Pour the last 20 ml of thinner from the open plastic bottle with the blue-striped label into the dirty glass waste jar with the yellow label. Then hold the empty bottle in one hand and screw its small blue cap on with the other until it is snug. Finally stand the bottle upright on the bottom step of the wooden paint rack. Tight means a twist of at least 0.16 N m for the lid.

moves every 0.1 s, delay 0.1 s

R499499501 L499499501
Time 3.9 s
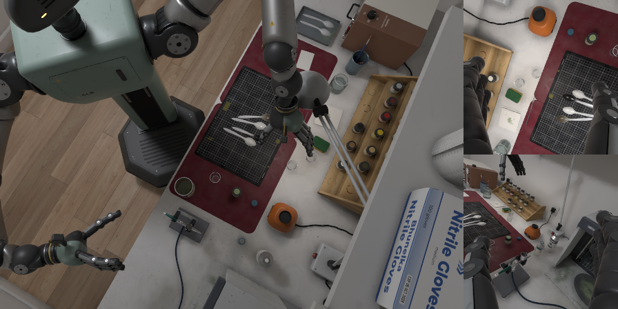C577 R419723243597508522523460411126t500425645i523574647m500574647r477574647e307738287 L539728312512590458404522518126t500576645i523426647m500426647r477426647e520634412

L498500500499497501500t500496500i500504500m500504500r500504500
L497502498498491504500t500492500i500508500m500508500r500508500
L496504496496485507500t500490500i500510500m500510500r500510500
L495506494495480509500t500489500i500510500m500510500r500510500
L494508493493474512500t500491500i500510500m500510500r500510500
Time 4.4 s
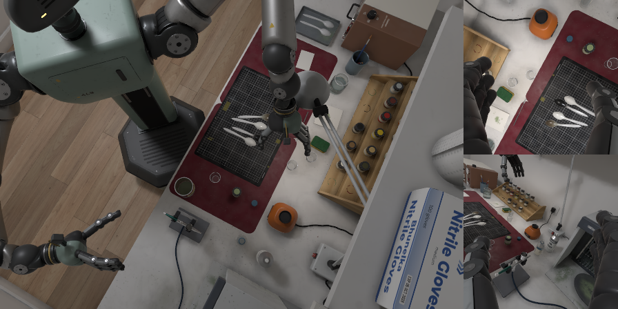C577 R419723243597508522523460411126t500425645i523574647m500574647r477574647e307738287 L537731310513589456401510492109t500564645i523438647m500438647r477438647e523637412

L493510491492469514500t500492500i500511500m500511500r500511500
L492512490491464517500t500494500i500511500m500511500r500511500
L491513489490461519500t500494500i500511500m500511500r500511500
L491513488489460521500t500494500i500511500m500511500r500511500
L491513488488459522500t500493499i500511500m500511500r500511500e515518490
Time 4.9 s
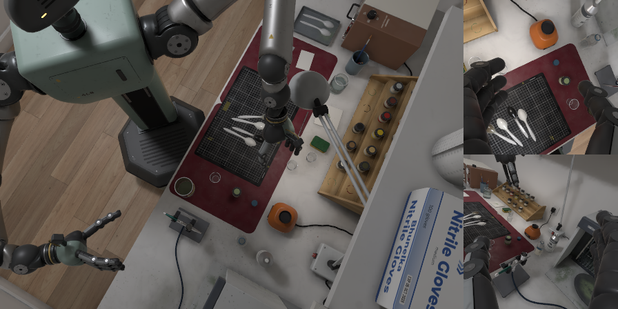C577 R419723243597508522523460411126t500425645i523574647m500574647r477574647e307738287 L534737304514586451426476437086t500556646i523452647m500452647r477452647e531646409

L490513487488459522500t500492499i500512500m500512500r500512500
L490513488488460523500t500491500i500510500m500510500r500510500
L490513488488460524500t500490500i500505500m500505500r500505500
L491513488487461524500t500490500i500503500m500503500r500503500
L491513488487461524500t500490500e513527488
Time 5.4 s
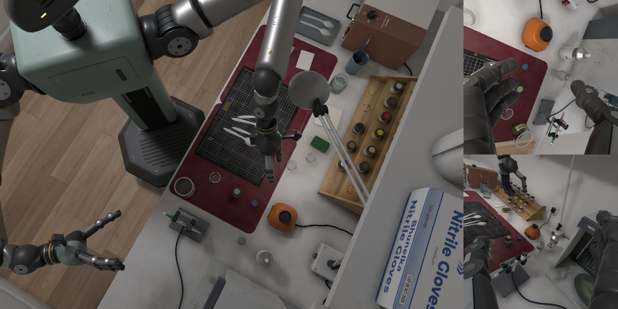C577 R419723243597508522523460411126t500425645i523574647m500574647r477574647e307738287 L528745296517580443514441420062t500544645i523464647m500464647r477464647e539658403

L490513488487462525500t500501500i500502500m500502500r500502500e512527487
L490513488487463526500t500495499i500505499m500505499r500505499
L491513488487462527500t500498500i500501500m500501500r500501500
L491514489487463527500t500495500
L491514488486463528500t500496500i500501500m500501500r500501500
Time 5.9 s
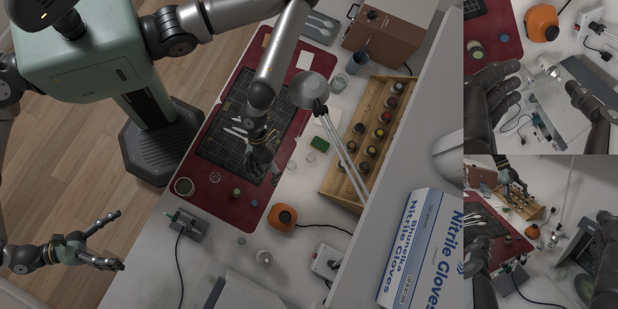C577 R419723243597508522523460411126t500425645i523574647m500574647r477574647e307738287 L524752289519576438578450463055t500539645i523467647m500467647r477467647e544674397

L491513488485464528500t500490498i500504499m500504499r500504499
L491512488485464528500t500498500i500499500m500499500r500499500
L490513488485466529500
L490514487485466530500
L491513488485466531500
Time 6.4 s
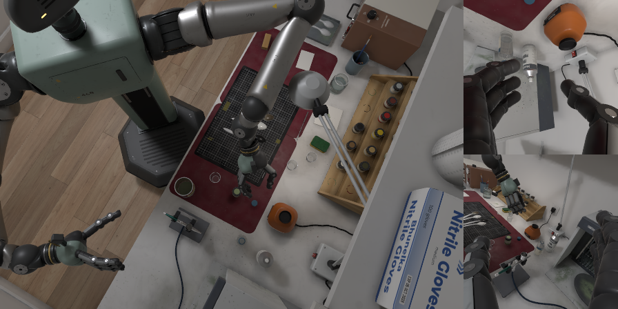C577 R419723243597508522523460411126t500425645i523574647m500574647r477574647e307738287 L519759282522571433595500531051t500535645i523466647m500466647r477466647e545672385

L491513487484467531500
L491513488484468531500
L490513488484469532500e499501473
L490513488483469533500e496495465
L491513487483469533500e493491459
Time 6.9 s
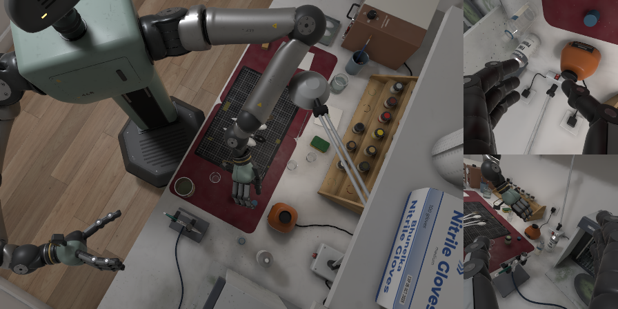C577 R419722243597508522523460411126t500425645i523574647m500574647r477574647e307738287 L514767274523564427543561567052t500536645i523466647m500466647r477466647e545672370

L491513487483470533500e491494457
L491512487483471533500e489496457
L490512488483472534500e489499460
L491513488483472535500e489507464
L493509491487480525500e491507473
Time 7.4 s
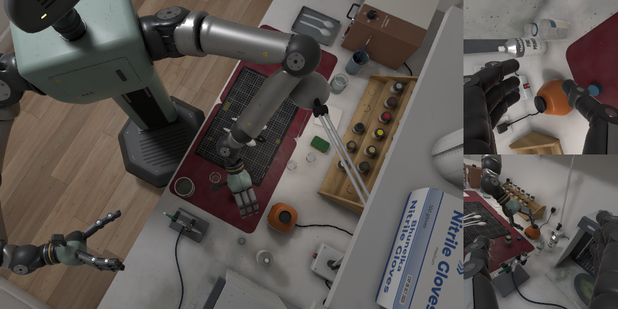C577 R419723243597508522523460411126t500425645i523574647m500574647r477574647e307738287 L509775266526557422455578543052t500536645i523466647m500466647r477466647e539672349

L497503497494492511500e494502486
L499500501
hold
L500500501500500500500
hold
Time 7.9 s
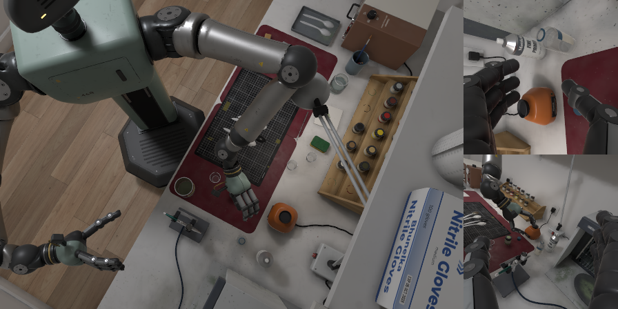C577 R419722243597508522523460411126t500425645i523574647m500574647r477574647e307738287 L509775266525557422449577539052t500536645i523466647m500466647r477466647e538672346

L499500500498498502500e498499494
L496504496493490513500e484493471
L493508492489483523500e465485446
L493506491490485521500e467485453
L496502496495492511500e482494478
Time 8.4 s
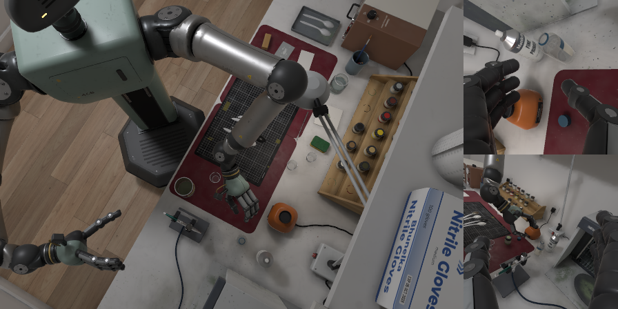C577 R419723243597508522523460411126t500425645i523574647m500574647r477574647e307738287 L507778263526554420426564519052t500536645i523466647m500466647r477466647e527667330

Le496500496
L501499503
hold
L500499501500500500500
hold
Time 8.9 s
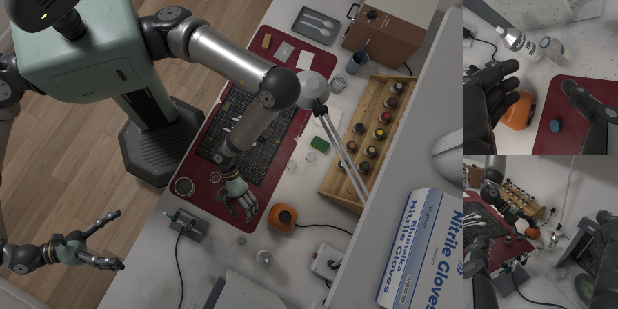C577 R419723243597508522523460411126t500425645i523574647m500574647r477574647e307738287 L507778263526554420424562517052t500536645i523466647m500466647r477466647e526667329

L500499501
L502497502500501499500
L505493503502502497500
L508488504503504494500
L510484506504505493500e505483515
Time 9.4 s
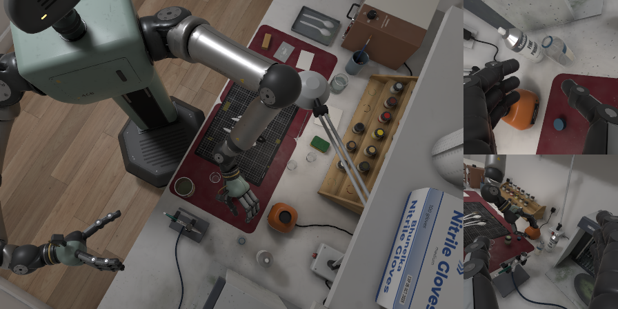C577 R419723243597508522523460411126t500425645i523574647m500574647r477574647e307738287 L509775263526555420427565521052t500536645i523466647m500466647r477466647e526663331

L512482509506506491500e507481521
L513479511507508490500e506477525
L514478513508509490500e505475528
L512477516509509490500e504475531
L511478519509509490500e504476534
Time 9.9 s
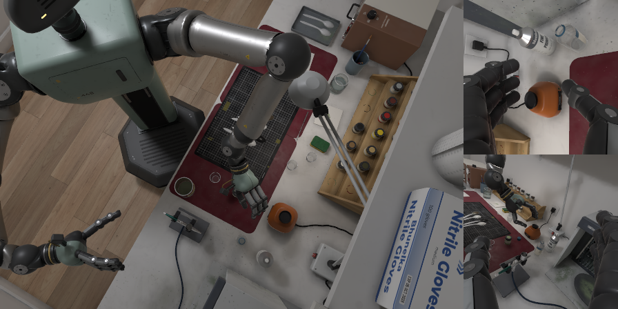C577 R419723243597508522523460411126t500425645i523574647m500574647r477574647e307738287 L515765269525560424444573540052t500536645i523466647m500466647r477466647e530651345

L509479521509509490500e504479536
L505480523509510491500e502482536
L502482523509510492500e501484535
L499485523509510494500e500488533
L497488521508509495500e501492531
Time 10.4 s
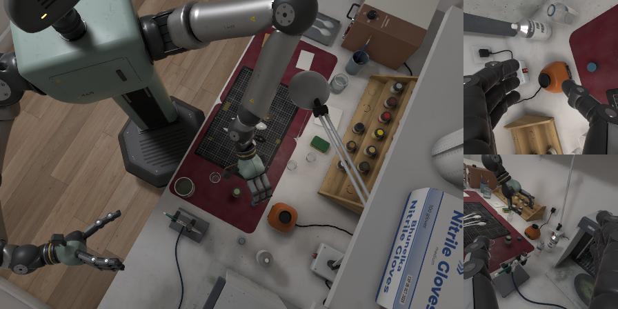C577 R419722243597508522523460411126t500425645i523574647m500574647r477574647e307738287 L518755282521569431467572562052t500536645i523466647m500466647r477466647e531642366

L496490520507509495500e501495528
L495492517506508496500e500496523
L494493514505507498500e500498518
L495495511504505499500e500499513
L496497508503503499500e500500507
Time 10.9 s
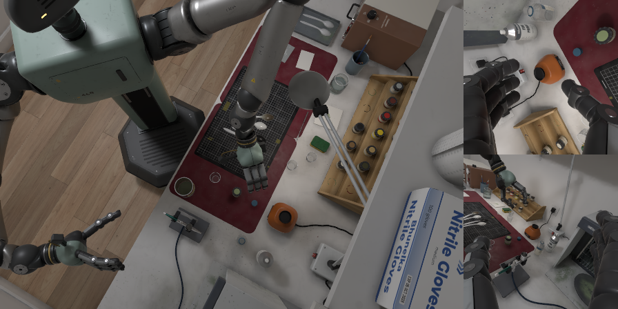C577 R419722243597508522523460411126t500425645i523574647m500574647r477574647e307738287 L515751290516574435480567571052t500536645i523466647m500466647r477466647e532640379

Le500500502
hold
hold
hold
hold
L499498502
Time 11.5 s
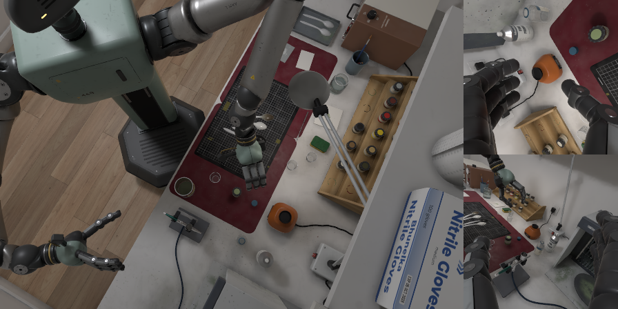C577 R419723243597508522523460411126t500425645i523574647m500574647r477574647e307738287 L515751290516575435480566572052t500536645i523466647m500466647r477466647e532640380

hold
hold
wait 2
L499499501499500500500
L498499500498500501500
L498500499497499503500
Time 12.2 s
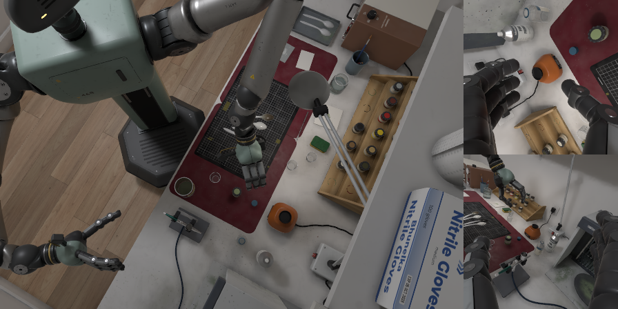C577 R419723243597508522523460411126t500425645i523574647m500574647r477574647e307738287 L515751290516574435480567572052t500536645i523466647m500466647r477466647e533641381

L497501497497497504500
L496501496496497505500e510517506
L495502495494496506500e514524511
L494502495493495508500e514527512
L494502495493495509500e513529513
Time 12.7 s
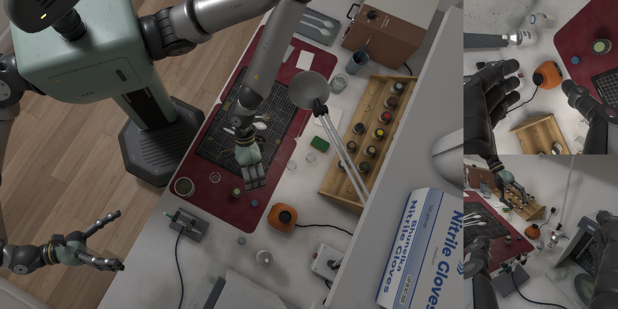C577 R419723243597508522523460411126t500425645i523574647m500574647r477574647e307738287 L513752288513570430469570565052t500536645i523466647m500466647r477466647e538650386

L494501494492494509500e513534514
L493501493492493510500e513538515
L493502493492492511500e511542515
L494502493491491512500e509545516
L494502493491490512500e507548517
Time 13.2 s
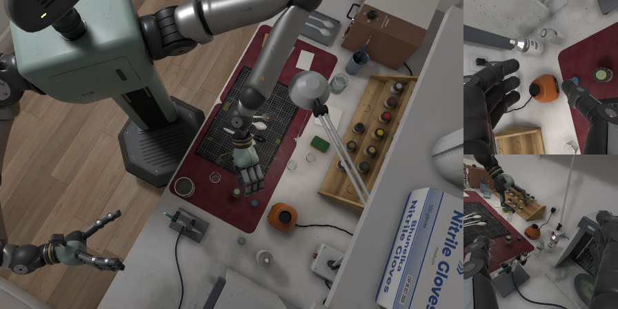C577 R419723243597508522523460411126t500425645i523574647m500574647r477574647e307738287 L509753283509561421446569547052t500536645i523466647m500466647r477466647e544671394

L495502494491490512500e504552516
L495502494491489513500
L495502495491489514500
L496504496492488514500e493554515
L496504496493488514500e489555513
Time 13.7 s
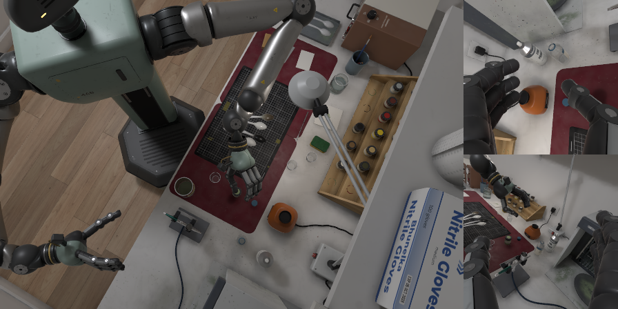C577 R419723243597508522523460411126t500425645i523574647m500574647r477574647e307738287 L507754279511551415424560526052t500536645i523466647m500466647r477466647e544698403

L495504496493488514500e485556512
L495505497494488514500e482554511
L495506498494488514500e479552509
L495506498495489514500e477548507
L494507499496489513500e475545505
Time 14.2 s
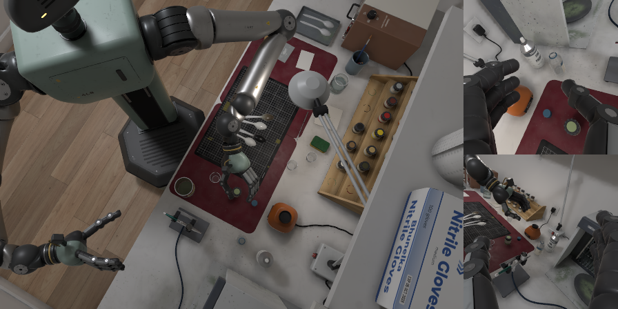C577 R419723243597508522523460411126t500425645i523574647m500574647r477574647e307738287 L505758277518546413407536499052t500536645i523466647m500466647r477466647e534726408

L494507499496489513500e473542504
L494506500497490512500e474537502
L494506500497492511500e475532502
L494506500498492511500e476529500
L494505500499493509500e477525499
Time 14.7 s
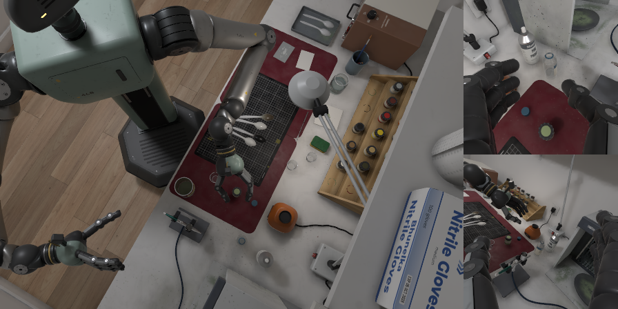C577 R419723243597508522523460411126t500425645i523574647m500574647r477574647e307738287 L502761276522546414403515483052t500536645i523466647m500466647r477466647e521744410

L494504500499494508500e480521498
L495504500499495507500e483517499
L496504501499496506500e486513499
L497502501499497504500e490509499
L498501501
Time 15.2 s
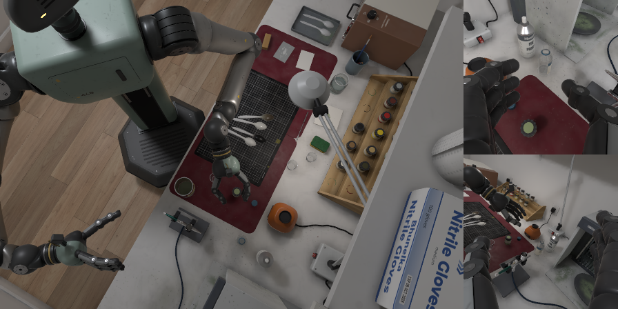C577 R419723243597508522523460411126t500425645i523574647m500574647r477574647e307738287 L500764276524548416404501473052t500536645i523466647m500466647r477466647e512753410

L499500501500499501500
hold
hold
L500507492
L501515483
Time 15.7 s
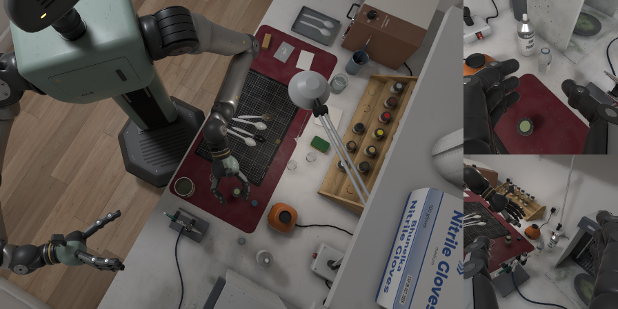C577 R419722243597508522523460411126t500425645i523574647m500574647r477574647e307738287 L500764275525548416404500472052t500536645i523466647m500466647r477466647e510754409

L502522474499499500500
L503528468499498499500
L503531466499498499500
L503529467
L504526471499499500500
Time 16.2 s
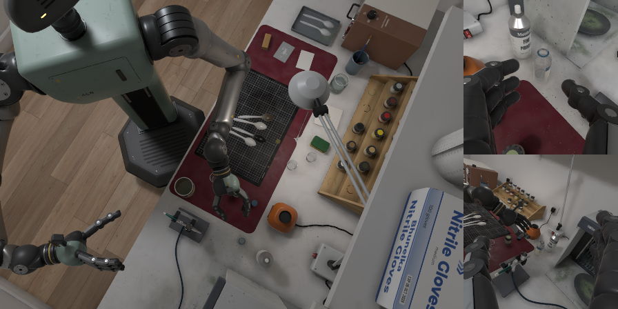C577 R419723243597508522523460411126t500425645i523574647m500574647r477574647e307738287 L501778259527547416405500469052t500536645i523466647m500466647r477466647e502764394

L505523475
L506520479e496504479
L506516482e499502481
L506514485
L506512487
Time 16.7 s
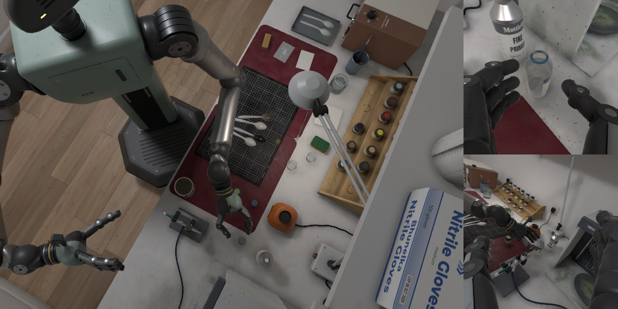C577 R419723243597508522523460411126t500425645i523574647m500574647r477574647e307738287 L504790246528547416405500468052t500536645i523466647m500466647r477466647e499767384

L505509488
L503508490
L502504494
hold
hold
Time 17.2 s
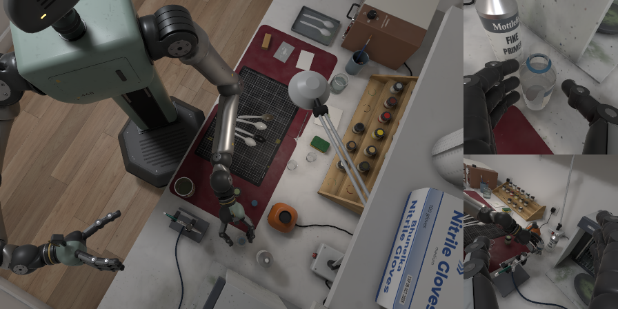C577 R419723243597508522523460411126t500425645i523574647m500574647r477574647e307738287 L506794240528547416405500468052t500536645i523466647m500466647r477466647e497767380

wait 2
Lt500498500i500502500m500502500r500502500
Lt500495500i500505500m500505500r500505500
Lt500491500i500509500m500509500r500509500
Li500507500m500507500r500507500
Lt500493498i500504499m500504499r500503499
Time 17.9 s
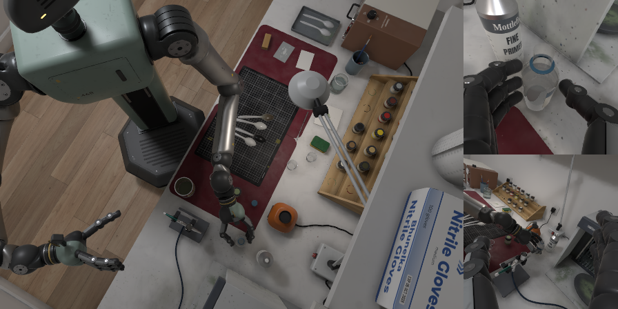C577 R419723243597508522523460411126t500425645i523574647m500574647r477574647e307738287 L506794240528547416405500468040t500530645i523472647m500472647r477472647e497767380

Lt500485495i500507498m500508498r500507498
Lt500477492i500511497m500513497r500512497
Lt500477492i500511497m500514496r500513497
Li500512497m500516496r500513497
Lm500517495
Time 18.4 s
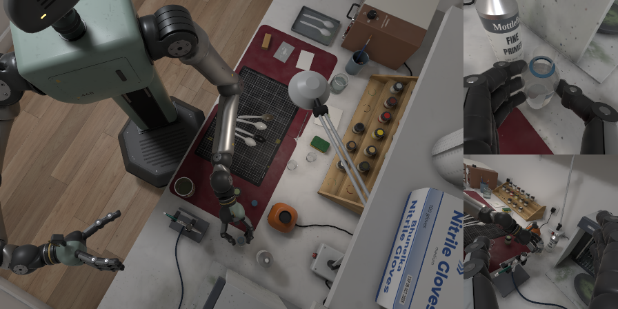C577 R419723243597508522523460411126t500425645i523574647m500574647r477574647e307738287 L506794240528547416405500468035t500525644i523476646m500472647r477475646e497767380

hold
hold
R500497501 L500497501
R500492501e501492499 L500491501e501492498
R500483502e501483499 L500483501e501483498
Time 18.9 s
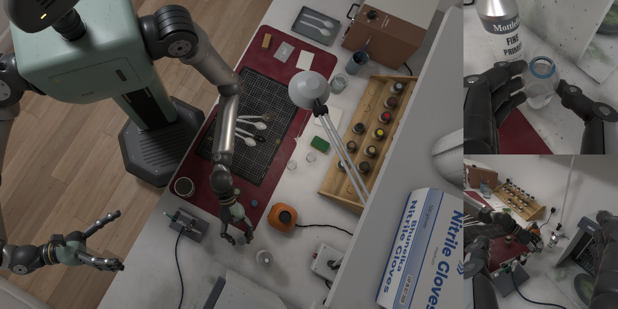C577 R419721243597508522523460411126t500425645i523574647m500574647r477574647e307737287 L506793240528547416405500468035t500525644i523476646m500473647r477475646e498766380

R500476502e501478499 L500476501e500478498
R499473502e501477498 L499473501e500479498
R500476501e501478498 L500475501e500480498
R500479501e501479499 L500478501e500480498
R500480501e501480499 L500480501e500480498
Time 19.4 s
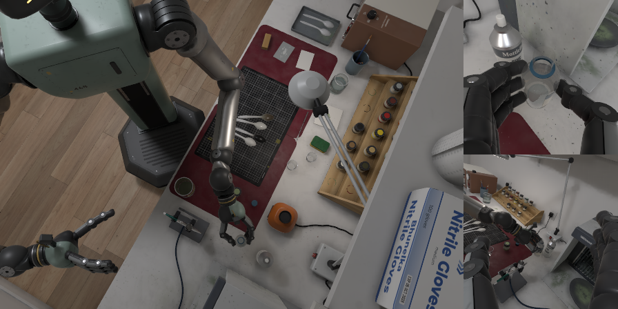C577 R419709243597508522523460411126t500425645i523574647m500574647r477574647e307725287 L506780240528547416405500468035t500525644i523476646m500473647r477475646e498755380

R500479502e501480499 L500480501e500480498
R500480502e501480499 L500481501e499480498
R500484501e501481500 L500484501e498480498
R500492501e501487501 L500491501e499486498
hold
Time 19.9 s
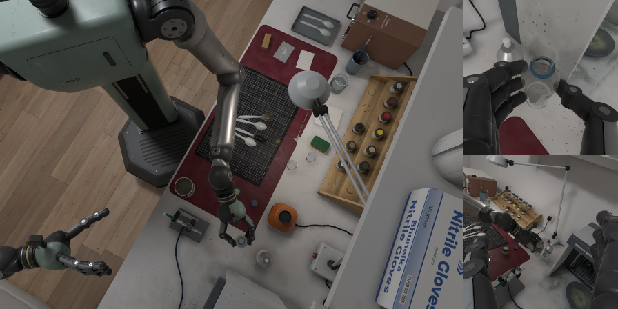C577 R419700243597508522523460411126t500425645i523574647m500574647r477574647e307715287 L506772240528547416405500468035t500525644i523476646m500473647r477475646e498745380

hold
hold
hold
L493500513501503497500
L485501525502507493500
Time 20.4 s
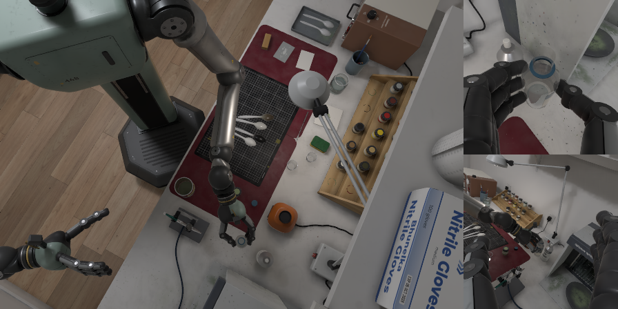C577 R419700243597508522523460411126t500425645i523574647m500574647r477574647e307716287 L505772242527547416405502470035t500525644i523476646m500473647r477475646e498744382

L478503537503510490500
L473503546503513488500e515488539
L469504550503515487500e516484541
L469505551503515486500e513482540
L468506553502515485500e511481538
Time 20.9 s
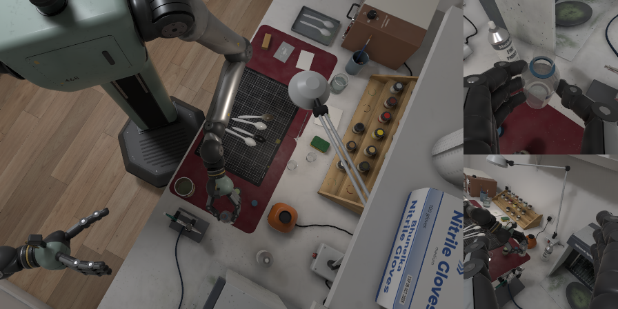C577 R419700243597508522523460411126t500425645i523574647m500574647r477574647e307715287 L489775269516546413404528497035t500525644i523476646m500473647r477475646e505738403

L468506551502515484500
L471511544501516480500
L477515533500517477500
L487517515499516473500
L495515500498514472500
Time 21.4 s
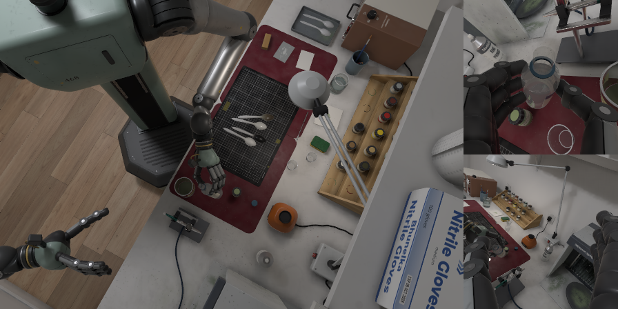C577 R419700243597508522523460411126t500425645i523574647m500574647r477574647e307716287 L477782286509541409427565522035t500525644i523476646m500473647r477475646e507731415

L497510495498512474500
L498505496498510478500
L497501498498506484500
L497499499499504489500
hold
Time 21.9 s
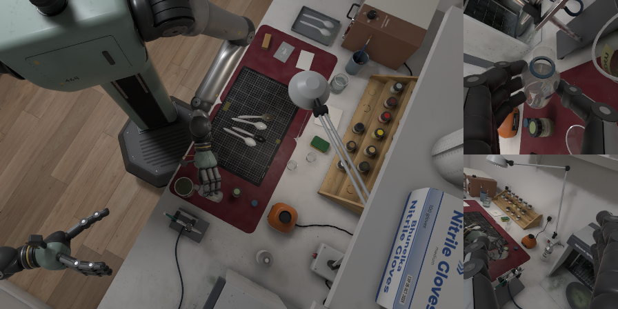C577 R419700243597508522523460411126t500425645i523574647m500574647r477574647e307716287 L476784283509535407455585527035t500525644i523476646m500473647r477475646e506734412

L499500501500501499500
hold
hold
R509507505502501501500t500501500i500499500m500499500r500499500 L499499499499502495500
R519517508504502501500t500505500i500495500m500495500r500495500 L498500496499504488500
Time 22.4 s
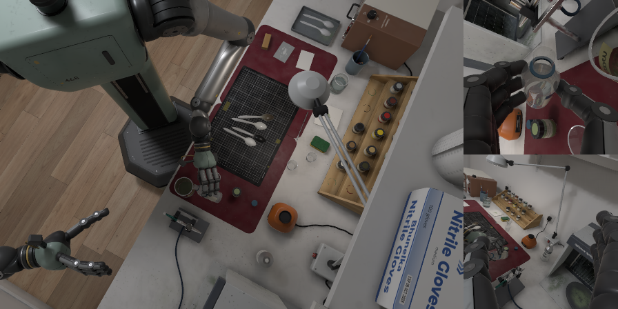C577 R420701243597508521523461411126t500425645i523574647m500574647r477574647e307716287 L476784283509534406458586528035t500525644i523476646m500473647r477475646e506734412

R530527512506504502500t500508500i500492500m500492500r500492500 L495500496498505484500
R538534514508505503500t500510500i500490500m500490500r500490500 L493499497498506482500
R542538516509505503500t500510500i500489500m500489500r500489500 L493500499499506482500
R543539517509505503500t500508500i500489500m500489500r500489500 L493499500498505484500
R543539517509505503500t500507499i500489499m500489499r500489499 L493499501498505485500
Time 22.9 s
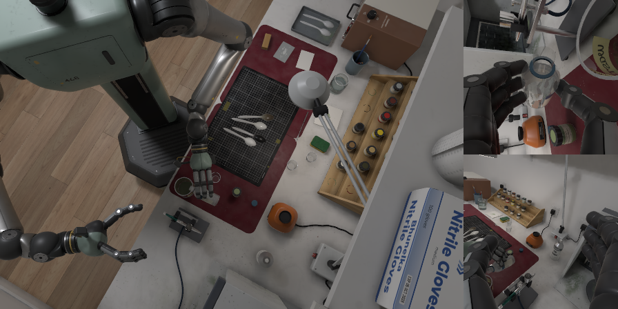C577 R443722251598510514516477404101t500438646i523557647m500557647r477557647e319729292 L472784282509527404492596527035t500525644i523476646m500473647r477475646e504736410

R543539517510506502500t500506499i500489499m500489499r500489499 L493498501499504485500e500502494
R543540516510506502500t500506500i500489500m500489500r500489500 L494497500499504485500t500478492m500515496
R542539516509506502500t500507499i500489500m500489500r500489500 L495497500498504485500
R540537515508505502500t500508499i500489500m500489500r500489500 L495497500498504485500
R535532514507505502500t500510500i500490500m500490500r500490500 L496495500499503485500
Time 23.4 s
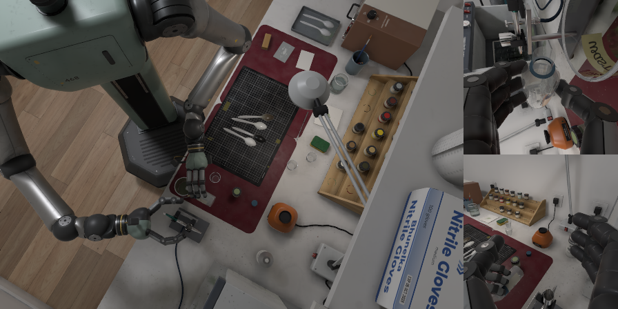C577 R463742258599511508508493401079t500446645i523543646m500543646r477543646e335739301 L470783281509522403519595524035t500525644i523476646m500472647r477475646e503737407

R525523510506504502500t500510500i500495500m500495500r500495500 L496495500499503485500
R516516507504503501500t500510500i500496500m500496500r500496500 L495495500499504485500
R507507503t500510500 L495495500499504485500
Rt500501500 L495495500498503485500
Rt500508499i500494499m500494499r500494499 L494495500498502485500
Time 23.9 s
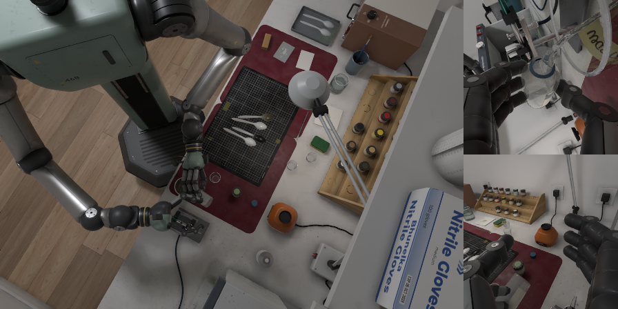C577 R472750260599512504504499400061t500458645i523536646m500536646r477536646e342742304 L468781281509517402546587520035t500525644i523476646m500472647r477475646e503738406

Rt500502500i500499500m500499500r500499500 L494494500499502485500
R499499501 L494494500499503485500
Rt500502501i500502501m500502501r500502501 L494495500498503485500
Rt500502500 L494495500498502485500
Ri500501500m500501500r500501500 L494495501499502484500
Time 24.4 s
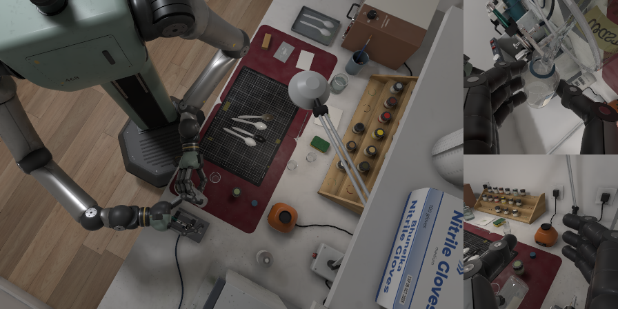C577 R472750261599512504504499400057t500461645i523535647m500535647r477535647e342742304 L465778281509512401569571515035t500525644i523476646m500472647r477475646e501739405

L493496501499502484500
L493497501499501485500
L494497501499501487500
L495496501499501490500
L496498501499501495500
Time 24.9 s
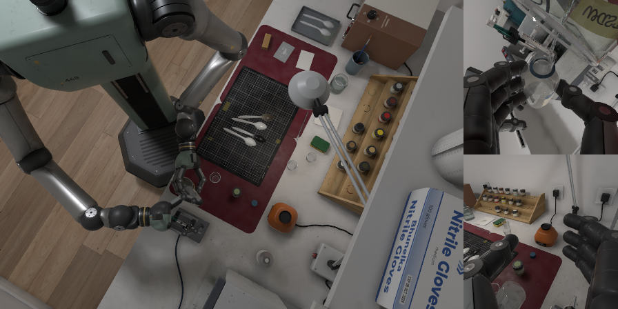C577 R472750261599512504504499400056t500462645i523536646m500536646r477536646e342742304 L462777281509507401585551512035t500525644i523476646m500472647r477475646e500740403

L498499501
hold
hold
hold
hold
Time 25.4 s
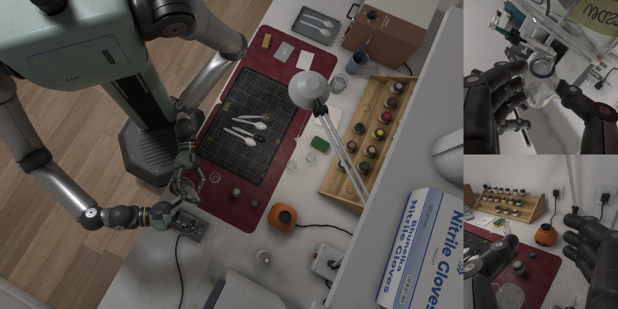C577 R472750261599512504504499400056t500462645i523536646m500536646r477536646e342742304 L462777281509507401586550511035t500525644i523476646m500472647r477475646e500741403

hold
hold
hold
hold
hold
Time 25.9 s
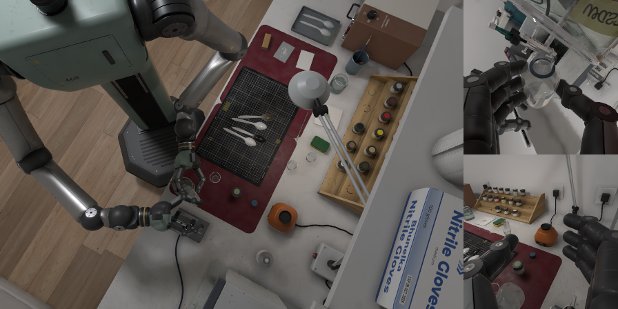C577 R472750261599512504504499400056t500462645i523536646m500536646r477536646e342742304 L462777281509507401586550511035t500525644i523476646m500472647r477475646e500741403

hold
hold
R498498501
hold
R499499501
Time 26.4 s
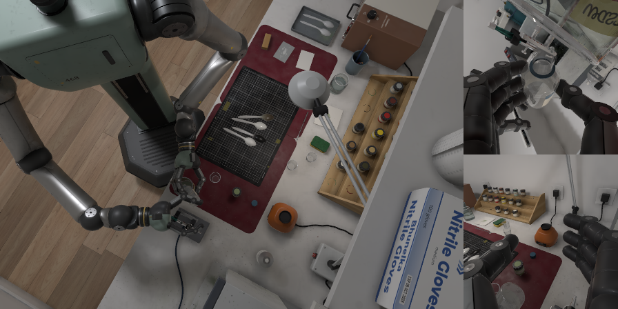C577 R472749261599512504504499400056t500462645i523536646m500536646r477536646e342742304 L462777281509507401586550511035t500525644i523476646m500472647r477475646e500741403

hold
hold
hold
R499499501
hold
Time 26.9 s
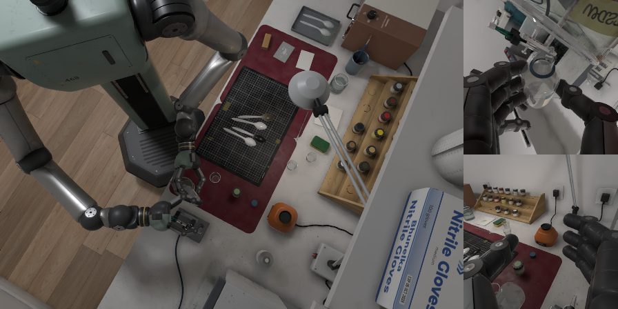C577 R472749261599512504504499400056t500462645i523536646m500536646r477536646e342742304 L462777281509507401586550511035t500525644i523476646m500472647r477475646e500741403

hold
hold
hold
hold
hold
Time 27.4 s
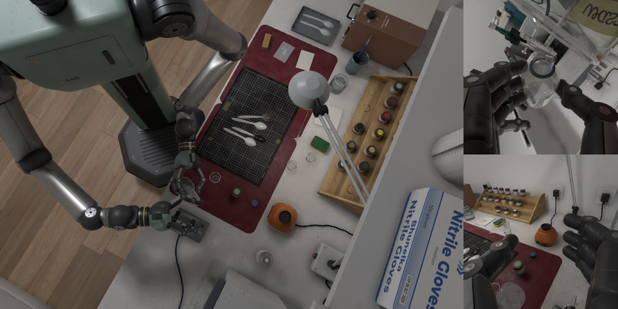C577 R472749261599512504504499400056t500462645i523536646m500536646r477536646e342742304 L462777281509507401586550511035t500525644i523476646m500472647r477475646e500741403

hold
hold
hold
hold
hold
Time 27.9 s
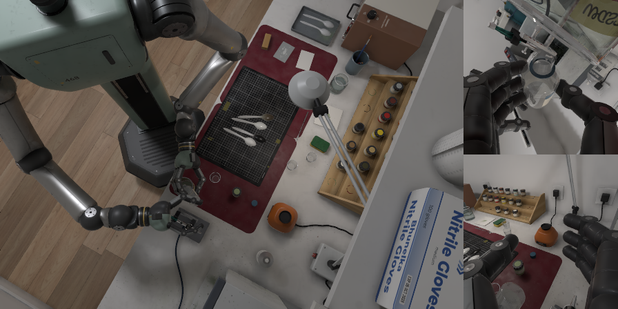C577 R472749261599512504504499400056t500462645i523536646m500536646r477536646e342742304 L462777281509507401586550511035t500525644i523476646m500472647r477475646e500741403

hold
hold
hold
hold
hold
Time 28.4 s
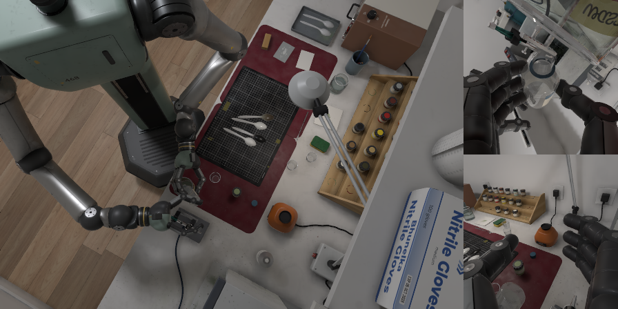C577 R472749261599512504504499400056t500462645i523536646m500536646r477536646e342742304 L462777281509507401586550511035t500525644i523476646m500472647r477475646e500741403

hold
L502500500500499505500
L504501500501499511500
L506503501502498517500
L508505501502497522500e506496502
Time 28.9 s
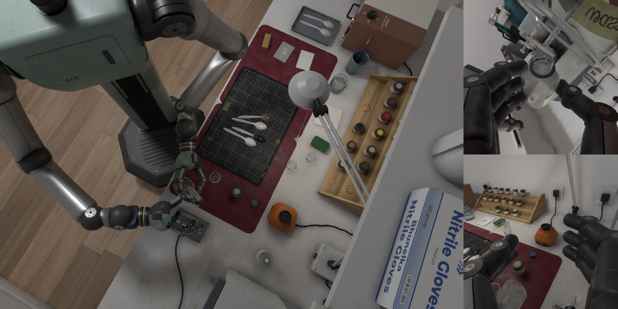C577 R472749261599512504504499400056t500462645i523536646m500536646r477536646e342742304 L464777281509510401577562513035t500525644i523476646m500472647r477475646e501740404

L510507501502496527500
L510508501502495531500
L510508502503494533500
L511507501503493534500
L516503497502491533500
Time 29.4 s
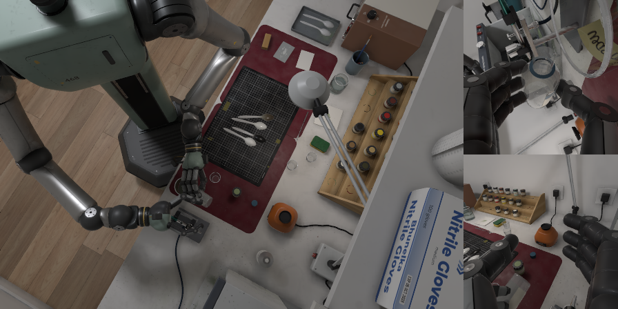C577 R472749261599512504504499400056t500462645i523536646m500536646r477536646e342742304 L469782281510521403529593523035t500525644i523476646m500472647r477475646e503738407

L524498492502489534500
L535493486502486537500e514492496
L543489481502483539500
L547487478501480540500
L547486479500479539500
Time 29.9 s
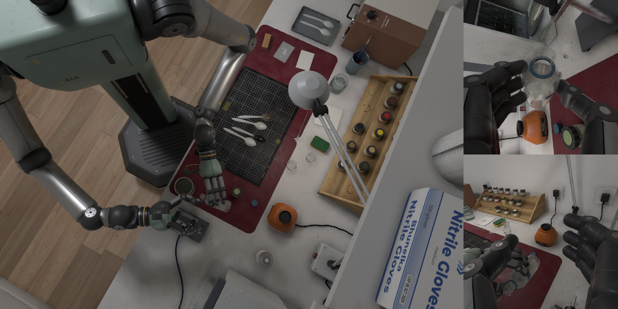C577 R472749261599512504504499400056t500462645i523536646m500536646r477536646e342742304 L489779272517534408457587524035t500525644i523476646m500472647r477475646e508734405

L545486480499478538500
L541484481498477538500e507499488
L518477486498477536500e496507489
L495469491497476534500e482516489
L479466496497478530500e472521488
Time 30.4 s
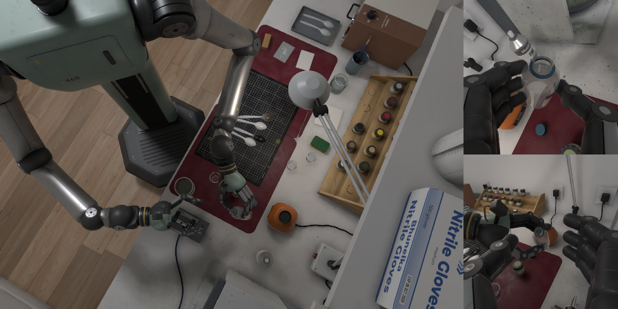C577 R472750261599512504504499400056t500462645i523536646m500536646r477536646e342742304 L503769264526547416408537492035t500525644i523476646m500472647r477475646e508737401

L475468498497480525500e469522485
L478473499497483520500
L483479498498487516500
L488485499498491511500
L492489500499493507500
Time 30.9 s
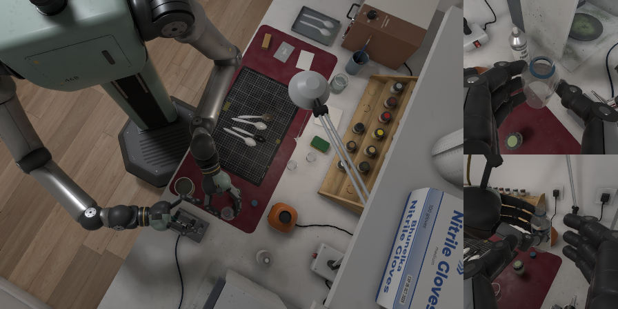C577 R472749261599512504504499400056t500462645i523536646m500536646r477536646e342742304 L494755263531555422407500464035t500525644i523476646m500472647r477475646e494746393

L496493500499496503500
hold
L498499501500500500500
hold
Rt500500501
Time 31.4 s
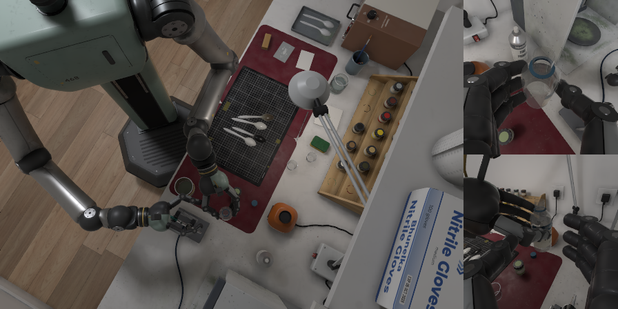C577 R471749261599512505505499400056t500462644i523536646m500536646r477536646e341742304 L493754263531555422408498462035t500525644i523476646m500472647r477475646e492747391

R501502501
R500512498500499499500t500501501
R502521496500497498500
R513521498500495497500 L499500501
R525517502500495497500
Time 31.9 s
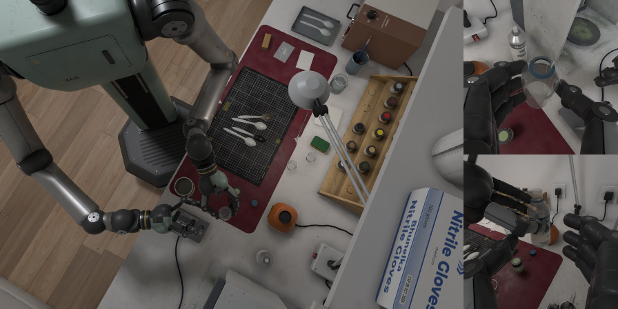C577 R475757259599508510510499401055t500463645i523536646m500536646r477536646e345741302 L492754263531555422408498462035t500525644i523476646m500472647r477475646e492747391

R528509504500497498500
R525504505500498499500
R522502505500499500500
R521501504
R519500504
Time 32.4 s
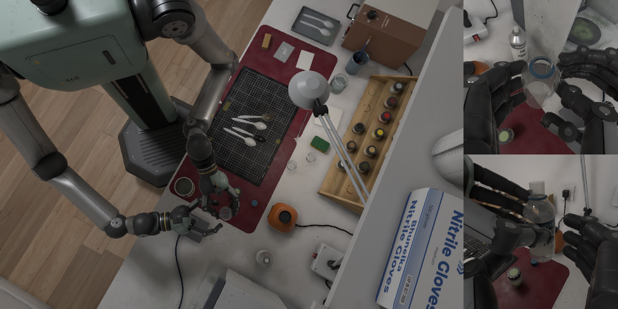C577 R487760261599507513513500401055t500463645i523536646m500536646r477536646e359738298 L493754263531555422408498462035t500525644i523476646m500472647r477475646e492747391

R516500503
R509500502
R502499501
hold
hold
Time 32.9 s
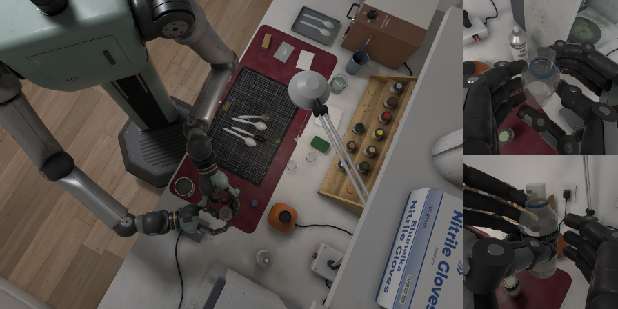C577 R492760262599507513513500401055t500463645i523536646m500536646r477536646e363737298 L493754263531555422408498462035t500525644i523476646m500472647r477475646e492747391

hold
hold
Rt500504499i500497500m500497500r500497500
Rt500506499i500495500m500495500r500495500
hold
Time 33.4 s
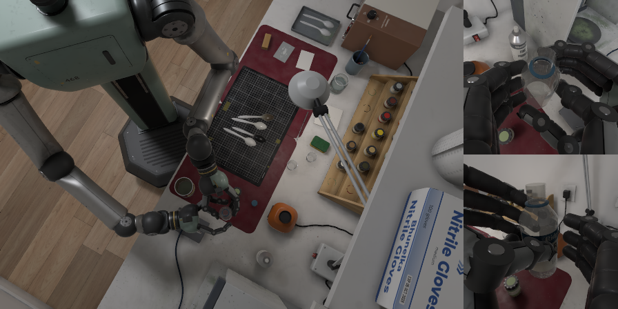C577 R492760262599507513513500401051t500465645i523534647m500534647r477534647e363737298 L493755263531555422408498462035t500525644i523476646m500472647r477475646e492747391

Rt500505500i500495500m500495500r500495500
Rt500505500i500495500m500495500r500495500
Ri500495500m500495500r500495500
Rt500505500i500495500m500495500r500495500
Rt500499500i500495500m500495500r500495500
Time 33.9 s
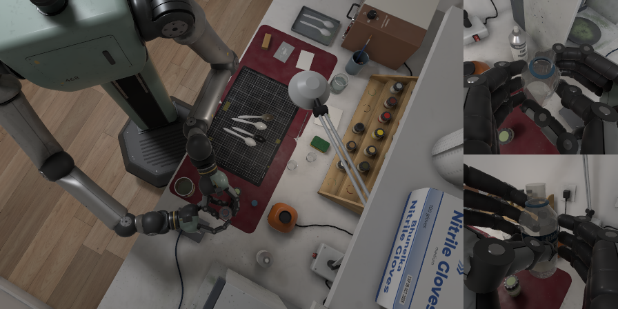C577 R492760262599507513513500401039t500471645i523527647m500527647r477527647e363737298 L493755263531555422408498462035t500525644i523476646m500472647r477475646e492747391

Rt500499500i500495500m500495500r500499500
Rt500505499i500498500m500498500r500498500
Rt500516495i500495498m500495498r500494498
Rt500525492i500491497m500490497r500489497
Rt500525490i500488496m500488496r500488496
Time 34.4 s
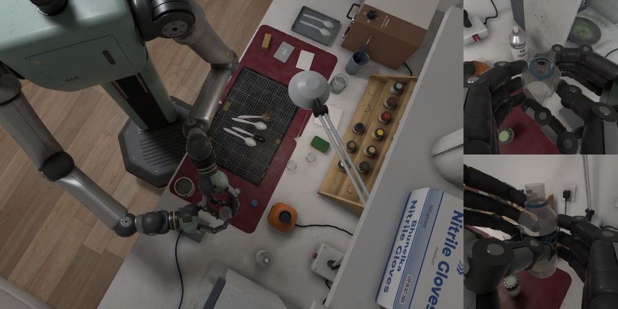C577 R492760262599507513513500401035t500473644i523525646m500525646r477526646e363737298 L493754263531555422408498462035t500525644i523476646m500472647r477475646e492747391

Rt500524491m500487496r500487496
Ri500487496
hold
hold
Lt500489497i500506499m500508499r500506499
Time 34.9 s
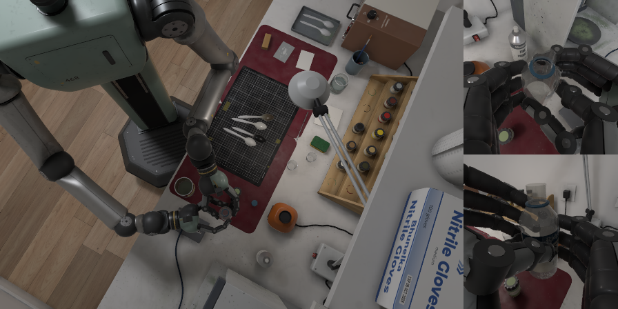C577 R492760262599507513513500401034t500474644i523525646m500525646r477525646e363737298 L493755263531555422408498462035t500525644i523476646m500472647r477475646e492747391

Lt500499500i500501500m500501500r500501500
Lt500501500i500499500m500499500r500499500
hold
Lt500500499i500499500m500499500r500499500
Li500499500m500499500r500498500
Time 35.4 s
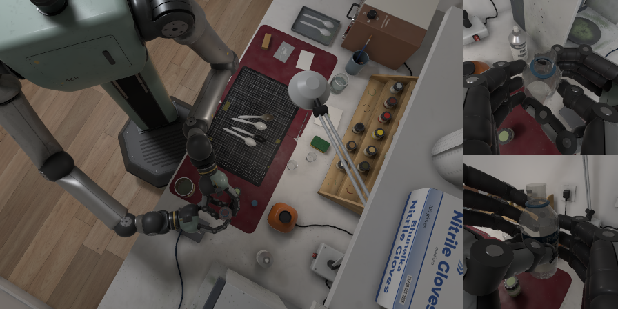C577 R492760262599507513513500401034t500474644i523525646m500525646r477525646e363737298 L493754263531555422408498462039t500528644i523474646m500471647r477474646e492747391

Lt500504500i500495500m500495500r500495500
Lt500508500i500493500m500494499r500493500
Lt500509500i500493500m500496499r500494500
Lt500506501m500498500r500496500
hold
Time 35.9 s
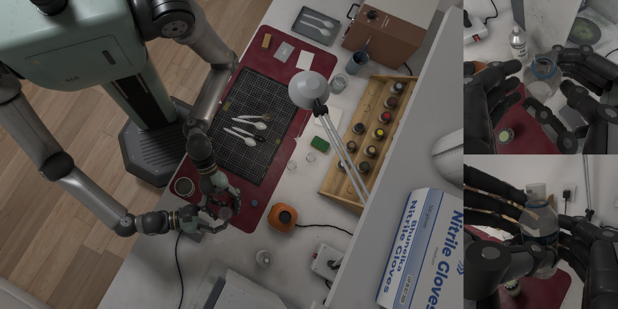C577 R492760262599507513513500401034t500474644i523525646m500525646r477525646e363737298 L493755263531555422408498462052t500535644i523467646m500466646r477467646e492747391

Lt500500501
hold
hold
L497495505
L493489514
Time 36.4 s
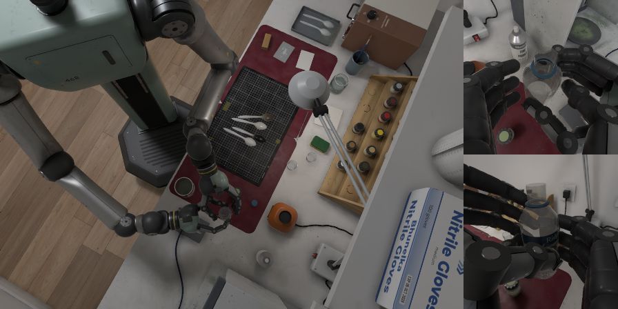C577 R492760262599507513513500401034t500474644i523525646m500525646r477525646e363737298 L493754264531555422408498462052t500536645i523467646m500466647r477467646e492746391

L490484521
L490482525
L496483525502498503500
L508487522505495508500
L517492514506494511500e481508498
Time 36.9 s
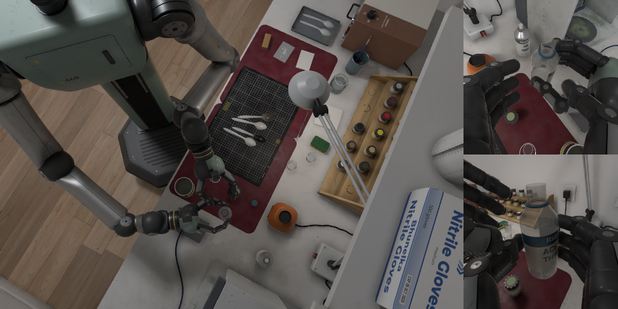C577 R492760262599507513513500401034t500474644i523525646m500525646r477525646e363737298 L492746277530560426409493458052t500535645i523467646m500466647r477467646e493746393

L523498506506493510500e447518496
L525504503507493510500e437518484
L525505502507493510500e455511473
R497498500497500499500 L531508502509491512500e488505464
R496497499492500498500 L539512501512488516500e516499459
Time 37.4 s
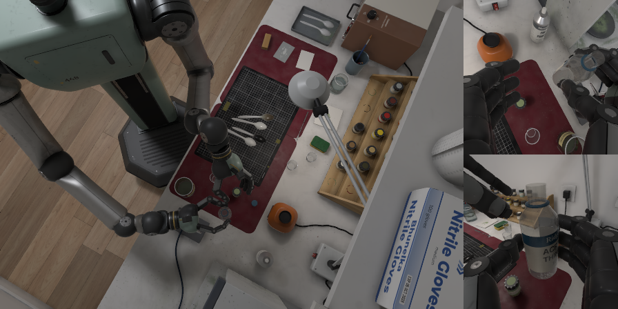C577 R492760261599507513513498401034t500474644i523525646m500525646r477525646e363737298 L505748278525574438418483446052t500535645i523467646m500466647r477467646e470753384

R495496498488500497500 L537522499514485518500
R494496498486500497500 L526532497514483517500
R492495498486500496500 L516542497515482515500
R491494498486500496500 L508547497516482514500
R491494497486500496500 L505549496517482513500
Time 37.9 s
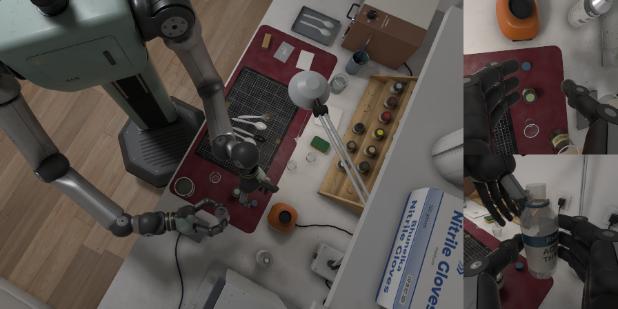C577 R489758260599504511512473405034t500474644i523525646m500525646r477525646e358737297 L519768276513594468445480419052t500535645i523467646m500466647r477467646e481750368

R492495497486500496500 L505549495516482512500
R493495498486499497500 L504546497515483510500
R492495498486499497500 L501540499514485508500
R492494497486500496500e491495493 L500530500511489505500
R492495498486500496500 L499521500507492503500
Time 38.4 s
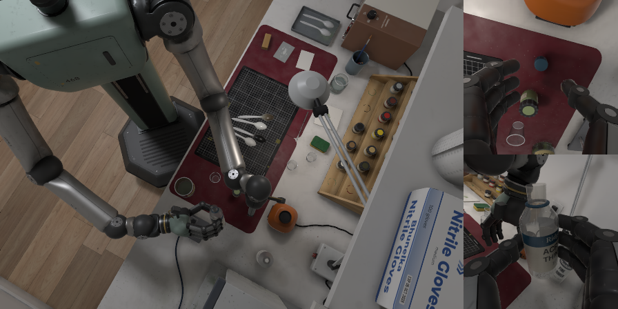C577 R485756258599502511511448415034t500474644i523525646m500525646r477525646e353736295 L521792275501600497474497404052t500535645i523467646m500466647r477467646e483746354

R493495498487500496500 L499511501504495502500
R494496499489500497500 L499503501
R495497499492500498500
hold
hold
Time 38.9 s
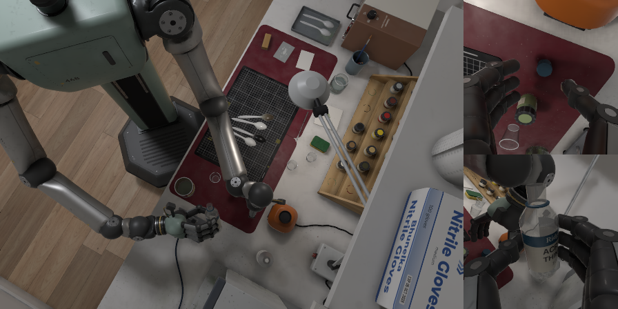C577 R482754257599499512508434425034t500474644i523525646m500525646r477525646e350735293 L521795275500600500478500402052t500535645i523467646m500466647r477467646e483745352

L499500500
L501507499t500496500i500503501m500504500r500503501
L503514498t500495500i500504501m500505500r500505501
L502515499t500495500i500504500m500505500r500505500
L501511500t500498500i500501500m500501500r500501500
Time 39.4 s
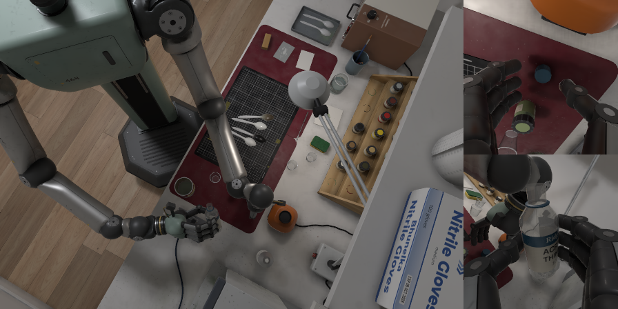C577 R483754257599499512508434425034t500474644i523525646m500525646r477525646e350735293 L522800274499600500478500402045t500532645i523470647m500469647r477470647e480745349

L500510501t500493498i500504499m500504499r500504499
L499510501t500498500i500501500m500502500r500502500
Lt500496500i500502500
L499501501t500493498i500504499m500504499r500504499
Lt500501500i500501500m500501500r500500499
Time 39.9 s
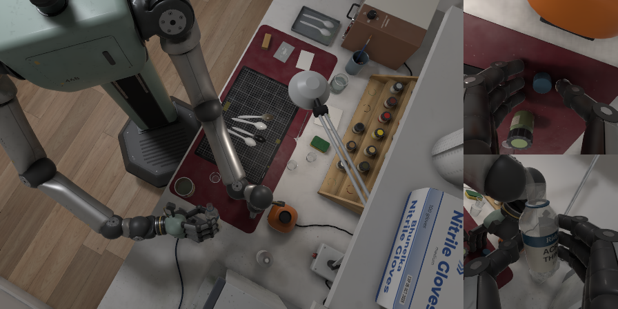C577 R483754257599499512508434425034t500474644i523525646m500525646r477525646e350735293 L522804274500600500478500402037t500527645i523472646m500472647r477473647e478745348

Lr500499500
Lt500493501m500508501
Lt500489501m500507501
Lm500508500
Lm500509499
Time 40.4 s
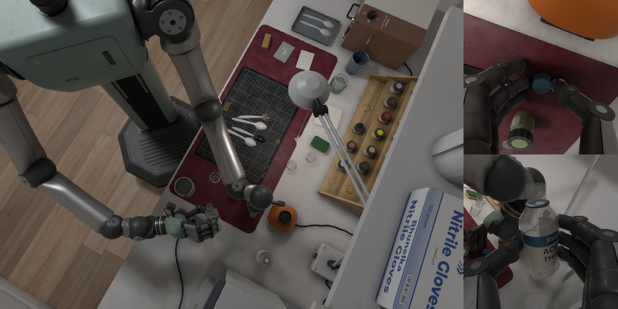C577 R483754257599499512508434425034t500474644i523525646m500525646r477525646e350735293 L522804274500600500478500402022t500519645i523473646m500480647r477472647e478745348

Lm500510499
Lt500496499
Lt500494498m500510498
Lt500491497
Lt500489496
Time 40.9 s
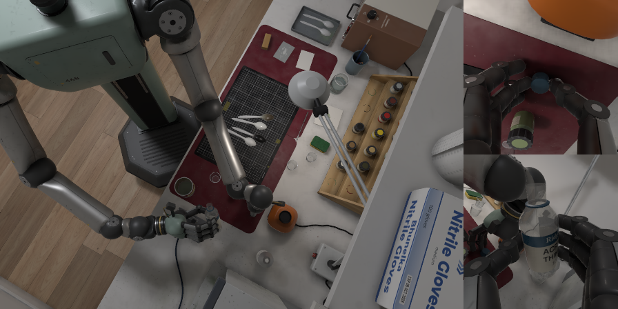C577 R483754257599499512508434425034t500474644i523525646m500525646r477525646e350735293 L522804274500600500478500402019t500518646i523473646m500482648r477472647e478745348

Lt500488495
Lt500487495
hold
hold
L500487501
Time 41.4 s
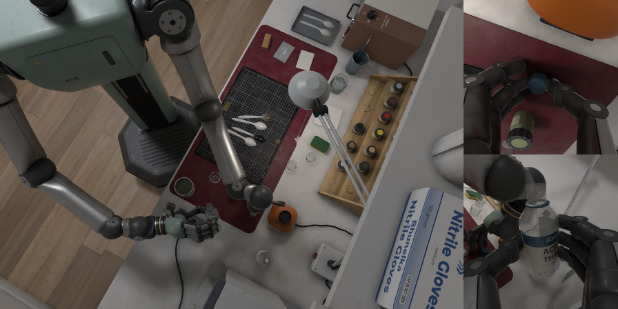C577 R483754257599499512508434425034t500474644i523525646m500525646r477525646e350735293 L522803274500600500478500402018t500514644i523473646m500479649r477472647e478745348

L500475501
L497466500497500499500
L493462501495500498500
L487455501491501497500
L483450501488501496500
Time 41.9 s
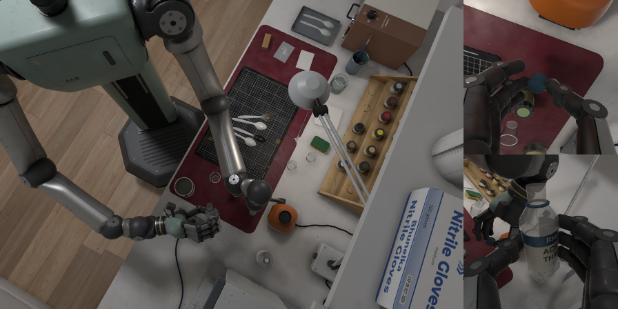C577 R483754257599499512508434425034t500474644i523525646m500525646r477525646e350735293 L518783274504599490477491403018t500514644i523473646m500478649r477472647e485746356

L480446501486502495500
L479446501486502495500
L479446500486501495500
L479446500485501495500
L477447501486502496500
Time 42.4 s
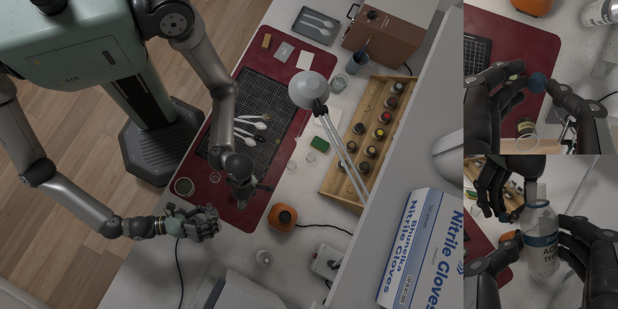C577 R483754257599499512508434425034t500474644i523525646m500525646r477525646e351735293 L508757274512593466473470409018t500513644i523473646m500478649r477472647e494745367

L475451501488502496500
L470458502490501497500
L465465503492501498500
L462470503494501498500
L461472503494501498500
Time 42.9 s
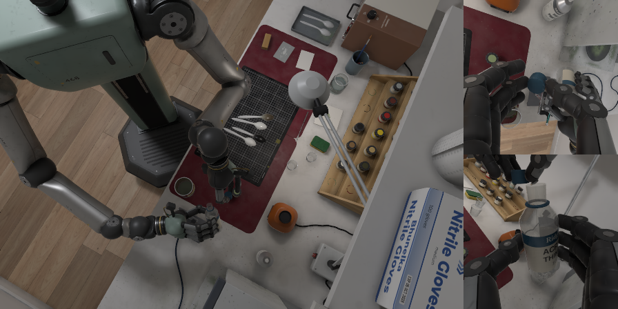C577 R483754257599499512508434425034t500474644i523525646m500525646r477525646e351735293 L489734275516585449468456416018t500513644i523473646m500478649r477472647e505740367

L466478500495501499500
L472486497496501499500
L483497493
L495507491
L499507494
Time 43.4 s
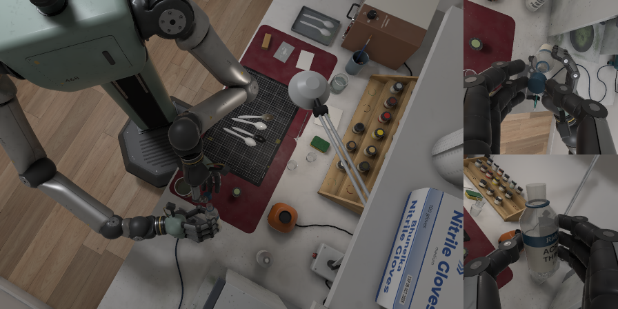C577 R483754257599499512508434425034t500474644i523525646m500525646r477525646e351735293 L480731273517582445467452418018t500513644i523473646m500478649r477472647e507737362

hold
hold
hold
hold
L499501499501499499500
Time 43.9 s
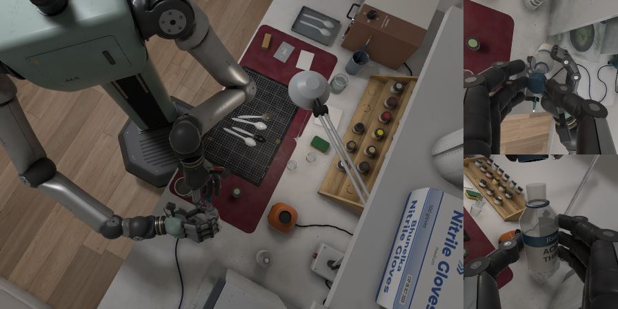C577 R483754257599499512508434425034t500474644i523525646m500525646r477525646e351735293 L480732272517582445467452418018t500513644i523473646m500478649r477472647e506738362

L500502497503498498500
L500502496504497498500
L500502496503498498500
L500503498
L499503498
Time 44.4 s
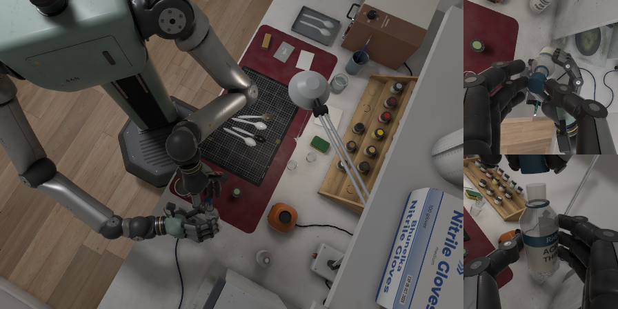C577 R483754257599499512508434425034t500474644i523525646m500525646r477525646e351735293 L480734270521584450468457415018t500513644i523473646m500478649r477472647e507736359

L499503499
L499502499
L500502498
L500502498
L499502499
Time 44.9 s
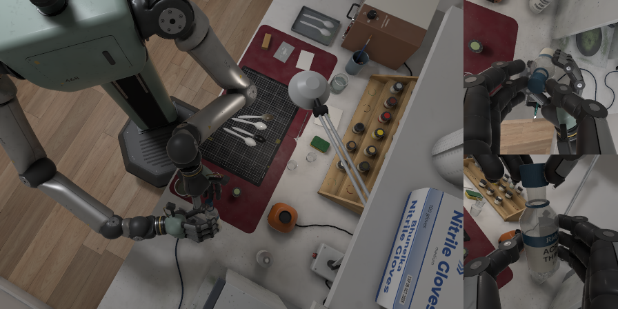C577 R483754257599499512508434425034t500474644i523525646m500525646r477525646e351735293 L481736269521584450468457415018t500513644i523473646m500478649r477472647e506736359

L499502499
L500502498
L500502498
L500502499
L500502499
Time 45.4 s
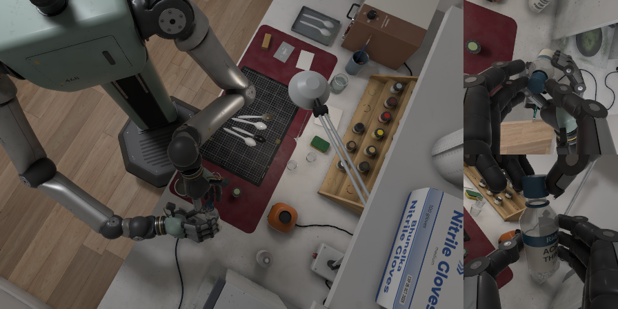C577 R483754257599499511508434425034t500474644i523525646m500525646r477525646e351735293 L481737268521584450468457415018t500513644i523473646m500478649r477472647e505737359

L500501499
R499499501 L499499501
hold
hold
L499499501
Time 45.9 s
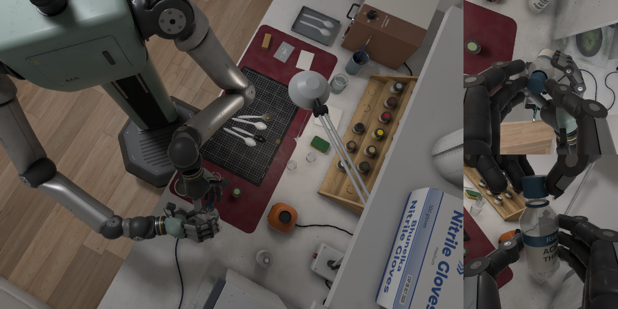C577 R483754257599499511508434425034t500474644i523525646m500525646r477525646e351735293 L481737267521584450468457415017t500513644i523473646m500478649r477472647e505737359

hold
hold
Lt500510500m500501500
Lt500511499m500501500
Lt500509498m500501500
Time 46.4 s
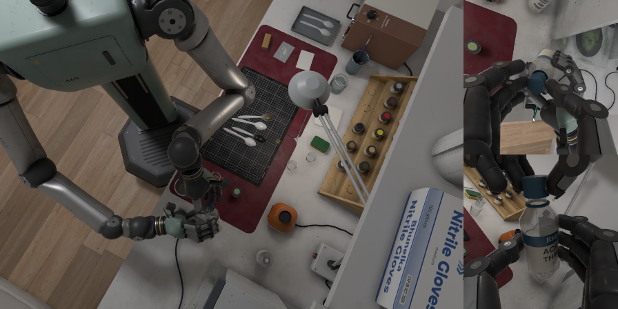C577 R483754257599499511508434425034t500474644i523525646m500525646r477525646e351735293 L481737267521584450468457415022t500518644i523473646m500478649r477472647e505737359

Rt500523492m500487496r500486496 Lt500512499m500501500
Lt500505500m500501500
Lt500502501
hold
Lm500501499
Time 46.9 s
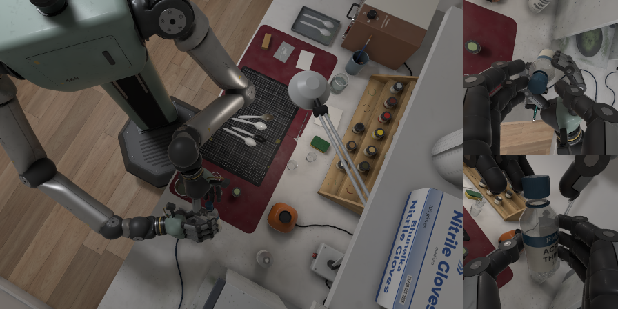C577 R482754257599499512508434425034t500474644i523525646m500525646r477525646e351735293 L481737267521584450468457415031t500526643i523473646m500478650r477472647e505737359

Lm500502499
hold
Lm500503499
hold
Lt500501501i500501500m500507497r500502500
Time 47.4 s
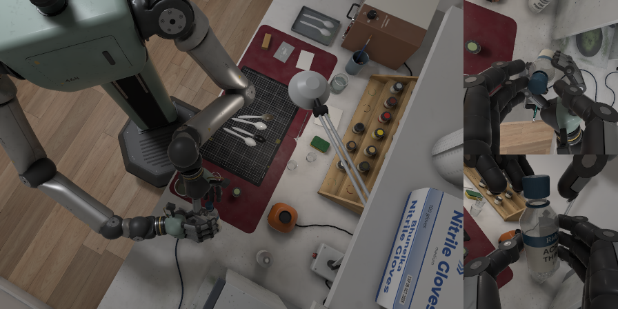C577 R483754257599499512508434425034t500474644i523525646m500525646r477525646e351735293 L481737267521584450468457415029t500525643i523473646m500478649r477472647e505737359

L499500501496502501500t500498501i500504500r500505500
L499501502492504501500m500505498
L500502502489505501500t500497501i500504500r500505500
L500501502490505501500t500497501i500504500m500502499r500505500
L499501502494503501500t500496500i500504500r500505500
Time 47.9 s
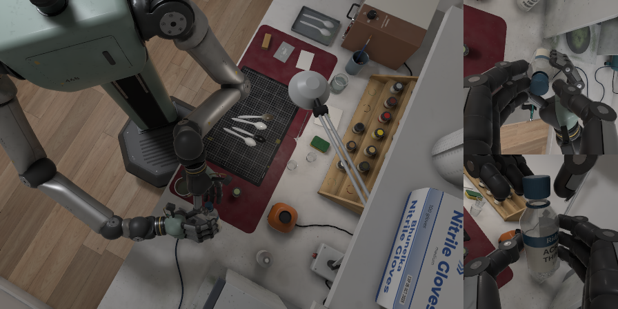C577 R482754257599499512508434425034t500474644i523525646m500525646r477525646e351735293 L481738268514576437464445425024t500523645i523478646m500481647r477479647e499743369

L499500500498501499500t500496500i500504500r500505500
L499500499500501499500t500495500i500504500r500505500
L500500500500501499500t500495500i500504500m500501500r500505500
L499499501500501499500t500495500i500504500r500505500
R499498502 L499499501500501499500t500501500i500504500r500505500
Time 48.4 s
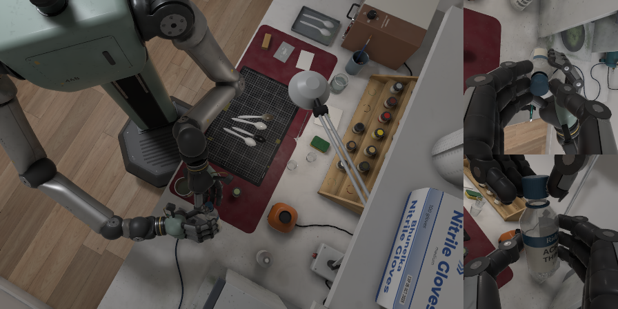C577 R483755257599499512508434425034t500474644i523525646m500525646r477525646e351735293 L481738268515576436462445426020t500518645i523483646m500480647r477485647e497744370

L499499501500501499500t500501500i500504500r500505500
L499500501500501499500i500504500r500505500
L499499500500501499500i500504500r500505500
L499499500500501499500i500504500r500505500
L499499501500501499500i500504500r500505500
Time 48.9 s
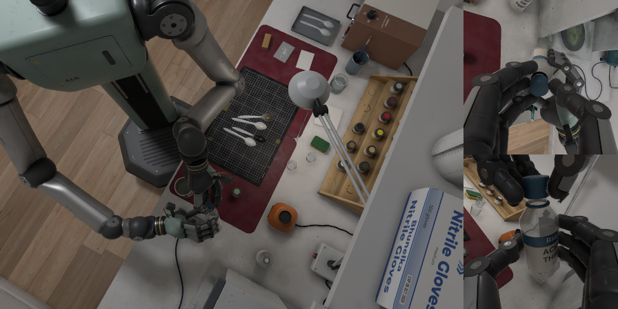C577 R482754257599499512508434425034t500474644i523525646m500525646r477525646e351735293 L481738268515576436459446426021t500519645i523489646m500480647r477492647e497744370

L499500501500501499500i500504500
L499499501500501499500i500504500
L498499501500502499500i500504500
L498499500501504497500t500499499i500499500
L499499500501506494500t500490496i500503498m500507498r500505498
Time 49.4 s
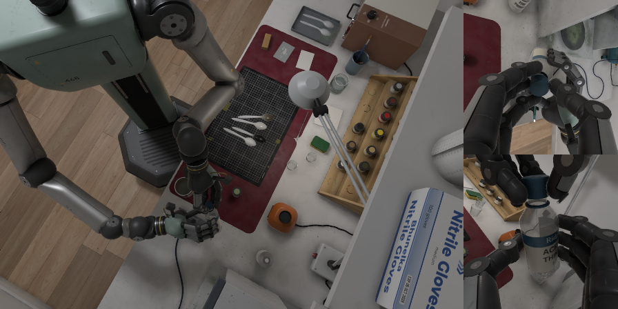C577 R482754257599499512508434425034t500474644i523525646m500525646r477525646e351735293 L481738268514576436454448428021t500519645i523493646m500480647r477496647e496745370

L499499501502511491500t500481492i500507496m500511496r500509495
L499500501503516487500t500477489i500511495m500515495r500512494
L498500501505523481500m500516494
L498500502506531475500t500482492m500519494
L498500502507536471500t500485493m500522493
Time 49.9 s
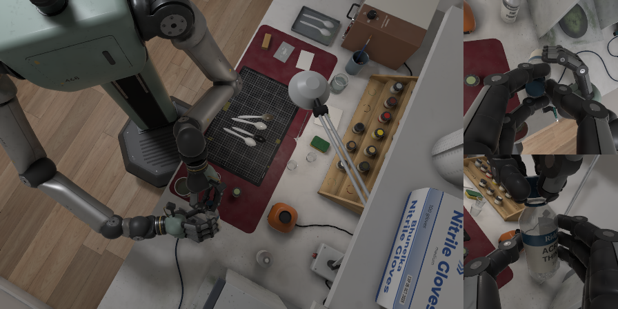C577 R483754257599500511508434425034t500473644i523524646m500525646r477525646e351735293 L481739268514576436415477453017t500511642i523503641m500476648r477508641e493746372

L498500502507539469500t500485493m500523492r500501500
L499500502508541467500
L499500502508541467500
L499499501507541467500
L499500501507541467500
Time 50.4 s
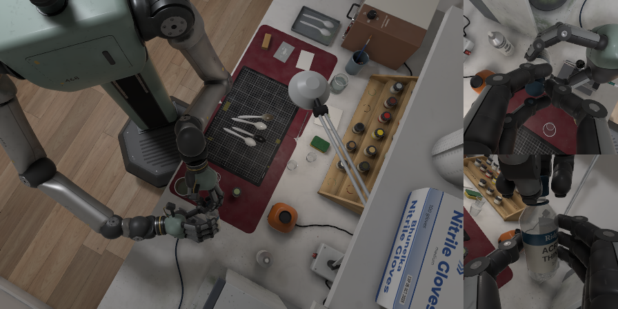C577 R483754257599500511508434425034t500473644i523525646m500525646r477524646e350735293 L481739268514576436407533518017t500512643i523504641m500477648r477508641e485749374

L500499502508540467500e486504501
L500499502508541467500
L500499501508541467500
L500499501508541467500
L500499501508541467500
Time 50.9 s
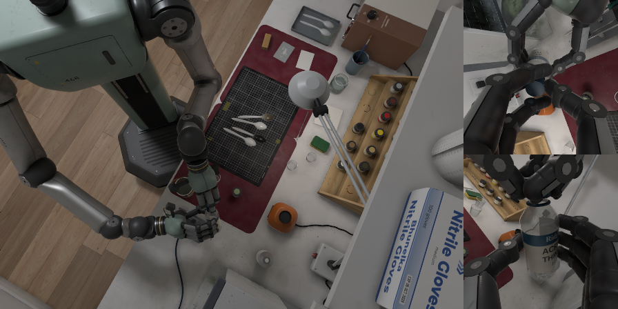C577 R482754257599499511508435425034t500473644i523525646m500525646r477524646e351735293 L481739268514576436478565573017t500512643i523504641m500477647r477508641e476752376

L500499500508542466500e484502497
L500498500508542466500
L500498500508540467500
L500499500508540467500
L500499500508541467500
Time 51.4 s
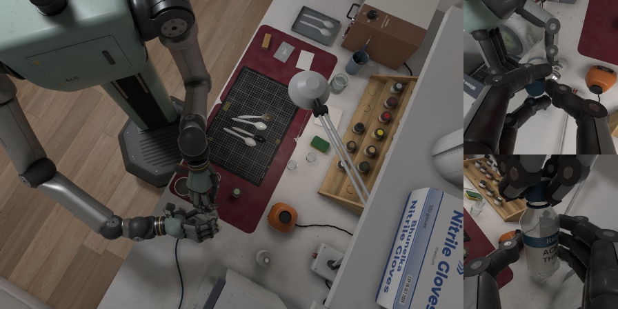C577 R482754257599499512508435425034t500474644i523525646m500525646r477525646e351735293 L482739268514576436569539561017t500512643i523504641m500477647r477508641e467753375

L500498500507538470500
L499498500506532474500
L499499500505524479500
L499499501504519483500
L499499501503517486500
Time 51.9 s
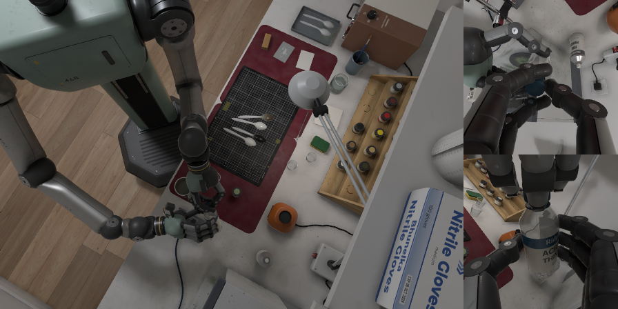C577 R482754257599499512508434425034t500474644i523524646m500525646r477525646e351735293 L482739268515576437599492513017t500512643i523504641m500477647r477508641e461753373

L499499501503516487500t500485493i500501500m500524491r500501500
L499498501503516487500
L499498500503516487500
L499499500503516488500
L499499501503516487500t500487495i500499501m500523492r500499501
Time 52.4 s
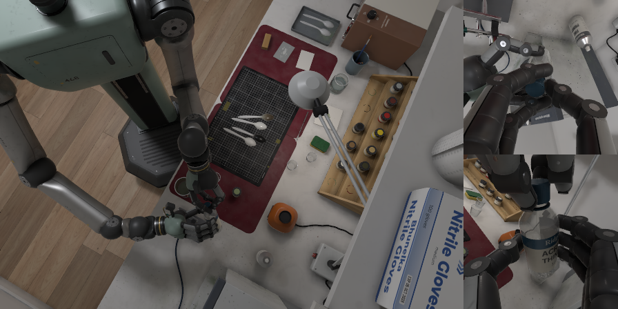C577 R482754257599499512508434425034t500474644i523524646m500525646r477525646e351735293 L482739267514576436593468482017t500512643i523505641m500477647r477509641e457753372

L499499501503516487500t500485493i500501500m500524491r500501500
L500499501503515487500
L499499501503516487500t500484492e501500497
L499499501503516486500t500484493m500524491
L499499501503516487500
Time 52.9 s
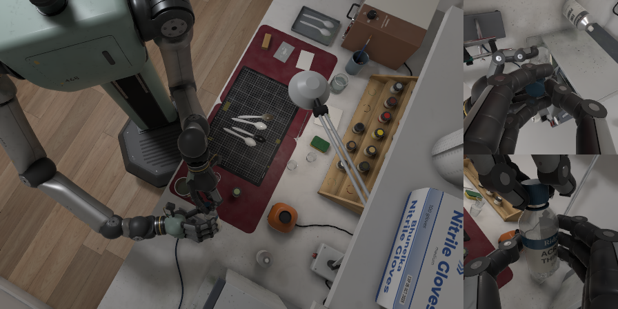C577 R482754257599499511508434425034t500473645i523524645m500524645r477525646e351735293 L482739267515576436573448455017t500512643i523505641m500477647r477510641e456753371

L499499501503516487500
L499499501503516487500
Ri500490498 L499499501503515488500m500526490r500501499
L499499501502510492500
hold
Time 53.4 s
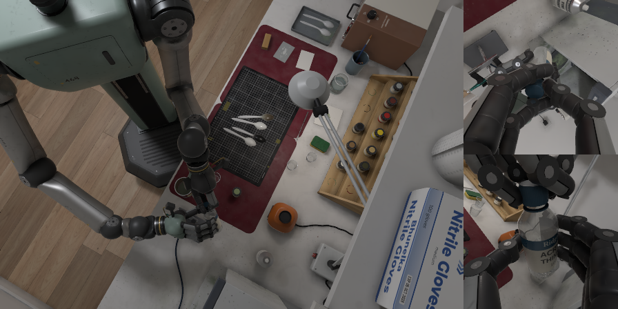C577 R482754257599499511508434425033t500473645i523523645m500524645r477525646e350735293 L482739267514576437551439439015t500511643i523505641m500478647r477512640e453752370

Lt500485493i500501500m500526490r500499501
hold
L499499501500501499500
L499499500501505495500
L499498500501510492500
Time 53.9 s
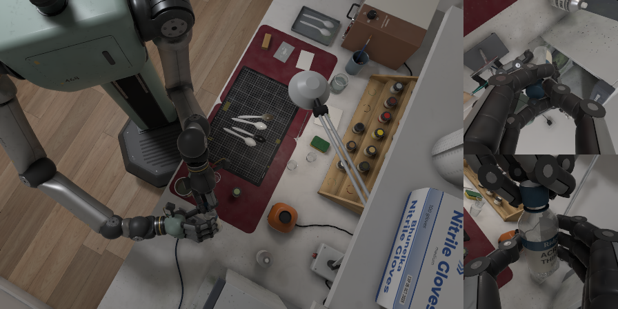C577 R482754257599499511508434425033t500473645i523523646m500524645r477525646e351735293 L482739267515576437544438435014t500510643i523506641m500479647r477513639e453752370

L499498500502512491500
L498499500502511491500t500485493m500527490r500497503
L499499501502510491500
L499499501501509493500
L500499501500505496500
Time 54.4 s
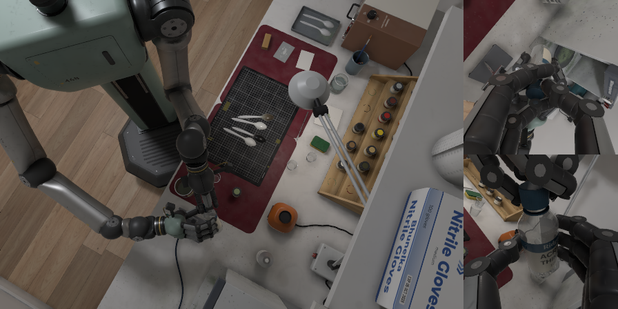C577 R482754257599499512508434425033t500474644i523523646m500524645r477525646e351735293 L481739267514576436522435427009t500508643i523506641m500482647r477515639e451752368

L499499501500502498500t500491496i500499501m500522491r500491505
Lt500493497i500498501
Lr500490506
Lt500507500i500490504m500498499r500493505
Lt500509498i500494500m500492500r500487507
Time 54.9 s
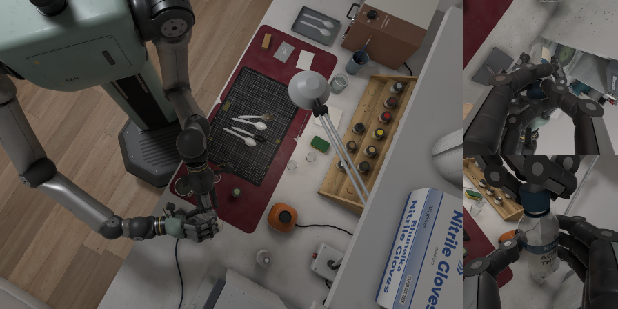C577 R482754257599499512508434425033t500474644i523522646m500524645r477525646e351735293 L481738267515576436521435427010t500510644i523503643m500482647r477515639e451752369

Lt500508497i500494500m500493499r500487507
Lt500511499i500494500m500493499r500487507
Lt500512502i500492502m500493499r500487507
Lt500509503i500491502m500492500r500487507
Ri500493498m500489498 Lt500505502i500491502m500497501r500487507
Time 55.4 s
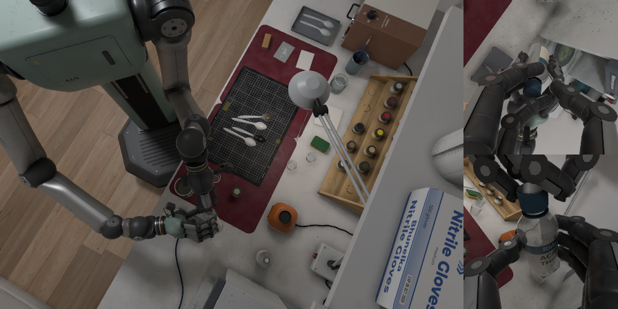C577 R482755257599499511508434425033t500473645i523521646m500524645r477525646e351735293 L481738267514575436521434427035t500524643i523493644m500471646r477509643e451752368

Li500491501m500501501r500486506
Li500491501r500486506
Li500491501
Li500490501r500486506
Li500490501
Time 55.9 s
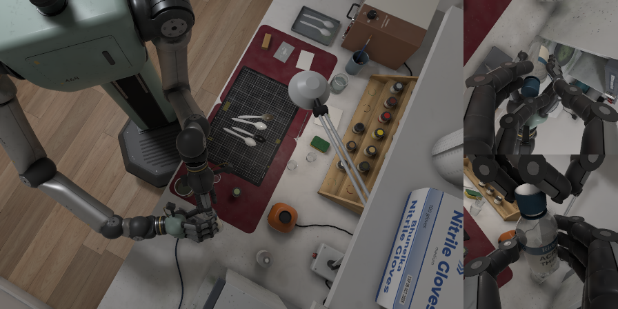C577 R482755257599499511508434426032t500473645i523521645m500523646r477525646e351735293 L481738267514575436521434427036t500525644i523480646m500471647r477506644e450752368

Li500491501
L500502502t500499501i500500501m500506500r500472504
L499498506t500503501i500499500m500502500r500463502
R499498501501500501500 L498495510500499500500t500504501i500499500m500501500r500460502e504501504
R499498500t500524491i500496499m500490498r500485496 L496497510499493500500m500501498r500463501e531504515
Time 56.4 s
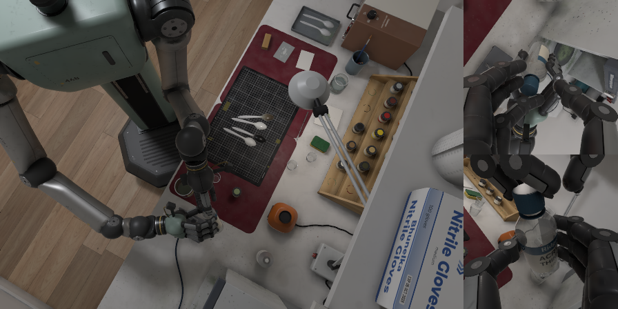C577 R483754258599499512508433426032t500473645i523519645m500523646r477526646e350736293 L481736268515575436522434428042t500527645i523474647m500467648r477494641e450752369

L493500510497486501500t500503500m500506498r500465502
L493502508493478507500r500473500
L493503505490472514500m500501500r500499502
L494501503489467521500r500509503e554488499
Ri500494498m500488496r500483494 L494500502487463527500r500513502e538489494
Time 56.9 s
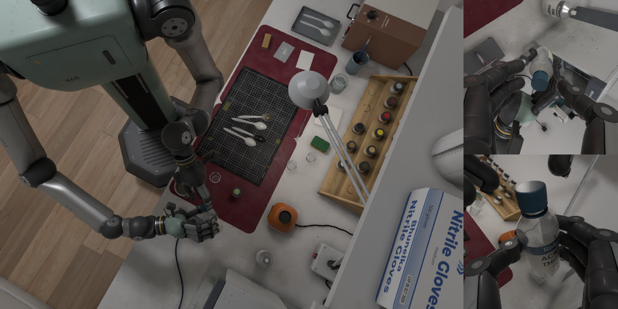C577 R483754257599500511508434425032t500475644i523521646m500524646r477527647e351735293 L478737271528571436561435455039t500529645i523472647m500472646r477463646e485749375

L496500501485462531500r500509501
L498500501485463532500
L499499501485464531500
L500499501486467529500
L500500501487470526500
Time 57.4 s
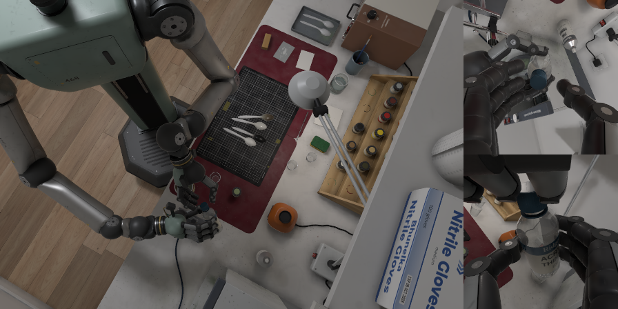C577 R483754257599500511508434425032t500475644i523520645m500524646r477526646e350735293 L477737271530571436595486529040t500529645i523472647m500472646r477472647e494746374

L499500502489475522500
L499499501493485513500
R499499501
hold
L499499501500500500500
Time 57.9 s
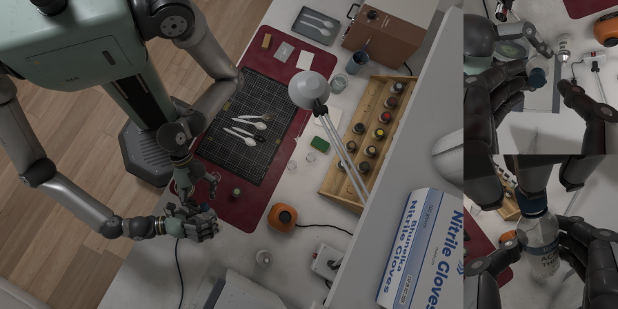C577 R483754257599500511508434425032t500475644i523520645m500524646r477526646e350735293 L477737271530571436589504546040t500529645i523472647m500472646r477472647e496745374

L500500501t500499500i500502500m500501500r500502500
L502503496t500498500
L505506491t500493498i500504499m500503499r500504499
Ri500495499r500483495 L505507491t500498500i500501500m500502500r500502500
L503507493t500495499i500503499m500502500r500503499
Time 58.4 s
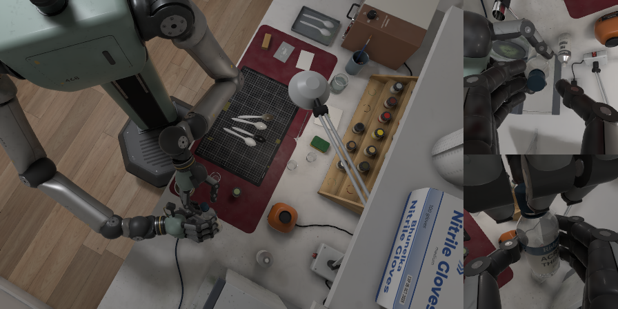C577 R483754257599500511508434425032t500475644i523520645m500524646r477526646e350735293 L479740268530571436589504546034t500526644i523475646m500474646r477475646e497745374

L502504496t500501501i500499500m500500501r500500501
Li500499500r500499500
L499500500i500499500
hold
Lt500501500
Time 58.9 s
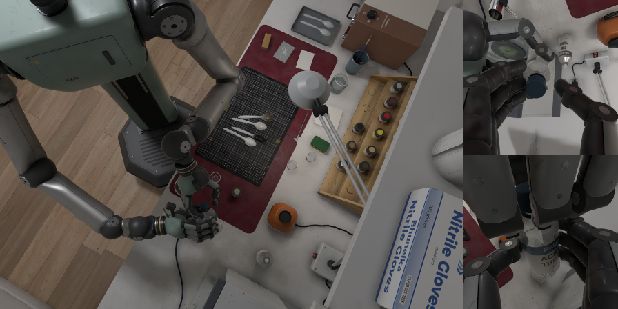C577 R483754257599500511508434425032t500475644i523521646m500524646r477526646e350735293 L479741267530571436589504546035t500526645i523474646m500474647r477474646e497745374

hold
Lt500498500i500501500m500502500r500501500
L498497501t500495500i500504500m500506500r500505500
L497496500
L498496500t500495500i500504500m500506500r500505500
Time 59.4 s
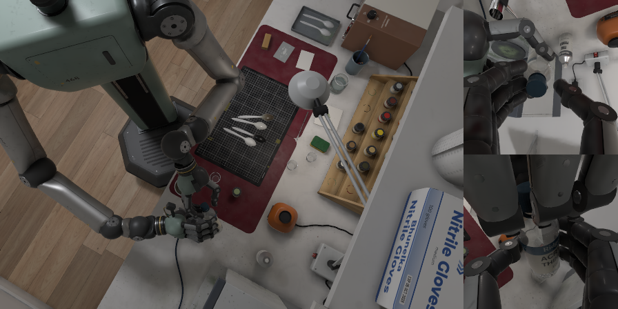C577 R483754257599500511508434425032t500475644i523521646m500524646r477526646e350735293 L479740267530571436589504546028t500524645i523477646m500478647r477477646e497745373

Lt500495500i500504500m500506499r500505500
Lt500495500i500504500m500503499r500505500
Lt500495500i500504500m500501499r500505500
L500499502t500495500i500504500r500505500
Lt500495500i500504500r500505500
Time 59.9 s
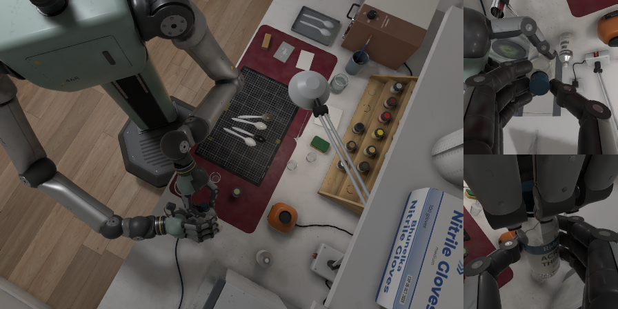C577 R483754257599500511508434425032t500475644i523521646m500524646r477526646e350735293 L479740267530571436589504546021t500518645i523482646m500479647r477484646e497745373

Lt500501500i500504500m500501500r500505500
L500499501i500504500m500501500r500505500
Lt500502500i500504500r500505500
Li500504500r500505500
Li500504500r500505500
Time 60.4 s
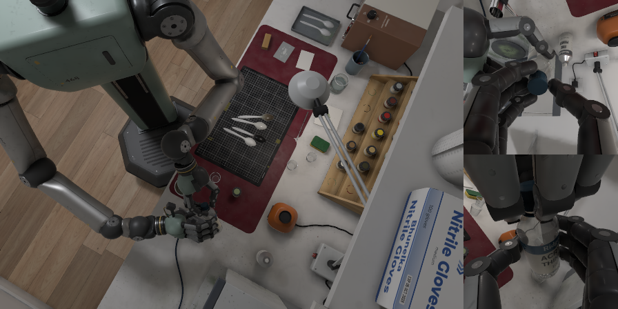C577 R483754257599500511508434425032t500475644i523521646m500524646r477526646e350735293 L479740267530571436589504546022t500518645i523488646m500478647r477491647e496745373

Li500504500r500505500
Li500504500
Li500504500
Li500504500
Lt500495498i500501499m500504499r500502499
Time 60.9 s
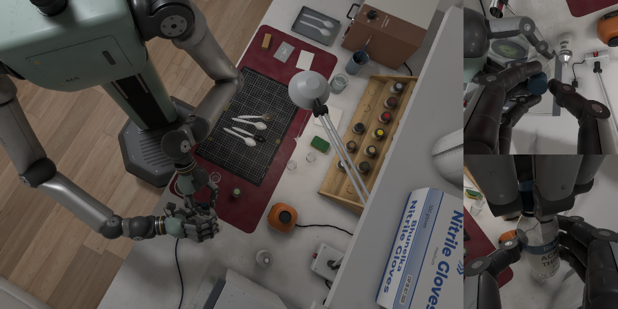C577 R483754257599500511508434425032t500475644i523521646m500524646r477526646e350735293 L479740267530571436589504546022t500518645i523494646m500478647r477496647e496745373

Lt500486494i500505497m500509497r500507497
Lt500478490i500508496m500513496r500511495
Lt500479490i500509496m500515495r500510495
Lt500511501i500493503m500495500r500491502
Lt500515501i500487505m500495499r500490503
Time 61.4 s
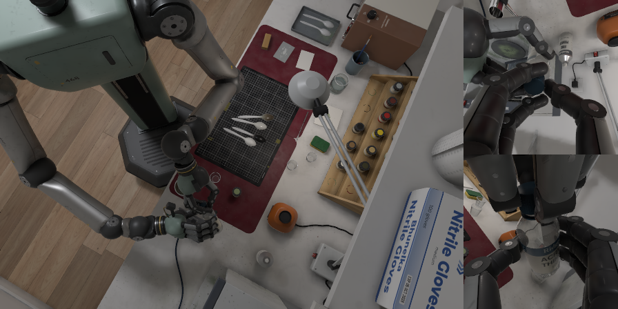C577 R483754257599500511508434425032t500475644i523520646m500525646r477526646e350735293 L479740267530571436589504546017t500511643i523499643m500476647r477504642e496745373

Lm500495499r500490504
Lt500511501i500486504m500497499r500494502
Lt500501500i500496501m500501500
Lt500497500i500503499m500503500
Lt500496501i500507498
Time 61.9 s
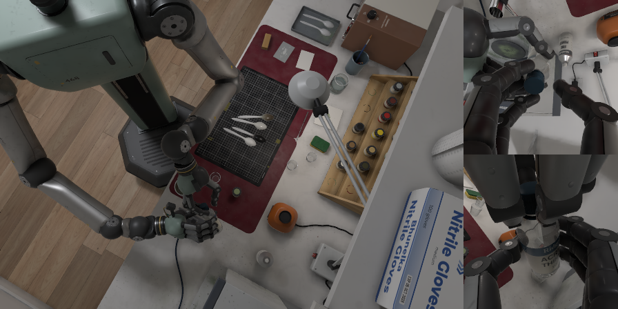C577 R483754257599500511508434425032t500475644i523520646m500525646r477527646e350735293 L479740267530571436589504546033t500524644i523485649m500473646r477493646e496745373

Li500507498
hold
hold
Rt500521493i500496499m500487497
hold
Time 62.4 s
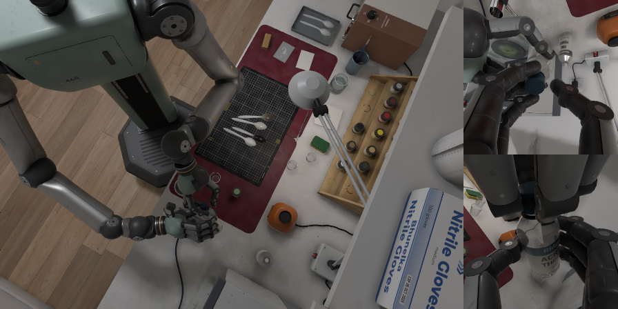C577 R483754257599500511508434425032t500475644i523520646m500525646r477527646e350735293 L479740267530571436589504546029t500521645i523491647m500474646r477492647e496745373

hold
L498500501
L497500502
hold
hold
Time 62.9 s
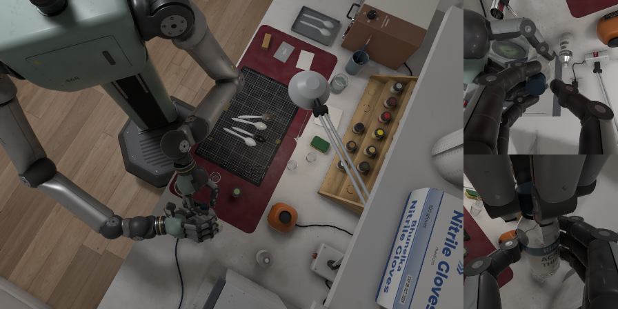C577 R483754257599500511508434425032t500475644i523520646m500525646r477527646e350735293 L479740267530571436589504546029t500521645i523492647m500474646r477492647e497745373

Lm500499500
hold
Lt500491500m500508500
L499500501t500479492m500513496
Lt500477490m500513496
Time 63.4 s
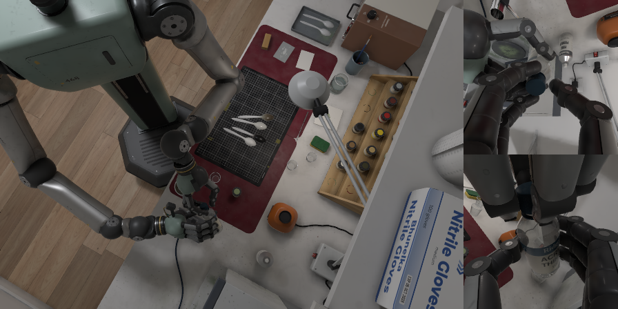C577 R483754257599500511508434425032t500475644i523520646m500525646r477527646e350735293 L479740267530571436589504546018t500513644i523492647m500477646r477492647e497745373

Lt500477487m500513496
Lt500477485m500514496
Lt500478484
Rm500487496r500482494 Lt500478484
Lt500479483
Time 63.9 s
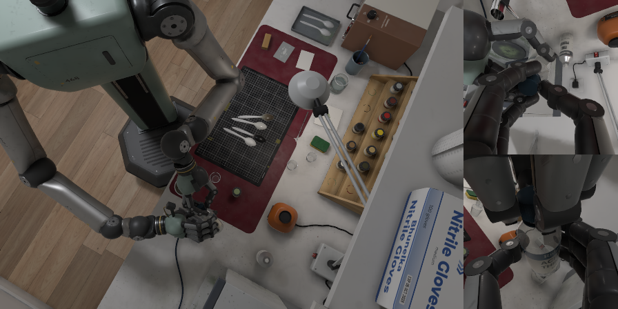C577 R483754257599500512509434425029t500477644i523518645m500524646r477526646e350735293 L479741267529571436589505546016t500503638i523492647m500469647r477492647e497745373

hold
Lt500483486m500523494
Ri500500499r500481494
hold
hold
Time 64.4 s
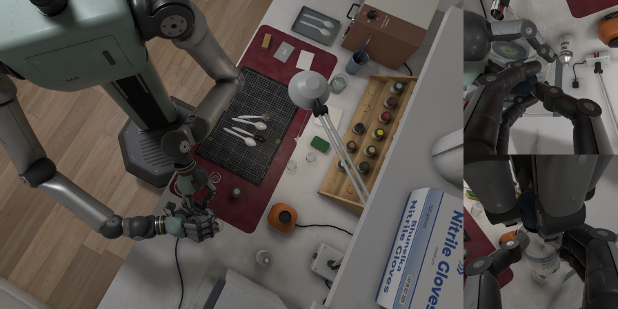C577 R483754257599500512509434425028t500477644i523518645m500523646r477526646e350735293 L479741267529571436589505546014t500498635i523492647m500466648r477492647e497745373

Lt500512502m500498498
Lt500510499m500495497
Lt500508497m500495497
Rt500516494i500501501m500490497r500483495 Lt500510499
Rt500511496i500503502m500492498r500485496 Lt500512503m500501499
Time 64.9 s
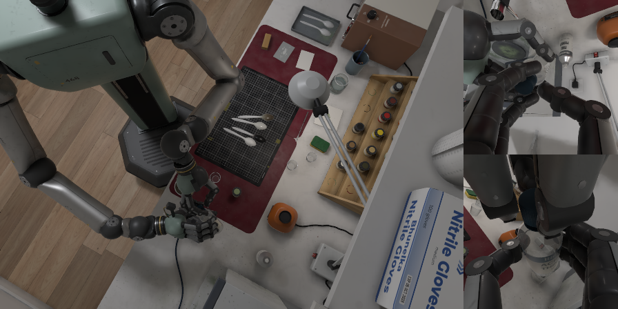C577 R483754257599500511508434425028t500477644i523519645m500523646r477526646e350735293 L479740267530571436589504546028t500507633i523492647m500461645r477492647e497745373

Ri500498500m500493498r500486496 Lt500509504m500504501
Ri500497499
Lm500506502
Rt500514496i500496499m500491498r500485496 Lt500500501m500506502
Lm500506502
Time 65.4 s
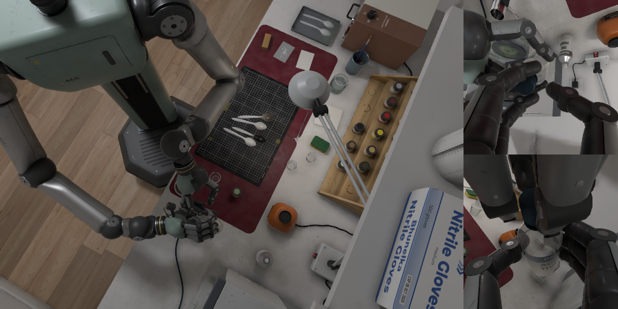C577 R483754257599500511508434425028t500477644i523518645m500523646r477526646e350735293 L479740267530571436589504546034t500516637i523492647m500464647r477492647e497745373

Lm500507502
Lm500507500
L499499501499499501500t500507507i500486500m500513498r500485500
Rt500517494i500497499m500491498r500484496 L499500502496493505500t500513508i500485500m500510497r500481500
Rt500520493i500495498m500490497r500483495 L498502504492486510500t500513507i500485500r500482500
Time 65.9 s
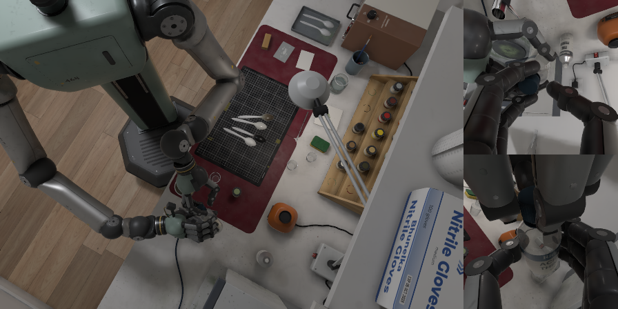C577 R483754257599500511508434425028t500476644i523517645m500522646r477525646e351735293 L478740267530570435585511552034t500522643i523481647m500471647r477480647e499744373

Rt500522491i500494497m500489496r500482494 L498502504487478515500t500509503i500489500
L497503504484473519500m500506498
L496503503484471521500
Ri500493497r500483495 L495502501485469521500
L494500499489470520500m500506498
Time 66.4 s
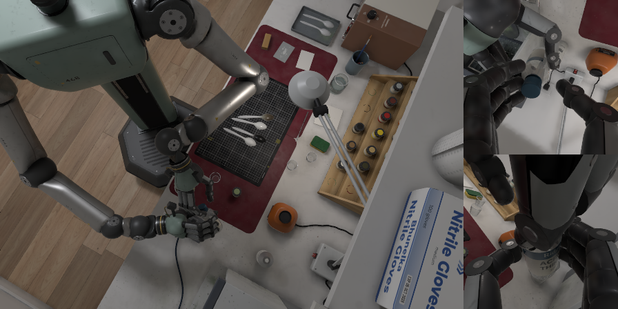C577 R483754257599500511509434425027t500477644i523517645m500521646r477524645e351735293 L477742268538565434546549574039t500529645i523473647m500472646r477473647e517730365

L494498498492472519500m500506498
L494497497495476516500
L496495497496481513500m500505499
L498496497497487510500m500504500
Rt500521492i500496499m500490497 L499497498498492506500m500502500
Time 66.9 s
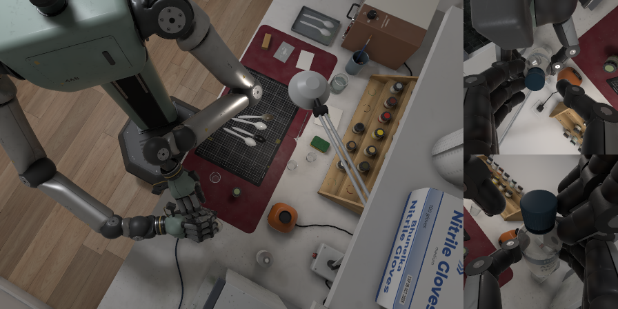C577 R482754257599500511508434425004t500491639i523511643m500513643r477512642e350735293 L475741266543571444497563578034t500529645i523472647m500477645r477472647e510734357

Rt500513495i500496500m500493499r500493500 Lm500498501
Rt500508498i500495500m500494500r500497501 Lm500496501
Rt500487508i500505504m500505504r500508506 Lm500496501
Rt500489508i500503503m500502503r500505504 L499499500500500500500m500497501
Rt500492507i500501503m500500502r500502503
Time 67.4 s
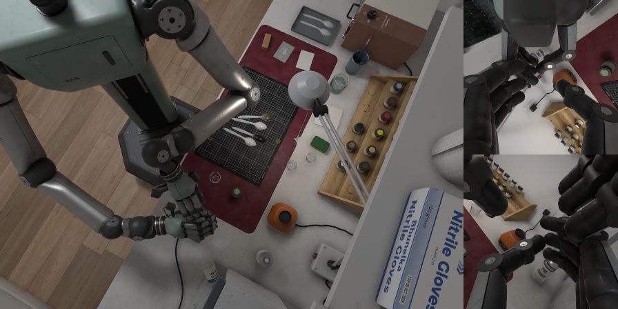C577 R483754257599500511508434425005t500491642i523512646m500514646r477513646e350735293 L475741266543571445495563577038t500529645i523472647m500474646r477472647e509734357

Rt500498503i500497501m500497501r500497501
Rt500502501i500496500m500496500r500496500
Rt500504500i500495500m500495500r500495500
Rt500504500i500495500m500495500r500495500
Rt500504500i500495500m500495500r500495500
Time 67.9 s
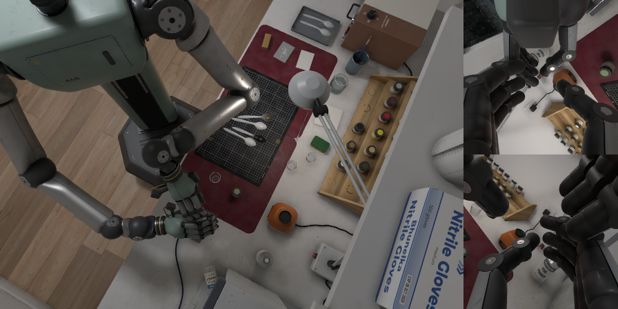C577 R483754257599500511508434425000t500491645i523507647m500509647r477508647e350735293 L475741266543571445495563577038t500529645i523472647m500473647r477472647e509734357

Rt500501500i500499500m500499500r500499500
Rt500510495i500495497m500494497r500495497
Rt500519490i500490496m500489495r500491496
R494500500t500516492i500493497m500491496r500493497 L500494504t500503500i500497500m500497500r500497500
R483501499t500497498i500510501m500505499r500509501 L500485509499499501500t500507500i500494500m500493500r500494500
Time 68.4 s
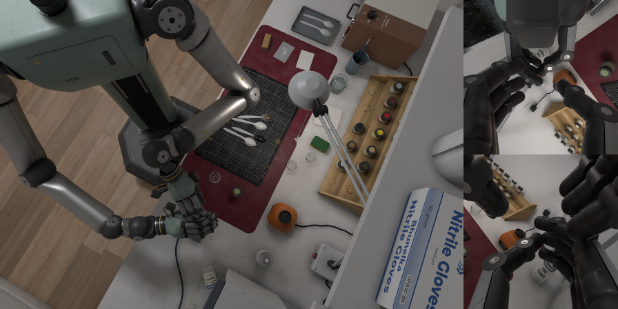C577 R482754257599500511508434425000t500497643i523498644m500509647r477500643e350735293 L475740266543571445495563577039t500529645i523472647m500473647r477472647e509734357

R470500498503501501500t500476502i500525503m500517500r500525503 L501483507498495505500t500507500i500493500m500492500r500493500
R460498497509501502500t500469502i500530503m500524500r500531503 L504493495496488510500t500506500
R458495497514502503500t500473503m500520501 L507506480493481515500m500497500
R462493498518503504500t500479501i500519501m500515500r500517501 L510516467491476519500
R467491500521503505500t500489500i500511500r500510500 L512524460490471523500
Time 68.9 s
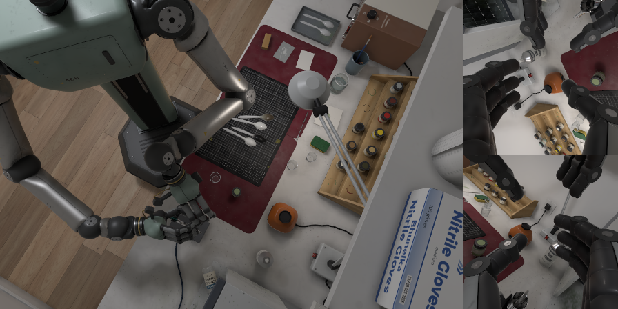C577 R461753256600503507508454411049t500467645i523531647m500533647r477532647e333738298 L479741257540577450454564562053t500536645i523465647m500465647r477465647e504736354

R469490501522503505500r500506500 L514528454489466525500
R469489500521503505500 L513531454489464525500
R468489500521503505500 L508534455489462525500
R468490500521503505500 L500537461490463524500
R469490501521503505500e477494506 L491537469492466520500
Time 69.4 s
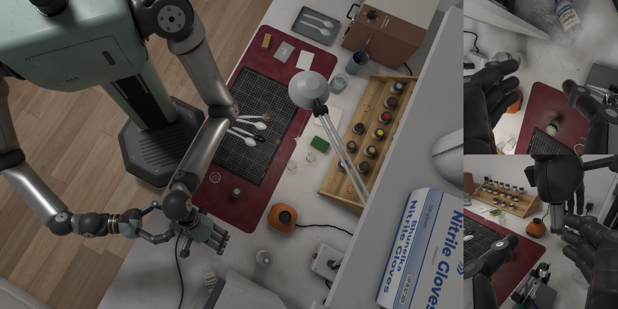C577 R446748255599510504505490401056t500463645i523536647m500536647r477536647e320738305 L483757235532586460408539509054t500536645i523465647m500465647r477465647e488738341

R469489501521503505500 L486540474494472516500
R469490500522503505500 L483545473495481510500
R470490500521503505500 L482546473497490505500
R471490500520503505500 L483544474498495502500
R476492501517502504500 L486535479
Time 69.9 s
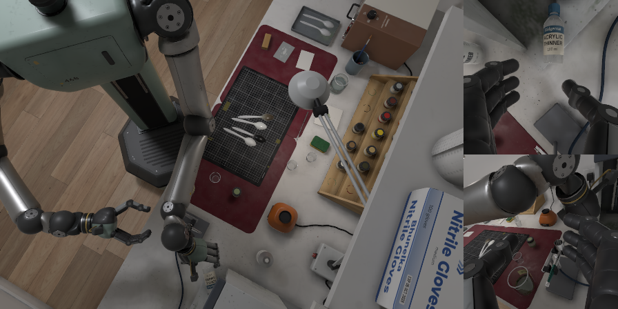C577 R429743255598518503497529404056t500463645i523536647m500536647r477536647e308734309 L474781220529589464405521477054t500536645i523465647m500465647r477465647e470736330

R483493501513502503500 L489526486499501500500
R490495501508501502500 L494515492
L498505497
R500499501
hold
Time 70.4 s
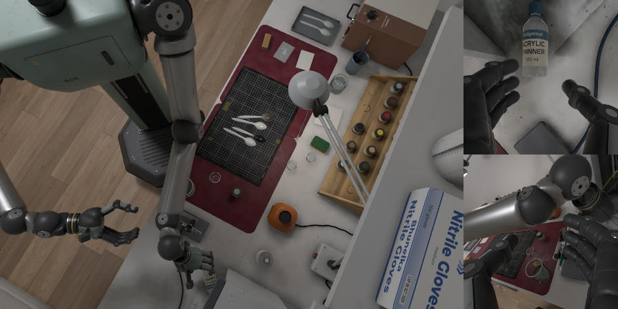C577 R424741255598520503495541409056t500463645i523536647m500536647r477536647e304732310 L471789216528589464405521477054t500536645i523465647m500465647r477465647e465733326

hold
hold
hold
R501499502 L502499501
R502499502
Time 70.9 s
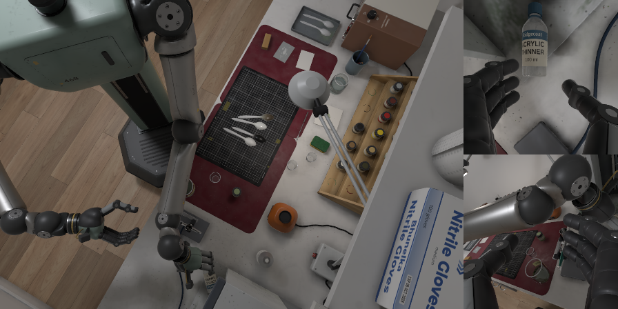C577 R424741255598520503495541409056t500463645i523536647m500536647r477536647e304732310 L471789216528589463405521477054t500536645i523465647m500465647r477465647e465733326

hold
hold
hold
L505505496500498500500
L510510490500496500500
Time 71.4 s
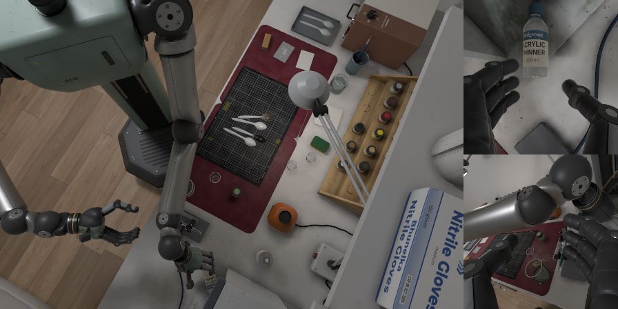C577 R424741255598520503495541409056t500463645i523536647m500536647r477536647e305733310 L472790215529589464405521476054t500536645i523465647m500465647r477465647e464732325

L511513489500496500500
L510514490
L508514493500499500500
L507512495499499500500
L505511496
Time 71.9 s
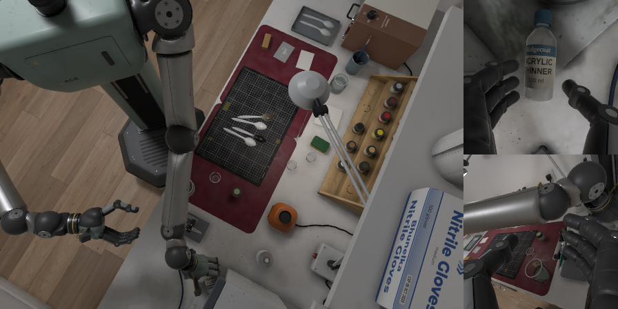C577 R424741255598520503495541409056t500463645i523536647m500536647r477536647e305733310 L477798209530589465406521472054t500536645i523465647m500465647r477465647e461725317

L505509498
L503505500500500500500
L501501501
hold
hold
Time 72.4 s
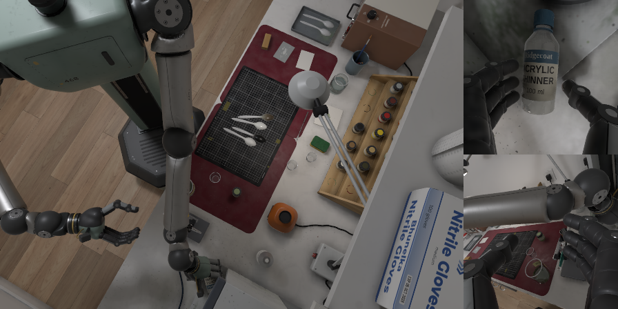C577 R424741255598520503495541409056t500463645i523536647m500536647r477536647e305733310 L478801207531589465406521472054t500536645i523465647m500465647r477465647e460721314

hold
hold
L501499503
hold
L500498503
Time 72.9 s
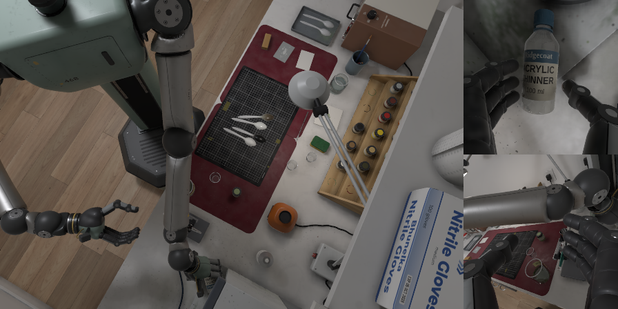C577 R424741255598520503495541409056t500463645i523536647m500536647r477536647e305733310 L478801208531589465406521472054t500536645i523465647m500465647r477465647e461721314

hold
hold
hold
Lt500497500i500504500m500504500r500503500
Lt500493500i500507500m500507500r500507500
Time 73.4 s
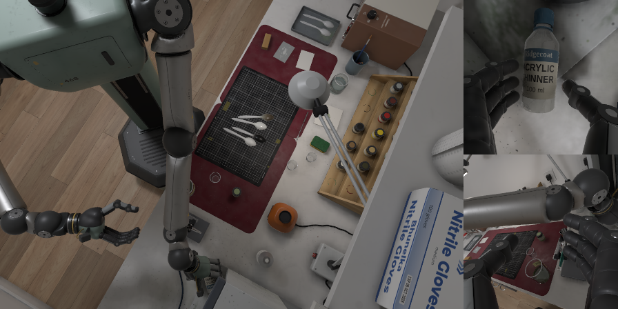C577 R424741255598520503495541409056t500463645i523536647m500536647r477536647e305733310 L478801208531589465406521472051t500536645i523467647m500467647r477466647e461722314

Lt500490500i500510500m500510500r500510500
Lt500498500i500501500m500501500r500501500
Lt500490498i500506499m500505499r500505499
L501499502t500498500i500503500m500502500r500502500
Lt500495500i500505500m500505500r500505500
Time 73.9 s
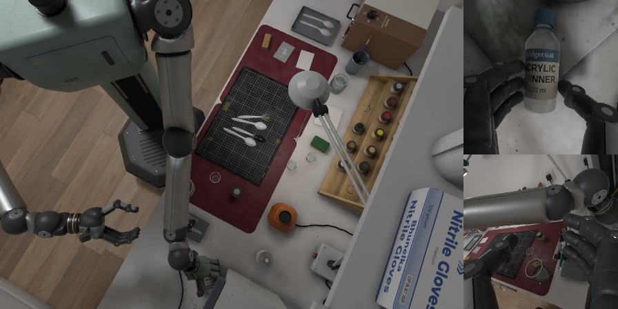C577 R424741255598520503495541409056t500463645i523536647m500536647r477536647e305733310 L478801208531589465406521472038t500528645i523473647m500473647r477474646e461722314

Lt500500501i500501500m500501500r500501500
Lt500490498i500505499m500504499r500504499
Lt500480493i500509497m500509497r500508497
Lt500475490i500512496m500512497r500511497
Lt500477491i500512496
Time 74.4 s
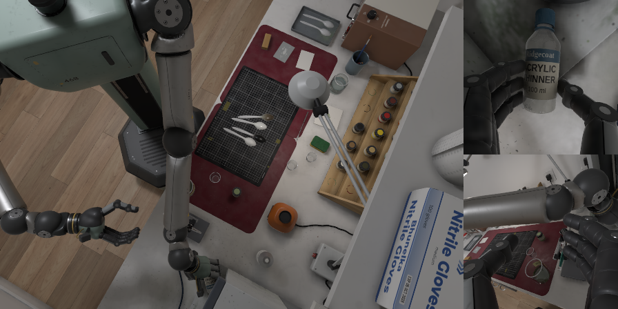C577 R424741255598520503495541409056t500463645i523536647m500536647r477536647e305733310 L478801208531589465406521472035t500526644i523474647m500473646r477475646e461722314

Lt500477491i500514496m500514496r500512497
hold
hold
L497489507
L494478513
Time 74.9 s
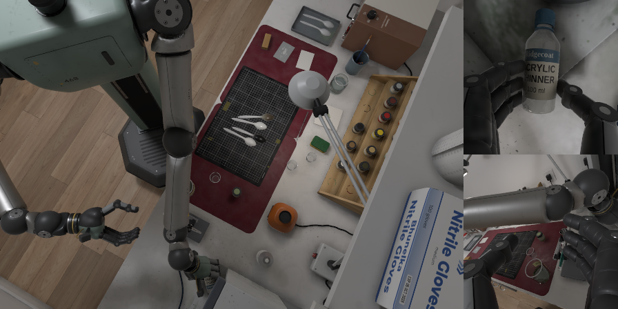C577 R424741255598520503495541409056t500463645i523536647m500536647r477536647e305733310 L477798209530589465406521472035t500525644i523476646m500473647r477476646e461724316

L494471518
L497465520499500500500
L501459523496501500500t500478492i500511497r500510497
L504455526491502500500
L504460526483505501500
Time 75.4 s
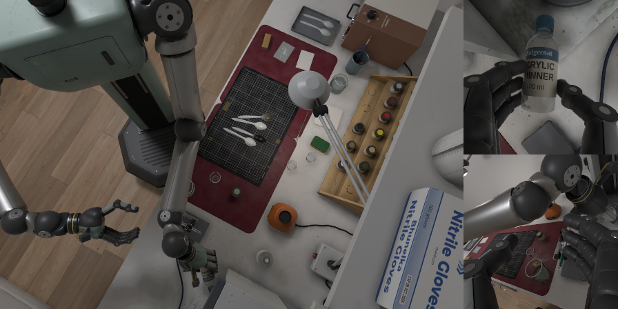C577 R424741255598520503495541409056t500463645i523536647m500536647r477536647e305733310 L476780220529586458406519472035t500525644i523476646m500473647r477476646e469737332

R502499501 L504465524475507502500t500479493i500510498r500509498e509532559
R511501500500501500500 L505470525472507503500e495532567
R521504498501501500500 L506473526472507503500e482526568
R529506496501501499500 L507479529471507502500t500480493i500510497e477519571
R531506495501502499500 L508483533471507502500m500514496e484512571
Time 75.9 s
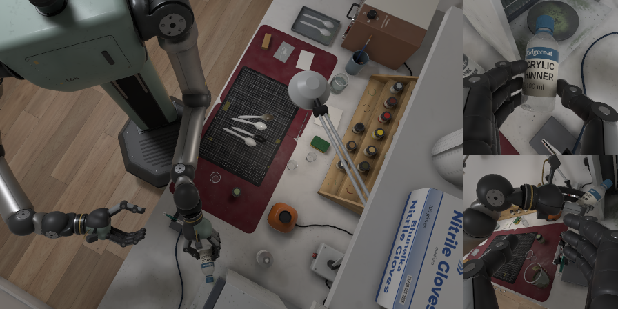C577 R432743254598519502494542410056t500463645i523536647m500536647r477536647e311735307 L478764233518557420402502480035t500525644i523476646m500473647r477476646e467752367

R533507497 L509486536471508503500t500481494m500513497r500508498e496505568
R532507497501502500500 L508486535472509503500e507499560
R532506496502502499500 L506488531474509503500e512495548
R532507496 L504490526478507503500i500509498e511494536
R531506495501502500500 L503492519484505502500t500482494i500508498e508495523
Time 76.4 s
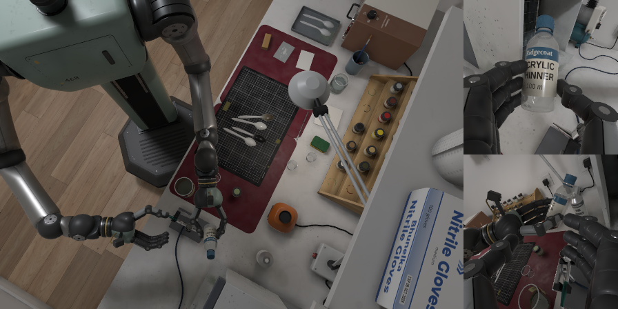C577 R449747251598517501493545411056t500463645i523536647m500536647r477536647e326739303 L482756249503516401400491496035t500526644i523476646m500473647r477476646e469752397

R529506495501502500500 L503495513489504502500
R524505497501502499500 L501497508494503501500r500507498
R518504498
R510502499 L499499501499500500500
hold
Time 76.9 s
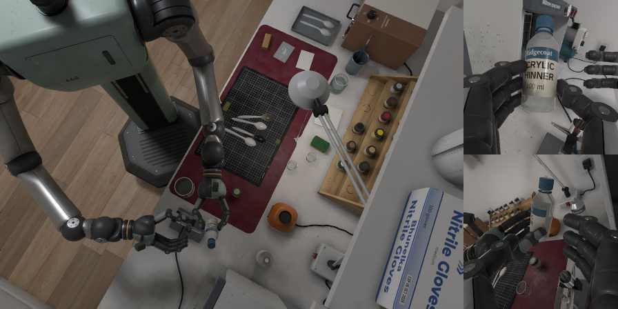C577 R461750248599517498491546412056t500463645i523536647m500536647r477536647e336740301 L482754253498505400401489501035t500526644i523476646m500473647r477476646e471751401

hold
hold
hold
L500499501
R499499501 L500499500
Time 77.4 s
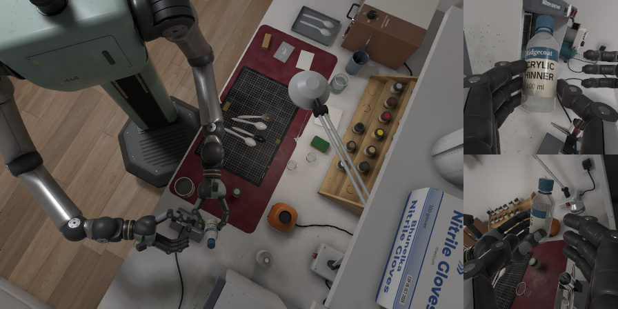C577 R461750248599517498491546412056t500463645i523536647m500536647r477536647e336740301 L482754252499505400401489501035t500526644i523476646m500473647r477476646e471751401

R498499501 L499499500
hold
hold
hold
R506501501504501498500
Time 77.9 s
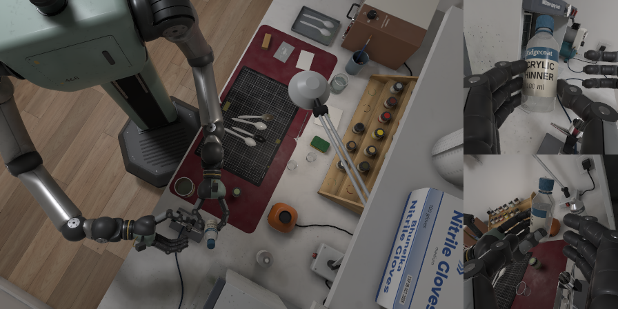C577 R460750248599517498491546412056t500463645i523536647m500536647r477536647e335740301 L482754252499505400401489501035t500526644i523476646m500473647r477476646e471751400

R512503500509502497500
R516505500511502496500
R518505500511503496500
R519504500508502497500
R519502500504501499500
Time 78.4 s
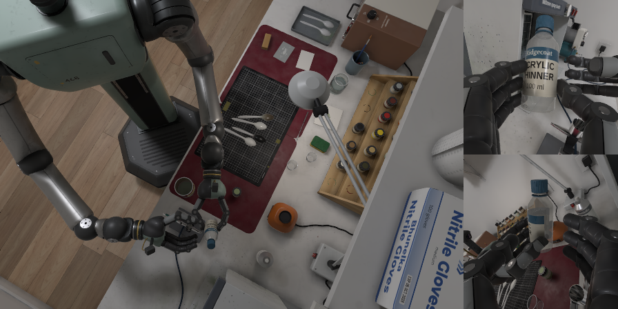C577 R469753248599510497491561422056t500463645i523536647m500536647r477536647e345742303 L482754252499505400401489501035t500526644i523476646m500473647r477476646e471751400

R518501500502501500500
R518501501
R516500501
R513500500
R508500501
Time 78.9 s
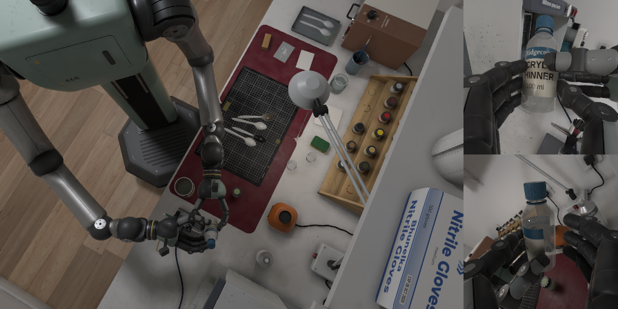C577 R479754247599510496491563423056t500463645i523536647m500536647r477536647e353741302 L482754252499505400401489501035t500526644i523476646m500473647r477476646e471751400

hold
hold
hold
hold
R500499501t500502500i500498500m500498500r500498500
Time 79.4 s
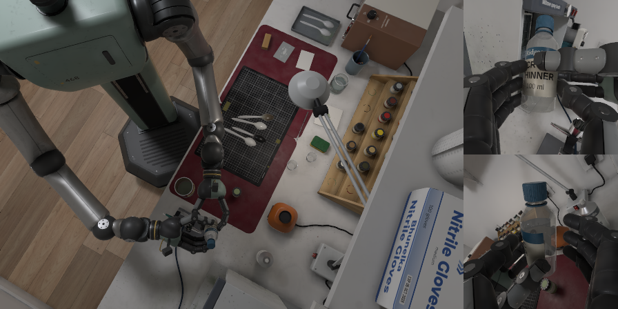C577 R479754247599510496490563423056t500463645i523536647m500536647r477536647e353741302 L482754252499505400401489501035t500526644i523476646m500473647r477476646e471751400

Rt500505500i500495500m500494500r500494500
R500499501t500509500i500491500m500491500r500491500
Rt500511500i500489500m500489500r500489500
Rt500512500i500489500m500489500r500489500
Rt500506499i500497499m500496499r500496499
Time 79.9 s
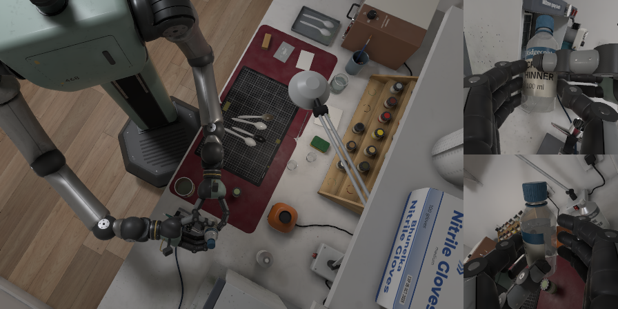C577 R480754247599510496490563423038t500471645i523526647m500526647r477526647e354741302 L482754252499505400401489501035t500526644i523476646m500473647r477476646e471751400

Rt500513496i500494498m500494498r500494498
Rt500522491i500490496m500490496r500490496
Rt500524490i500488496m500488496r500488496
Rt500525490i500486496m500486496r500486496
Rt500524491 Lt500487496i500506499m500510498r500505499
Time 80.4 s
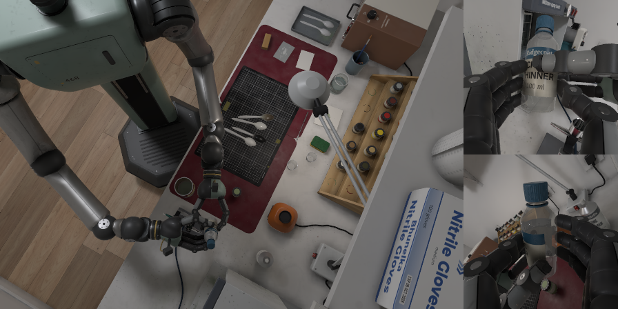C577 R480754247599510496490563423035t500473644i523526646m500526646r477526646e354741302 L482755252498505400401489501035t500526644i523476646m500473647r477476646e471751400

Lt500495499i500502500m500503500r500502500
Lt500501500i500499500m500499500r500499500
R499499501
Li500499500m500499500r500499500
Lt500500499i500499500m500499500r500499500
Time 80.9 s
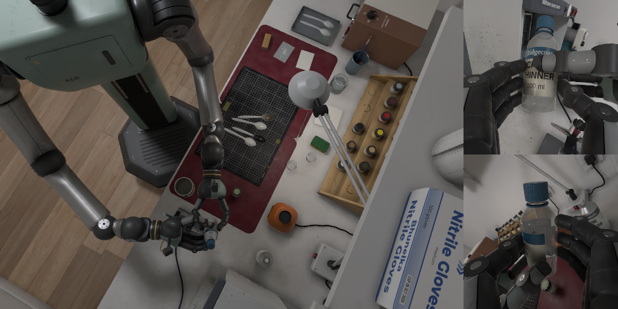C577 R480754247599510496490563423035t500473644i523525646m500526646r477526646e354741302 L482754252499505400401489501039t500528645i523475647m500471647r477475646e471751400

Lt500502500i500497500m500497500r500497500
Lt500507500i500492500m500494500r500493500
Lt500509500i500492500r500492500
Lt500507500
Lt500503500m500499500
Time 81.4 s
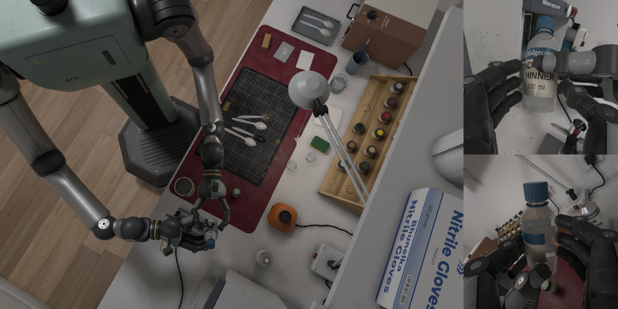C577 R480754247599510496490563423035t500473644i523525646m500526646r477526646e354741302 L482754252499505400401489501051t500535645i523467647m500466647r477468646e471751400

hold
hold
hold
L499499502
L499499512
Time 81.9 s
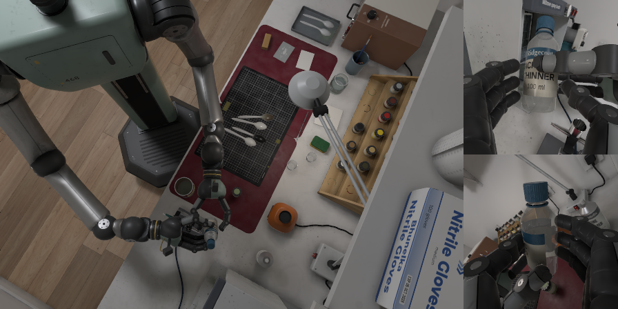C577 R480754247599510496490563423035t500473644i523525646m500526646r477526646e354741302 L482754252499505400401489501052t500535645i523466647m500466647r477466646e471751401

L500498523
L501495529501500499500
R499499501499500499500 L502491530503501497500
R500499500494500499500 L507483529508502493500
R501498500489500500500 L512475525513503489500
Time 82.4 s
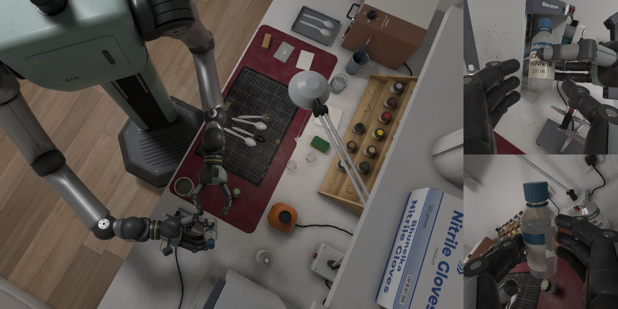C577 R480754248599509496491560421035t500473644i523525646m500526646r477526646e354741302 L484751266498511401400494502052t500535645i523466647m500466647r477466646e474746414

R502497499483499500500 L514466517517505486500
R502497499478499500500e495495491 L512462508519506485500
R502497498475499500500 L507462497517507486500
R502496498473499500500 L502467489515507488500
R501496498472499499500 L501475488512505491500
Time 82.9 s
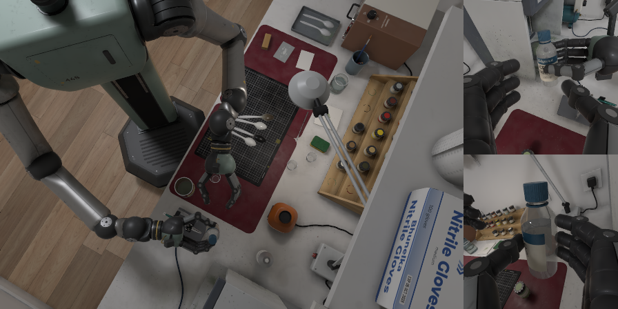C577 R482752246599509494492523403035t500473644i523525646m500526646r477526646e351739298 L489734269494541409403518514052t500535645i523466647m500466647r477466646e507736404

R501496500472499499500 L500482492508503494500
R501495500472499499500 L499490497504502497500
R502495500472500499500
R502496499472500500500
R502496499472499500500
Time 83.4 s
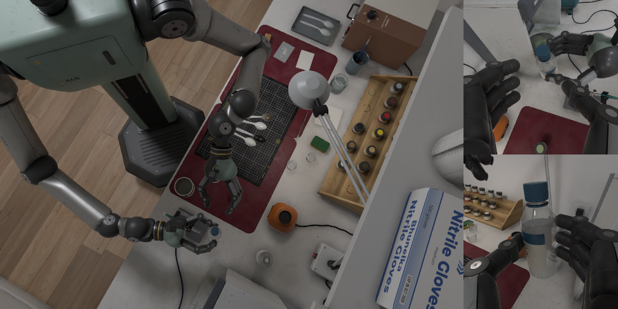C577 R483751245600505492494471405035t500473644i523525646m500526646r477526646e350737295 L489729267495548413404522518052t500535645i523466647m500466647r477466646e518730394

R502496498472499500500
R502497498473499499500
R501496498473499499500e500491488 L498499501
R501496499473499500500
R501496499476499500500
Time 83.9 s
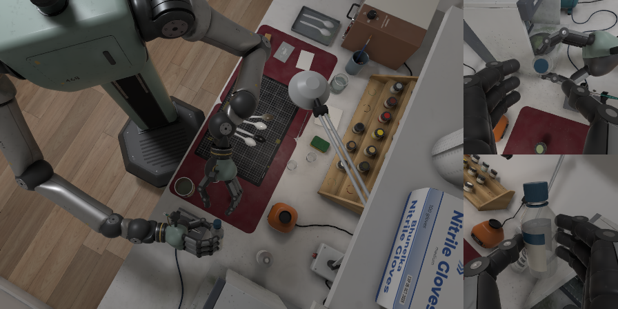C577 R485749244600502493496427432035t500473644i523525646m500526646r477526646e349733290 L489729267494548413404522518052t500535645i523466647m500466647r477466646e518730394

R501497500480499499500
R501497499485500499500
R500498500490500500500
hold
R499499501499500500500
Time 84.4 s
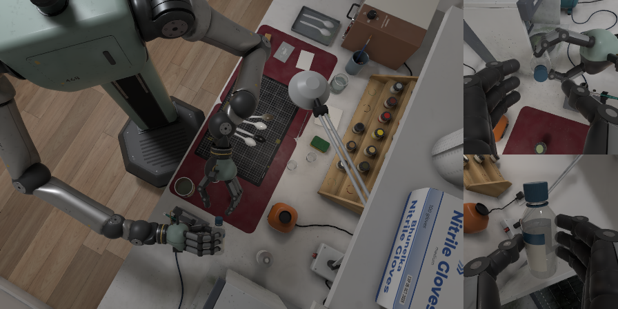C577 R486748243600500494497413452035t500473644i523525646m500526646r477526646e349731288 L489729267494548413404522518052t500535645i523466647m500466647r477466646e518730394

R499499501
hold
hold
hold
hold
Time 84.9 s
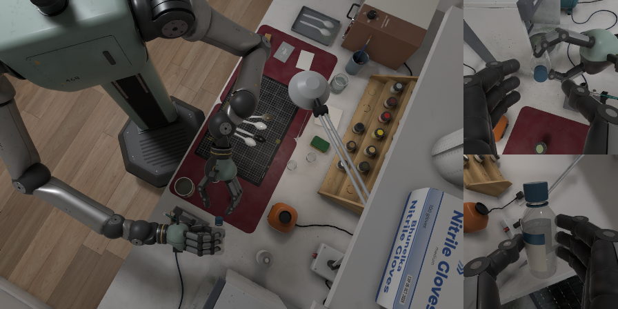C577 R486748243600500494497413452035t500473644i523525646m500526646r477526646e349731288 L489729267494548413404522518052t500535645i523466647m500466647r477466646e518730394

L498499501
hold
hold
hold
L496505492t500497500i500504500m500504500r500503500
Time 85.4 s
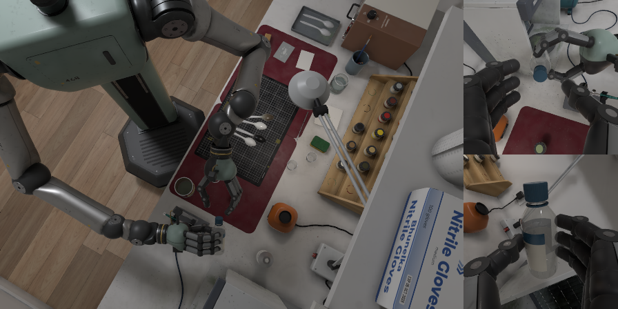C577 R486748243600500494497413451035t500473644i523525646m500526646r477526646e349731288 L489729267494548413404522518052t500535645i523466647m500466647r477466646e518730394

L495511485501501500500t500495500i500505500m500506500r500505500
L495512484
L497509486t500497500i500502500m500502500r500501500
L498507488t500491498i500505499m500505499r500505499
L498505490t500500501i500501500m500501500r500501500
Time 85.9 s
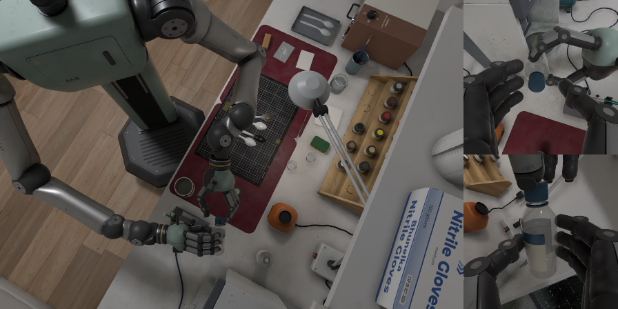C577 R486748243600500494497413451035t500473644i523525646m500526646r477526646e349731288 L487735259494549413404522519041t500530644i523471647m500471647r477471646e514735388

L498502495t500495499i500503499m500503499r500503499
L498500499t500502501i500499500m500499500r500499500
hold
Lr500499501
Lt500491500m500508500r500507501
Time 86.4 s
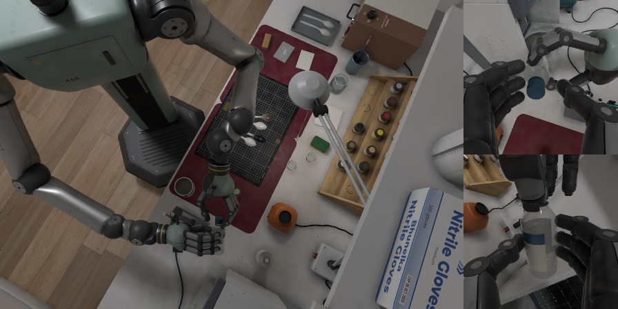C577 R486748243600500494497413451035t500473644i523525646m500526646r477526646e349731288 L487736257494549413404522519039t500529645i523472646m500472646r477472646e513735386

Lt500489502m500507501
Lt500489501m500508500r500508500
Lt500488501m500508500r500509500
Lt500489499m500509499r500509499
Lt500491499m500509499r500509499
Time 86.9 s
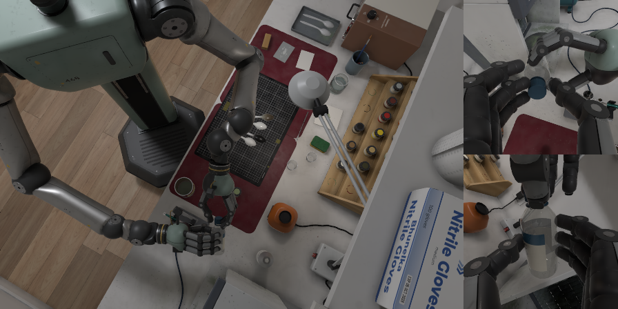C577 R486748243600500494497413452035t500473644i523525646m500525646r477526646e349731288 L487736257494549413404522519017t500515646i523472646m500481647r477483647e513735386

Lt500493498m500510498r500510498
Lt500490497r500510498
Lt500486495m500509498
Lt500482493
Lt500481492
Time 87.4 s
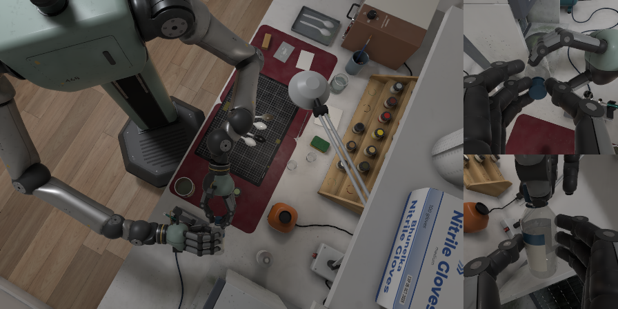C577 R486748243600500494497413452035t500473644i523525646m500525646r477526646e349731288 L487736257494549413404522519013t500512646i523472646m500481648r477486648e513735386

Lt500480491r500509497
Lt500480490m500511497
hold
L499500501499502496500
L498500501499505493500
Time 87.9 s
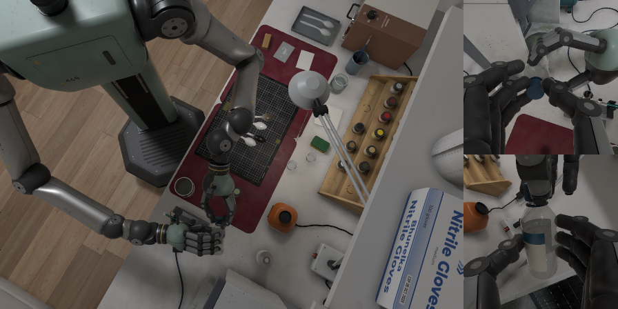C577 R486748243600500494497413452035t500473644i523525646m500525646r477526646e349731288 L487736257494549413405524520012t500509645i523472646m500479649r477484648e513735387

L498500501500506491500
L499499500500505491500
L499500500499505491500
L498500501499506491500
L498500501499506491500t500501500
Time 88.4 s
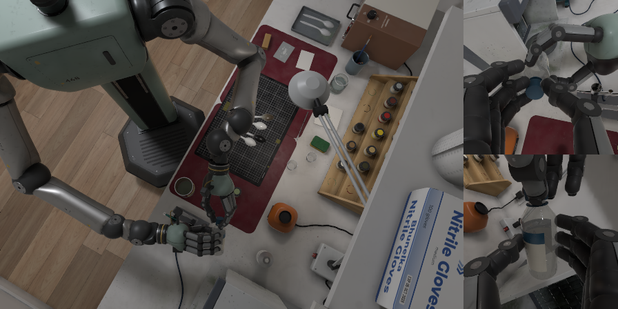C577 R486748243600500493497413452035t500473644i523525646m500525646r477525646e349731288 L487736257494549413413540529012t500509645i523472646m500479649r477484648e515734387

L498499501499505491500t500502500
L498500501500505491500t500503500
L498500501500506492500t500498498r501506498
L498500501500505494500t500493497m499509497r502503499
L498500501499503495500t500488495m499508498r502501500
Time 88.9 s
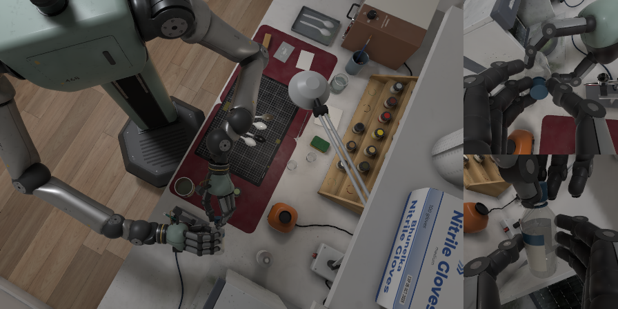C577 R485748243600500494497413452035t500473644i523525646m500525646r477526646e349731288 L487736258493549413422552535015t500515646i523472646m500482648r477490646e517732388

L498499501499502496500
L498499501500502497500
L498499501500502497500
L499500501500502497500t500494499
L499500501500502496500t500492499
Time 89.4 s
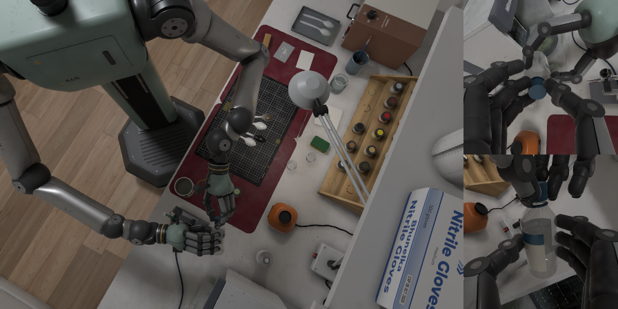C577 R486748243600500494497413452035t500473644i523525646m500525646r477525646e349731288 L487737258494549413427557537014t500513645i523472646m500481649r477488647e517732388

L498499501500502496500t500489498
L498499500499502497500t500486496
R499499501500500500500 L499499501500500500500t500484494
Lt500483492m500511497
hold
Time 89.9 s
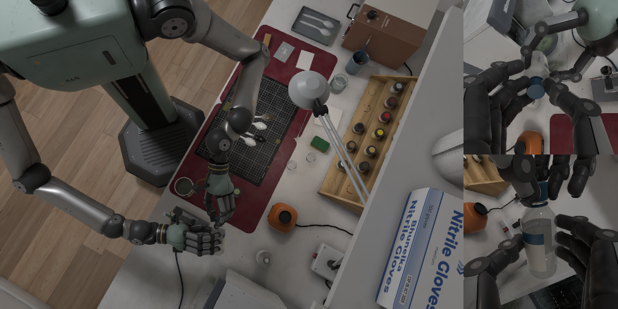C577 R486748243600499493496413452035t500473644i523525646m500525646r477525646e349731288 L487737258494549413428558538014t500510646i523472646m500478650r477486648e517732388

hold
hold
L499499500500502496500
L498499501499505492500
L499499501499506491500
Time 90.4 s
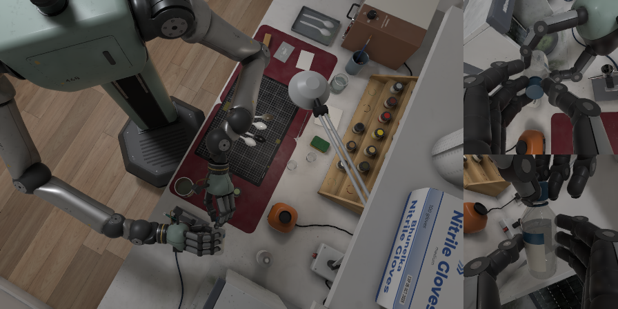C577 R486748243600499493496413451035t500473644i523525646m500525646r477525646e349731288 L487737258494549413432562540013t500509646i523472646m500478650r477485648e518731388

L499500501500505491500
L499499501500503494500
L498499500
hold
hold
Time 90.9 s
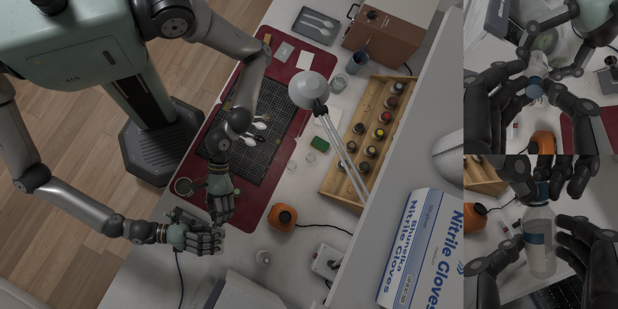C577 R486748243600499493496413451035t500473644i523526646m500525646r477525646e349731288 L487737258494549413439567542014t500509645i523472646m500477650r477486648e519730388

Lt500501500m500510498r500504499
Lt500501500m500504499r500501500
L499498501500501499500m500499500r500499500
Li500499500
Lt500498499i500498500m500498500r500496500
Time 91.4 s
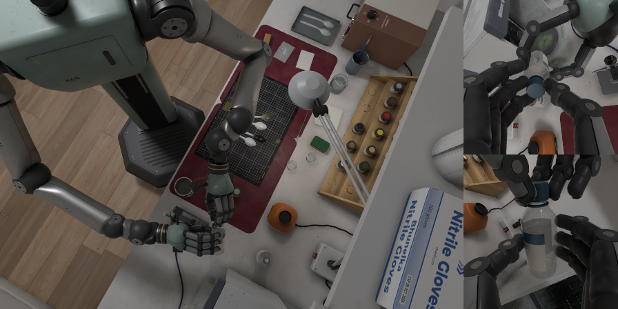C577 R486748243600499493496413451035t500473644i523526646m500525646r477525646e349731288 L487737258494549413440567542018t500512646i523472646m500476650r477487647e519730388

L498499500t500499499
Lt500501499i500496500m500497499r500494500
Lt500508499i500493500m500496498r500489500
Lt500516498i500490500r500485500
Lt500521498i500488500m500496498r500484499
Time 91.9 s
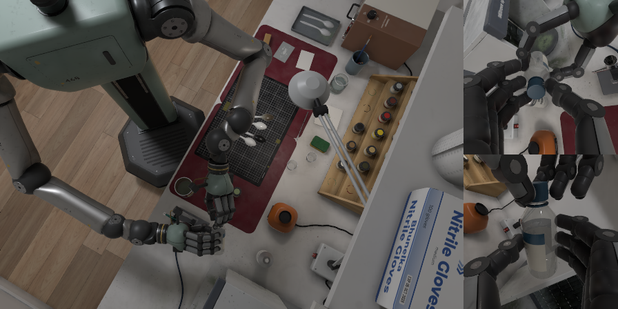C577 R486748244600500494497413451035t500473644i523525646m500525646r477525646e349731288 L487737258494549413440568543027t500517645i523465646m500473648r477478647e519730388

Lt500516499i500488500m500495498r500490499
Lt500513500i500488500m500492499r500492500
Li500491500m500494499
Li500495500m500497500
Li500499500
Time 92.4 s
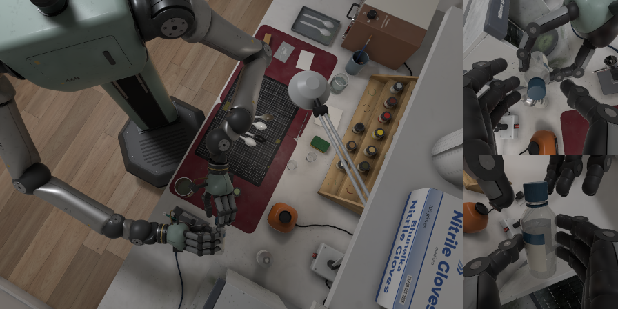C577 R486748243600500493497413452035t500473644i523525646m500525646r477525646e349731288 L486737258494549413440568543052t500535645i523450646m500465647r477466647e519730388

Li500502500
hold
Li500503500
Li500503500
Li500503500
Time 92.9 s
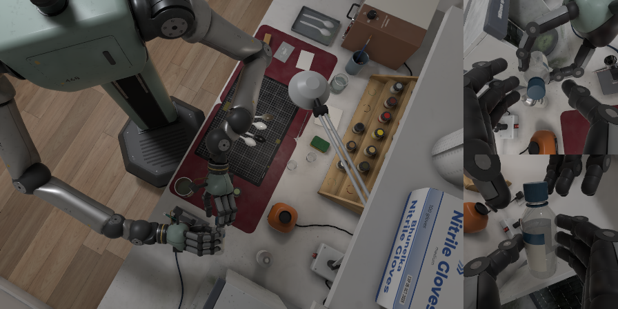C577 R486748243600500493497413452035t500473644i523525646m500525646r477525646e349731288 L487737258494549413440568543053t500536645i523453646m500465647r477466647e519730388

L499498502i500503500
L500494510i500503500
L500490517i500504500
L500488519500498503500i500504500
R498499501501500500500 L501489517500494507500i500504500
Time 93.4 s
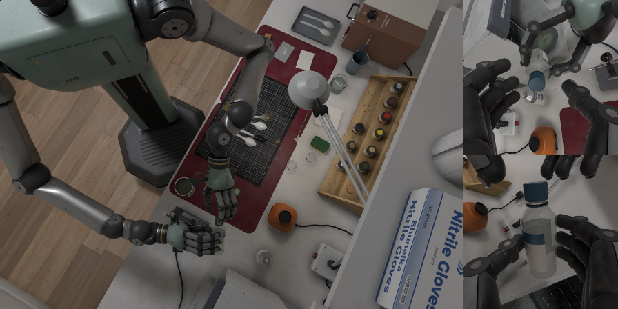C577 R486748243600500494497413452035t500473644i523525646m500525646r477525646e349731288 L487734264494549413438566542053t500536645i523457646m500465647r477466647e521727392

R499499502505500500500 L502493511500490512500i500503500
R501499503511499500500 L502496506500486517500i500503500
R503499505517498500500 L502497504500483522500i500503500
R503500506522498500500 L504497504500480525500i500503500
R503500508524497500500 L504497504499479526500i500503500
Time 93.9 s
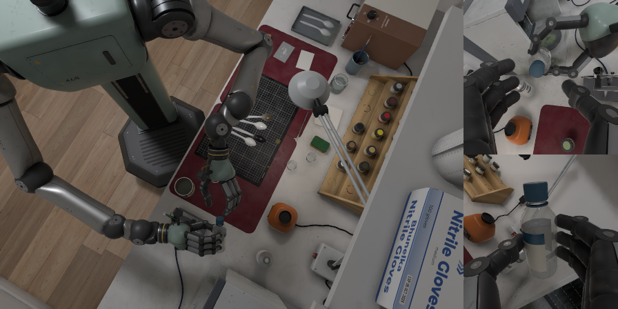C577 R487749245600501495497427432035t500473644i523525646m500525646r477525646e351732289 L489732267501549413410539521053t500536645i523462646m500465647r477466647e518730395

R503499508524497499500 L503497504498480525500i500503500
R504499507525498499500 L502497504498483521500i500503500
R504500507525498500500 L502498503499487517500
R504500507525497500500 L501498502499490512500
R504500507524497500500 L501498501499493508500
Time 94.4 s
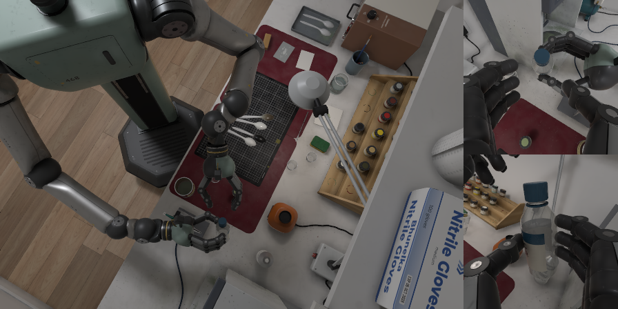C577 R490749249600500500500465406035t500473644i523525646m500525646r477525646e356734293 L492731269507548413400504494053t500536645i523465647m500465647r477466647e513734396

R503500507523497500500 L499499501499497504500e499501500
R502499507520498500500
R502499505516498500500
R501499503510499500500
R499499502505500500500 L499499501
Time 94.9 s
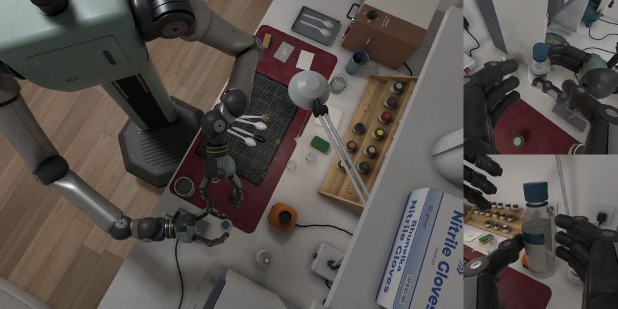C577 R492749252600499504504499400035t500473644i523525646m500525646r477525646e360736295 L492731269508548413400500491053t500536645i523465647m500465647r477466647e512735396

hold
hold
R499499500
L499500499
L500507492
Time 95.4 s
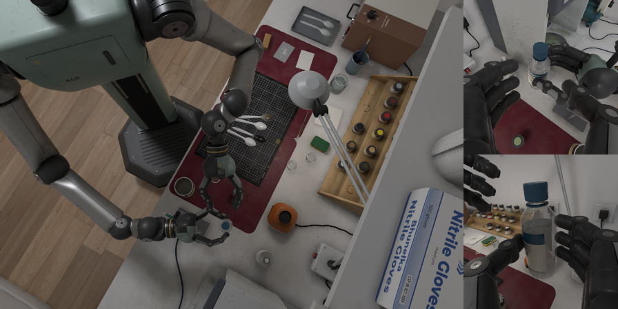C577 R492749252600499503503500400035t500473644i523525646m500525646r477525646e360736295 L492731268508548413400500491053t500536645i523465647m500465647r477466647e512735396

L501513483
L501515480
L501514481
L501513483
L501511486
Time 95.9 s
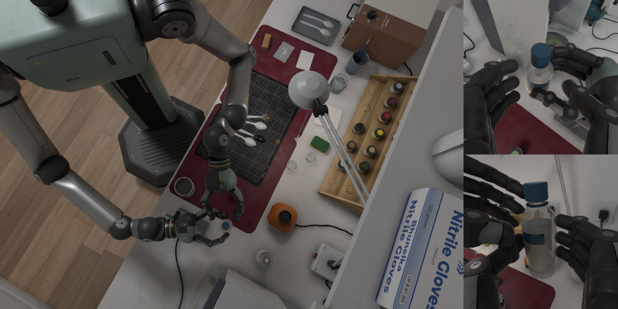C577 R492749251600499503503500400035t500473644i523525646m500525646r477525646e360736295 L493739258508548413400500491053t500536645i523465647m500465647r477466647e506740391

L500510487
L500508488
L499505493
hold
hold
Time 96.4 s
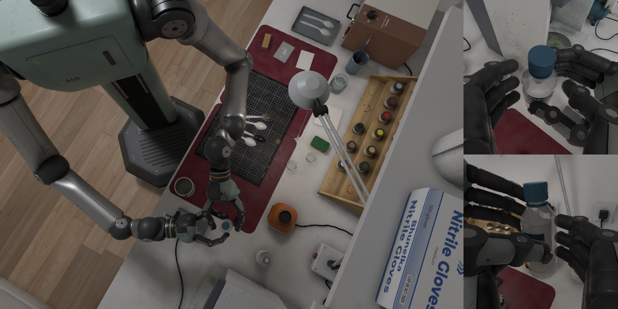C577 R492749251600499503503500400035t500473644i523525646m500525646r477525646e360736295 L493743253508548413400500491053t500536645i523465647m500465647r477466647e504741388

hold
hold
Lt500499500i500502500m500502500r500502500
L500499501t500495500i500505500m500505500r500506500
Lt500492500i500508500m500509500r500509500
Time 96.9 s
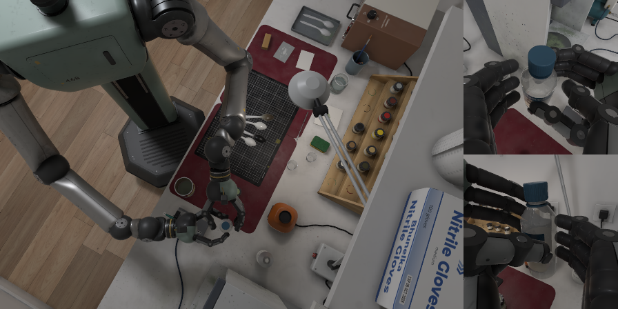C577 R492749251600499503503500400035t500473644i523525646m500525646r477525646e360736295 L494742253508548413400500491051t500535645i523466647m500467647r477467647e504741388

Lt500489500i500511500m500511500r500505500
Lt500495500i500505500m500506500r500506500
Lt500495500i500505500m500500499r500505500
Lt500497499i500501499m500504498r500502499
Lt500487496i500506498m500509497r500506498
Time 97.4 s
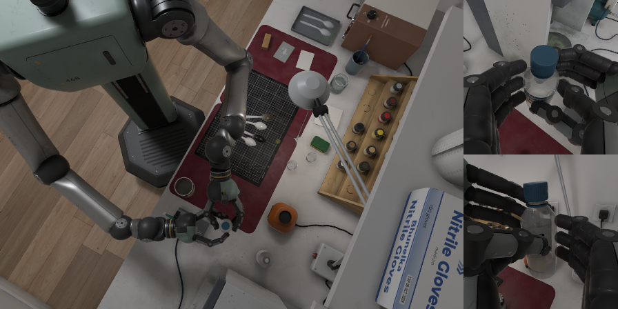C577 R492749251600499503503500400035t500473644i523525646m500525646r477525646e360736295 L494742254508548413400500491038t500528645i523475647m500472647r477475647e504741388

Lt500479493i500510497m500515497r500510497
Lt500477491i500512497m500516496r500512496
Rt500518494i500490498m500490498r500490498 Lt500477491r500512496
Rt500506498i500496499m500496499r500497499 Lt500478492m500516496r500512497
Rt500499500i500501500m500501500r500501500
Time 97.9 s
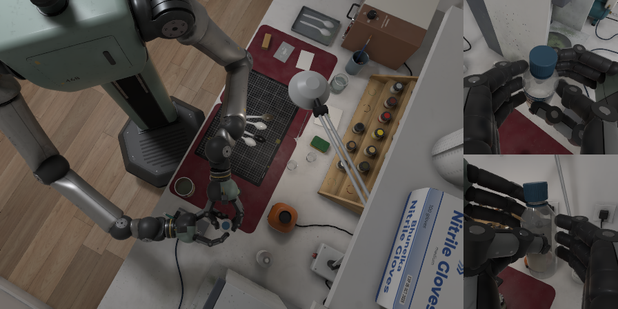C577 R492749252600499503503500400035t500473644i523526646m500526647r477526646e360736295 L494743253508548413400500491035t500525644i523477646m500473647r477476646e504741388

Lt500479492r500511497
Ri500501500m500501500r500501500
Rt500499500i500501500m500501500r500501500 Lt500480493i500510497m500515496
Rt500498500i500503500m500503500r500503500
Rt500493500i500507500m500507500r500507500
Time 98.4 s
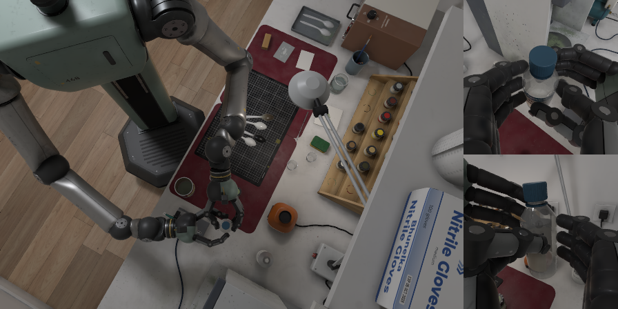C577 R492749252600499503503500400040t500470645i523528647m500528647r477528646e360736295 L494743253508548413400500491035t500526644i523477646m500473647r477476646e504741388

Rt500490500i500508500m500508500r500508500 Lr500510497
Rt500493500 Lt500481493
hold
Ri500502500
hold
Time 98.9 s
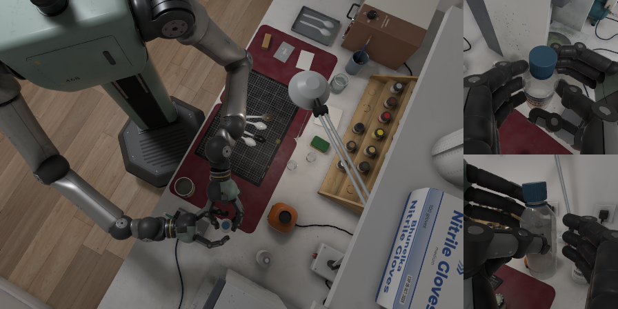C577 R492749252600499503503500400055t500462645i523535646m500535647r477535646e360736295 L494743254508548413400500491035t500526644i523477646m500473647r477476646e504741388

hold
hold
hold
R497499501
R486498500
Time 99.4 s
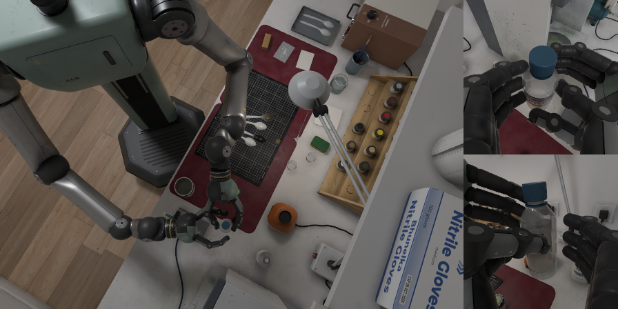C577 R491749252600499503503500400055t500462645i523536646m500535647r477536646e360736295 L494743254508548413400500491035t500526644i523477646m500473647r477476646e504741388

R474498499e477502499
R464499499
R461498499 L499499501500499500500
R460498498 L509502506501496500500
R462498498 L521506513502493500500e503497510
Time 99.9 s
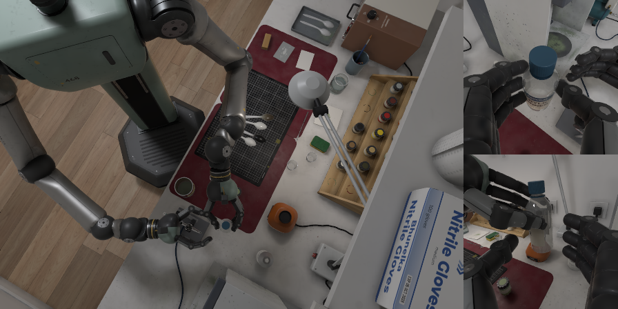C577 R474749251600499503503500400055t500462645i523536646m500535647r477536646e344738297 L495743254510549413401500489035t500526644i523477646m500473647r477476646e504741389

R470498500 L533510519502489501500e504496517
R478498500 L541512524502485501500e502496521
R488499501 L546514526503484500500e500495522
L549515527503483500500e499495520
L549515527502482500500e500495518
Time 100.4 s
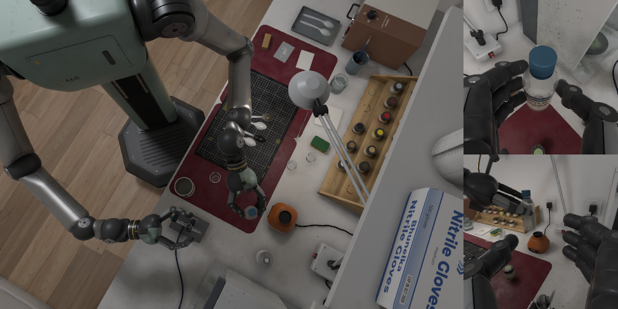C577 R464748251600499503503500400055t500462645i523536646m500535647r477536646e336738299 L518750266531553421407500464035t500526644i523477646m500473647r477476646e505738400

L550515528501482500500e500496516
L549515527501482499500e501495513
L549515527501482499500e502495509
L550515528500482499500e503496506
L549514527500482498500e503497503
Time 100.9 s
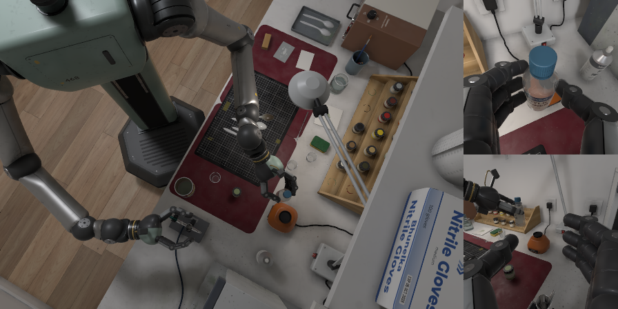C577 R464749251600499503503500400055t500462645i523536646m500535647r477536646e336739299 L550760282557554437426500433035t500526644i523477646m500473647r477476646e505736408

L549515527500482498500e504498499
L549515527499483497500e504499496
L549515526499483497500e505500494
L548514526499483497500e505500490
L543514523499484497500e504502487
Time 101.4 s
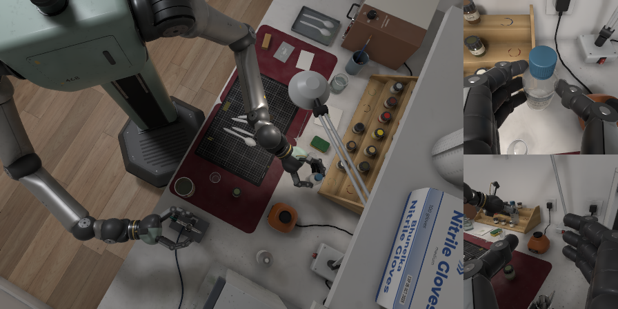C577 R464748251600499503503500400055t500462645i523536646m500535647r477536646e336739299 L577769296575550458451501413035t500526644i523477646m500473647r477476646e507735407

L538515518498487497500e503503486
L528516511499491498500
L520517505500495499500
L514519500
L511521497
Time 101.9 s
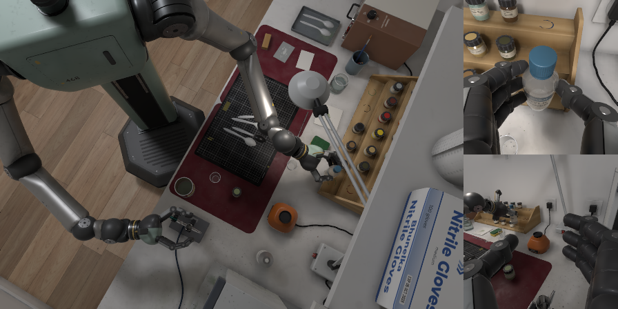C577 R464748250600499503503500400055t500462645i523536646m500535647r477536646e336739299 L590778299581548466461501408035t500526644i523477646m500473647r477476646e507737400

L509519496
L508516497e501501488
L504508499e502500492
Le501500497
hold
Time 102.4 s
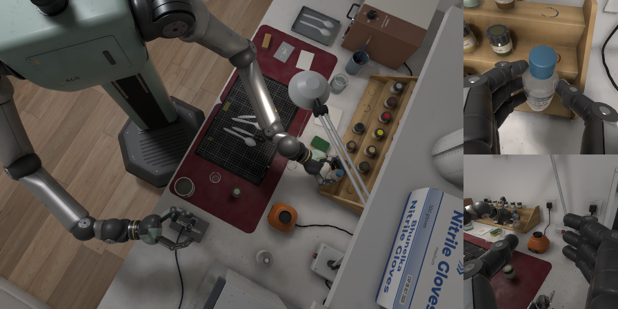C577 R464749250600499503503500400055t500462645i523536646m500535647r477536646e336739299 L594785298581548466461501408035t500526644i523477646m500473647r477476646e507738396

hold
hold
R499499500 L499499500
hold
R498499500
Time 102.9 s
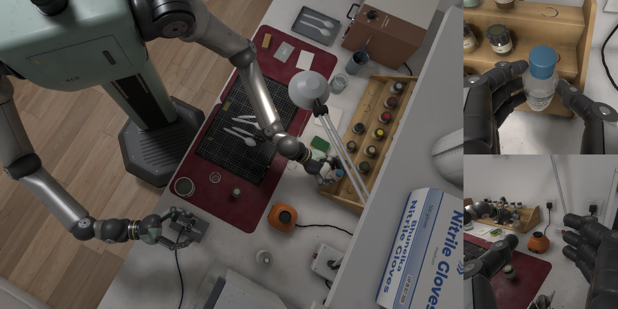C577 R464748250600499503503500400055t500462645i523536646m500535647r477536646e336739299 L594785298581548466461501408035t500526644i523477646m500473647r477476646e507738396

R498499500
hold
Li500509498
hold
L499499500
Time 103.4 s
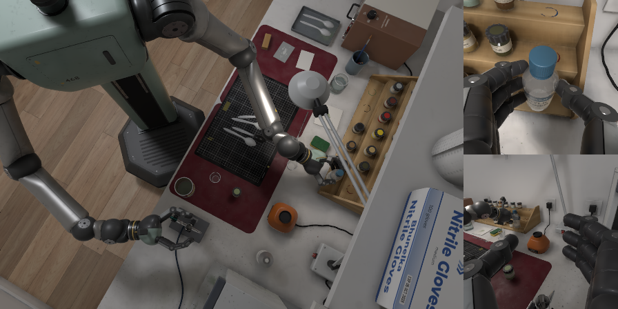C577 R464748250600499503503500400055t500462645i523536646m500535647r477536646e336738299 L594785298581548466461501408035t500526644i523477646m500473647r477476646e507738396

L501500498
L502500497500499501500
L502500496501500502500
L502501497
L503501497
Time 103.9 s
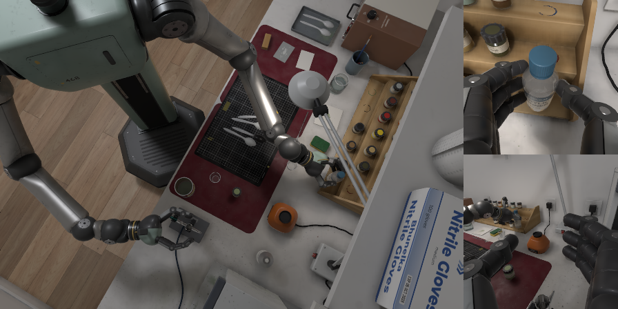C577 R464748250600499503503500400055t500462645i523536646m500535647r477536646e336738299 L596786296580550467461501408035t500526644i523477646m500473647r477476646e507739393

L502502497
L501502498
L500503499
L499503500
L499503501
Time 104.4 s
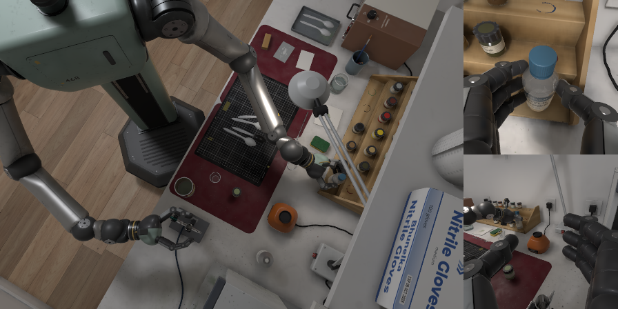C577 R464748250600499503503500400055t500462645i523536646m500535647r477536646e336738299 L596788295580550467461501408035t500526644i523477646m500473647r477476646e507739391

L499503501
L499503501
L499504501
L499498501
hold
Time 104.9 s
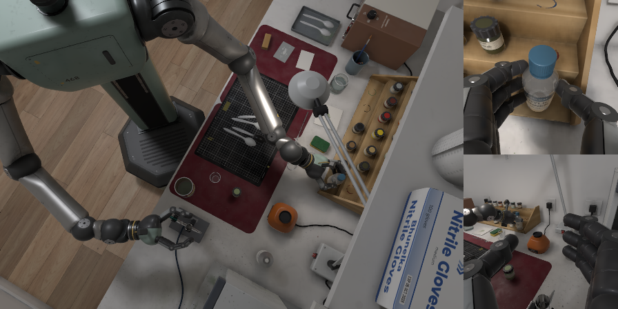C577 R464748250600499503503500400055t500462645i523536646m500535647r477536646e336738299 L596789295580550467461501408035t500526644i523477646m500473647r477476646e507739390

hold
L499499500
hold
hold
Lt500485495i500507498m500512497r500508498
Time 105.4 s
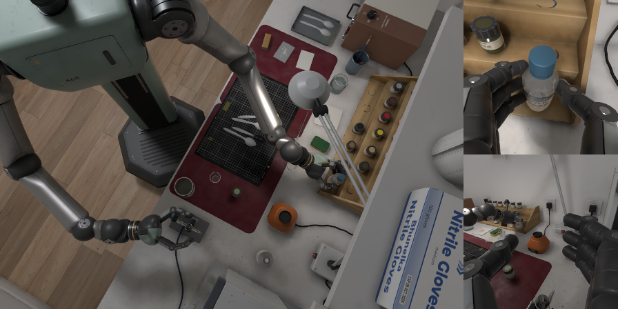C577 R464748250600499503503500400055t500462645i523536646m500535647r477536646e336738299 L597789295580550467461501408035t500526644i523477646m500473647r477476646e507739390

Lt500494498i500503499m500505499r500503499
Lt500501500i500499500m500499500r500499500
hold
Li500499500m500499500r500499500
Lt500501500i500499500m500499500r500499500
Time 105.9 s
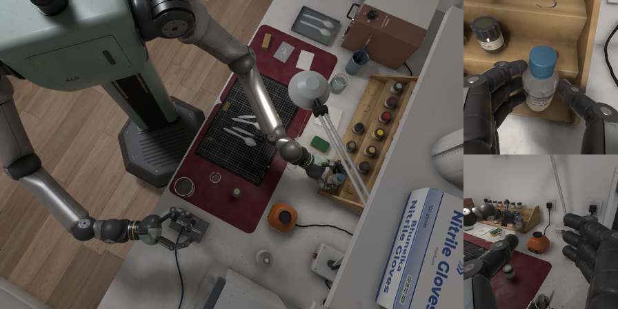C577 R464748250600499503503500400055t500462645i523536646m500535647r477536646e336738299 L596789295580550467461501408038t500528644i523475646m500471647r477474646e507739390

Lt500502500i500497500m500497500r500497500
Lt500507500i500492500m500494500r500492500
Lt500509500i500489500m500493500r500492500
Lt500507500i500493500m500496500
hold
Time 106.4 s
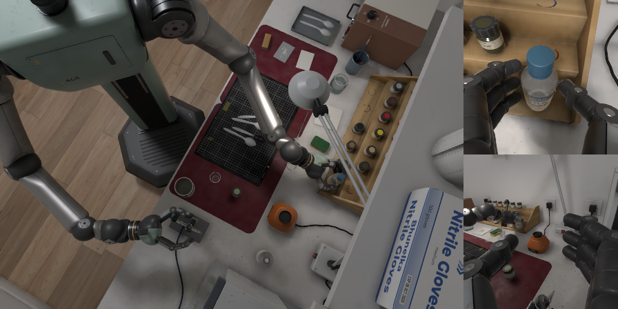C577 R464748250600499503503500400055t500462645i523536646m500535647r477536646e336738299 L597790295580550467461501408052t500534644i523466646m500465647r477467646e507739390

Lt500502501
hold
hold
L498497501
L493493503
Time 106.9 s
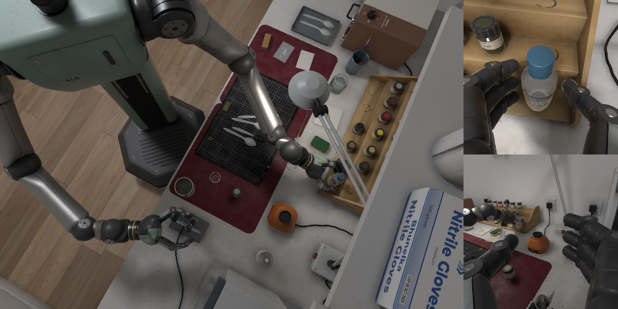C577 R464748250600499503503500400055t500462645i523536646m500535647r477536646e336738299 L596789295580550467461501408054t500536645i523466646m500465647r477466646e507739390

L488487505
L484484507
L483483507
L483483507
L482482507e500497513
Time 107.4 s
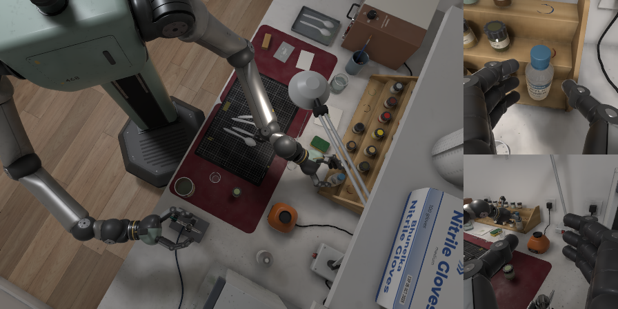C577 R464748250600499503503500400055t500462645i523536646m500535647r477536646e336738299 L588781298580550467461501408054t500536645i523466646m500465647r477466646e505739398

L477479509e501495516
L473476511e501494518
L471475512e501494516
L473476511e502494513
L479481509500499500500e503495508
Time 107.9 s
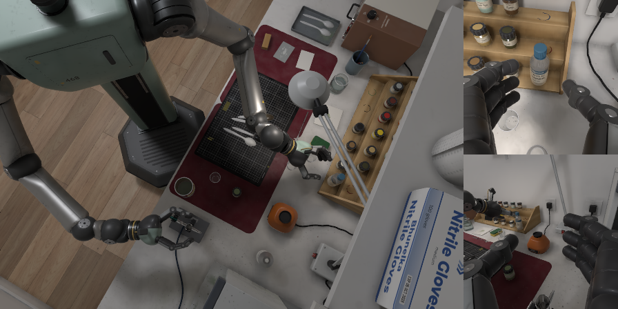C577 R464748250600499503503500400055t500462645i523536646m500535647r477536646e336738299 L574769304580550466461501408054t500536645i523466646m500465647r477466646e506736408

L485487506
L492493503
hold
hold
hold
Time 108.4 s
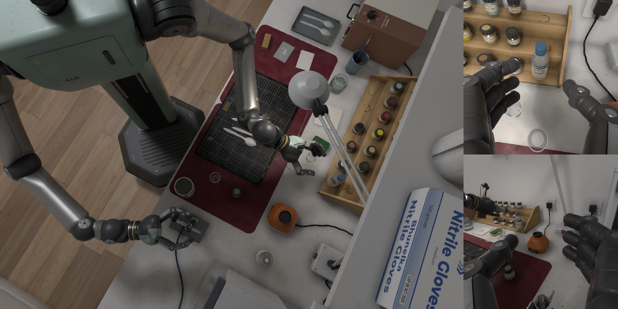C577 R464748250600499503503500400055t500462645i523536646m500535647r477536646e336738299 L571767305580550467461501408054t500536645i523466646m500465647r477466646e507735409

hold
hold
hold
hold
hold
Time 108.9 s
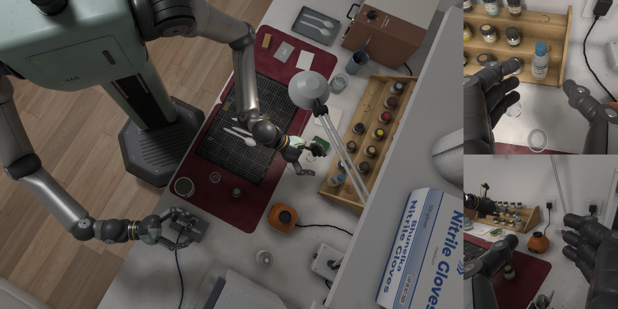C577 R464748250600499503503500400055t500462645i523536646m500535647r477536646e336738299 L571767305580550467461501408054t500536645i523466646m500465647r477466646e507735409

hold
hold
hold
hold
hold
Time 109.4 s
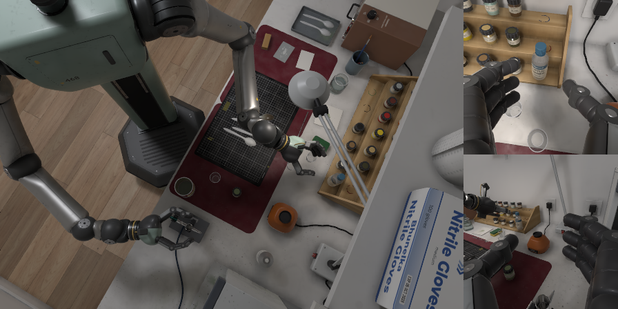C577 R464748250600499503503500400055t500462645i523536646m500535647r477536646e336738299 L571767305580550467461501408054t500536645i523466646m500465647r477466646e507735409

hold
hold
hold
hold
hold
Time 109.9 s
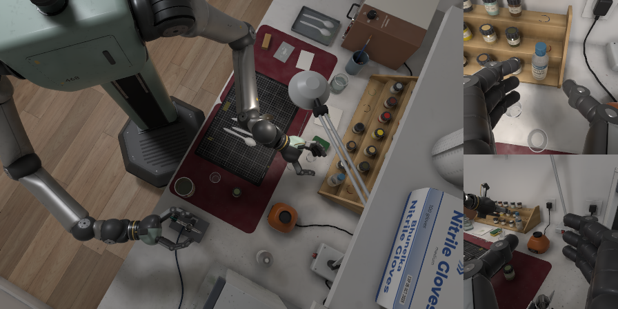C577 R464748250600499503503500400055t500462645i523536646m500535647r477536646e336738299 L571767305580550467461501408054t500536645i523466646m500465647r477466646e507735409

done
